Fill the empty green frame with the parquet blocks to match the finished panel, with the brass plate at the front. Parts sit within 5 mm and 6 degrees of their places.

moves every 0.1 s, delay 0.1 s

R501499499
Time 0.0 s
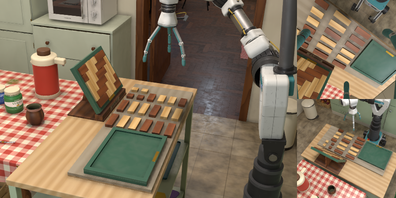C527 R524652643500600500480500402175t500404700i583548700m417548700e591595700

B500505498
B501518492
B503534486
B504546481
B504550480
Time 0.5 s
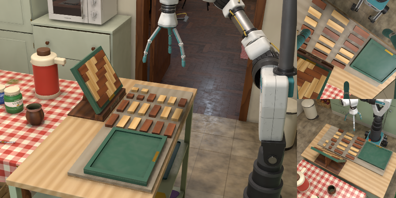C527 R522652634500600499476499403175t500404700i583548700m417548700e591594689

B504545481
B503532486
B501514493
hold
hold
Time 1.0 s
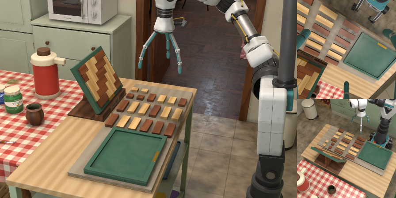C527 R520652624500600501473501404175t500404700i583548700m417548700e593595678

hold
hold
hold
hold
hold
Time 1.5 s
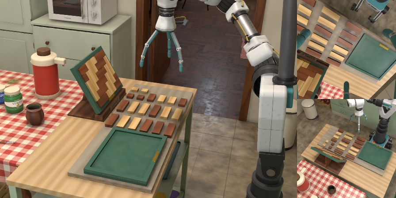C527 R521652627500600500473500404175t500404700i583548700m417548700e592595678

hold
R501499499
hold
hold
hold
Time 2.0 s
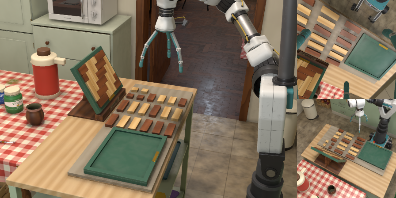C527 R521652627500600500473500404175t500404700i583548700m417548700e592595678

R500505507500493500500t500505500i496498500m504498500
R498512516500486500500t500510500i491495500m509495500
R497522527500480500500t500512500i490494500m510494500
R496530535500477500500t500511500i491494500m509494500
R495535538500476500500t500511500i491495500m509495500
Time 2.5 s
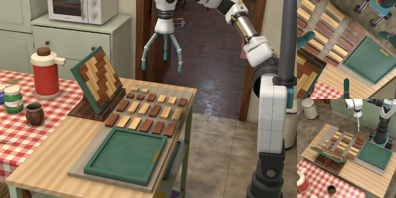C527 R520660636500600499496499400149t500420700i570540700m430540700e593601683

R495536540500476500500t500511500i490495500m510495500
R495536540501476500500t500511500i490495500m510495500
R495536540501476501500t500511500i491494500m509494500e511526519
R495536539501476501500t500511500i491494500m509494500e511524517
R495536539500477501500t500511500i490494500m510494500
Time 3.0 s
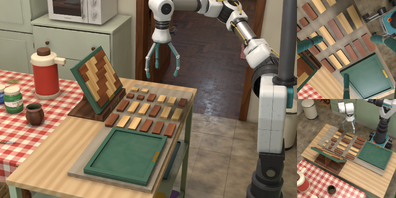C527 R518674652500600499527499404116t500437700i556532700m444532700e597612692

R495536540501477500500t500511500i490495500m510495500
R495536540501476500500t500511500i490495500m510495500
R495536540501476500500t500511500i490494500m510494500
R495536540500476500500t500512500i490494500m510494500
R495536540500476501500t500510500i490494500m510494500
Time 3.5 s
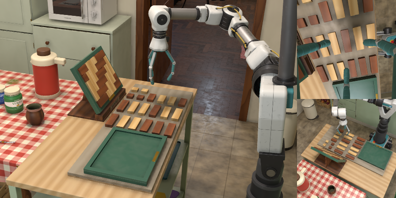C527 R516692672501600499561499421075t500457700i538522700m462522700e601622697

R495536540500476501500t500508499i490494499m510494499
R495536540501476501500t500502500i499499500m501499500
R495536539501476501500i499500500m501500500e503515505
R495536537501476500500i501501500m499501500e501515504
R496535534501476501500e499514503
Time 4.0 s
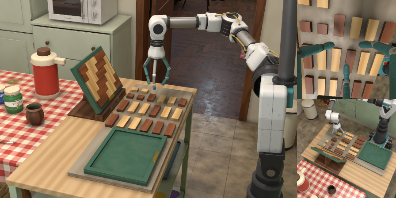C527 R514706687500600499583499444065t500461700i533520700m467520700e603630700

R497534528501477501500e498516503
R498532522501479501500
R498528515500482501500
R499523509500485500500
R500514504
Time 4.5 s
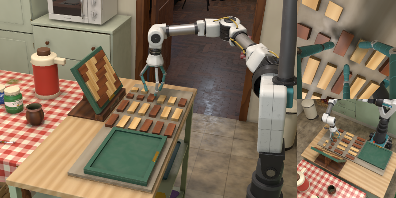C527 R513720697500600500596500471065t500461700i533519699m467519699e602636701

hold
hold
hold
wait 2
R501498498
R501497497
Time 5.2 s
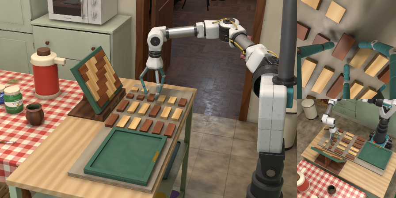C527 R513722697500600500597500475065t500461700i533519699m467519699e602636701

hold
hold
hold
R500506499500499501500t500502500i499499500m501499500
R499513500t500505500i496497500m504497500
R500516500t500505500
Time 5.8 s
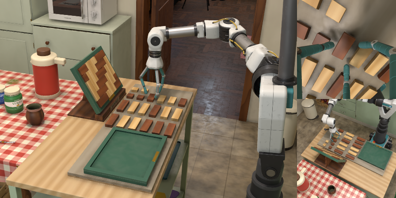C527 R513722697500600500597500475063t500462700i533519699m467519699e602637701

R500513500t500506500i496498500m504498500
Rt500506500i496498500m504498500
R501502499t500506500i496498500m504498500
Rt500506500i496498500m504498500
Rt500501500i496497500m504497500
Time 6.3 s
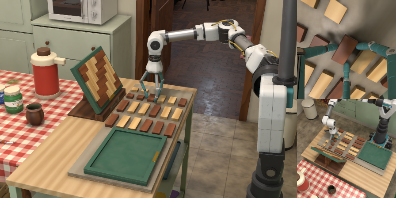C527 R513727697499600500597501475048t500471700i526516700m474516699e601638701

Ri496497500m499500500
Ri496497500
Ri496497500
Ri495496500
R501495498t500505499i497497499m504497499
R501491498t500507498i496496498m506496499
R500483496
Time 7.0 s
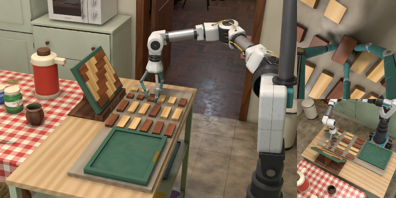C527 R513726697500600500597500475042t500471700i521514699m476515699e602638701

R499477492i497496499
R495473481i498495499m501496499
R491473468
R487477453e482487491
R484483441501501501500e475486487
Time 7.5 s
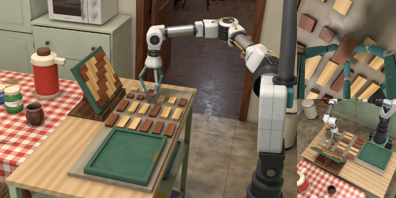C527 R510717689499600500597501475042t500471699i521514699m477515699e599634699

R482489434
R481495432i499494499m500496500
R481498432
R481499432499500501500
R481499432e464494476
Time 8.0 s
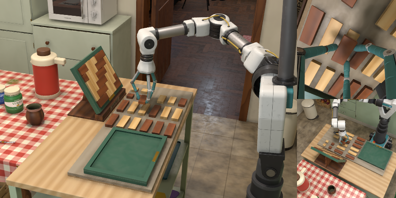C527 R500715661498600501597502474042t500471700i521513699m476514699e584630692

R481498432e463491473
R481498432500500501500e461493471
R481499432e461494468
R482499432500501501500e462497465
R481499432
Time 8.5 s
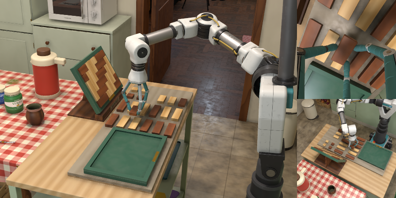C527 R490715630498600501597503474042t500471700i521513699m476514699e567626679

R481498432500500502500
R481499432500500502500
R481499432
R481499432
R481499432500500501500
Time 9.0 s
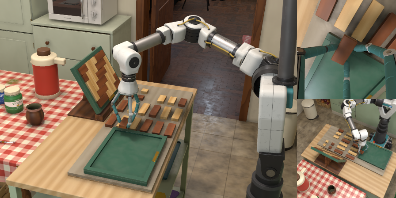C527 R480715602496600501596504474042t500471700i521513699m476514699e551626661

R481498432
R482499432500501502500e475503445
R482499432
R481499432
R481499432500500502500
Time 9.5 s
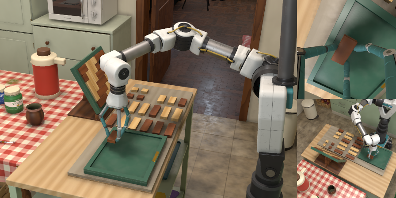C527 R471714574495600502596505473042t500471700i521513699m476514699e539628637

R482502435
R484504440
R487506451
R490506463
R495505478
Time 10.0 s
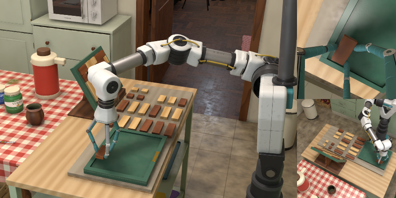C527 R464717553495600502596506473042t500471700i521513699m476514699e534634613

R498502489
hold
R501499499500500501500
hold
hold
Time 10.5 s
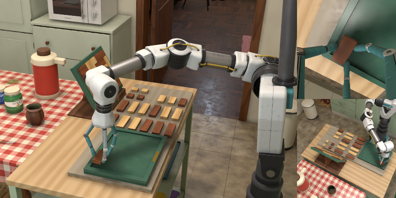C527 R463717551494600502596507473042t500471700i521513699m476514699e534635610

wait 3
R501499500
hold
hold
R497501499500502499500
R493502498499502497500
R494504497499502497500
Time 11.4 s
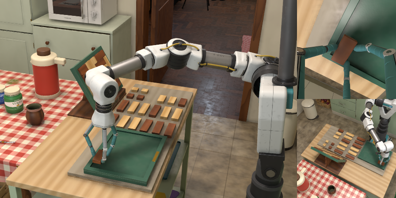C527 R462718551496600501596505471042t500471700i521513699m476514699e533636609

R497506498
R500509499
R501511499
R500511498
R498507498
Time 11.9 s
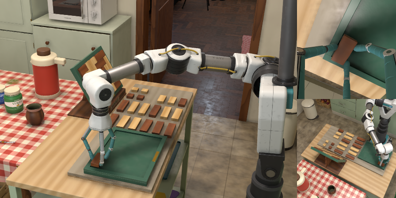C527 R461722551497600501596503471042t500471700i521513699m476514699e533640607

hold
hold
R501500499
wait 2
Rt500503500i499497500m500498500
R501501499t500501500i499500500m500501500
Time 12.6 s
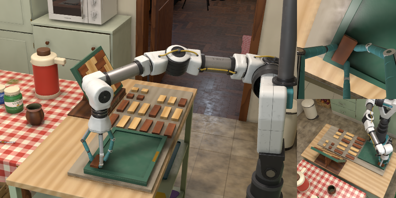C527 R461723551496600501596504471042t500471700i521514699m477515699e533640606

R501500499t500499500i501500500m499500500
R501498499t500498500i502500500m498500500
R501492499t500497500i503500500m497500500
R501485500t500497500i503501500m497501500
R502481504500497500500t500496500i506503500m496502500
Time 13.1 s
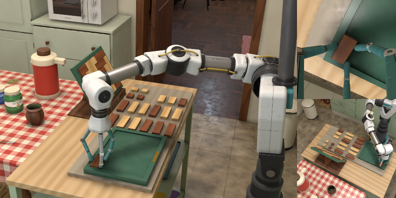C527 R461721551496600501596504471048t500468700i524515699m474516699e533639606

R503482511501493500500t500498500
R506487526501488500500i504501500
R509492541500484499500i502500500m499500500
R513496556500481499500
R515498565500480499500
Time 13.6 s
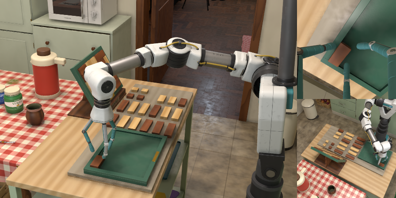C527 R464716566496600500600504491056t500465700i529517699m471517699e534634620

R516499569500480499500
R516498570500480499500e516492563
R516498569500480499500e518495559
R516499569501480499500e521497556
R516500568501480499500
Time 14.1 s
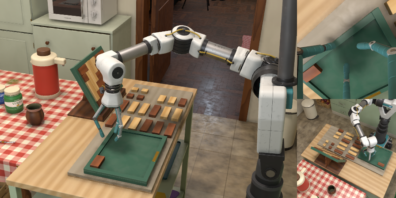C527 R471716595497600500598503520056t500465700i529517699m471517699e543631648

R515499569501480499500
R515499569501480499500
R515499569501480499500
R516499569501480499500
R516498568501480499500
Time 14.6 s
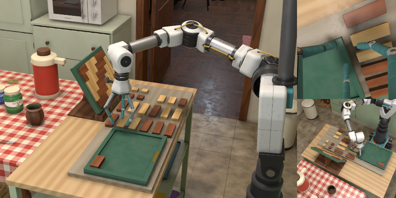C527 R479716625498600500588502548056t500465700i529517699m471517699e555632669

R515498569501480499500e531504537
R515499569501480499500e531504534
R515499569500481499500e531506532
R516499568500481499500e532507530
R515498569501480500500
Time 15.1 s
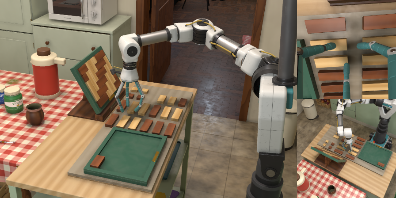C527 R485716652499600499572502569056t500465700i529517699m471517699e570634683

R515498568501480500500
R515499568501480500500
R515500568501480499500
R515503566501480499500
R514506561501480499500
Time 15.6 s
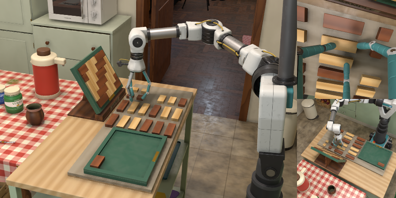C527 R493717684499600499546501589056t500465700i529517699m471517699e582637692

R512512550501481500500
R509516537501483500500
R505513521501489500500
R503506509
hold
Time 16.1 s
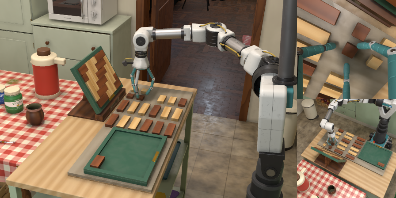C527 R496722696500600500530500596056t500465700i529517699m471517699e586641695

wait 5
R500498498
hold
hold
R501498498
hold
hold
R502498502
R502498504500501500500
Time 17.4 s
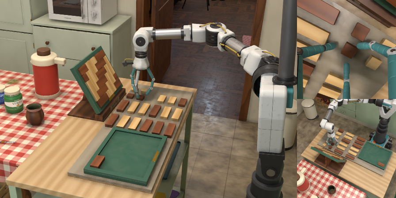C527 R496722696500600500529500596056t500465700i529517699m471517699e586641695

R502498504
hold
hold
R501499499
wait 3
R501505499t500503500i498499500m502499500e497502499
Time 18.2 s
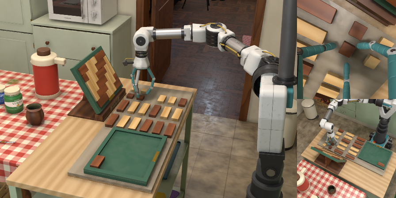C527 R496722698500600500530500595056t500465700i529517699m471517699e586641695

R501511500t500508500i493496500m507496500e497504499
R501514500t500512500i490494500m510494500
R501511499t500502500i499499500m500499500
R501506499t500505499i494497499m505497499
R501503499t500504499i494497499m506497499
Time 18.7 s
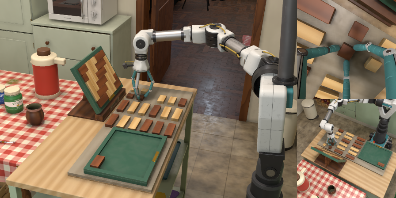C527 R496727698500600500530500595041t500474700i524513700m476513699e585642695

Ri494497499
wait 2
Ri495498499
R501496499
R501491498
R500483496
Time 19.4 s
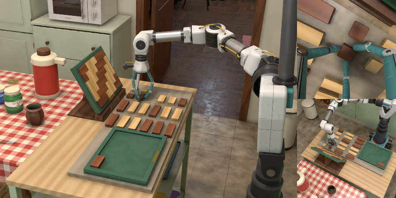C527 R496727698500600500530500595036t500477699i522512699m478512699e586642695

R500476491500499501500
R499473480501499502500
R497473467501499503500
R494478451501500503500
R493484439501500503500e488490492
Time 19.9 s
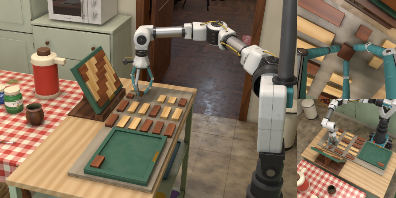C527 R495717689497600501529500596036t500477699i522512699m478512699e586638695

R492491431501500503500e486491490
R492494429500500503500e482493488
R492497429500500503500e480494486
R491498429500499503500
R491499429501499503500m506499498
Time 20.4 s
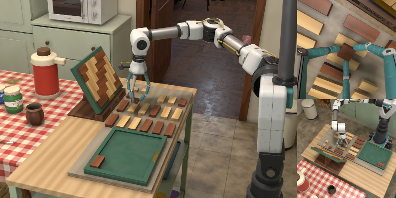C527 R489715657492600503529500596036t500477699i522512699m478512699e578633689

R492499429500499503500
R492499429500500503500
R492499429500500504500i494499499m505498499e471494473
R492499429500500504500
R492498429501499504500i494499498
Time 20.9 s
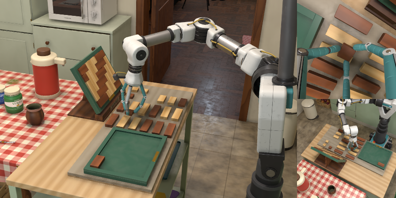C527 R484715631488599504529500596036t500478699i522512700m478512699e565631679

R492498429
R492499429501499503500m506498499
R492499430500500504500
R492499429500500504500e471495454
R492499429500500504500
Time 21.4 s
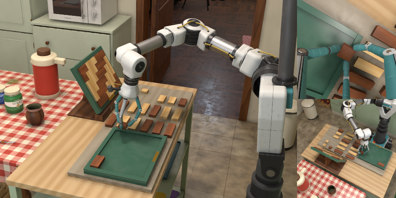C527 R479715601483599505528500596036t500478699i521512699m478512699e551629662

R491499429501499504500
R492499429501499504500
R492499430501500504500
R492499430500500504500
R492500430500500504500
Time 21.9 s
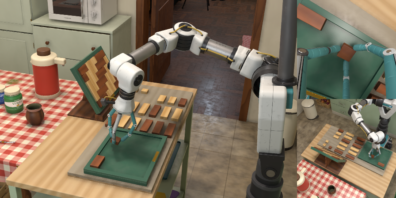C527 R473715569478597506528500596036t500478699i521512699m478512699e540628638

R492501433500499504500
R493503437501499504500
R494504448
R496504461501500503500
R498503477
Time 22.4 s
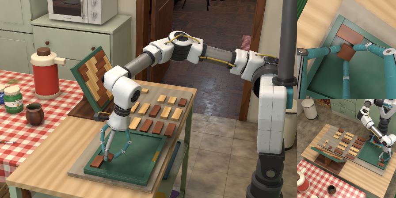C527 R469716547474596508527500596036t500478699i521512699m478512699e535630616

R500501489t500501500
hold
hold
Rm507499498
hold
hold
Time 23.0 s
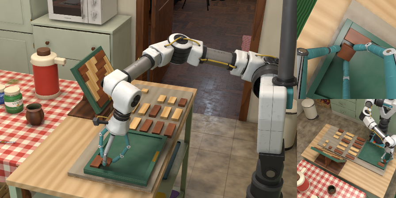C527 R469717545474596507527500596036t500477699i522512699m478512699e535631614

Ri495499499
R501500501
hold
hold
Ri494499499
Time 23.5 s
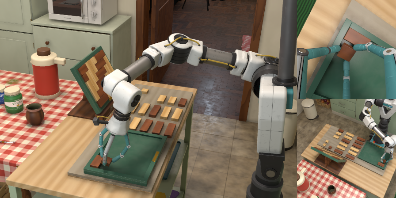C527 R469717545474596507527500596036t500478699i522512699m479513699e535631614

hold
Rm506498499
hold
R500500499
R498503498
R497508498
R498513498
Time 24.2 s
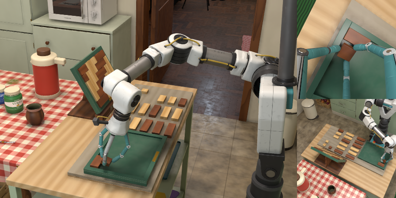C527 R468718545474596507527500596036t500478699i522512699m478513699e534632614

R498514499
R498510498
R498505498
hold
hold
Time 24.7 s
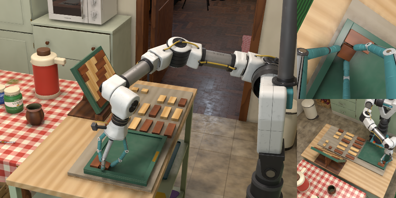C527 R467722545474596508527500596036t500478699i522513699m478512699e534634613

hold
R500501498i497499500m503499499
Rt500501500i500500501m501500500
Rt500499500i501500500m499501500
R501499498t500498500i502500500m499501500
R501493499t500497500i503501500m499501500
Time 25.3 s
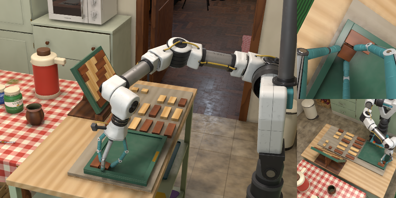C527 R467722545473596508527500596038t500477699i522513699m476513700e534634612

R501485500500501500500t500496500i504501500m498501500
R501480503499504500500t500490500i508504500m493504500
R503480507499508499500t500487500i509505500m491505500
R505486518498514498500e503490513
R508492528497519498500
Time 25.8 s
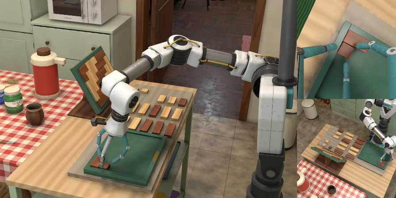C527 R467716546474596508533501595060t500464699i531518699m469518700e535631614

R511496539496522498500m499501500
R513498544496523498500
R513498548496523497500
R514499548496523497500
R514499549496523497500
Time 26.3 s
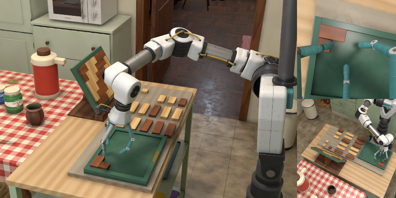C527 R473715563480597510561505579064t500462699i533519699m467519700e538627630

R514499548497523497500
R513498548497523497500
R513498548497523497500
R513499548496523497500
R514499548496523497500e518499540
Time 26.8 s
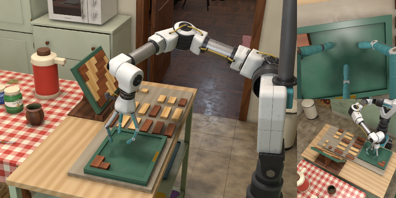C527 R480715586487599509586506551064t500462699i533519699m467519700e544627648

R514499548496523497500
R513499548497523497500
R514499548497523497500
R513499549497523497500
R514499549496523497500
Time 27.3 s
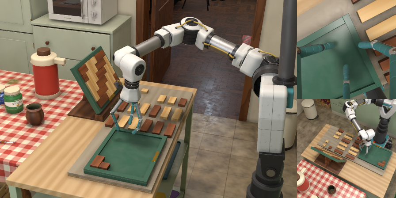C527 R486715605493600507597505523064t500462699i533519699m467519700e553627664

R514500548496523497500
R514504546496523497500
R512509542497523497500e522506527
R510515535497521498500
R507518526497519498500
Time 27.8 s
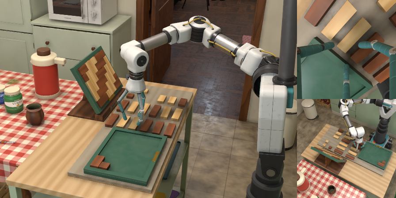C527 R492717624498600502599502489064t500462699i533519699m467519700e564629677

R505514515
R502508507499507499500
hold
R501499499
hold
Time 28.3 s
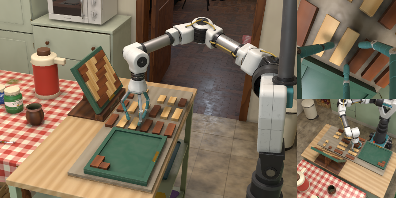C527 R494722630500600500597500474064t500462699i533519699m467519700e566631680

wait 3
R500498498
hold
hold
R501499498
hold
hold
R501506499t500504500i496498500m504497500
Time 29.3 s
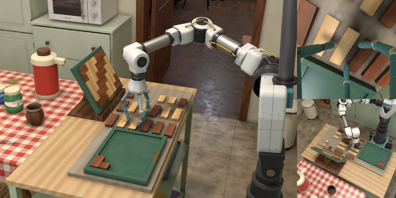C527 R494722630500600500597500474064t500462699i533519699m467519700e566631679

R500512499
R500515500t500504500i496498500m504497500
R500512499t500504500i496498500m505498500
Rt500504500i496498500m505498500
R501502499t500504500i496498500m505498500
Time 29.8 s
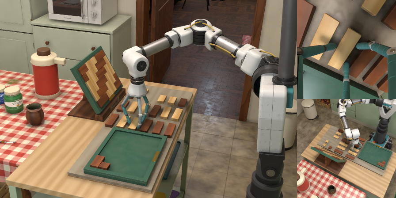C527 R494727630500600500597500474048t500469699i526515699m475515700e565634679

Rt500504500i496498500m504497500
Rt500499500i496498500m504497500
Ri496497500m505497500
Ri501500500m505497500
Rt500504499i498498499m502498499
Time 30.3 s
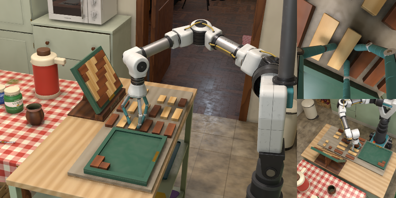C527 R494727630500600500597500474042t500468699i523514699m480513700e565634679

Rt500507499i496497499m502497499
R500495499
R500491498m502497499
R500483496500496500500t500504499i498497499
R501477493500492501500i499496499m502496498
R500473486500486501500
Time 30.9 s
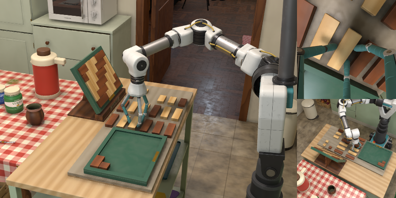C527 R493723629500600500598500478040t500469699i521513699m480512699e565632679

R500474477500481501500
R499478464499478501500m501497500
R498484455499477501500
R498490450499477502500
R498495449499477502500e480498476
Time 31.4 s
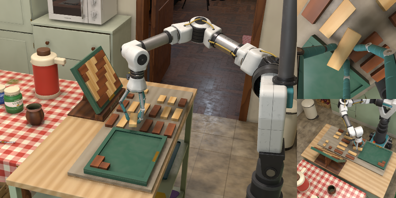C527 R492715617498600498600502505040t500469699i521513699m480512699e560629673

R498498449499477502500
R498498449499476502500i499496500m500496500
R498498448499476502500
R498499448499477502500
R498499449499477502500
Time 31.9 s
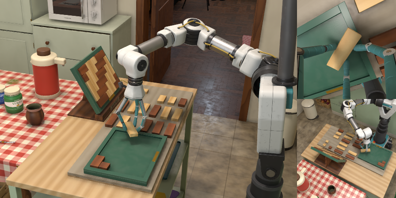C527 R490715596497600497592504539041t500468699i521512699m479512699e551629662

R497499449499477502500
R498499449499477502500
R497499448499477502500
R498499448499477502500
R498499449499477501500e485505464
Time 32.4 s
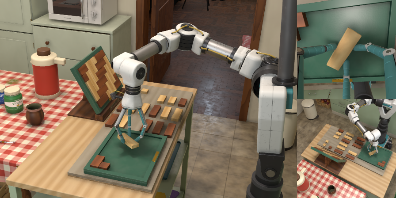C527 R488715572496600494572507569041t500468699i521512699m479512700e542631648

R498499449498477501500
R497499449498477502500
R498502451498477502500
R498505455499477502500
R499507463499478502500
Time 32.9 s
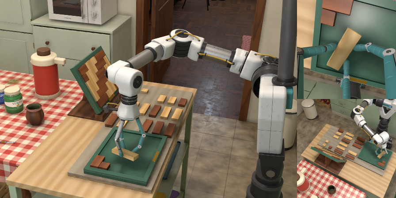C527 R486715553497600491547509588041t500468699i521512699m479512700e536634632

R499507471499481502500
R499504483499487502500
hold
hold
R501499499
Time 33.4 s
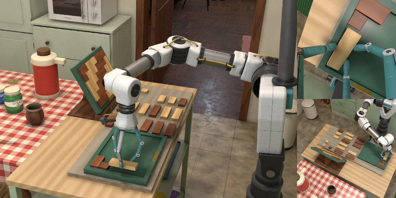C527 R485718544497599490527511596041t500468699i521512699m479512700e535637627

hold
hold
hold
hold
R501500500
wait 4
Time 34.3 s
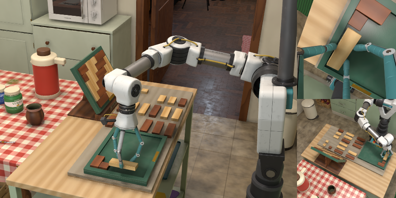C527 R485718544497599489527511596041t500468699i521512699m479512700e535637627

R499502497502499499500
R497505497503498499500
R497511496
R498514497
R499513498
R498508498
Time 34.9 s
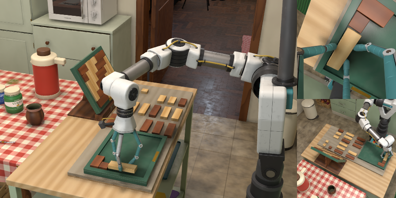C527 R484722544498600492526508596041t500468699i521512699m479512700e534639624

R499504498
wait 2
Rt500503499i500497499m501497499
R501501499t500501500i500499500m500499500
R501500498t500499500i501500500m499500500
R501498498t500499500i501501500m498501500
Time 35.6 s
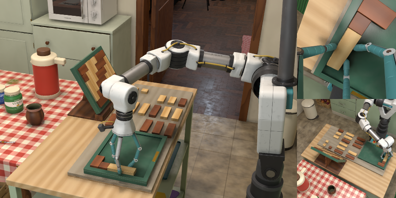C527 R483723543498600492526509596042t500468699i522513699m479512700e534640623

R500491498t500498500i502501500m498501500
R500484499500501500500t500497500i503501500m497501500
R500479502500504500500t500494500i507503500m494503500
R501481508501508500500t500493500i510505500m489506500
R500486519501514499500t500496501m491505500
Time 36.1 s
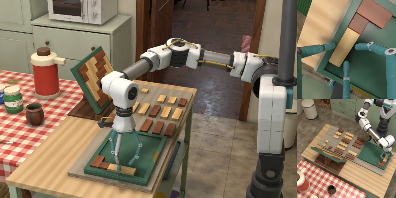C527 R483717545497600492531508595061t500460699i531518699m470518700e534637624

R499492530501519499500t500500501
R498496540501523499500t500502500
R498498546501524499500
R498498549501524498500e511493537
R498499550501524498500
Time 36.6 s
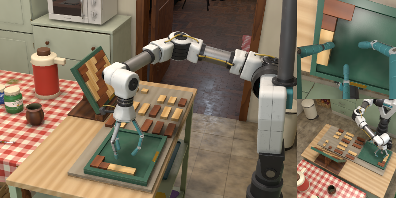C527 R483716561497600494557507582064t500462699i533519699m467519700e538634637

R497499551501524498500
R497499550501524499500
R498499550501524499500
R498499550501524499500
R498499550501523498500
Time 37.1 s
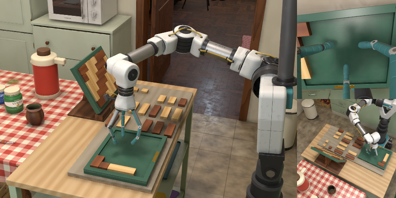C527 R482716585497600496584505553064t500462699i533519699m467519700e544632652

R497499550501523498500
R497499550501524498500
R498499550501524499500
R498499550502524499500
R498499550502524499500e515498522
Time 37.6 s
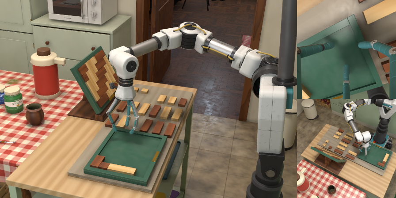C527 R482716605498600497597503525064t500462699i533519699m467519700e551632664

R497499550502524499500e515497520
R497499549501524499500
R497502547501523499500
R498508544501523499500
R498514536501522499500
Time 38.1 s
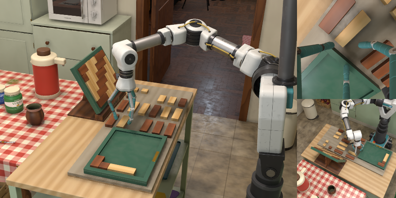C527 R481718628499600499599501487064t500462699i533519699m467519700e558632672

R499517527501520499500
R500513515501513499500
hold
hold
R501499499
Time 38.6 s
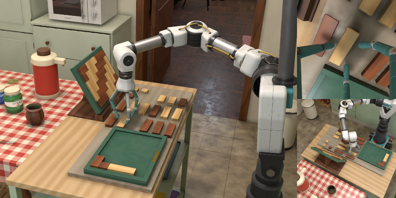C527 R481722633500600500596500472064t500462699i533519699m467519700e559634674

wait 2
R500505499500501500500t500504500i496498500m504498500
R499511499
R499513499t500504500i496498500m505498500
R499511499t500504500i496498500m505497500
R500506499t500504500i496498500
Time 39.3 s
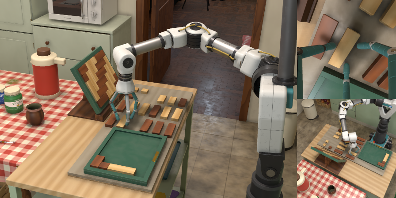C527 R480726634500600500596500471053t500467699i528516699m472516700e558636673

Rt500504500i496498500m504497500
Rt500504500i496498500m505497500
Rt500499500i496498500
Rt500499500i501500500m505497500
Rm505496499
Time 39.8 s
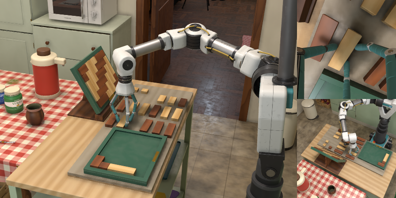C527 R480727634500600500596500471044t500468699i523514699m478514700e558637674

Rt500501500i499499500m501498499
R501498499t500505499i493496499m504497498
R501495499
R501491498500499500500t500505499i496497499m503497499
R501483497500496501500t500505499i499497499m502496499
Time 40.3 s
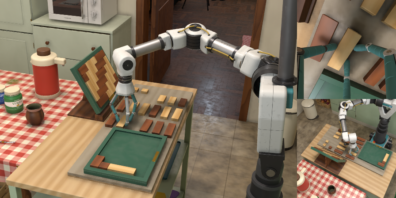C527 R480727634500600500596500471040t500469699i520513699m480513699e558636674

R501477494499492502500
R501473487499486503500
R502474479498481504500
R503479469498478504500
R503484461497477504500e495495493
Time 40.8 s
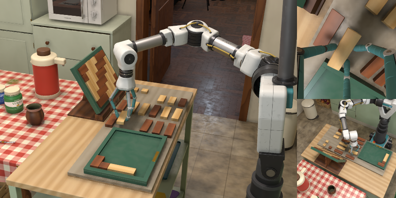C527 R480717628496600498600504492040t500469699i521513699m480513699e560633674

R502490456497476504500i500497500m501495500
R502495454497476504500
R502498453497476504500
R502499454497477504500
R502499454497477505500
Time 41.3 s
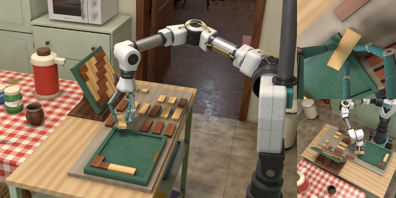C527 R480715610492599492597509523040t500469699i521513699m480512699e555632669

R502499454497477505500
R503499454497476505500
R502499455497476504500
R502499454498476504500
R502499455498477504500e487504480
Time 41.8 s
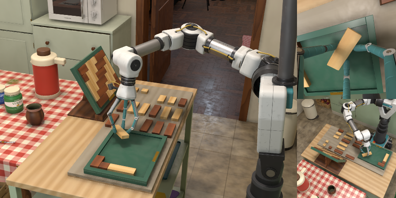C527 R480715589490598485580517557040t500469699i521513699m480512699e550635662

R501499454497477505500
R501499454497477505500
R502499454497477505500
R502499455497477505500
R502501456497477505500
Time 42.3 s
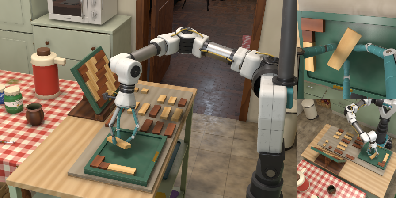C527 R479715569490597478555524580040t500469699i521513699m480512699e544637653

R501504460497477504500
R501506467498478504500
R501507475498480504500
R501504485498487503500
R501502492499493502500
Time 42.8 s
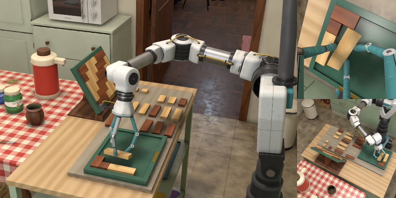C527 R479717556492596472528529592040t500469699i521513699m480512699e540642646

hold
hold
hold
hold
R499502498500500499500
R498505497500499499500
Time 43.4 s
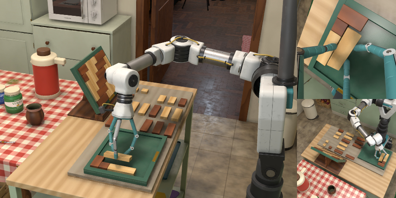C527 R479718556492596472526530592040t500469699i521513699m480512699e540643646

R498511497
R499515497
R500513497
R499509497
hold
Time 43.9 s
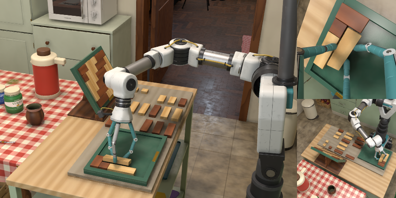C527 R478723555493596471525530592040t500469699i521513699m480512699e539646645

R499501498
hold
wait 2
R501500499t500502500i500498500m501498500
Rt500499500i501500500m501500500
Rm499500500
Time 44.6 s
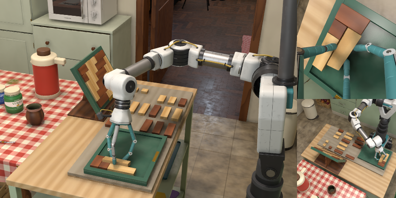C527 R477723555493595471525530592041t500468699i521513699m480513700e539646644

R501498499t500499500i502501500m498501500
R501490499t500498500i502501500m497501500
R501482499501501500500t500497500i503502500m497501500
R501477503501504500500t500492500i510505500m489506500
R503479508501508499500t500494500
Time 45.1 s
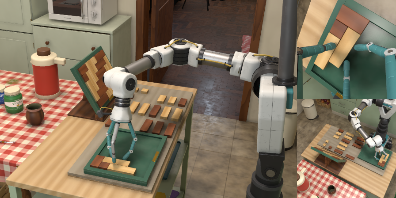C527 R478718555492596472527529592057t500461699i529517699m472517700e539644644

R506485522502514497500t500498500m492504500
R509491536502519496500t500502500i503501500
R511495550503522496500e518487537
R513497558503523496500e522489542
R514498561503523496500e524490542
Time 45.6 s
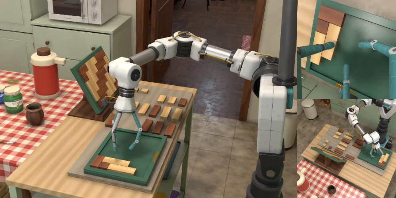C527 R482715574490597478554524581064t500462699i533519699m467519700e545638656

R514499562503524495500e526492541
R514499562503524495500e527491538
R513499561503523495500
R514499561503523496500
R514499561503523495500
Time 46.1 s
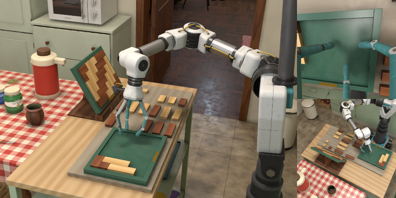C527 R488715600489598484579518558064t500462699i533519699m467519700e558634672

R514499562503524495500
R513498562503524495500
R513499561503523496500
R513499562503523496500e530497525
R513499562503523495500
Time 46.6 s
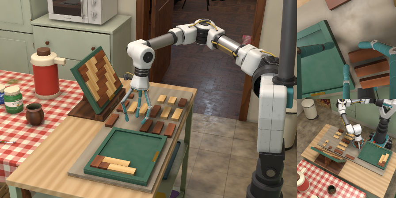C527 R495715628491599491595511528064t500462699i533519699m467519700e572634685

R513498562503523495500
R513499562504523495500
R513499561504523496500
R512503558504524496500
R511508554503523496500
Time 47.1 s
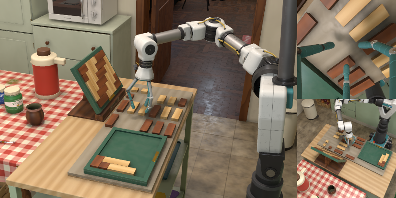C527 R501716654496600497600504494064t500462699i533519699m467519700e584634693

R509515544503522496500e512506508
R507519534503519496500e507507505
R505515520502513497500e502504502
hold
hold
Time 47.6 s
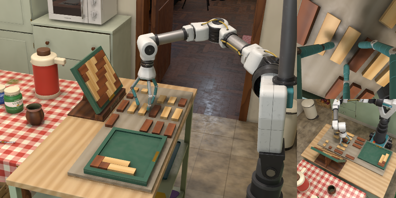C527 R504722666500600499596500473064t500462699i533519699m467519700e587635695

hold
hold
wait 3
R500499498
hold
hold
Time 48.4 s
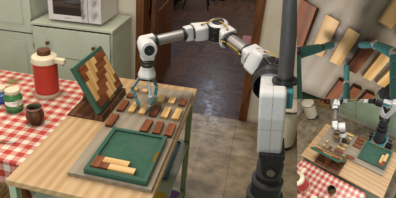C527 R504722666500600500596500473064t500462699i533519699m467519700e587635695

hold
R501505499500501500500t500503500i498499500m503498500
R501511499t500505500i496498500m505497500
R501513499t500505500
R501511499t500505500i496498500m505497500
R501506499t500505500i496498500m505497500
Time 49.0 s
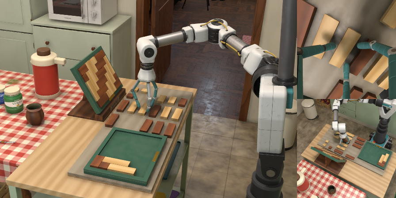C527 R504726666500600500596500472054t500467699i530517699m471516700e586637695

Rt500505500i496498500m505497500
Rt500499500i496498500m505497500
Rt500499500i496498501m505497500
Ri496498500m505496499
Ri496497500m500499499
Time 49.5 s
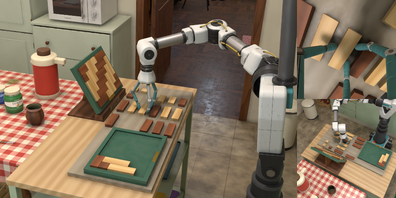C527 R504727666500600500596500472043t500468700i523514700m479513700e586637695

Ri495497500
Ri496497500
R501495499i495496500
R501491498i495496499
R500483496500496501500i495496499
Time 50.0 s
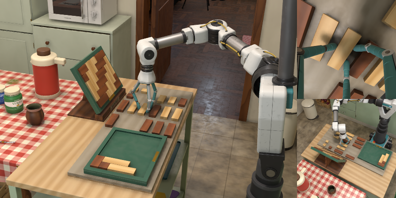C527 R504726666500600500596500472041t500467700i518512700m478513699e587637695

R499477493500492502500i498497499m501499500
R497473484499486503500t500506499i495495498m505497499
R494473473498481504500i496496498
R491478459498478504500t500506499i495496499m504498499
R487484449498476504500e482493488
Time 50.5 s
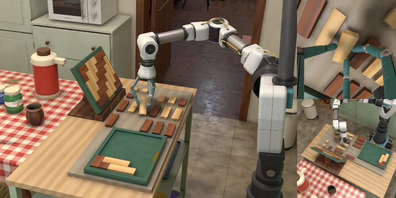C527 R501717658496600498600504492034t500470700i516511699m482510698e586634694

R486491443497476504500i496495499
R485495440497476504500i496494498
R486498440497477504500
R485499440497477504500
R485499440497477505500
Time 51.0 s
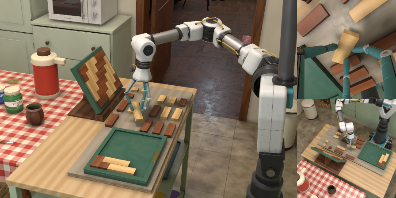C527 R494715634492599492596510527034t500470699i515511700m483510698e574633687

R485498440497477505500
R486499440497477505500e472504476
R485499441497476504500e472504474
R485499441497476504500t500504499i497494499e472505472
R485499441497476505500
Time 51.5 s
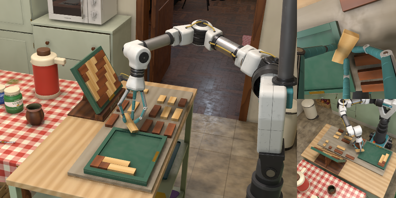C527 R486715609490598485580517557034t500470699i516511700m483510698e561634676

R485499441497477505500
R485499441497477505500
R484499441497477505500
R485499441497477505500
R486501443497477505500
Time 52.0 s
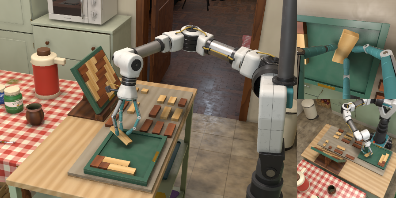C527 R478715584490597478555524580034t500470699i516511700m483510698e549638662

R487504448497477505500
R489506457497478504500
R492506467498481504500
R496504480499487503500
hold
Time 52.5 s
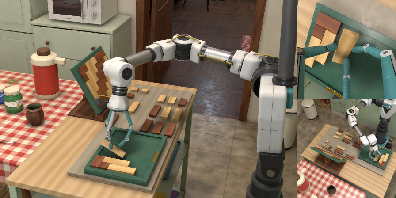C527 R473717567492596472528529592034t500470699i516511700m483510698e542644650

hold
hold
Ri497493498
hold
R500499499499500498500
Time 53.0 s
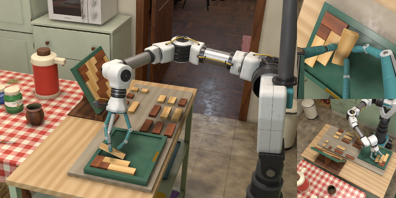C527 R473717566492596472526529592034t500470699i516511700m483510698e541644650

R499500498499501494500
R498503497499502489500
R496505497499502485500
R495507498499502482500
R494507499499503481500
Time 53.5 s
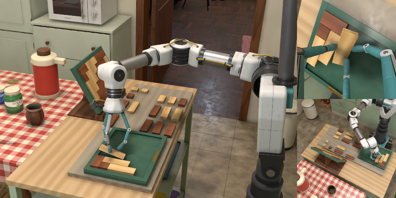C527 R472719566504595470531527591034t500470699i517510700m483510698e538648642

R495508500499503482500
R495506500499503485500
R497505500499502489500
R499502499500501493500
R500501499
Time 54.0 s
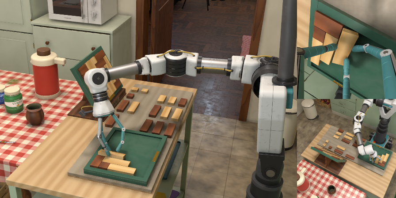C527 R471721566525591467540521589034t500470699i517510700m483510698e534654628

hold
hold
R501499499500500500500
hold
hold
R501501498501501499500
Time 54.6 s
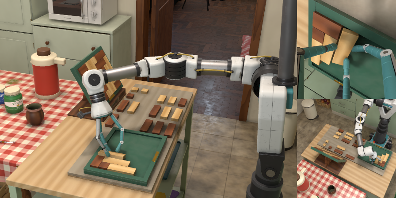C527 R471722566527590467541520589034t500469699i517510700m483510698e534654627

R501502497
R501502497501501499500
hold
hold
hold
Rt500502500i498497500
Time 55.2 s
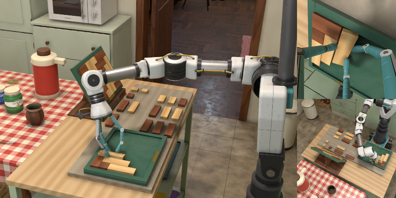C527 R471722565527590467542519589034t500469699i516510699m483510698e534655625

Rt500499500i500500501
Ri501500500m499501500
Rt500498500i502500499m498501500
Rt500498500i502501499m497502500
Rt500497500i503501500m497502500
Rt500490500i512506500m489506501
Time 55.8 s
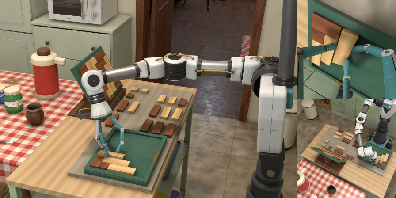C527 R471722565527590467542519589041t500466699i519512699m479512698e534655625

Rt500486500i515507500m488507501
Rt500490500i515507500m490506501
Rt500499500i515507501
R500499500t500505500i515507502
R500498500t500506500i516508502m499500500
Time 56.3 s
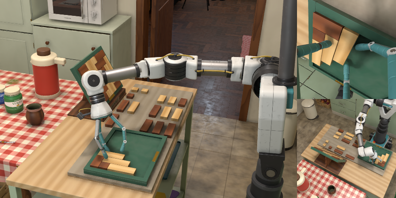C527 R471722565528590467542519589061t500457699i526516697m468519699e534655625

R500494500t500505500i517508503
R501489500i516508503
R502484502501502499500i514507502
R504481506502505499500i510505501
R509482517503510500500i498499500
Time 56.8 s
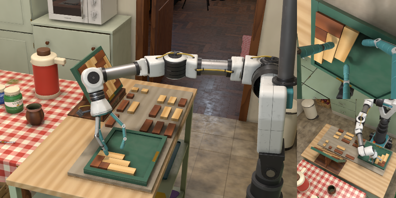C527 R472717566527591468545518588072t500462699i544524700m467519699e534652626

R515487532504514500500i491496499
R521493548505517500500i490495499e518486567
R526497559506519500500
R528497564507520500500
R529498566507520500500
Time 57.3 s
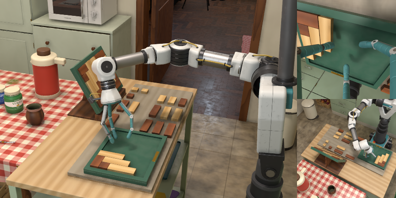C527 R481715588518594470566511574064t500462699i534519699m467519699e543646653

R529498565507519500500
R529499565506519499500
R528498565506519499500
R528499566507519499500
R528499566507519499500e544491543
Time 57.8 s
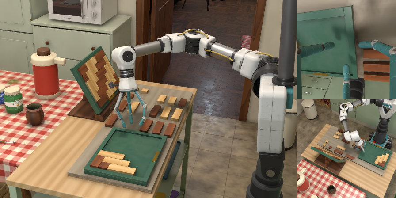C527 R492715614511596474583506556064t500462699i534519699m467519699e561642678

R529499566507519500500
R529498565507519500500
R528498565507519500500
R528498565507519499500
R527498565507520499500
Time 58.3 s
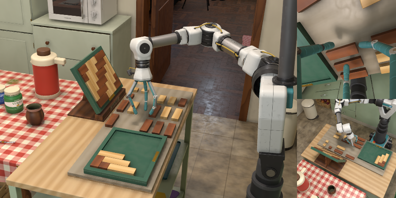C527 R504715642504598481595502530064t500462699i534519699m467519699e582639693

R528499565507520499500e545497523
R528499565507519499500
R528498565507519500500
R528498565507519500500
R527501564508519500500
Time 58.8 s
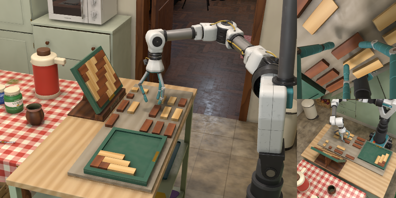C527 R516715671501599489600500502064t500462699i534519699m467519699e602639701

R525506560508519499500
R522513552507519499500
R517520541506518500500
R512519527505514500500
R507512514504508500500
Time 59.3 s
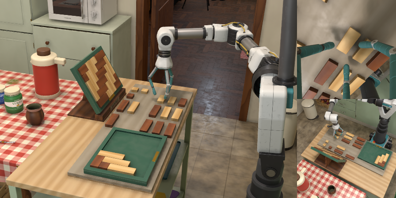C527 R525721692500600498597500475064t500462699i534519699m467519699e614643704

hold
hold
hold
R500505499t500502500i498499500m502499500
R500511499500501500500t500505500i496498500m504498500e499502500
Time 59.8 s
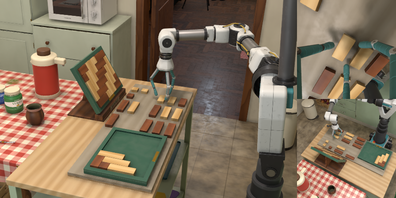C527 R526723694500600500596500473063t500462699i534519699m467519699e615643704

R500513499i496498500e499502500
R500511499t500505500i496498500m504498500e500501500
R501506499t500504500i496498500m504498500
Rt500504500i496498500m504498500
Rt500504500i496498500m504498500
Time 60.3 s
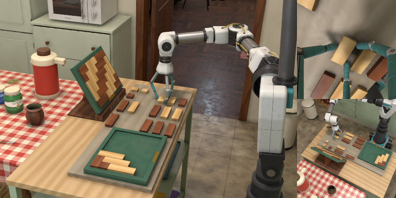C527 R526727694500600500596500472049t500470699i527516699m474516699e614643704

Rt500499500i496497500m504497500
Rt500499500i496497500m500499500
Ri496497500m499500500
Ri500499500m500499500
Rt500505499i496497499m506496499
R500495498
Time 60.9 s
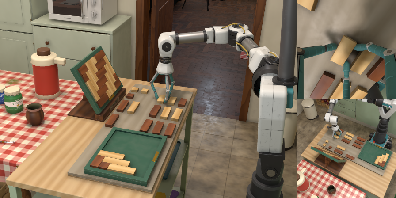C527 R526727694500600500596500472043t500469699i523514699m477514699e614644704

R500491498500499500500i495497499
R499483496500496501500t500505499i497496499m502497499
R498477492500492501500
R494473482499487502500m500498500
R489473470499483502500
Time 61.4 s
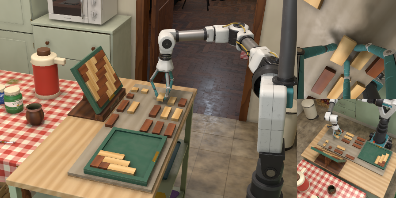C527 R525721692499600499598501479041t500469699i521513699m479513699e614642704

R483478455498480503500i499495499m500497500
R479484444498479503500
R475491437498478503500e466493490
R474496435498478503500e464491488
R474498435498478503500
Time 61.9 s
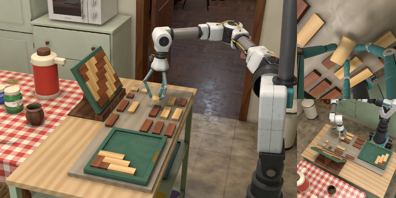C527 R515715670495600496599505510041t500469699i521513699m479513699e602639701

R475498435498478503500
R475498435498478503500
R474499435498479503500
R474499435497479504500
R474499435497479504500e459499475
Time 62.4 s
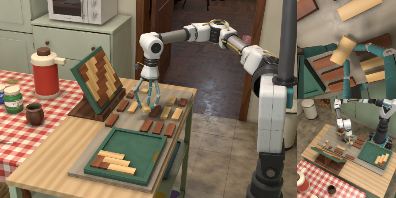C527 R502715643493599492591509540041t500469699i521513699m479513699e584637693

R474498435498478504500
R474498435498478503500
R474499434498478503500
R474499435498479503500
R474499435498479504500
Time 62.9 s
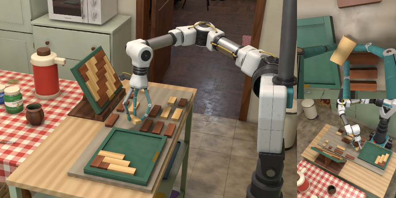C527 R489715613493599487571515569041t500469699i521513699m479513699e565637680

R474499436498479504500e463505460
R474499436498478504500e465505458
R474499436498478504500e466506455
R475502438498478504500e469510455
R477504442498479504500e473511456
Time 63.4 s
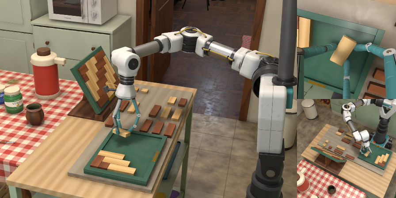C527 R476715587493598482545519587041t500469699i521513699m479513699e549639662

R481506453498480503500
R486506464498482503500
R492504479498488502500
hold
hold
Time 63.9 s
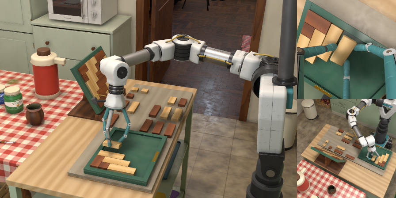C527 R471718575495597478527522594041t500469699i521513699m479513699e542643650

R501498498500500501500
hold
hold
R498502498502500500500
R496505497503500499500
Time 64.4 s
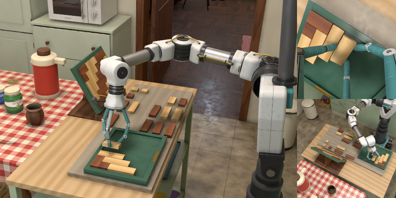C527 R471718575494598479526522594041t500469699i521513699m479513699e542643650

R496510496503500499500
R498512497
R499510498
R498506498501500500500
R499503497
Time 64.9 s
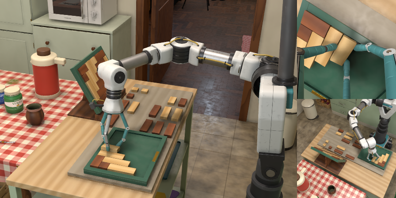C527 R469722575495598481527519594041t500469699i521513699m479513699e540644647

hold
R500500499
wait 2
R500500499t500502500i499498500m500498500
R500501499t500501500i501500500m501500500
R500500499t500499500i501500500m499501500
R500498499t500498500i502501500m498501500
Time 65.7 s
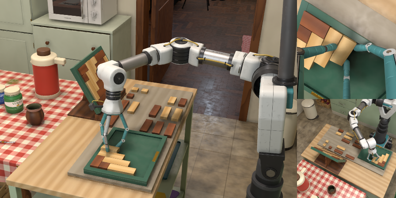C527 R469722574495598481526519595042t500469699i522514699m479514699e540645646

R500492499t500497500i503501500m497501500
R501485499t500497500i503501500m497501500
R502481503t500497500i506503500m494503500
R504482510501500500500t500499500
R506487525502500500500t500501500m496502500
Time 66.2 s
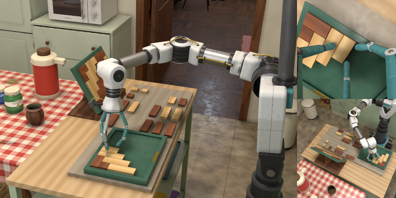C527 R469717576495598482527519595054t500465699i528517699m472517700e541642647

R509492539i502500500
R511496553502500499500i501500500m499500500
R513498562502500499500
R514498566503500499500
R515498567503500499500
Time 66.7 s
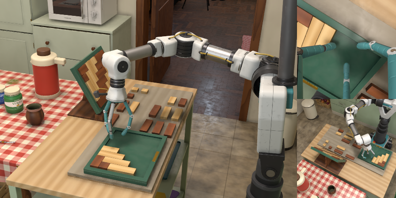C527 R473716595496599484527516595056t500466699i529517699m471517700e549641662

R514498567503500499500e527498538
R514499567503500499500e528498536
R514499567e528499534
R514499566503499499500
R514499567503500499500
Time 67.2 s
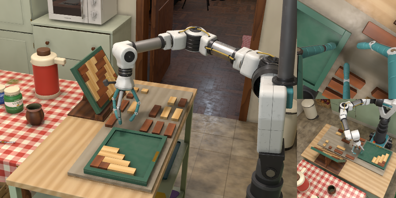C527 R481716627497599488527512596056t500466699i530517699m471517700e562640678

R514498567503500499500
R514498567503500499500
R514499567503500499500
R514499567503500499500
R514499567503500499500e525501518
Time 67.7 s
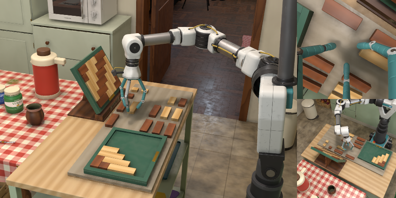C527 R487716653498600491527509596056t500466699i530517699m471517700e575641689

R514498566503500500500e523500516
R514498567503500500500e521499514
R514499566503500499500
R514499567503500499500
R514498567503500499500
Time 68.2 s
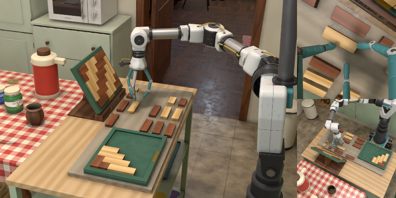C527 R494716682499600495527506596056t500466699i530517699m471517700e585641694

R514499566503500500500
R514503563503500500500
R513508559503500500500
R511514548503500499500
R508517536503500499500
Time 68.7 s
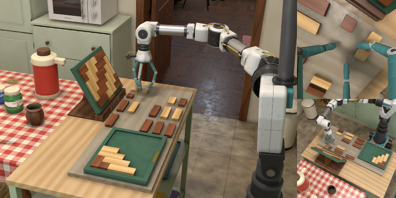C527 R500718709499600498527502596056t500466699i530517699m471517700e589643697

R505513520
R502506509
hold
R501499499
hold
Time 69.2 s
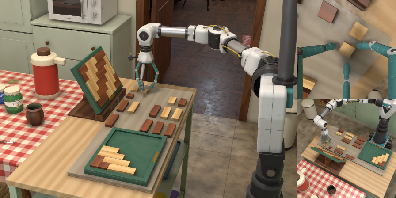C527 R502722717500600500527500596056t500466699i530517699m471517700e589645697

hold
R501505499t500505500i495497500m505497500
R501511498t500511500i491494500m510494500
R501514498t500511500i490494500m510494500
R501511498t500502499i497498499m503498499
Rt500503499i495497498m505497498
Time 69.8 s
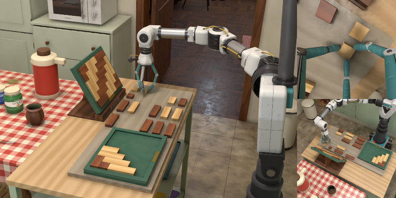C527 R502726717500600500527500596036t500477699i522512699m478512700e589646697

R501504499i495498499
hold
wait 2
R501499499
R501496499
R501491498
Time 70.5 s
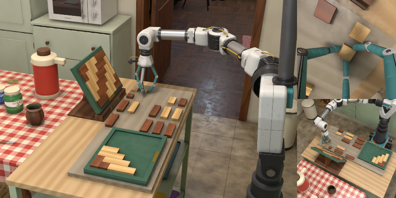C527 R502727717500600500527500596035t500478698i522511699m478511699e589647697

R500484496500503500500i494499499m506499499
R499477492499507500500
R497473481498512499500
R494473469497516499500e492490495
R491477454497519498500e488491493
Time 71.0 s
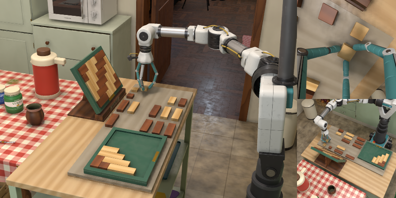C527 R500719712501600498538502593035t500478698i522511699m478511699e588644697

R489483443497520498500e486493492
R488490436497520497500e484496490
R487495434496520498500e483499490
R487498433496520498500e481500489
R487499434496520498500
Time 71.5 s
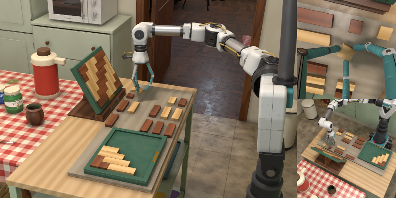C527 R494715687502600493563504578035t500478698i522511699m478511699e582641693

R487499433496520498500
R487498434496520498500
R487498433496520498500
R487498434496520498500
R487499433497520498500
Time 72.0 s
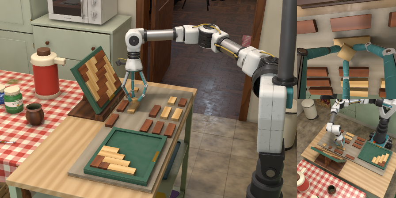C527 R488715662502599487581506558035t500478698i522511699m478511699e573641687

R487499434497520498500e477499480
R488499434496520498500i494498498e476499479
R488499434496520498500
R488499434496520498500
R487499434496520499500i494499499
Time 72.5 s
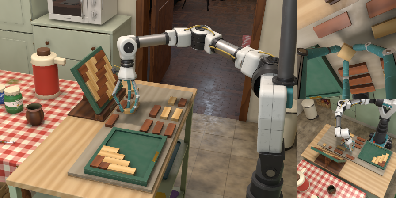C527 R481715634501598482595505532034t500478698i522511699m478511699e562640678

R487498433496520499500
R488498433496520499500
R488499433496520498500
R488500434496520498500e476499467
R488501437497520498500
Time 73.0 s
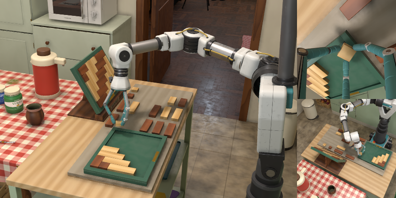C527 R473715603497597476600503500035t500478698i522511699m478511699e552640666

R489502442497519498500
R492504452497518499500
R494505464497516499500
R497503478498512500500
hold
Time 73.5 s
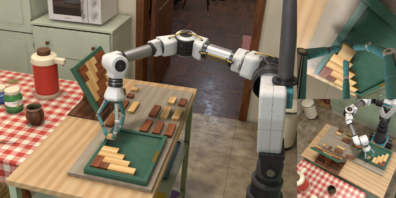C527 R468717584493596474597500475035t500478698i522511699m478511699e545640656

R500499496499502500500
hold
R501499499
hold
hold
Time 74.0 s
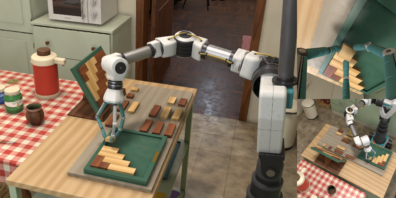C527 R468717583493596473596500473035t500478698i522511699m478511699e545640656

hold
Rt500500501
R501499500m506499499
hold
Rt500501499i495499499m506498499
hold
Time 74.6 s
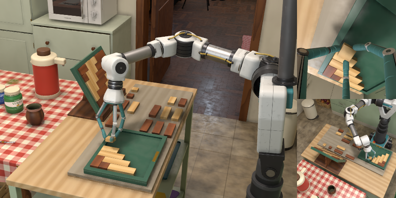C527 R468717584492596473596500473035t500478699i522511699m478511699e545640657

hold
hold
R500502496501499500500
R498506494501498500500
R498511494
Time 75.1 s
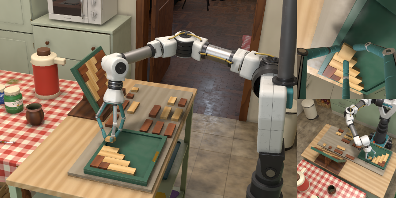C527 R468718583493596474597500474035t500478699i522511699m478511699e545641656

R499514496
R499512498
R499508497i494498499
hold
R500501498
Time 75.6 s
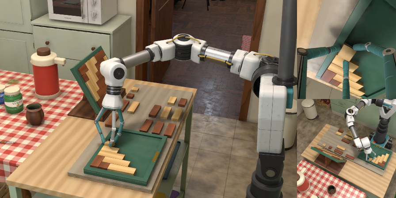C527 R467722582493596474597500475034t500478699i522511699m479511699e544643654

hold
Ri494499498
Rm505498499
hold
Ri497500500m502499500
R499501499t500500501i500500501m500500501
Rt500499500i501500500m499500500
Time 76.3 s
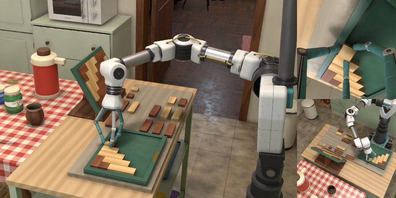C527 R467722582493596473597500475035t500478699i523511700m479512699e544644654

Rt500498500i501501500m498501500
R501496498t500497499i501501499m497501500
R501488498t500497500i502502500m497501501
R502482500t500491500i506505500m491505501
R501479504502500500500t500488501i509506501m490506501
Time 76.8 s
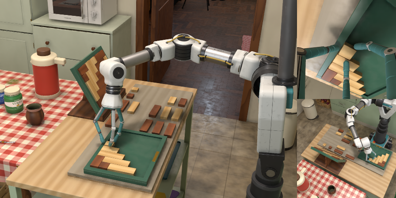C527 R467720582493596474597500475045t500472699i527514699m474514699e544642654

R501483515504500499500t500490501i507505500
R500489528506500499500
R499494541507500499500t500498500
R499497551507500498500i500501500
R498498557507500498500
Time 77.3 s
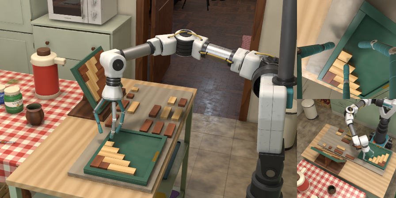C527 R467715598495598482597500475064t500462699i533519699m467519700e546638657

R499498559507500498500
R499498559508500498500
R499498559508500498500
R499501557508500498500
R498506555508500499500
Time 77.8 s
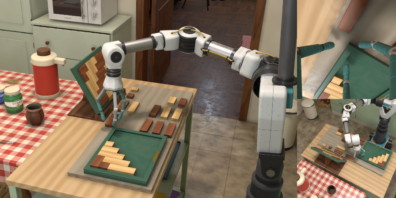C527 R467716624498600492597500475064t500462699i533519699m467519700e551637664

R499512547508500499500e503502506
R499518537507500499500e500504502
R500517524506500499500
R500511512
hold
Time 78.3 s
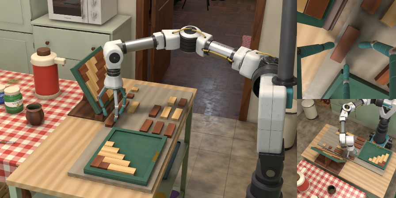C527 R467722637500600499597500475064t500462699i533519699m467519700e552638666

hold
hold
R501505499t500503500i498499500m503499500
R501511499t500505500i496498500m505498500
R501514499t500505500i496498500m505497500
R500511499t500505500i496497500m505497500
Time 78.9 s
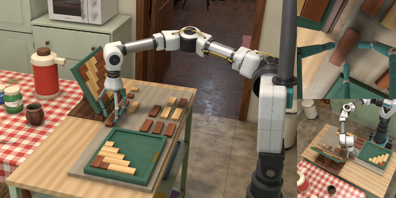C527 R467725637500600500597500475056t500466699i530517700m471517700e551640666

R500506499t500505500i496497500m505497500
R501502499t500505500i496497500m505497500
Rt500501500i495498500m505497500
Rt500499500i495498500m500499500
Ri496497500
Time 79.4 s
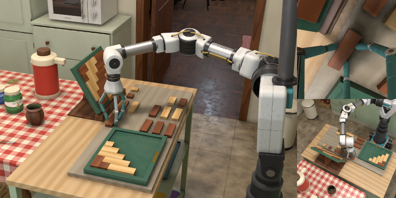C527 R467727637500600500597500475045t500469700i525515700m477514700e551641666

Ri496497500
Ri496497500
Ri495496500
R501495499i495496500
R501491498t500502499i498498499m503499499
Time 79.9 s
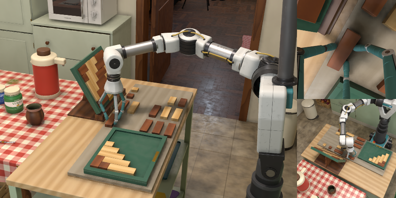C527 R467727638500600500597500475043t500468700i519512700m475514700e551641666

R501483496t500506499i496496498m507496498
R502477492500500501500
R505473483500500502500m503497499
R509474473501501503500m501498500
R512478460501501503500i497496499m500498500
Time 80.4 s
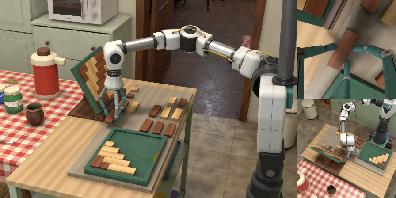C527 R468718632497600500597503474039t500469700i518512699m479513699e552636666

R515484449501501503500i497495499m500497500
R516491443501500503500
R516495442501500503500
R516500443501500503500
R515504447500501503500i499495499
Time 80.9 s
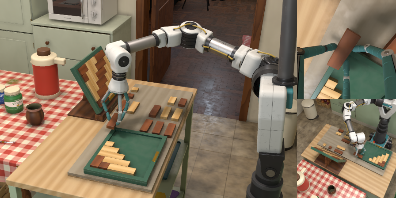C527 R473715608493600502596508474039t500468700i518512699m479512699e550631661

R513506456500501503500
R510506467
R506504480
R503502491500500501500
R502500497
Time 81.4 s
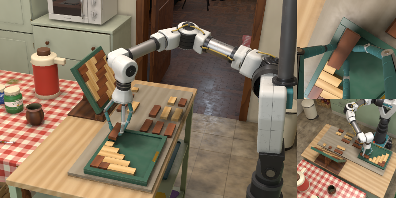C527 R476718598490599503596510473039t500468700i518512699m479512699e547631656

hold
hold
hold
R499502498e498501497
R497505496500499500500e496502494
R498511496
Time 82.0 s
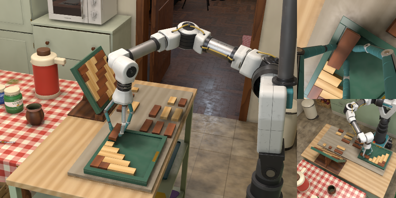C527 R475719597490599502596510473039t500468700i518512699m479512699e547630656

R499514497
R500513499
R499508499
R499504499
hold
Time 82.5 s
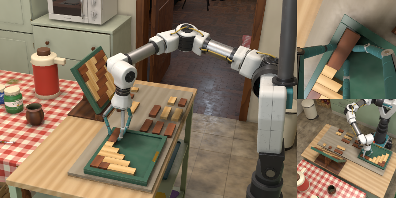C527 R475723597490599502596510474039t500468700i518512699m479512699e546633655

R500500499
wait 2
R500500499t500503500i499497500m500498500
Rt500499500i500499500m500499500
Ri501500500m499500500
R500498499t500498500i502500500m498501500
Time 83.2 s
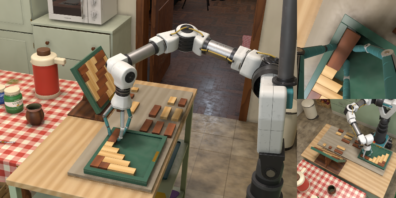C527 R475723597490599502596511474040t500468700i519512700m479513699e546633655

R500491499t500498500i503501500m497501500
R501484499t500497500i503501500m497501500
R504479501t500492500i511506500m491505500
R508480506500500499500t500493500i512506500m491505500
R517485515500501498500t500497500m493504500
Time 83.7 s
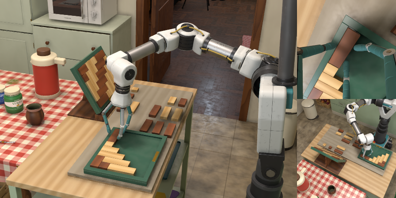C527 R475719598490599502596511474056t500461700i527517700m472516699e547630656

R526491524500501497500t500502500
R535496532499501496500
R540498537499501496500
R543498540499501496500
R543499540500501496500
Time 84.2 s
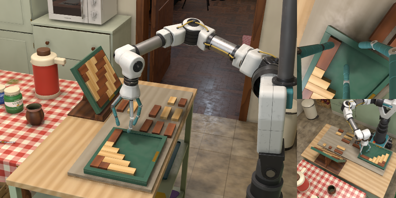C527 R490716611494600501596506472064t500461700i533520700m467519699e558628670

R541503538500501496500
R538508534500501496500e531503532
R531514528499501496500
R524516521
R515514512
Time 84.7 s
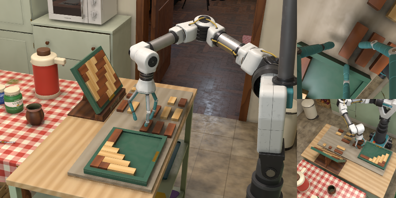C527 R504719624498600500596502471064t500461700i533520700m467519699e571630683

hold
hold
hold
hold
R500505499t500505500i495497500m504498500
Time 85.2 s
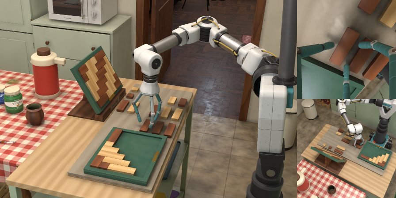C527 R507722626499600500596500471064t500461700i533520700m467519699e572631684

R500511499500499499500
R500514500t500505500i495497500m504498500
R500511499t500505500i495497500m504498500
R501506499t500505500i495497500m504498500
Rt500506500i495497500m504497500
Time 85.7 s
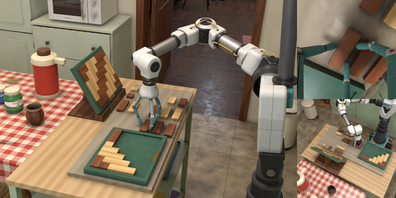C527 R507727626501600500596499472049t500469700i526515700m473516699e571633684

Rt500501500i495497500m504497500
R501500499i500499499m504497500
Rm504497500
Rm504497500
Rm504497500
Rm505496500
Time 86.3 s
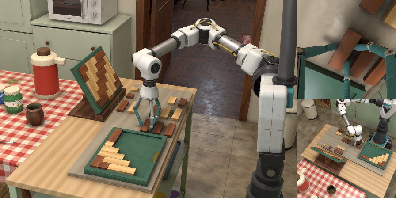C527 R507727626500600500596500472044t500469700i524514699m479514700e571634684

R500495499
R500491499m505496499
R499483496501500502500m502498499
R498477492501500504500t500507498i495497499m506495497
R494473482502500506500m505495498
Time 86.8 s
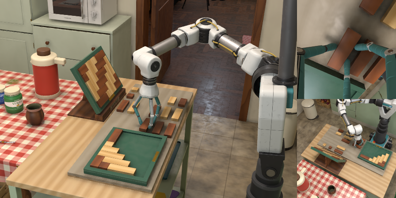C527 R506722625498600500596502472040t500470700i522514699m482513699e571632684

R488474472502500507500
R480479458503500508500t500505499i499497500m503494499e477484474
R474485448503499509500e469485465
R471491441502499510500e466489459
R470495439502499510500e466492456
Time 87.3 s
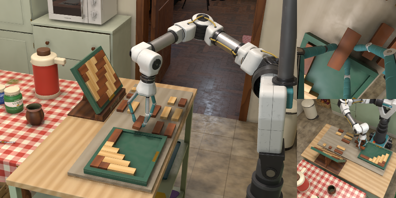C527 R496715609487599504595513473039t500469699i522513699m482513699e561625673

R472500441502500510500e467494455
R474504446502500510500
R479506456502500509500
R485506466501499508500i499497499m502493499
R491504479501499506500
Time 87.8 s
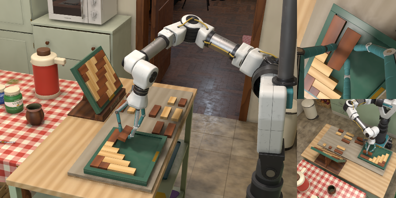C527 R484717588474596508593527474039t500469699i521513699m482512700e549623656

hold
R500500497500500502500
hold
hold
hold
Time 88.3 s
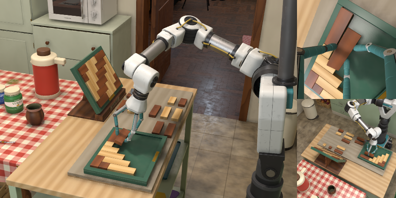C527 R483717587472596508592529474039t500469699i521513699m482512700e548623654

R499502499
R498506499
R498512499
R499515498i501497500
R498513497
R497508496
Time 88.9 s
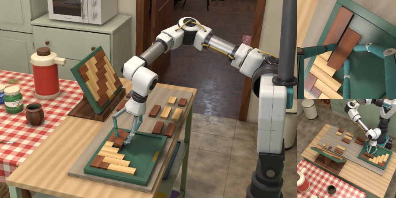C527 R482722587472596508592529474039t500469699i522513699m482512700e547626653

hold
hold
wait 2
R500500499t500503500i500499500m501497500
R500501499t500499500i500500501m500500501
R500500499i501500500m499500500
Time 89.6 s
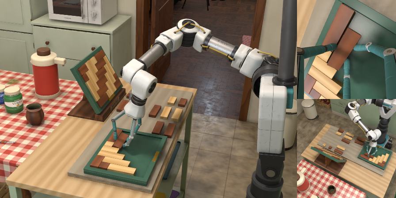C527 R481723586471595508592530474040t500468700i522513699m482512700e546627653

R500498499t500498500i502501500m498500500
R501491499t500498500i503501499m497501499
R501482499500500499500t500497500i503501500m497501500
R504477502500500498500t500492500i508505500m489506500
R507478506500499497500t500494500i508505501m488506500
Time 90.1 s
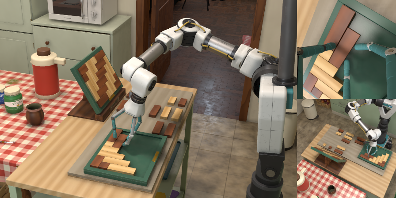C527 R481719586472596508592529474051t500463700i527515699m477515700e547625653

R515485516499499495500t500498500
R524491524499499494500t500502500
R533495533498500493500
R538497538498500492500
R540498540498500492500e531500542
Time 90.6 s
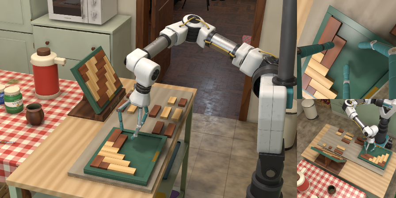C527 R492715597480598505594521474063t500461700i533519700m467519700e555624665

R541499541499500492500
R541499541499499492500
R541500541499499491500
R539504539498499491500
R536509536498500491500
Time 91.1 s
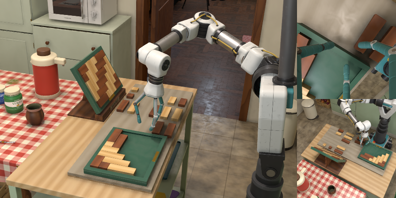C527 R512716615492600502597508475063t500461700i533519700m467519700e570625681

R530515529499500492500
R523519522499500493500
R513515512
R507508505
hold
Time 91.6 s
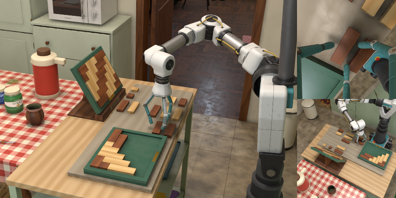C527 R520722622500600500597500475063t500461700i533519700m467519700e577631688

hold
hold
R500506499t500503500i497498500m503498500
R500512499t500505500i495497500m504497500
R500514499t500505500m505497500
R500511499500501500500t500505500i495497500m505497500
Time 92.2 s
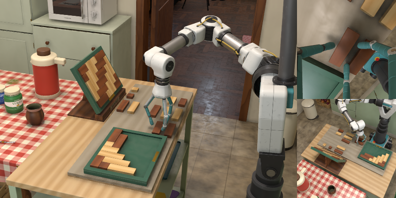C527 R520725623500600500597500475056t500465700i529517700m470517700e576632688

R500506498t500505500i495497500m505497500
Rt500505500i495497500m505497500e499500499
Rt500501500i495497500m505497500
R501500499i500499500m505497500
Rm505496499
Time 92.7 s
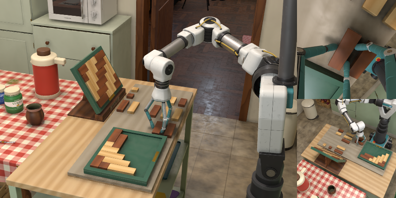C527 R520727622500600500597500474044t500469700i523514700m477514700e576632688

Rm505496499
Rm505496500
R501498499
R500495499m505496500
R500491499m506495499
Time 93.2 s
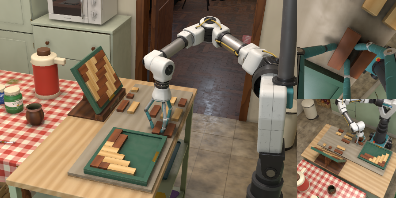C527 R520727622500600500597500474042t500468700i524514700m481512701e576632688

R499484497501500501500t500503499i497499499m503497498
R498477493501500502500t500507498i493496498m505495497
R493473483501500505500m504495498
R487474472502500506500t500505499i497497499
R479479460502500507500t500505499i500498500m503494499e475483474
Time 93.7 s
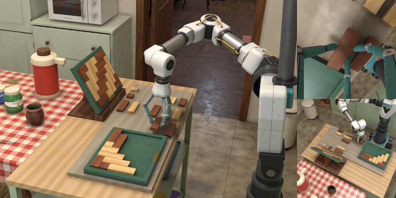C527 R517719618495600501597505474037t500469699i520513699m484512699e574628685

R472484450502500508500
R469491444502501508500
R467495442502501508500
R468498442502501508500i499497499m502493498
R468499443501500509500
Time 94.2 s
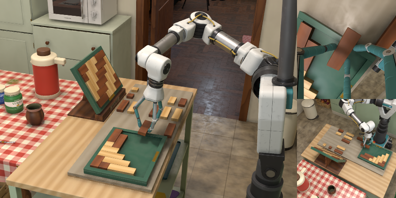C527 R501715595484599505595517474037t500468699i520512699m484511699e558623667

R470502445501500509500e470498452
R472504449501500509500i501497500m502494499e474498454
R478506458502500508500
R483506467501500507500
R491505480
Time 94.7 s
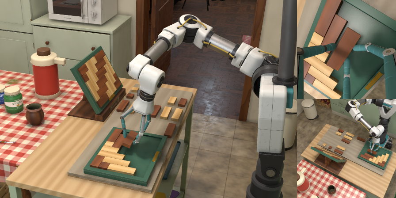C527 R490717578474596508593527474038t500468699i521512699m484511699e546621649

R495502491500500503500
hold
hold
hold
R501499499
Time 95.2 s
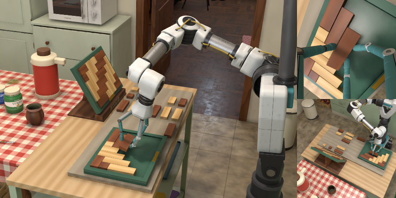C527 R488717576472596508592529474038t500468699i521512699m484511699e545622647

R501501499
R500504499
R500509499
R499514499
R499514498
R499511498
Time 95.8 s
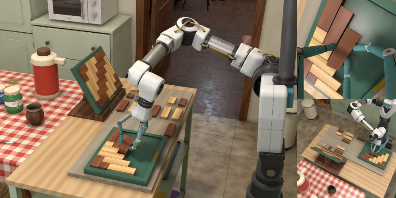C527 R488722576472596508592529474038t500468699i521512699m484511699e544624647

R499506497
R499502498
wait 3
R501500499t500505499i500498500m501496499
R501501499t500502500i500499500m501499500
R501500499t500499500i501500500m499500500
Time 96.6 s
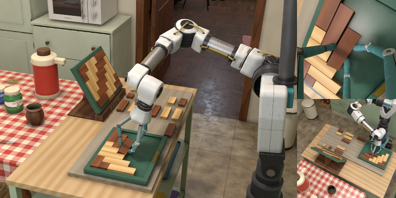C527 R487723575472596508592529474038t500468699i521512699m484511699e544625646

R500498499t500499500i501501500m499500500
R500490499t500498500i502501500m498500500
R501482500t500498500i503501500m497501500
R504477502500500499500t500494500i507504500m493503500
R509478507500500497500t500492500i510506500m486507500
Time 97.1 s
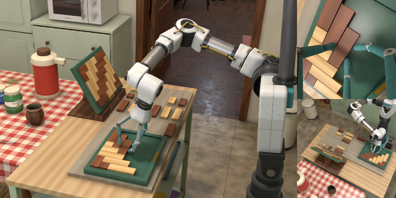C527 R487720576472596508592529474044t500465699i524513699m481512700e545623647

R518484517499500495500t500495500m487506500
R528490529499500494500t500499500e518496534
R539496540498500493500t500503500e525499546
R545498546498499492500e531500552
R548498548498499492500
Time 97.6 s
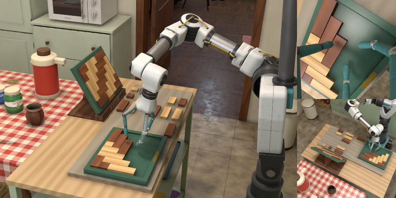C527 R498715586479598506594522474064t500460699i533519699m467519700e553621661

R549498549498499491500
R549499549499500491500
R547500549499500491500
R546504546499500491500e543510543
R543509542499500492500
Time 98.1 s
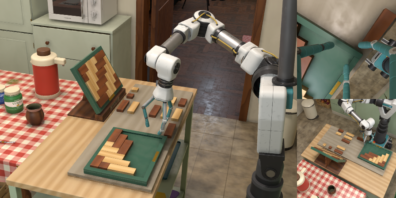C527 R522716608491600502596509474064t500461699i533519699m467519700e572624682

R535516534499500492500
R526519526499500493500
R516515515
R508508506500500497500
hold
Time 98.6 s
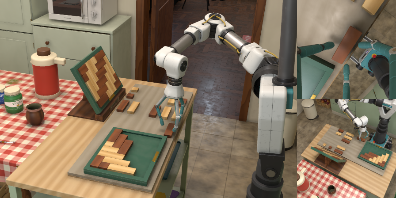C527 R533722618499600500597501474064t500461699i533519699m467519700e582629690

hold
hold
hold
R500505499t500505500i496498501m505497500
R499511499
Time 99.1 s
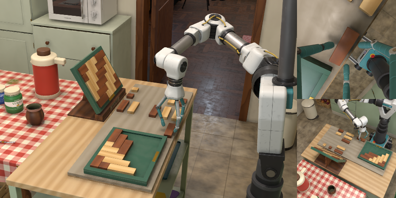C527 R534723619500600500597500474062t500462699i532518699m468518700e581629690

R499514499500501500500t500505500i496498500
R499512499t500505500i495497500m505497500
R500507499t500505500i495497500m505497500
Rt500505500m505497500
Rt500501500i495497500m505497500
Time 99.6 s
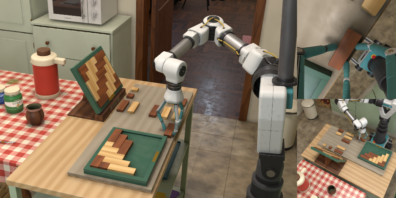C527 R533727619500600500596500473046t500470700i525515700m476515700e580632690

Rt500499500i500499500m505497500
Ri501500500m505496500
Rt500501499i499499499m501498499
Rt500507499i493496498m504496498
hold
R501495499t500506499i496496499
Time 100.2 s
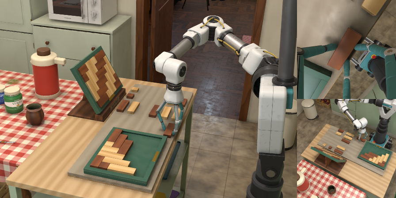C527 R533727619500600500596500473040t500470700i521513699m480513699e580632690

R501491499t500505499i499496500
R500483497500500501500
R498477493501500503500i497497499m504496499e502488497
R492474484501500504500e495483492
R486474474502500506500
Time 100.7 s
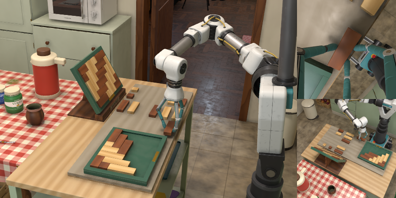C527 R532722618498600500596502473040t500470700i521513699m481513699e580628689

R477479462502500506500
R471484452502500507500
R468491446501500507500
R467495444501500507500e459489453
R467498444501500507500e461493452
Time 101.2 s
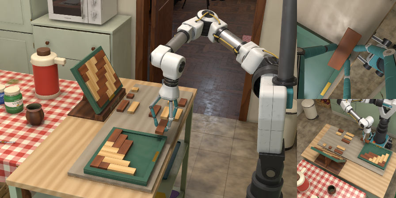C527 R520715601489599503596511473039t500470700i520513699m481513699e564621674

R467499445502500507500e464493451
R467500445501500507500e467497450
R467499445501500507500
R469501447501500508500
R471504451501500508500
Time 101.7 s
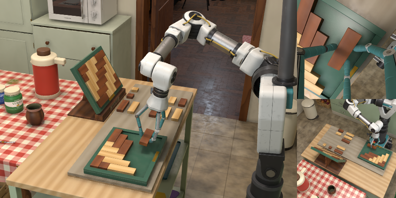C527 R505715579481598506594520474039t500470700i520513699m481513699e548619652

R476506460501500507500
R482506469501500506500
R490504482
R496502491500500503500
hold
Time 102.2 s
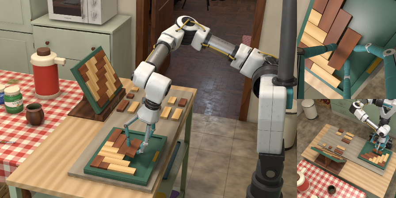C527 R495717565473596508592528474039t500470700i520513699m481513699e543620639

hold
hold
R499502499
R498506498501500500500
R498512498
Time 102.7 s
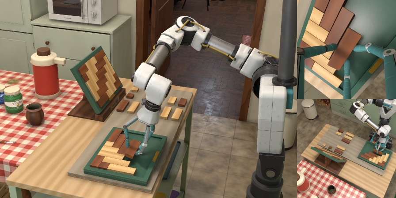C527 R494718565472596508592529474039t500470700i520513699m481513699e542621639

R499515498
R498512498
R497508497
hold
hold
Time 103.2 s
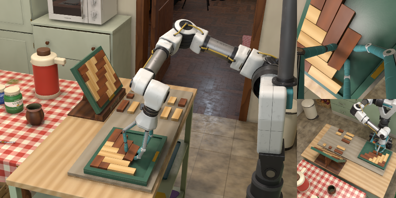C527 R493723565472596508592529474039t500470699i520513699m481513699e541623638

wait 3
R500500499t500504499m502497499
R500501499t500501500i499499500m501499500
R500500499t500499500i501500500m499500500
R501498499t500499500i501501500m499501500
R501491499t500498500i502501500m498501500
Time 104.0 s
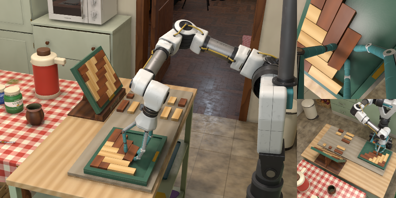C527 R493723565472596508592529474042t500468699i521514699m480514699e541624637

R501482500t500497500i503501500m497501500
R501477503500500499500t500494500i507503500m493503500
R503479510500500498500t500492500i510505500m489505500
R505485525499500497500t500496500i509504500m490504500
R508491541499501496500t500499500e517496542
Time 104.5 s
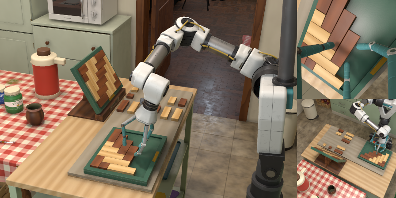C527 R494716568474596508593528474062t500460699i531519699m469519699e543621642

R511495556499501495500t500501500
R514497564499501495500t500501500
R515499568499500494500
R515499569499500494500
R515499569499500494500
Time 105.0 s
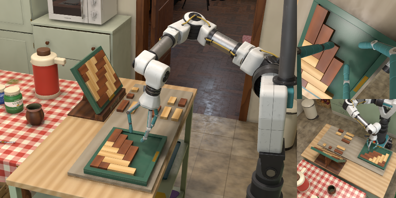C527 R501715597481598505594519473064t500461699i533519699m467519699e556622665

R515499568499501495500e542509553
R515499568499501495500e543510548
R514499568499501494500e544510544
R514499568499500494500
R514499569499500494500
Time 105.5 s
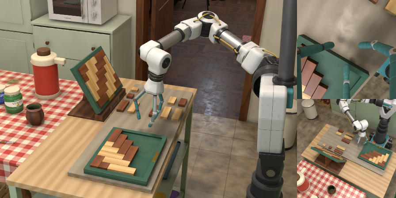C527 R508715626489599503595511472064t500461699i533519699m467519699e575626685

R514498569499501495500
R514499568499501495500
R514503565500501495500e538514523
R513509560500500494500e532513519
R510515550500500495500e523512513
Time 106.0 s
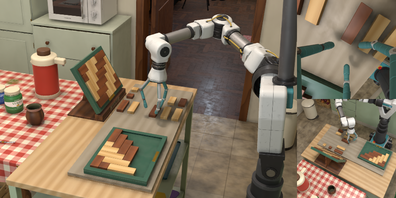C527 R515717654497600501596504471064t500461699i533519699m467519699e593632697

R508519537499500495500
R505515522
hold
hold
hold
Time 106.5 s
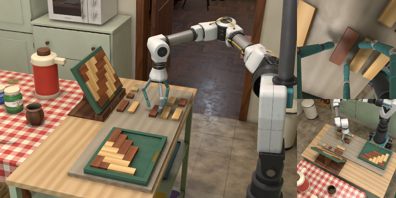C527 R517722662500600500596500471064t500461699i533519699m467519699e597635699

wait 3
R500499498
hold
hold
R500498499
hold
hold
R501505499t500505500i496498500m504497500
R501511499
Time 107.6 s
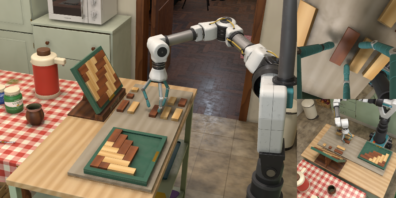C527 R517722662500600500596500471062t500463699i532519699m468519699e597635699

R501514499t500505500i497498500m504497500
R501511499t500505500i497497500m504498500
R501507499t500505500i497497500m504498500
Rt500505500i496498500m504498500
Rt500501500i496498500m504498500
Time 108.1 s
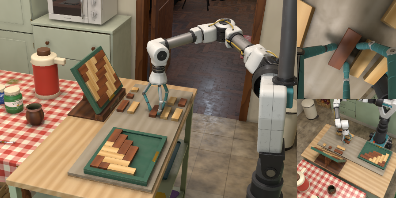C527 R517727662500600500596500471049t500470700i527515699m474515699e596637699

Rm504497500
Ri496497500m499500500
hold
Ri496497500
Ri496497500
R500495499
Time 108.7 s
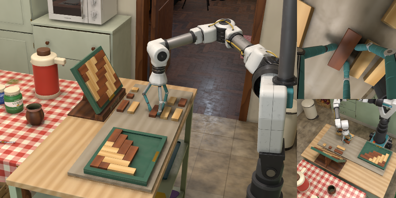C527 R517727662500600500596500471045t500469700i522514700m474515700e596637699

R501490498i496496500
R500483496501500501500i499498500m501499500
R501477491501500502500t500506499i495496498m506496499
R500474479501500503500
R498474466501500504500e492486493
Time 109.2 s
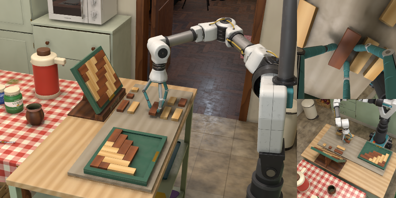C527 R517721660498600501596502471041t500470700i519513699m478514699e597635699

R496478450501500504500i497495499m501498499
R494484438501499504500i498495499
R494490431501499504500
R494495428501499505500e462486475
R494498428501500505500
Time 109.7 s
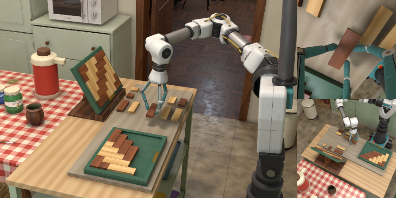C527 R513715636492600503596509472040t500470700i519513699m478514699e584628691

R494499427501500505500
R494499428501500505500i499494499m500497500
R494499428501499505500e457490458
R494499428500499505500e459489454
R494499428500500505500
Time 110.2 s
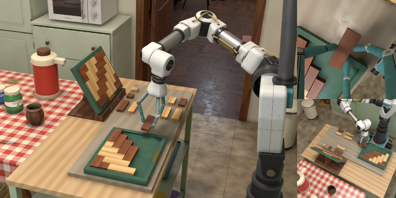C527 R508715603484599505595516473040t500469700i519512699m478513699e565622675

R494499428500500505500
R494499428501500505500
R494499428501499505500
R494499428501499505500
R494502431501499505500e475496441
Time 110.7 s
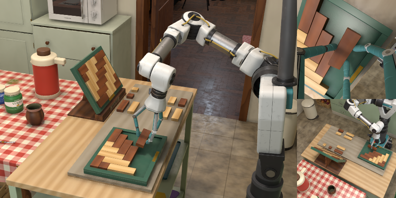C527 R503715573478597507594523473040t500469700i519512699m478513699e548619651

R495504437501500505500
R496506448501500505500
R498506460500500505500
R499504476
hold
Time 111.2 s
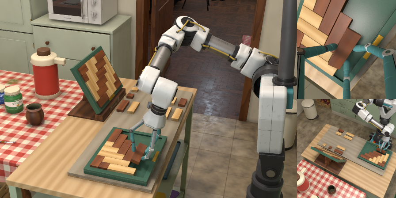C527 R501717555472596508592529474040t500469700i519512699m478513699e541618631

hold
hold
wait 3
R501500499
hold
hold
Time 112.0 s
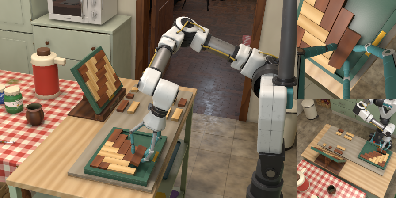C527 R500717554472596508592529474040t500469700i519512699m478513699e541619631

hold
R499502497
R498506496
R498511496
R499515497
R499513498
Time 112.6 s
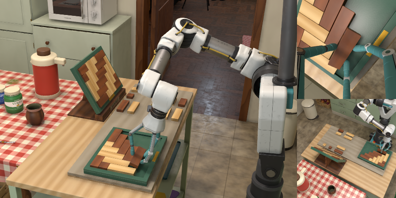C527 R500721554472596508592529474040t500469700i520512699m478513699e540621629

R498508498
R498503498
hold
hold
hold
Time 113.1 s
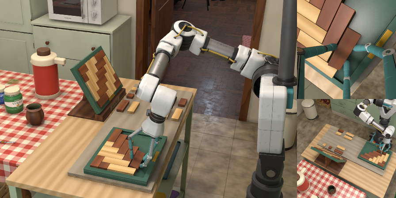C527 R499723554472596508592529474041t500470700i520512699m478514699e539622629

R500500498t500503499i498498499m500498500
R500501498501499500500t500499500i499500500m500499500
R500500498i501500500m499500500
R500498498t500498500i502500500m498501500
R500490498500500500500t500498500i503501500m497501500
R500482500t500497500i503501500m497502500
R500478504t500493500i510506500m492504500
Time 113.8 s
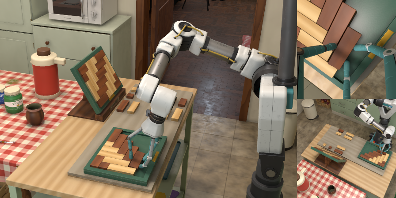C527 R499721553472596508592529474047t500466700i523514699m475515699e539621629

R499479511500500498500t500494500i510505500m492504500
R495485524499500497500t500498500
R491491539499500496500
R488496554499500496500
R487498563499500496500e517507553
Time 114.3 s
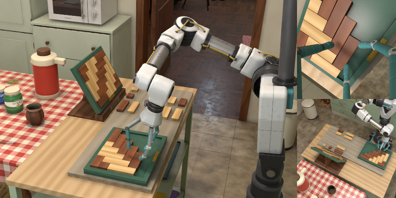C527 R497715563475597507593526474063t500462700i533519699m468519699e543620641

R486499566499500496500e520508554
R485499567499500496500e522509552
R485499567500500495500e524511548
R485499567500500495500e524512545
R485499567500500496500e524513542
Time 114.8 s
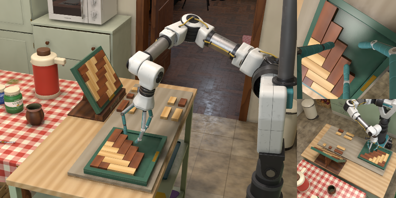C527 R492715594482598505595519474063t500462700i533519699m468519699e553623662

R485499567499500496500e523512537
R486499567499500496500
R485499567500500496500
R486499567500499496500
R485499567500499496500
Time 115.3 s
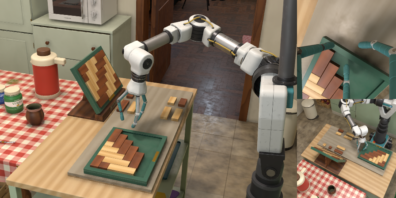C527 R486715623488599503596513474063t500462700i533519699m468519699e563628676

R485499567499500496500
R485498567499500496500
R485498567500500496500
R486499567500500496500
R486504564500500496500
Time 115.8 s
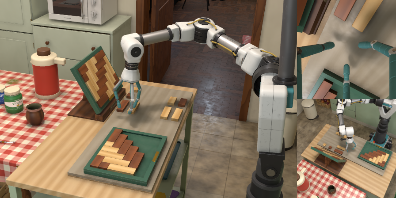C527 R481715652494600501596506474063t500462700i533519699m468519699e569633683

R487508559500500496500
R490515548500500496500
R492519536500500497500
R496515521500500498500
hold
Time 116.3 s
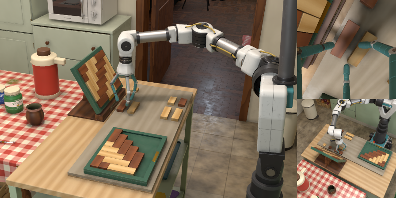C527 R478721672500600500597500474063t500462700i533519699m468519699e567639682

hold
hold
hold
hold
R500505499t500503500i498499500m502499501
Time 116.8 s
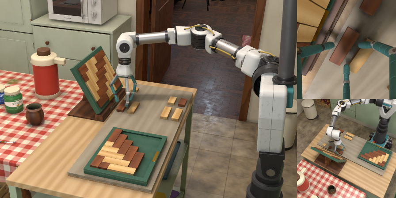C527 R477722673500600500597500474063t500462700i533519699m468519699e567640682

R500511500t500505500i496498500m504498501
R500514500t500505500
R501512499t500506500i496498500m505497500e497505499
Rt500506500i496497500m505497500
R501502498t500506500i496497500m505497500
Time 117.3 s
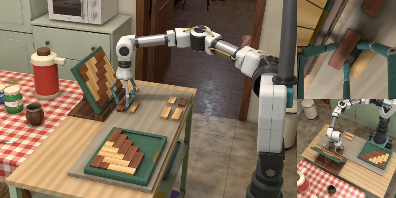C527 R477727673500600500597500474049t500470700i528516699m474516700e566641682

Rt500499500i496497500m505497500
R501499499i496497500m500499500
Ri495497500
Ri495497500
Rt500502499i499499499m502499499
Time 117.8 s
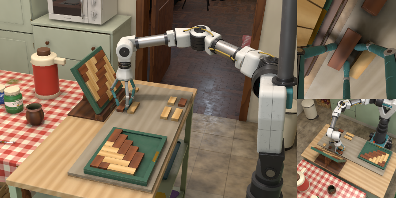C527 R477727673500600500597500474045t500468700i522513700m475515700e566641682

R501498499t500506498i496497498m507496498
R501495499m507496498
R501490498t500505499i496496499m504496499
R502483496
R503477491i498496500m501496500
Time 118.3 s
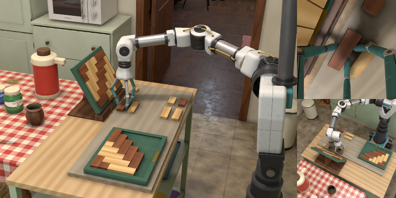C527 R477724673500600500597500474040t500470699i521513699m479513699e566640682

R505473481
R508473468
R513478452i499495499
R516484440
R518490433
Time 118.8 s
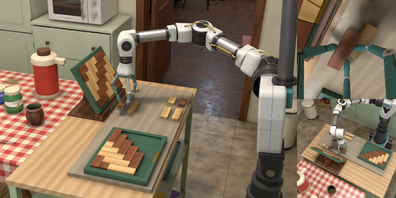C527 R480716659500600500597500474041t500469699i521513699m479513699e567635681

R518494431
R518497430e489493487
R518499431e487491484
R518499430e484493481
R518499431e483496480
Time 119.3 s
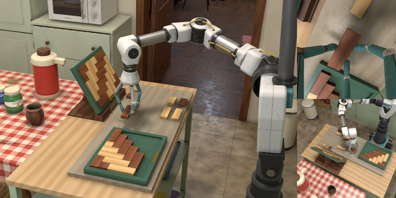C527 R487715627500600500597500474041t500469699i521512699m479513699e562630676

R518498431m500496499e481497477
R518498431500501500500e481494474
R519498430
R518499430
R518499430
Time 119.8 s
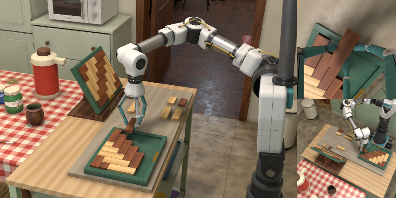C527 R493715598500600501596501474041t500469699i521512699m479513699e553627664

R518499431
R519499431499500500500
R519499431
R518499431e481498454
R518499431e483496451
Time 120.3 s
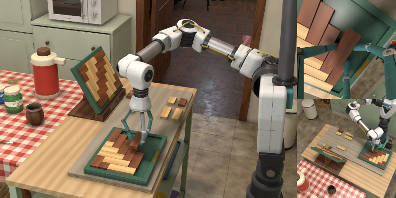C527 R499715571500600500596500473041t500469699i521512699m479513699e543626646

R517502434
R516505439
R513507450499501500500
R511507462
R507505477
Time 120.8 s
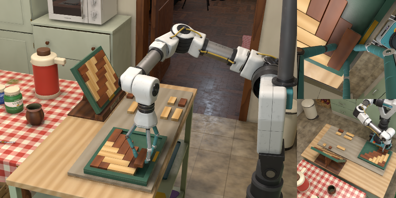C527 R505717546500600500596500473041t500469699i521512699m479513699e538626628

hold
hold
hold
hold
R501502498
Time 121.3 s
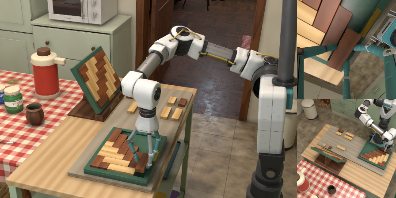C527 R505718544500600499596500473041t500469699i521512699m479513699e537627626

R501505497501499500500
R501508498
R500508498
R498505499
R497502500
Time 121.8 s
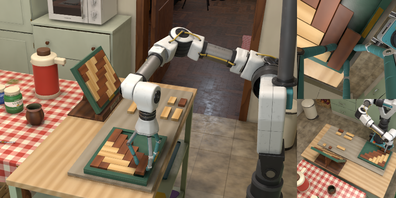C527 R505721544500600500596500473041t500469699i521512699m479513699e536628625

hold
R500500499500500501500
R502501499501500504500
R504501498502500508500
R506502498503500511500
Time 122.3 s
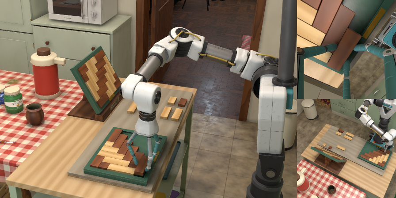C527 R504721544494600502596506473041t500469699i521513699m478513699e537627625

R506502497503500512500
R504502497502500509500
R502501496
hold
hold
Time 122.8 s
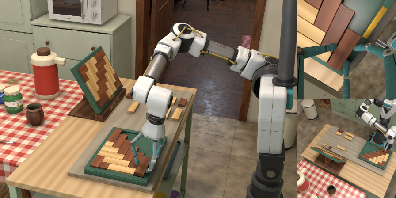C527 R505722544485599504595516474041t500469699i521513699m478513699e538622622

hold
R501500499t500502500i499498500m500498500
R501501499t500501500i500500501m500500501
R501500499t500499500i501500500m499501500
R500498499t500498500i502501500m498501500
R500493499t500498500i503502500m497501500
R501486500t500498500i504502500m497502500
R500482503t500497500i507504500m494503500
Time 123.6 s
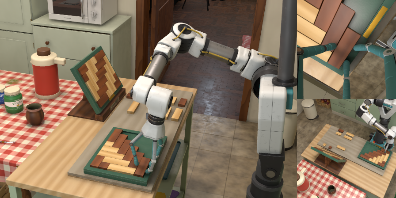C527 R505721543485599504595515474046t500466699i523514699m476514699e538622623

R499483510t500499500i506503500m495503500
R497488524500500499500t500501500m496502500
R496493539
R494497554500500498500
R493498562
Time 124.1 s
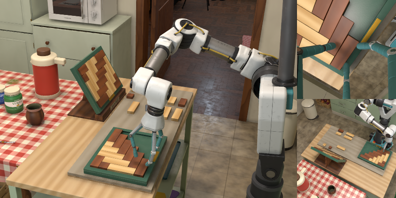C527 R504716555486599504595515474056t500466699i529517699m471517699e541620634

R492499566500500498500e518503558
R492499567500500498500e521504557
R492499567500500498500e523505553
R492500567500500498500e525506551
R491499567
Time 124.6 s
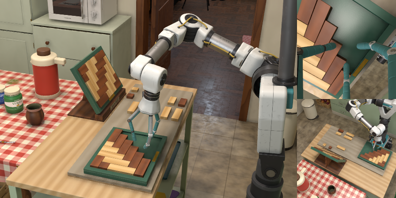C527 R501716584488599503596512474056t500466699i529517699m471517699e551621658

R492498567500500498500
R492499566
R492500567501500498500
R492500567
R492499566500500498500
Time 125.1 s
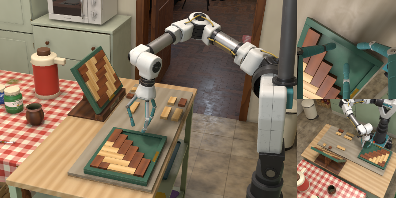C527 R498716613491600502596509474056t500466699i529517699m471517699e564625676

R492498566e529509531
R491499567500500498500
R491498567
R492499567501500499500
R492499567500500499500
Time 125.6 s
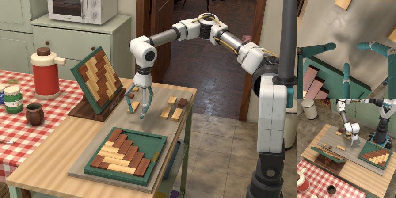C527 R496716642493600501596507474056t500466699i529517699m471517699e576629687

R492499567500500498500
R492499567
R492499567e510506509
R492498567501500499500
R492497567501500499500
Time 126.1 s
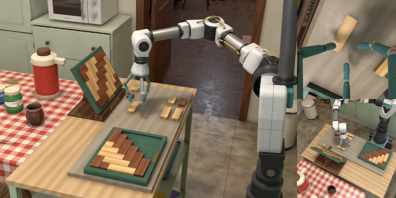C527 R493716671496600501596504474056t500466699i529517699m471517699e583632692

R492498566500500499500
R492499566500500499500
R492499566500500499500
R492499566501500498500
R492503563
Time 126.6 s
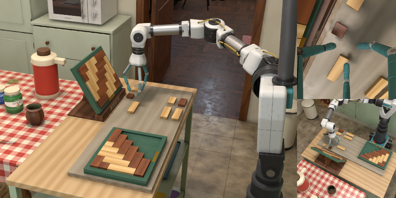C527 R491716697498600500597502474056t500466699i529517699m471517699e581637692

R492507558501499499500
R494514548
R496517536501500499500
R499514521
hold
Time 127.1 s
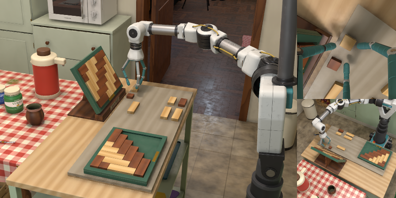C527 R488721719500600499597500474056t500466699i529517699m471517699e572644687

hold
hold
hold
hold
hold
hold
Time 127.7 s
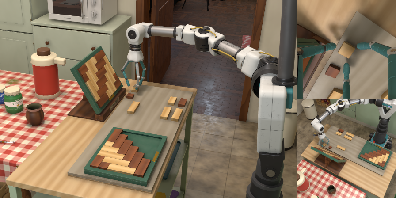C527 R488722721500600500597500474056t500466699i529517699m471517699e572644687

R502497497
hold
hold
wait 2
R501505498t500506500i496497500m505497500
R501511498t500511500i491494500m509495500
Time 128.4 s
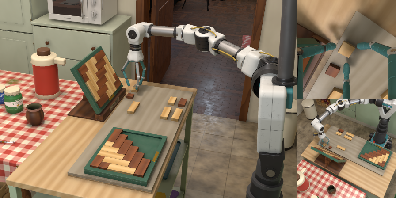C527 R488722721500600500597500474053t500467699i529517699m471517699e573644687

R501514498t500512500i490494500m510494500
R501512498t500502499i497498499m503498499
Rt500504499i495497499m505497499
R502504498
hold
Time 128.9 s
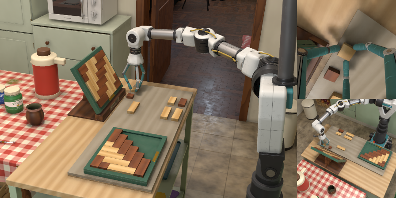C527 R488727721500600500597500474035t500478699i522511699m479511699e572646687

hold
Rm506498499
R501499499i494499499
R501496499
R502492498
R502484495500497501500
R503476491500494501500i493498498
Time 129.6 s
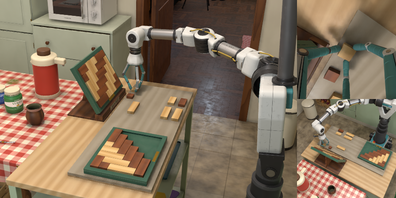C527 R488726721500600500597500474034t500479699i522511699m479511699e573645688

R505472479500489502500
R507472466501485502500m506499498e518480510
R510477450501483502500i494498499
R512483437501482502500
R513490430501482501500m506499499
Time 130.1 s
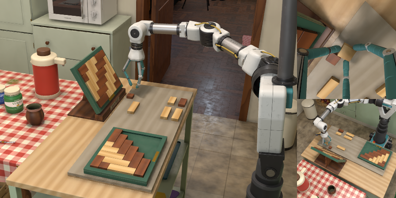C527 R490716709497600501600503492034t500479699i522511699m479511699e582637692

R513495428501481501500
R513497427500481501500t500501500
R513498427500482502500e503495501
R513499427500482502500e501494499
R513499427501482502500e496493496
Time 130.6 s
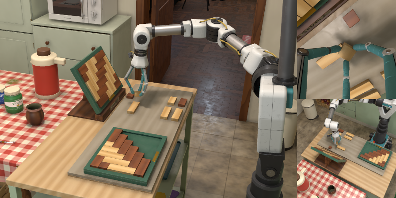C527 R494715678494600502598505520035t500478699i522511700m479512699e585633693

R514499428501481502500e491495494
R513498428500481502500e488494492
R513498428500482501500
R513499427500482501500
R513499428501482502500
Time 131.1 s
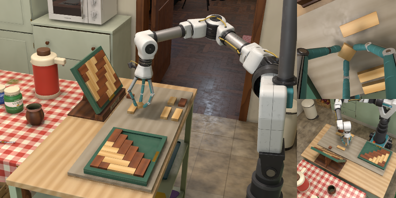C527 R498715645491600502588507548035t500478699i522511700m479512699e580630689

R513499428501481502500
R514498428501481502500i493499498
R513499428500481502500e472493476
R513499428500482502500
R513499428501482502500
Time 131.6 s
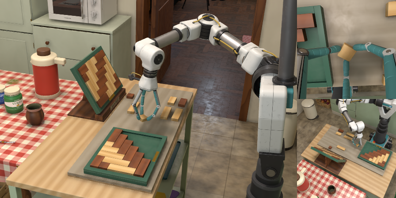C527 R502715614487599501571509570035t500479699i522512699m478512699e568626680

R513499428501482502500i494498499
R513499428501482502500
R513499428500481502500e469495460
R513499428500481502500m507499498
R512501431500481502500
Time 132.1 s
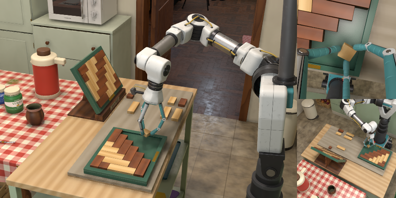C527 R505715587485599499552509585035t500479699i522512699m479512699e554623663

R512503437501482502500
R510505448501483502500m506499499
R508504460501485502500
R505503476500490501500
hold
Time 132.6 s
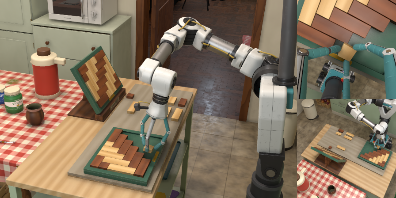C527 R508716564483598497529508595035t500479699i522512700m479512699e545624648

Ri493499498
hold
hold
hold
hold
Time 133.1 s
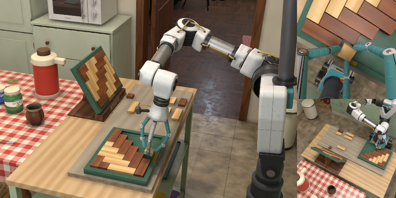C527 R508717562483598496527509596035t500479699i522512699m479512699e545625648

hold
R500500500
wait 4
R500502498499499501500
R500505497497498502500
R500508497
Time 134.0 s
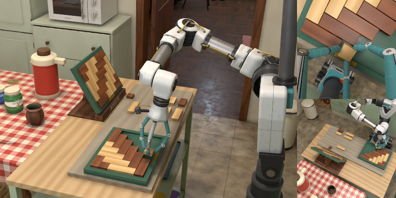C527 R508718562482598494525511596035t500479699i522512699m479512699e545625649

R500510497
R500509496
R500507495
hold
hold
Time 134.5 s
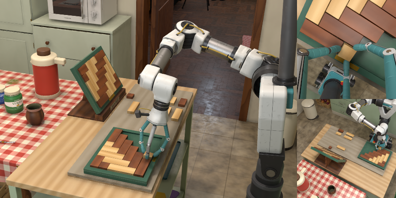C527 R508721561481598493525512596035t500479699i522512699m479512699e544628649

hold
R500501498i497499500m503499500
Rt500499500i499500500m500500501
R500501497i501501500m499500500
R500499498t500498500i502501500m498501500
R500494498t500497500m497501500
R501488500t500497500i502502500m496501500
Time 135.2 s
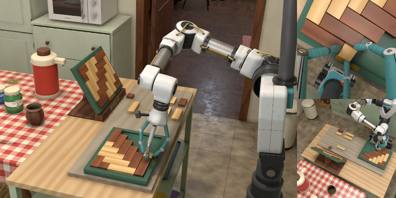C527 R507721561482598493525512596039t500476699i524513699m477513699e544628649

R502484504500503500500t500490500i507505500m492504500e506489507
R503485511500508499500t500487500i510506500m490506500
R506489525499513498500t500489500i507504500m493504500
R509493539499518497500
R512496553499521497500
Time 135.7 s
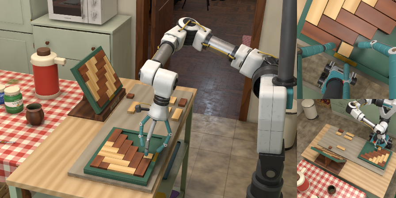C527 R509716568482598494537512592063t500462699i533519699m467519699e548624655

R514498561499522497500
R514499565499522497500e536501551
R514499566499522497500e540501551
R515499566500521497500e542501547
R515499565500521497500
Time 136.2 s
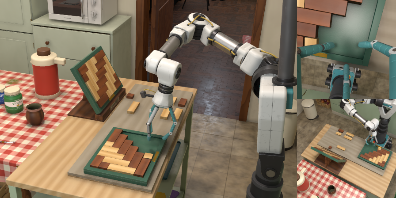C527 R515715593484599497562512577064t500462699i533519699m467519699e564624675

R515500566500522497500
R514499566499522497500
R514498566499522497500
R515499566500522496500e552510535
R514499566500522496500e552511531
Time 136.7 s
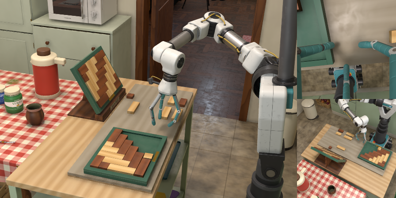C527 R522716621488599499584511553064t500462699i533519699m467519699e586628693

R514499566500522496500e551513527
R514498566500522497500e551516524
R515499566500521497500e551515521
R514499566500521497500e549516518
R514499566499521497500e546516514
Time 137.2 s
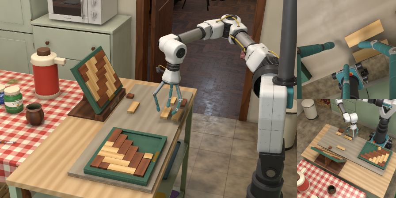C527 R529716650493600501597507524064t500462699i533519699m467519699e608634702

R514499566500522497500e542515511
R514500566500522497500
R514503563500522497500
R513508559500522497500
R511514548500520497500
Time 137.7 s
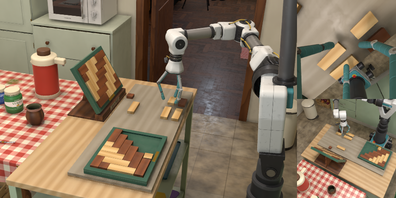C527 R537717680497600500599503489064t500462699i533519699m467519699e624640705

R508518536500518497500
R505514521500512498500
hold
R501501502
hold
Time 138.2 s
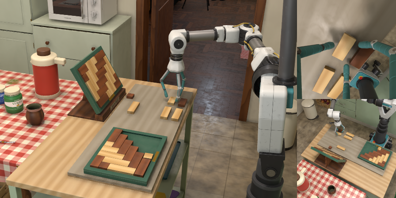C527 R539722690500600500596500473064t500462699i533519699m467519699e627643705

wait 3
R500498498
hold
hold
R501498498
hold
hold
R501505499t500504500i496498500m504498500
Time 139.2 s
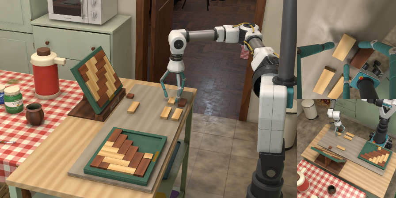C527 R539722690500600500596500473064t500462699i533519699m467519699e627643705

R501511500
R501514500t500504500i496498500m504498500
R500511499500501501500t500504500i496498500m504498500
R500506499t500504500i496498500m504498500
Rt500504500i496498500m504498500
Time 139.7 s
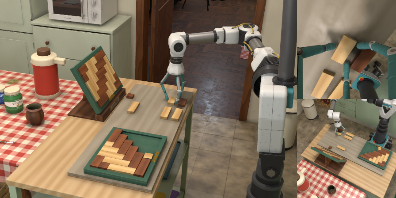C527 R539727690500600500596500472050t500468699i527516699m473516699e627644705

R501500499500500500500t500504500i496498500m504498500
Rt500499500i496498500m504497500
Ri496497500m504497500
Ri501500500m504497500
Rt500501500i499499500m500499500
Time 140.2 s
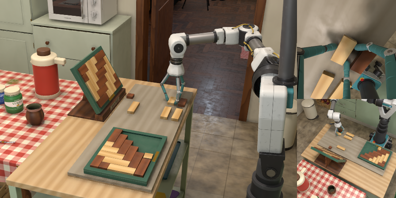C527 R539727690500600500596500472044t500468699i523514700m479513700e627644705

Rt500505499i495497499m503497499
R500495498
R500491498500499500500t500505499m504497499
R500483496500496501500t500505499i498497499
R500477492499492502500i500497499m503496499e503495501
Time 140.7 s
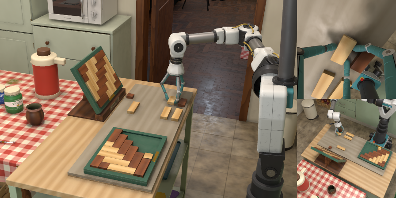C527 R539725690500600500596500473040t500469699i519513699m480513699e627644705

R497473481499486503500e501493498
R494473469498481503500e495491498
R490478453498478503500e487492499
R487484441497477504500m501495499e481489497
R485490434497476504500
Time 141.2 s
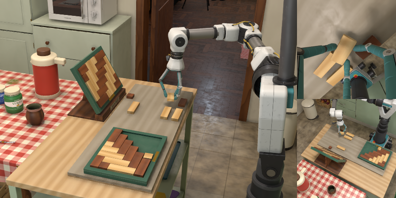C527 R534715673495600496600505502040t500469699i520512699m480513699e623640705

R485495431497476504500
R485498431497476504500
R485499432497477505500
R485499432497477505500i501497500e463490489
R485499432497477505500
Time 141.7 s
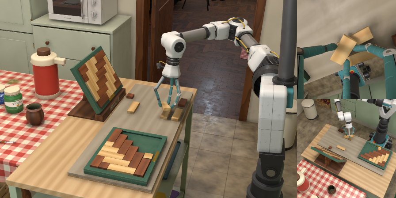C527 R527715648491599491594511533040t500469699i520512699m480512699e608635702

R485499431497477504500
R485499432497477504500
R485498431497476504500
R484499432496476505500e457495477
R484499432496476505500e456496474
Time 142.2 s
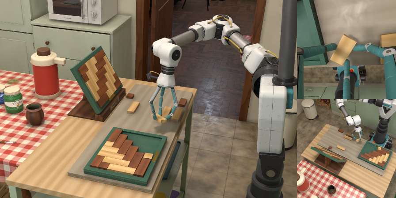C527 R519715619490598484576518562040t500469699i520512699m480512699e587631694

R484499432497477505500
R484499432497477505500
R484499432497477505500
R485502435497477504500
R487504440497477504500e464510468
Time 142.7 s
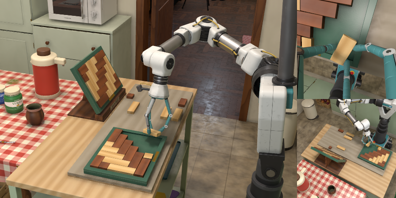C527 R510715588491597477546525585040t500469699i520512699m480512699e566631680

R489506450497478504500e472511474
R492506462497481504500e480512481
R495504477498487503500e489509490
hold
R500499497499498501500
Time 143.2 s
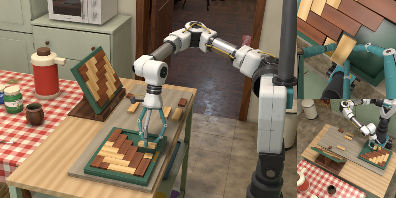C527 R507717575493596472526529592040t500469699i520512699m480512699e557634671

hold
R501499499
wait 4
R501500499
hold
hold
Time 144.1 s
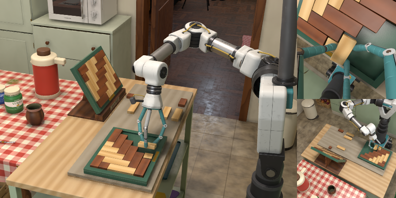C527 R507717575492596472526529592040t500469699i520512699m480512699e557634671

R500502499502501500500
R500505498504501499500
R500507498
R500507498502501500500
R499505499
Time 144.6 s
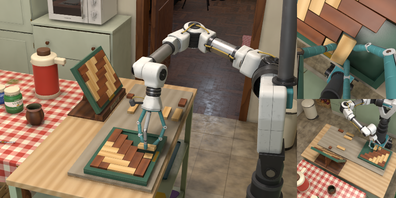C527 R506720575493597475527526593040t500469699i520512699m480512699e555634669

R499502500
hold
R500500499
R501503499
R501505498
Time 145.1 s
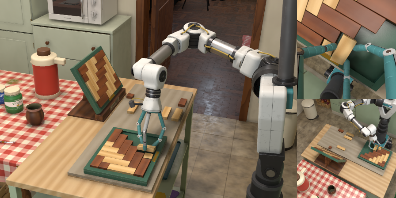C527 R506721576492596475528526592040t500469699i520512699m480512699e555635669

R501506495
R500504492
hold
R500500495
hold
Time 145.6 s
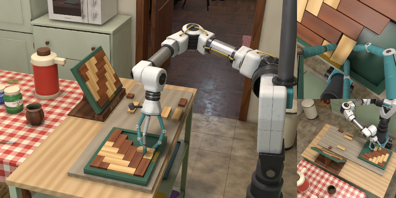C527 R506723574492597475528526592040t500469699i520512699m480512699e554635668

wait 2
Rt500503500i500499500m501498500
R501500499t500499500i499500500m500500501
Ri501500500m499500500
R501497499t500498500i502501500m498500500
R501490499t500498500i503501500m497501499
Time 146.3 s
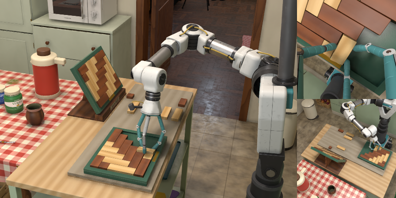C527 R506723574492596475528526592042t500467699i521513699m479513700e554636668

R501483499t500497500i503501500
R501480502501504499500t500493500i510505500m489506500
R503480506501508498500t500495500i510505500
R506485516502514497500t500498500
R509491527502518497500t500501500e518487518
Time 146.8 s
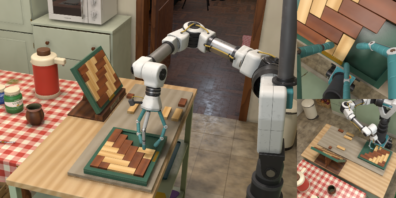C527 R506717575492597476533525591062t500460699i531518699m468519699e556632669

R510496538502521497500
R512498543502523497500
R513499546503523496500
R513499546503523496500
R513499547503523496500
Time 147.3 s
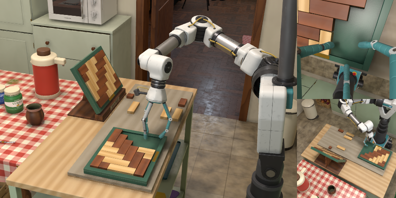C527 R512715594490598482563520575064t500461699i533519699m467519699e567628680

R513498547503523496500
R513499547503523496500e532497524
R513499547503522496500
R513499546503522496500
R513499546503522496500
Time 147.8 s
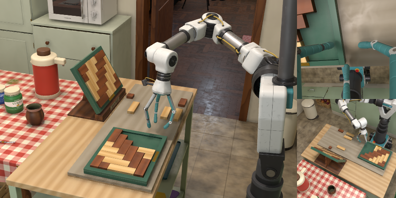C527 R518715615491599488585514550064t500461699i533519699m467519699e581627690

R512498547503523496500
R512499547503523496500
R512499547503523496500e531504516
R512499546503523496500e531503515
R512499546503523496500e531503514
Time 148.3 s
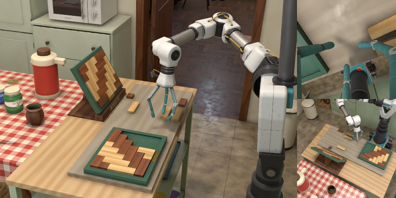C527 R523715634493600494597508522064t500461699i533519699m467519699e595629697

R512499546503523496500
R512503545503523496500
R511508541503522496500
R509515534502521496500
R507519525502519497500
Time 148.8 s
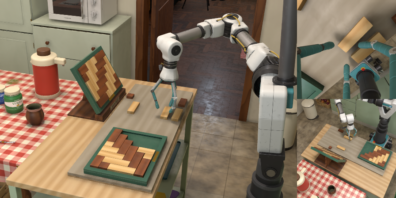C527 R529718654498600498599502486064t500461699i533519699m467519699e606632701

R504515515502513498500
hold
hold
hold
hold
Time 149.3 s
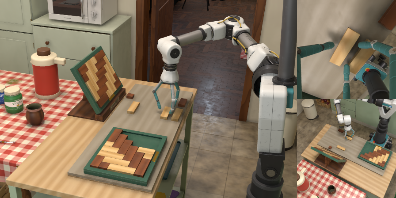C527 R530722659500600500597500475064t500461699i533519699m467519699e607634701

R501506498t500505500i496498500m504497500
R501512498500501500500
R501514498t500505500
R501511499t500505500i496498500m504498500
R501506499m504498500
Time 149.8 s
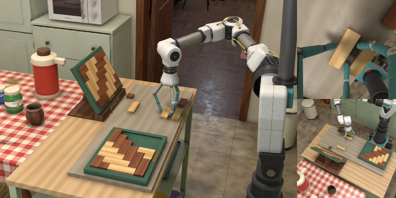C527 R530726658500600500597500474052t500468699i529516699m472516699e606635701

Rt500505500i497498500m504498500
Rt500499500i497498500m504498500
Rt500499500i497498500m504497500
Ri501501500m504497500
R500499499m504497500
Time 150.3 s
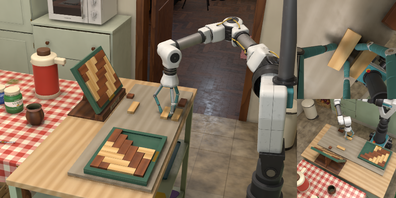C527 R530727659500600500597500474046t500468699i526515699m478514700e606635702

Rt500503499i497498499m503498499e501499500
Rt500505499i494496499m504497498
R501495499
R501491498500499500500m502497499
R501483497500496501500i499498500
R500477494499492502500m501496500
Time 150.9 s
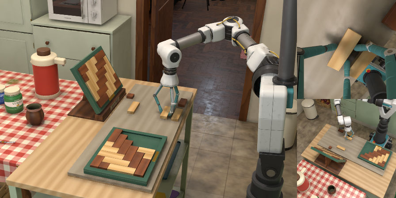C527 R530725658500600500597500475041t500469699i522514699m480513699e606634701

R497473487499486503500
R495473479498481503500
R492478469498478503500e489491495
R490484462498477504500e484491493
R488491458497477504500e479492491
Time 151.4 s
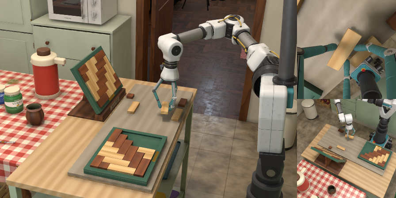C527 R528716651496600497600504498041t500469699i522514699m480513699e604631700

R488495456497477504500i500497499m501496499
R488498456497477504500
R488499455497477505500
R488499455497477505500
R487499455497477505500
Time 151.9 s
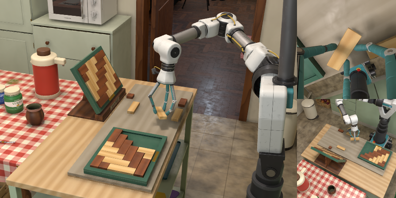C527 R521715633492599492595510531041t500469699i522513698m480512699e592629696

R488499456497477504500e475501488
R488499456497477504500e475500487
R488499456497477504500e474501485
R487499456497477505500e474503485
R487499456497477505500e475504484
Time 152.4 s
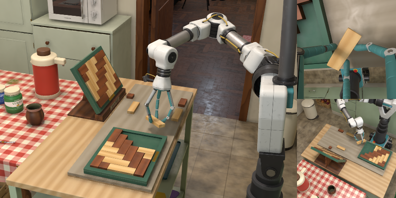C527 R514715612490598484576518563041t500469699i522513698m480512699e579628689

R487499456497477505500
R488499456497477505500
R487499456497477505500
R488501458497477504500
R489504461497477504500i501497500
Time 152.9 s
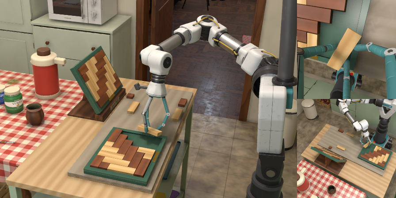C527 R508715594490597477549525584041t500469699i522513698m480512699e567631681

R491506468497479504500
R493506475497481504500
R496504485498487503500
hold
hold
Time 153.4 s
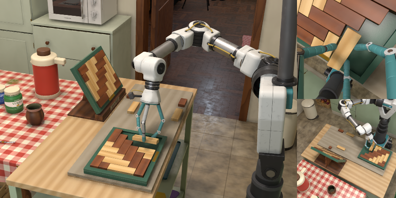C527 R504718584492596472526529592041t500469699i523513698m480512699e561635676

hold
hold
R500502498e500498499
R499505497e499501499
R499510497
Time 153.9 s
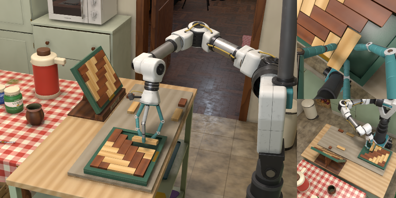C527 R504718584492596472526529592041t500469699i523513698m480512699e561635676

R500515497
R500513497
R500509497
R500503497
hold
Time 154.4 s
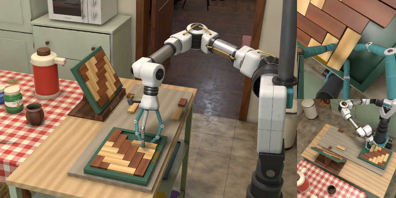C527 R504723583492596472526529592041t500469699i523513698m480512699e560637675

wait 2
R501500499t500502500i500499500m500498500
Rt500500499i500500501m500500501
Rt500499500i501500500m499501500
R501497498t500498500i502501500m498501500
R501489498t500498500i503501499m497501499
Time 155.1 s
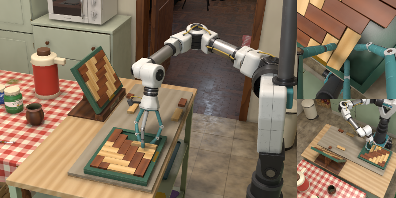C527 R504723583492596472526529592045t500467699i524514699m478514699e560637675

R501482499t500497500i503501500m497501500
R502478502501504500500t500494500i508504500m490505500
R505480506501508499500t500496501i507505501
R509485513502514497500t500498500m493504500
R514491522502519496500i502502501
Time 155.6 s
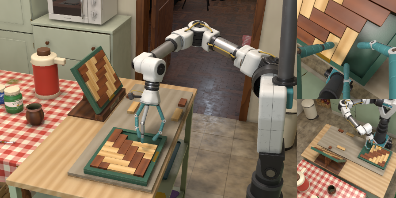C527 R505716585491596473533528590062t500461700i532519699m468519699e562633676

R518495531502522496500m498501501e524489520
R521497537502524496500
R522498539503524496500
R522499540503524495500
R522499539503523495500
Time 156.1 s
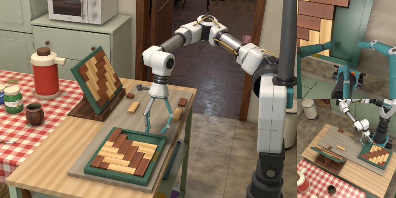C527 R513715601489597480563523574064t500461699i533519700m466520700e574629685

R522499539503523495500
R522499539503523495500e532496519
R522499539503523495500
R522499539503524495500
R522499539503524495500
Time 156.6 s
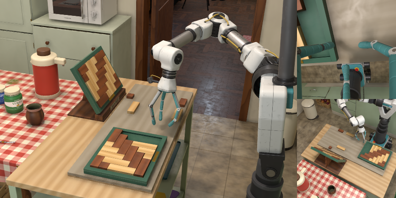C527 R524715620490599487588515546064t500461699i533519700m466520700e588628694

R521498539503524496500
R521499539503523495500
R521499539503523495500
R521499539503523495500e533505512
R522499539504523495500
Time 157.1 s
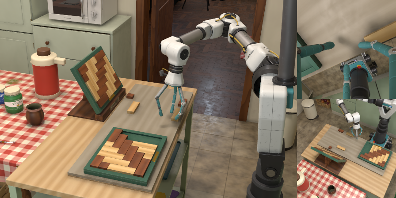C527 R534715637493600493599508513064t500461699i533519700m466520700e603630700

R521499539504523496500
R520503537503524496500
R518509535503524496500
R515516528503522495500
R512519521503519496500
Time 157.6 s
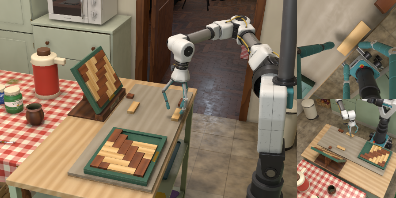C527 R541718651497600498598502482064t500461699i533519700m466520700e615634703

R507515512502513497500
R504508505
hold
hold
hold
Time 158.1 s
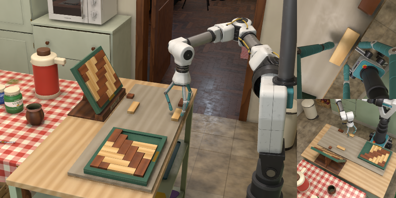C527 R544722655500600500596500471064t500461699i533519700m466520700e617636704

R500505499t500502501i497498500m503498500
R500511498501501500500t500505501i496497500m505497500
R500513499t500505500i495497500e498502500
R500511498t500506500i495497500m505497500e498502500
R501506498t500506500i495497500m505497500e502501501
Rt500506500i495497500m505497500e501501500
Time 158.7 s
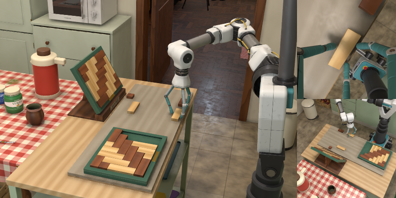C527 R543727655500600500595500470048t500469700i526515700m473515700e615636704

R501500499t500501500i495497500m505497500
Ri500500499m505497499
Rt500501499m505496499
Rm505496499
hold
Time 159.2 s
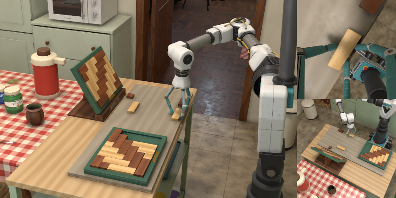C527 R543727655500600500596500470044t500469700i525515699m478514700e615636704

Rt500501500i501500501m504496500
R500495499m504496500
R500491499500499500500t500503500i498498500m503497499
R500483497499496501500t500506499i495497499m504496498
R499477495499492501500t500507498i494496498m504496498
R495473489498486503500i496497499
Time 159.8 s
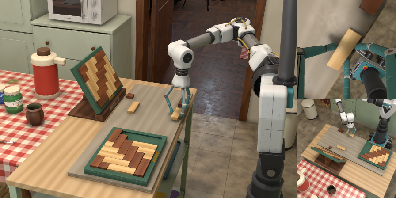C527 R543724655500600500596500473041t500469700i523514699m481512700e616636704

R490474483498481504500t500506499i498497500m504495499
R484479475498478504500
R480484469498476504500
R477491465498476504500i499497499m503494498e473489492
R476495463497476504500e472490491
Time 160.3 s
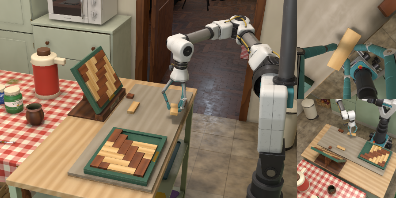C527 R537715646495600496600505501040t500470700i522514700m482513700e609632702

R477497463497476504500
R477498464497477505500m502494499
R476499464497477505500
R476499464497476505500
R476499464497476505500
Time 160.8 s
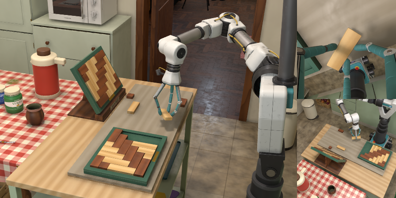C527 R525715630491599490591512538040t500469700i522513699m482512699e595629697

R476499464497476505500i500497500m502494499e473499487
R477499464497477505500
R476498464497477505500
R476499463497477505500
R476499464497476505500
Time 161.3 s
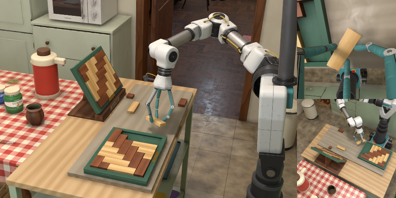C527 R513715615489598482572520567040t500469700i523513699m482512699e582629690

R476499464497476505500
R476499464497476505500
R477502465497477505500
R479504468498477505500
R483506474498478504500e481510486
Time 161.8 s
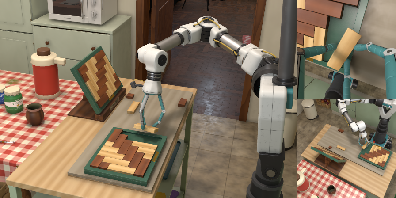C527 R504715601490597476546526585040t500469700i523513699m482512699e569633683

R487506480498480504500
R493504488498487503500
hold
hold
hold
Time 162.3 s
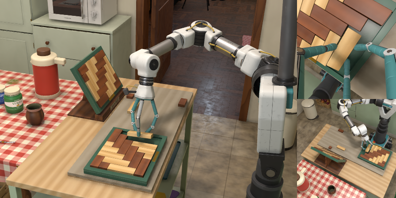C527 R499717595492596472526529592040t500469700i523513699m482512699e565635680

hold
R498502498
R497506497
R497511497
R499514498
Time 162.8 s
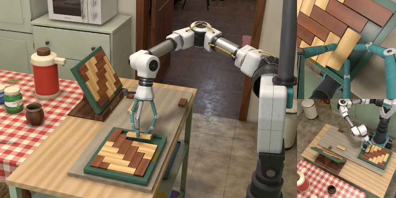C527 R498720594492596472526529592040t500469700i523513699m482512699e564636679

R499512498
R498508497
hold
hold
hold
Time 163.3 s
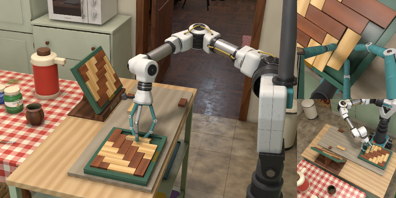C527 R497723594492596472526529592040t500469700i522513699m481512700e563638679

R500500499t500505499i500498500m502496499
Rt500502500i500499500m501499500
Rt500499500i501500500m499500500
R500497499t500498500i502501500m499500500
R500490499t500498500m498501500
R501482499t500498500i503501500m498501500
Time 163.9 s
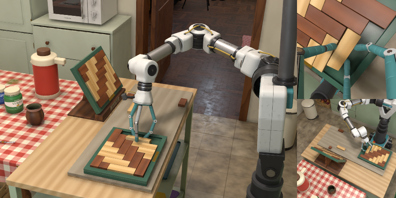C527 R497723594492596472526530592044t500467700i524514699m480513700e563638679

R501478501501503499500t500495500i505503500m494503500
R501479505501508498500t500492500i508505500m488506500
R499485514502514497500t500496500i507504500
R498491524502519497500
R497496533503521496500
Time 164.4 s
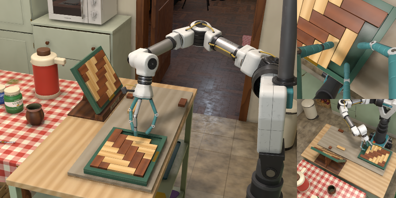C527 R497715597491596474536528589064t500460700i532519699m468519700e565634680

R496498538503522496500e514493511
R495498540503523496500
R496499540503523496500
R496499541503523496500
R495499541503523496500
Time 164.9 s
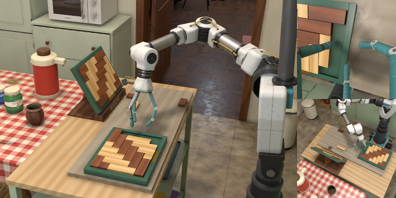C527 R495715614489597480565522573064t500461700i533519699m467520700e572631685

R495499541503523496500
R495498540503523496500
R495498541503523496500
R495498540503523495500e507496504
R495499541503523495500
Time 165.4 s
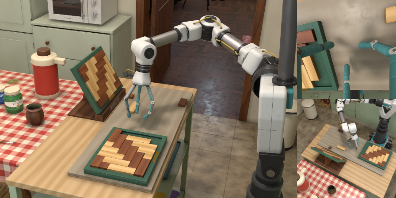C527 R494715633490599487587515548064t500461700i533519699m467520700e577630688

R495499541503523496500
R495499541504523496500
R495498541504523496500
R495498540503522496500
R495499540503522496500
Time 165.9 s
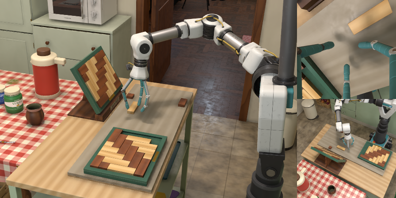C527 R492715651494600494598507516064t500461700i533519699m467520700e579629689

R496503539503523496500
R495509536503523496500
R496515529503521496500e492504496
R497519521503519497500e491507496
R498515512503513498500e492505496
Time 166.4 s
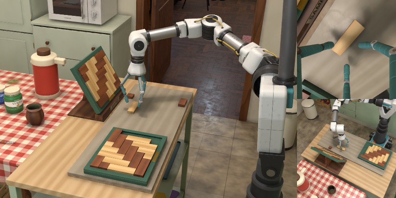C527 R491719667499600498599501484064t500461700i533519699m467520700e577631688

hold
R501501501
hold
hold
hold
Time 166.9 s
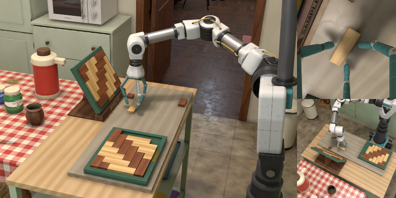C527 R491722670500600500597500476064t500461700i533519699m467520700e577631688

R501505499500501500500t500506499i496497500m505497499
R501511499500502500500
R501514499t500505500i496497500m504497500
R501512499t500504500i496498500m503497500
R501507498t500504500i496498500m503497500
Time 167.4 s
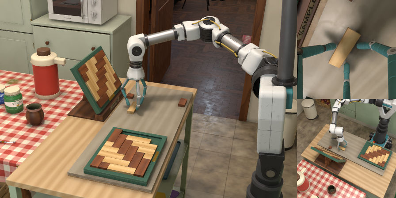C527 R490726670500600500597500474052t500468699i528516699m472516699e576633688

Rt500505500i496498500m504498500
Rt500499500i496498500m504498500
Rt500499500i496497500m499500500
R501499499t500504499i497498499m502498499
Rt500506499i496497499m504497499
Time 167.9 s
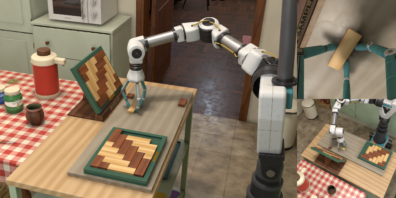C527 R491727670500600500597500474044t500470699i523514699m476514699e576633688

hold
R501498499
R501495499
R501490499i498497499
R501483497500496500500
R501477495499492501500
R502473489499486502500
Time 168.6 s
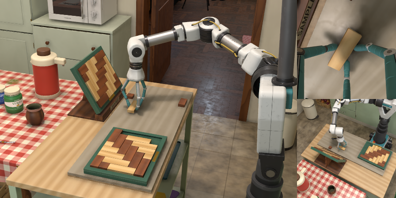C527 R491724669500600500597500476042t500470699i522514699m478514699e577632688

R502473482499481502500
R503477473499478502500
R503484466499477502500
R504491462499477502500
R504495461498477502500e495498496
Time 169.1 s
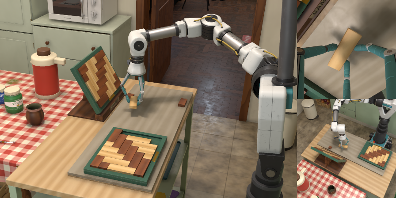C527 R491715658497600498600503508042t500470699i522514699m478514699e577629688

R504497461498477502500
R503498460498477502500
R503499461498477502500
R503499461498476502500i499496499m501497499
R504499462498476502500
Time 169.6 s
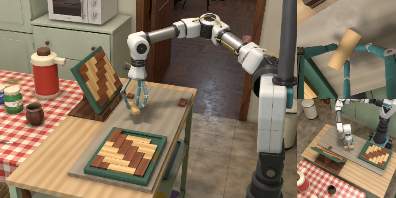C527 R491715642495600494591507541042t500470699i522514699m478514699e574629685

R504498461499477503500
R504499461499477503500
R503499461498477503500
R503499461498477502500e488501490
R503499461498477502500
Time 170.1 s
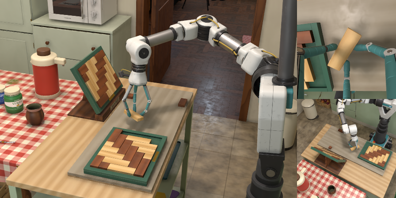C527 R492715626494599490572511569042t500470699i522513699m478514699e569629682

R503498461499477502500t500505499m500497500
R504499461499477502500
R504501463498477502500
R503504466498477503500
R502506472498478503500
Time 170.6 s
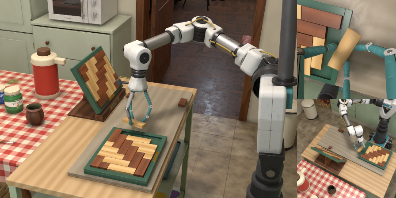C527 R492715610495599487544514589042t500470699i522513699m477514699e563630677

R502506479499480502500
R501504487499487501500
hold
hold
hold
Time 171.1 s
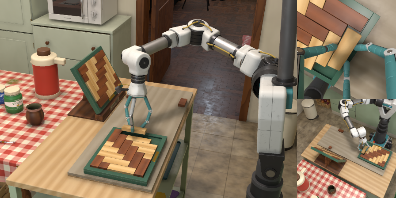C527 R492718604496599485527516595042t500470699i522513699m477514699e560633675

hold
R500502499
R500505499
R500509499501500501500
R500510498
R499508498
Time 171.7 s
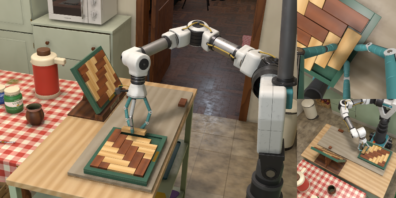C527 R492720604495599485527516595042t500470699i522513699m477514699e560634675

R498506499
hold
hold
hold
R500500499t500504500i499498500
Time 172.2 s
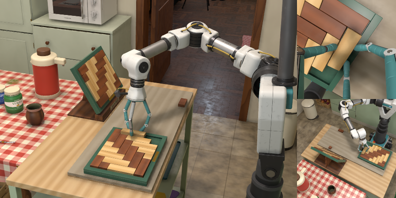C527 R491722604495599485527516595043t500469699i522514699m477514699e560635675

Rt500501500i500499500m500499500
Rt500499500i501500500m499500500
R500498499i501500500m499501500
R501492498t500498500i502501500m498501500
R501486499500501500500t500497500i503501500m497502500
R501482502500504499500t500497500i503502500m497502500
R500483508501508499500t500499500i505502500m496502500e506489503
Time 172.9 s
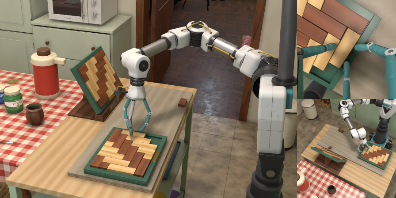C527 R491718605495599485529516594051t500466699i525516699m473516699e560633675

R498488519501514498500
R497492531501519498500i503501500
R496497543501522498500m499500500
R495498550502523498500
R494498553502523498500
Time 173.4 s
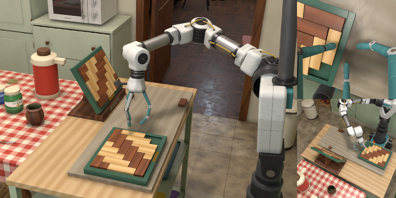C527 R490716619494599487552514584055t500466699i529517699m471517699e566631679

R494498553502523498500
R494499554502523498500e516500514
R494499553502523498500
R494498553502523498500
R495499553502523498500
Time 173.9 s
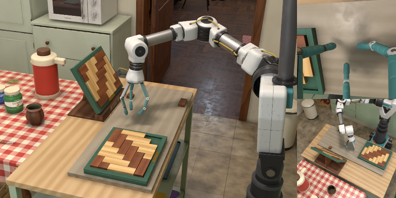C527 R488716642494599491578510562055t500466699i529517699m471517699e573631685

R495499554502523498500
R494499554502523498500
R494498554502524498500
R494499553502524497500
R494499553502523498500e500502501
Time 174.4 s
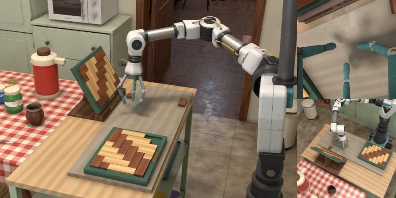C527 R486716668496600495596505529055t500466699i529517699m471517699e577633688

R494499553502523498500
R494498554502523498500
R494498553502523498500
R494503551502523498500
R495508547502523498500
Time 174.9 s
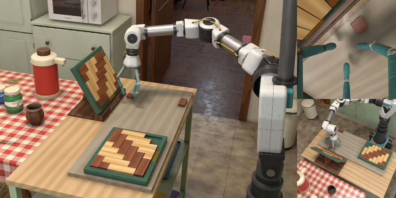C527 R484717691498600498600502495055t500466699i529517699m471517699e575634688

R496514538502522498500
R497517528502519498500
R499513516502513499500
hold
hold
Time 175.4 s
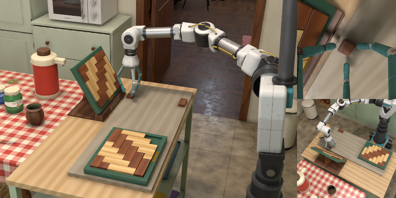C527 R483722701500600500597500474055t500466699i529517699m471517699e572639686

R501498499
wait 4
R501498498
hold
hold
R501504498t500505500i496498500m504498500
R500511499500499500500t500511500i491495500m509495500
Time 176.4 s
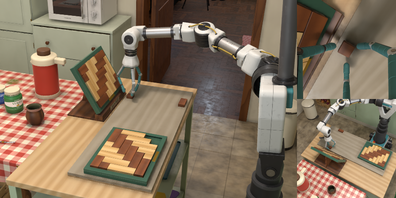C527 R483723701500600500597500474049t500469699i527516699m473516699e572639686

R500514499t500512500i491494500m509494500
R500512499t500501500i499499500m501499500
Rt500504499i495497499m505497499
R502503498
hold
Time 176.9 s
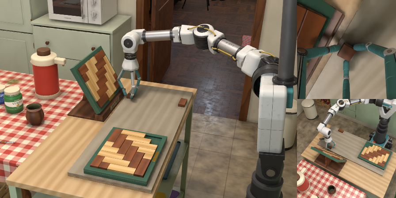C527 R483727701500600500597500475035t500478699i522512699m478511699e571641686

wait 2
R501499499
R501496499
R501491498
R502483496500500501500
R504476492499500501500
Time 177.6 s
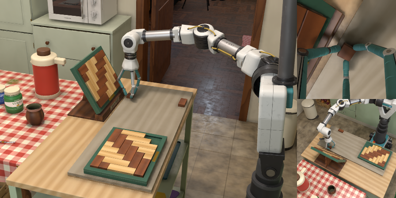C527 R483725701500600500597500475035t500478699i522512699m478511699e571640686

R507473481499500502500
R511474468498500502500
R515478453e515482508
R518483442498500501500
R520490435497500501500
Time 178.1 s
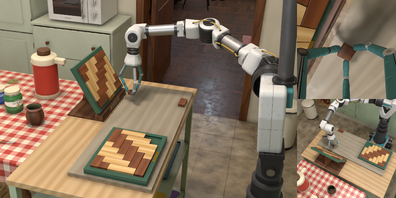C527 R487716687497600498597502475035t500478699i522512699m478511699e578632689

R521495432497501502500
R522497432497501502500
R522498431497501502500
R521498431497500501500e501492498
R521499431497500501500
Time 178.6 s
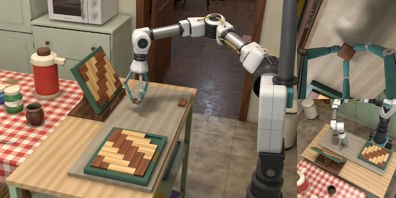C527 R495715655494600495596505474035t500478699i522512699m478511699e582629691

R521499432497500501500i494499499m506499499
R522499432497500502500
R522498432497500502500
R522499432497500502500t500501500i494498499
R521499432e483491485
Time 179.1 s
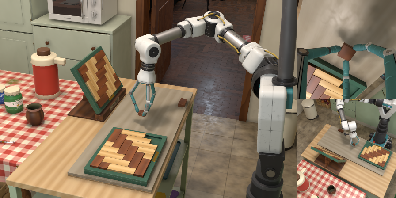C527 R502715626491599491596507473035t500478699i522512699m478512699e578625687

R521499433497500502500e482489482
R520500435e480489480
R520503440497501502500
R516505450
R513505462497500501500
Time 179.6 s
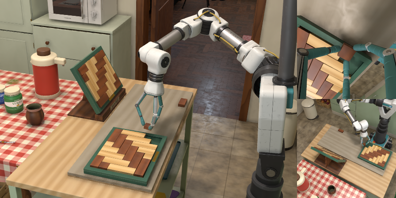C527 R509716601488599489596508472035t500478699i522512699m478512699e569620678

R508503478498500501500
R504501489
hold
hold
hold
hold
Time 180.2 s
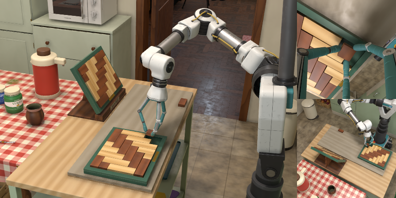C527 R510717597487598487596509472035t500478699i522512699m478512699e567621677

hold
hold
R500500500
hold
hold
R501499499
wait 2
R499503498501501501500
R497507498502503502500
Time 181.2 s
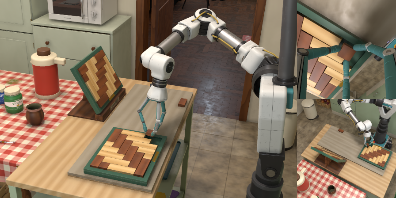C527 R510717597487598487596509472035t500478699i522512699m478512699e567621677

R497510498
R498510498
R499508499
R498505499
hold
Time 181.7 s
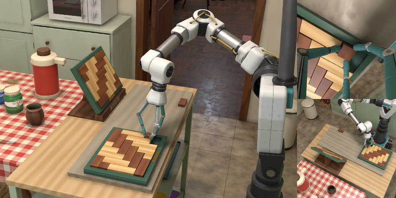C527 R508721597486598489595511470035t500478699i522512699m479512699e565622675

Rm506499499
hold
Rm505498499
Ri493499498m505497499
hold
R500501499i496499499m502499500
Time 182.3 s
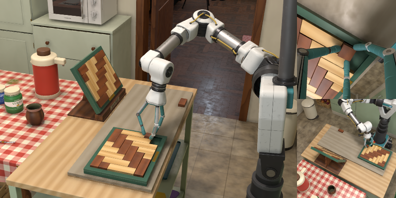C527 R508721597486598489595511470035t500478699i522512699m479513699e565622675

R500502499t500499500i500500501m501500500
Ri501500500m499501500
R500501500t500498500i501501500m498501500
R500497500t500497500i501501500m497501501
R501490499t500497500i502502500m496502501
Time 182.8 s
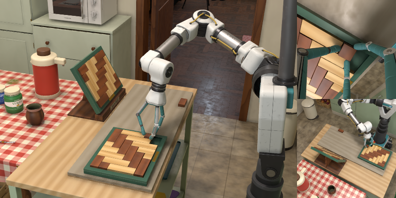C527 R508721597486598489595510470039t500476699i525513700m478514699e565622676

R502485501t500491500i507505500m490505501
R504483504501500500500t500487500i509506499m489506500
R509486516501500499500m493504500
R515491530502500498500i503502500m497501500e525497522
R521495544502500498500
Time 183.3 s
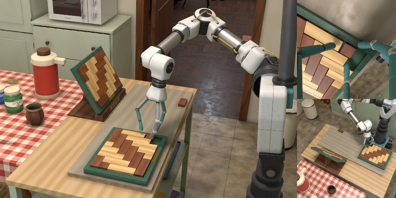C527 R510716602486599490595510470064t500462699i534519699m467520699e570620679

R526497554502500498500
R529498560502500497500i499500500
R530499563502500497500
R530499563503500497500e555515534
R530499562503500497500e555515529
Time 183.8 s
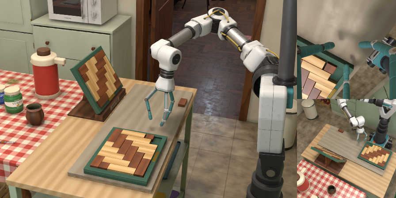C527 R521715624489599492595508470064t500462699i533519700m467519699e592624694

R529499561503499497500e556516526
R529499562503500497500e558520524
R529499562503500497500e557526521
R530499563503500496500e555532518
R530499563503500496500e554531514
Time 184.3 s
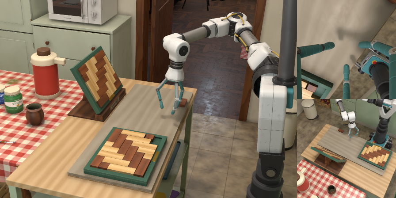C527 R535716651493600495595505471064t500462699i533519700m467519699e616633703

R530499563503500497500
R529501561503500497500
R527505557503500497500
R523511550503500497500
R519518540503500497500
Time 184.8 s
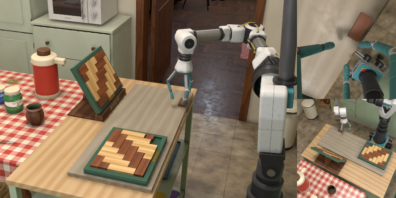C527 R549717679498600498596502471064t500462699i533519700m467519699e636645705

R514517526
R508511513
hold
hold
hold
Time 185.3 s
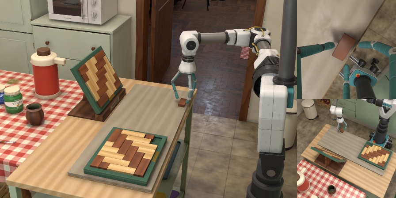C527 R553722687500600500596500471064t500462699i533519700m467519699e640648705

R500505499501499499500t500502500i498499500m502499500
R500511499t500504500i496498500m504498500
R500514499i496498500m504498500
R500512499t500504500i496497500m504497500
Rt500504500i496497500m504497500
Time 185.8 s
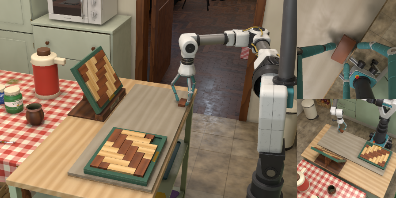C527 R553726687501600500596499472055t500466699i529517700m471517699e639648705

R500502499t500504500i496497500m504497500
Rt500504500i495498500m504498500
Rt500499500i495498500m504498500
Ri495497500m501500500
Ri495497500m499500500
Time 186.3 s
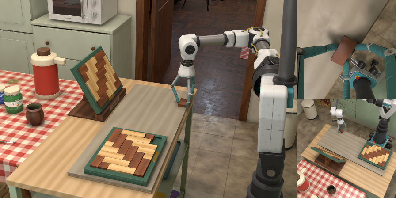C527 R552727687500600500596500472045t500468699i522513700m476514700e639648705

Ri495497500
Rt500504500i496497499m505497499
R501495499t500505499i497497498m507496498
R501491498t500505499i497497498
R500483496t500506499i497496499m503497500
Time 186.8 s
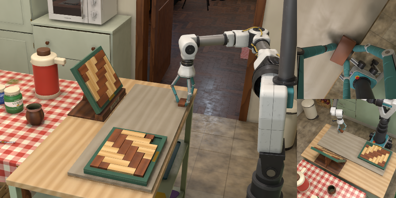C527 R553726687501600500596500472039t500469699i518512699m480513698e639648705

R498477492t500505499m500497500
R495473482
R491473470i498495499
R487478455500499500500
R483484444
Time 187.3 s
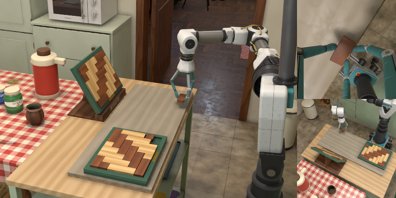C527 R549717678500600500596500472039t500469699i518512699m479512699e634644705

R481491437
R481495435e452478493
R481498434i499495499e449478490
R481498435e448479487
R481499435e446480483
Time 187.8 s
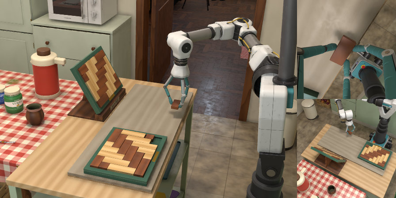C527 R540715652501600501596500473039t500468699i518512699m480512699e612634703

R481499435
R481498435
R481499434
R481499434
R481499435e448488466
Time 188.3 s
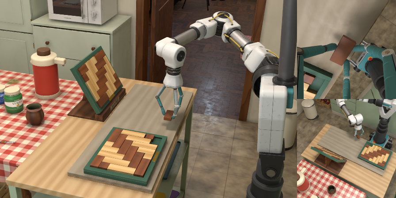C527 R530715623501600501596499473039t500468699i518512699m480512699e585627692

R481499435e449489461
R481499436e452492460
R482502438e455495458
R484505443
R487507453
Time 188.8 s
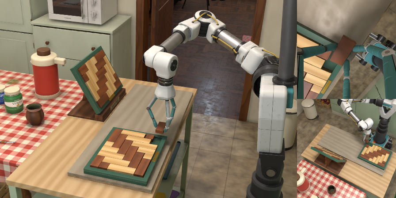C527 R521716597501600501596499473039t500468699i518512699m480512699e563622674

R490507464499500501500
R494504478
hold
hold
R501499499
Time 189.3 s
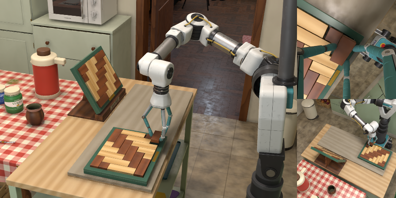C527 R518718590500600500596500473039t500468699i518512699m480512699e557623667

hold
hold
R502502498
R503505498
R503507498
R501507499
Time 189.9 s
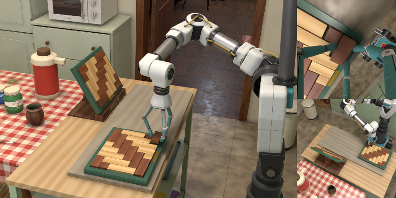C527 R519720590500600500596500473039t500468699i518512699m480512699e557624667

R498504500
R495502500
R495500500
R498500499500500501500
R502500499501500505500
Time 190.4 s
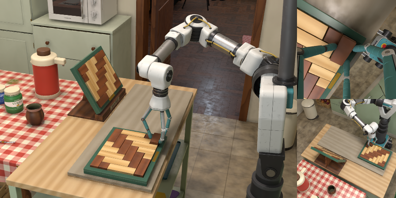C527 R517721590500600500596500473039t500469699i519512699m480512699e556625667

R505502498502500510500
R506503497503500513500
R507503497503500513500
R505502497503500510500
hold
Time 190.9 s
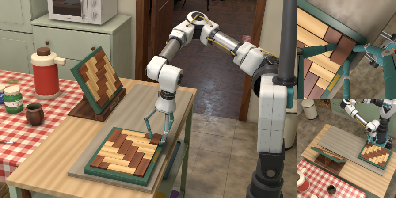C527 R518722590484599504595517473039t500468699i518512699m480512699e557621666

hold
hold
hold
Rt500503500i499498500m500498500
R500500499t500499500i501500500m501500500
Rm499501500
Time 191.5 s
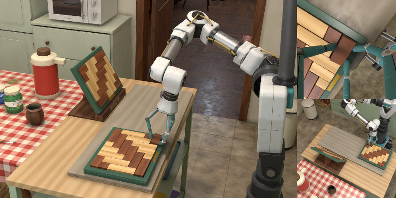C527 R518722590483598505595518473039t500468699i519512699m480512699e557621666

R501498499t500499500i502501500m498501500
R501492499t500498500i503501500m497501500
R500484499t500497500i504502500m496502500e506492504
R496471498500501498500t500492500i512506500m490506500e507488503
R489461497499501497500t500491500i514508501m488507501e508486502
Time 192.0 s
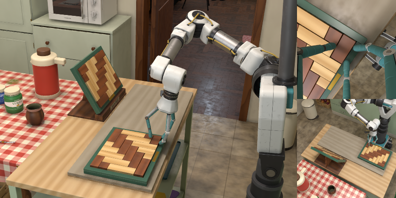C527 R518719590483598505595518473047t500464699i522514699m476514699e558618666

R478454496499500495500t500494500
R469453495499500495500t500499500m495502500
R461454494499500495500t500502500
R455455493499500495500m499500500
R452457493499500495500
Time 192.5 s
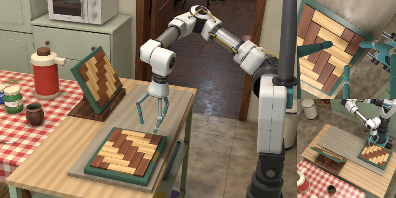C527 R505699589490600503596510472070t500458699i535521700m465521699e557614662

R451459493499500496500
R455462493499500496500
R460465493499500496500
R469469494499500496500
R477474496499500497500
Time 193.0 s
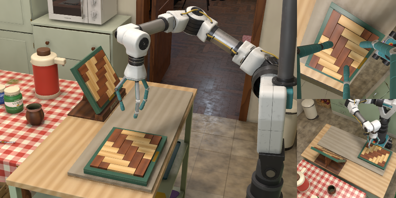C527 R488685587497600501596503472070t500458699i535521700m464521700e550613650

R488483497500500498500
R495490498
hold
hold
hold
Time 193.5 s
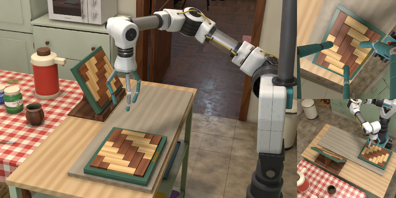C527 R483679587500600500596500472070t500458699i535521700m464521700e549612647

hold
hold
hold
hold
hold
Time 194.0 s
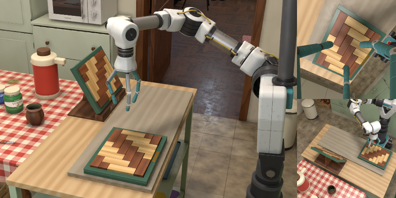C527 R483679587500600500596500472070t500458699i535521700m464521700e549612647

hold
hold
hold
hold
hold
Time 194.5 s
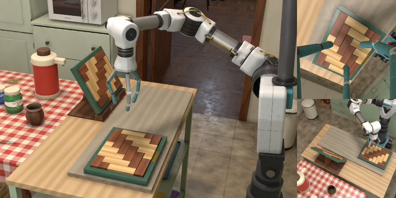C527 R483679587500600500596500472070t500458699i535521700m464521700e549612647

done
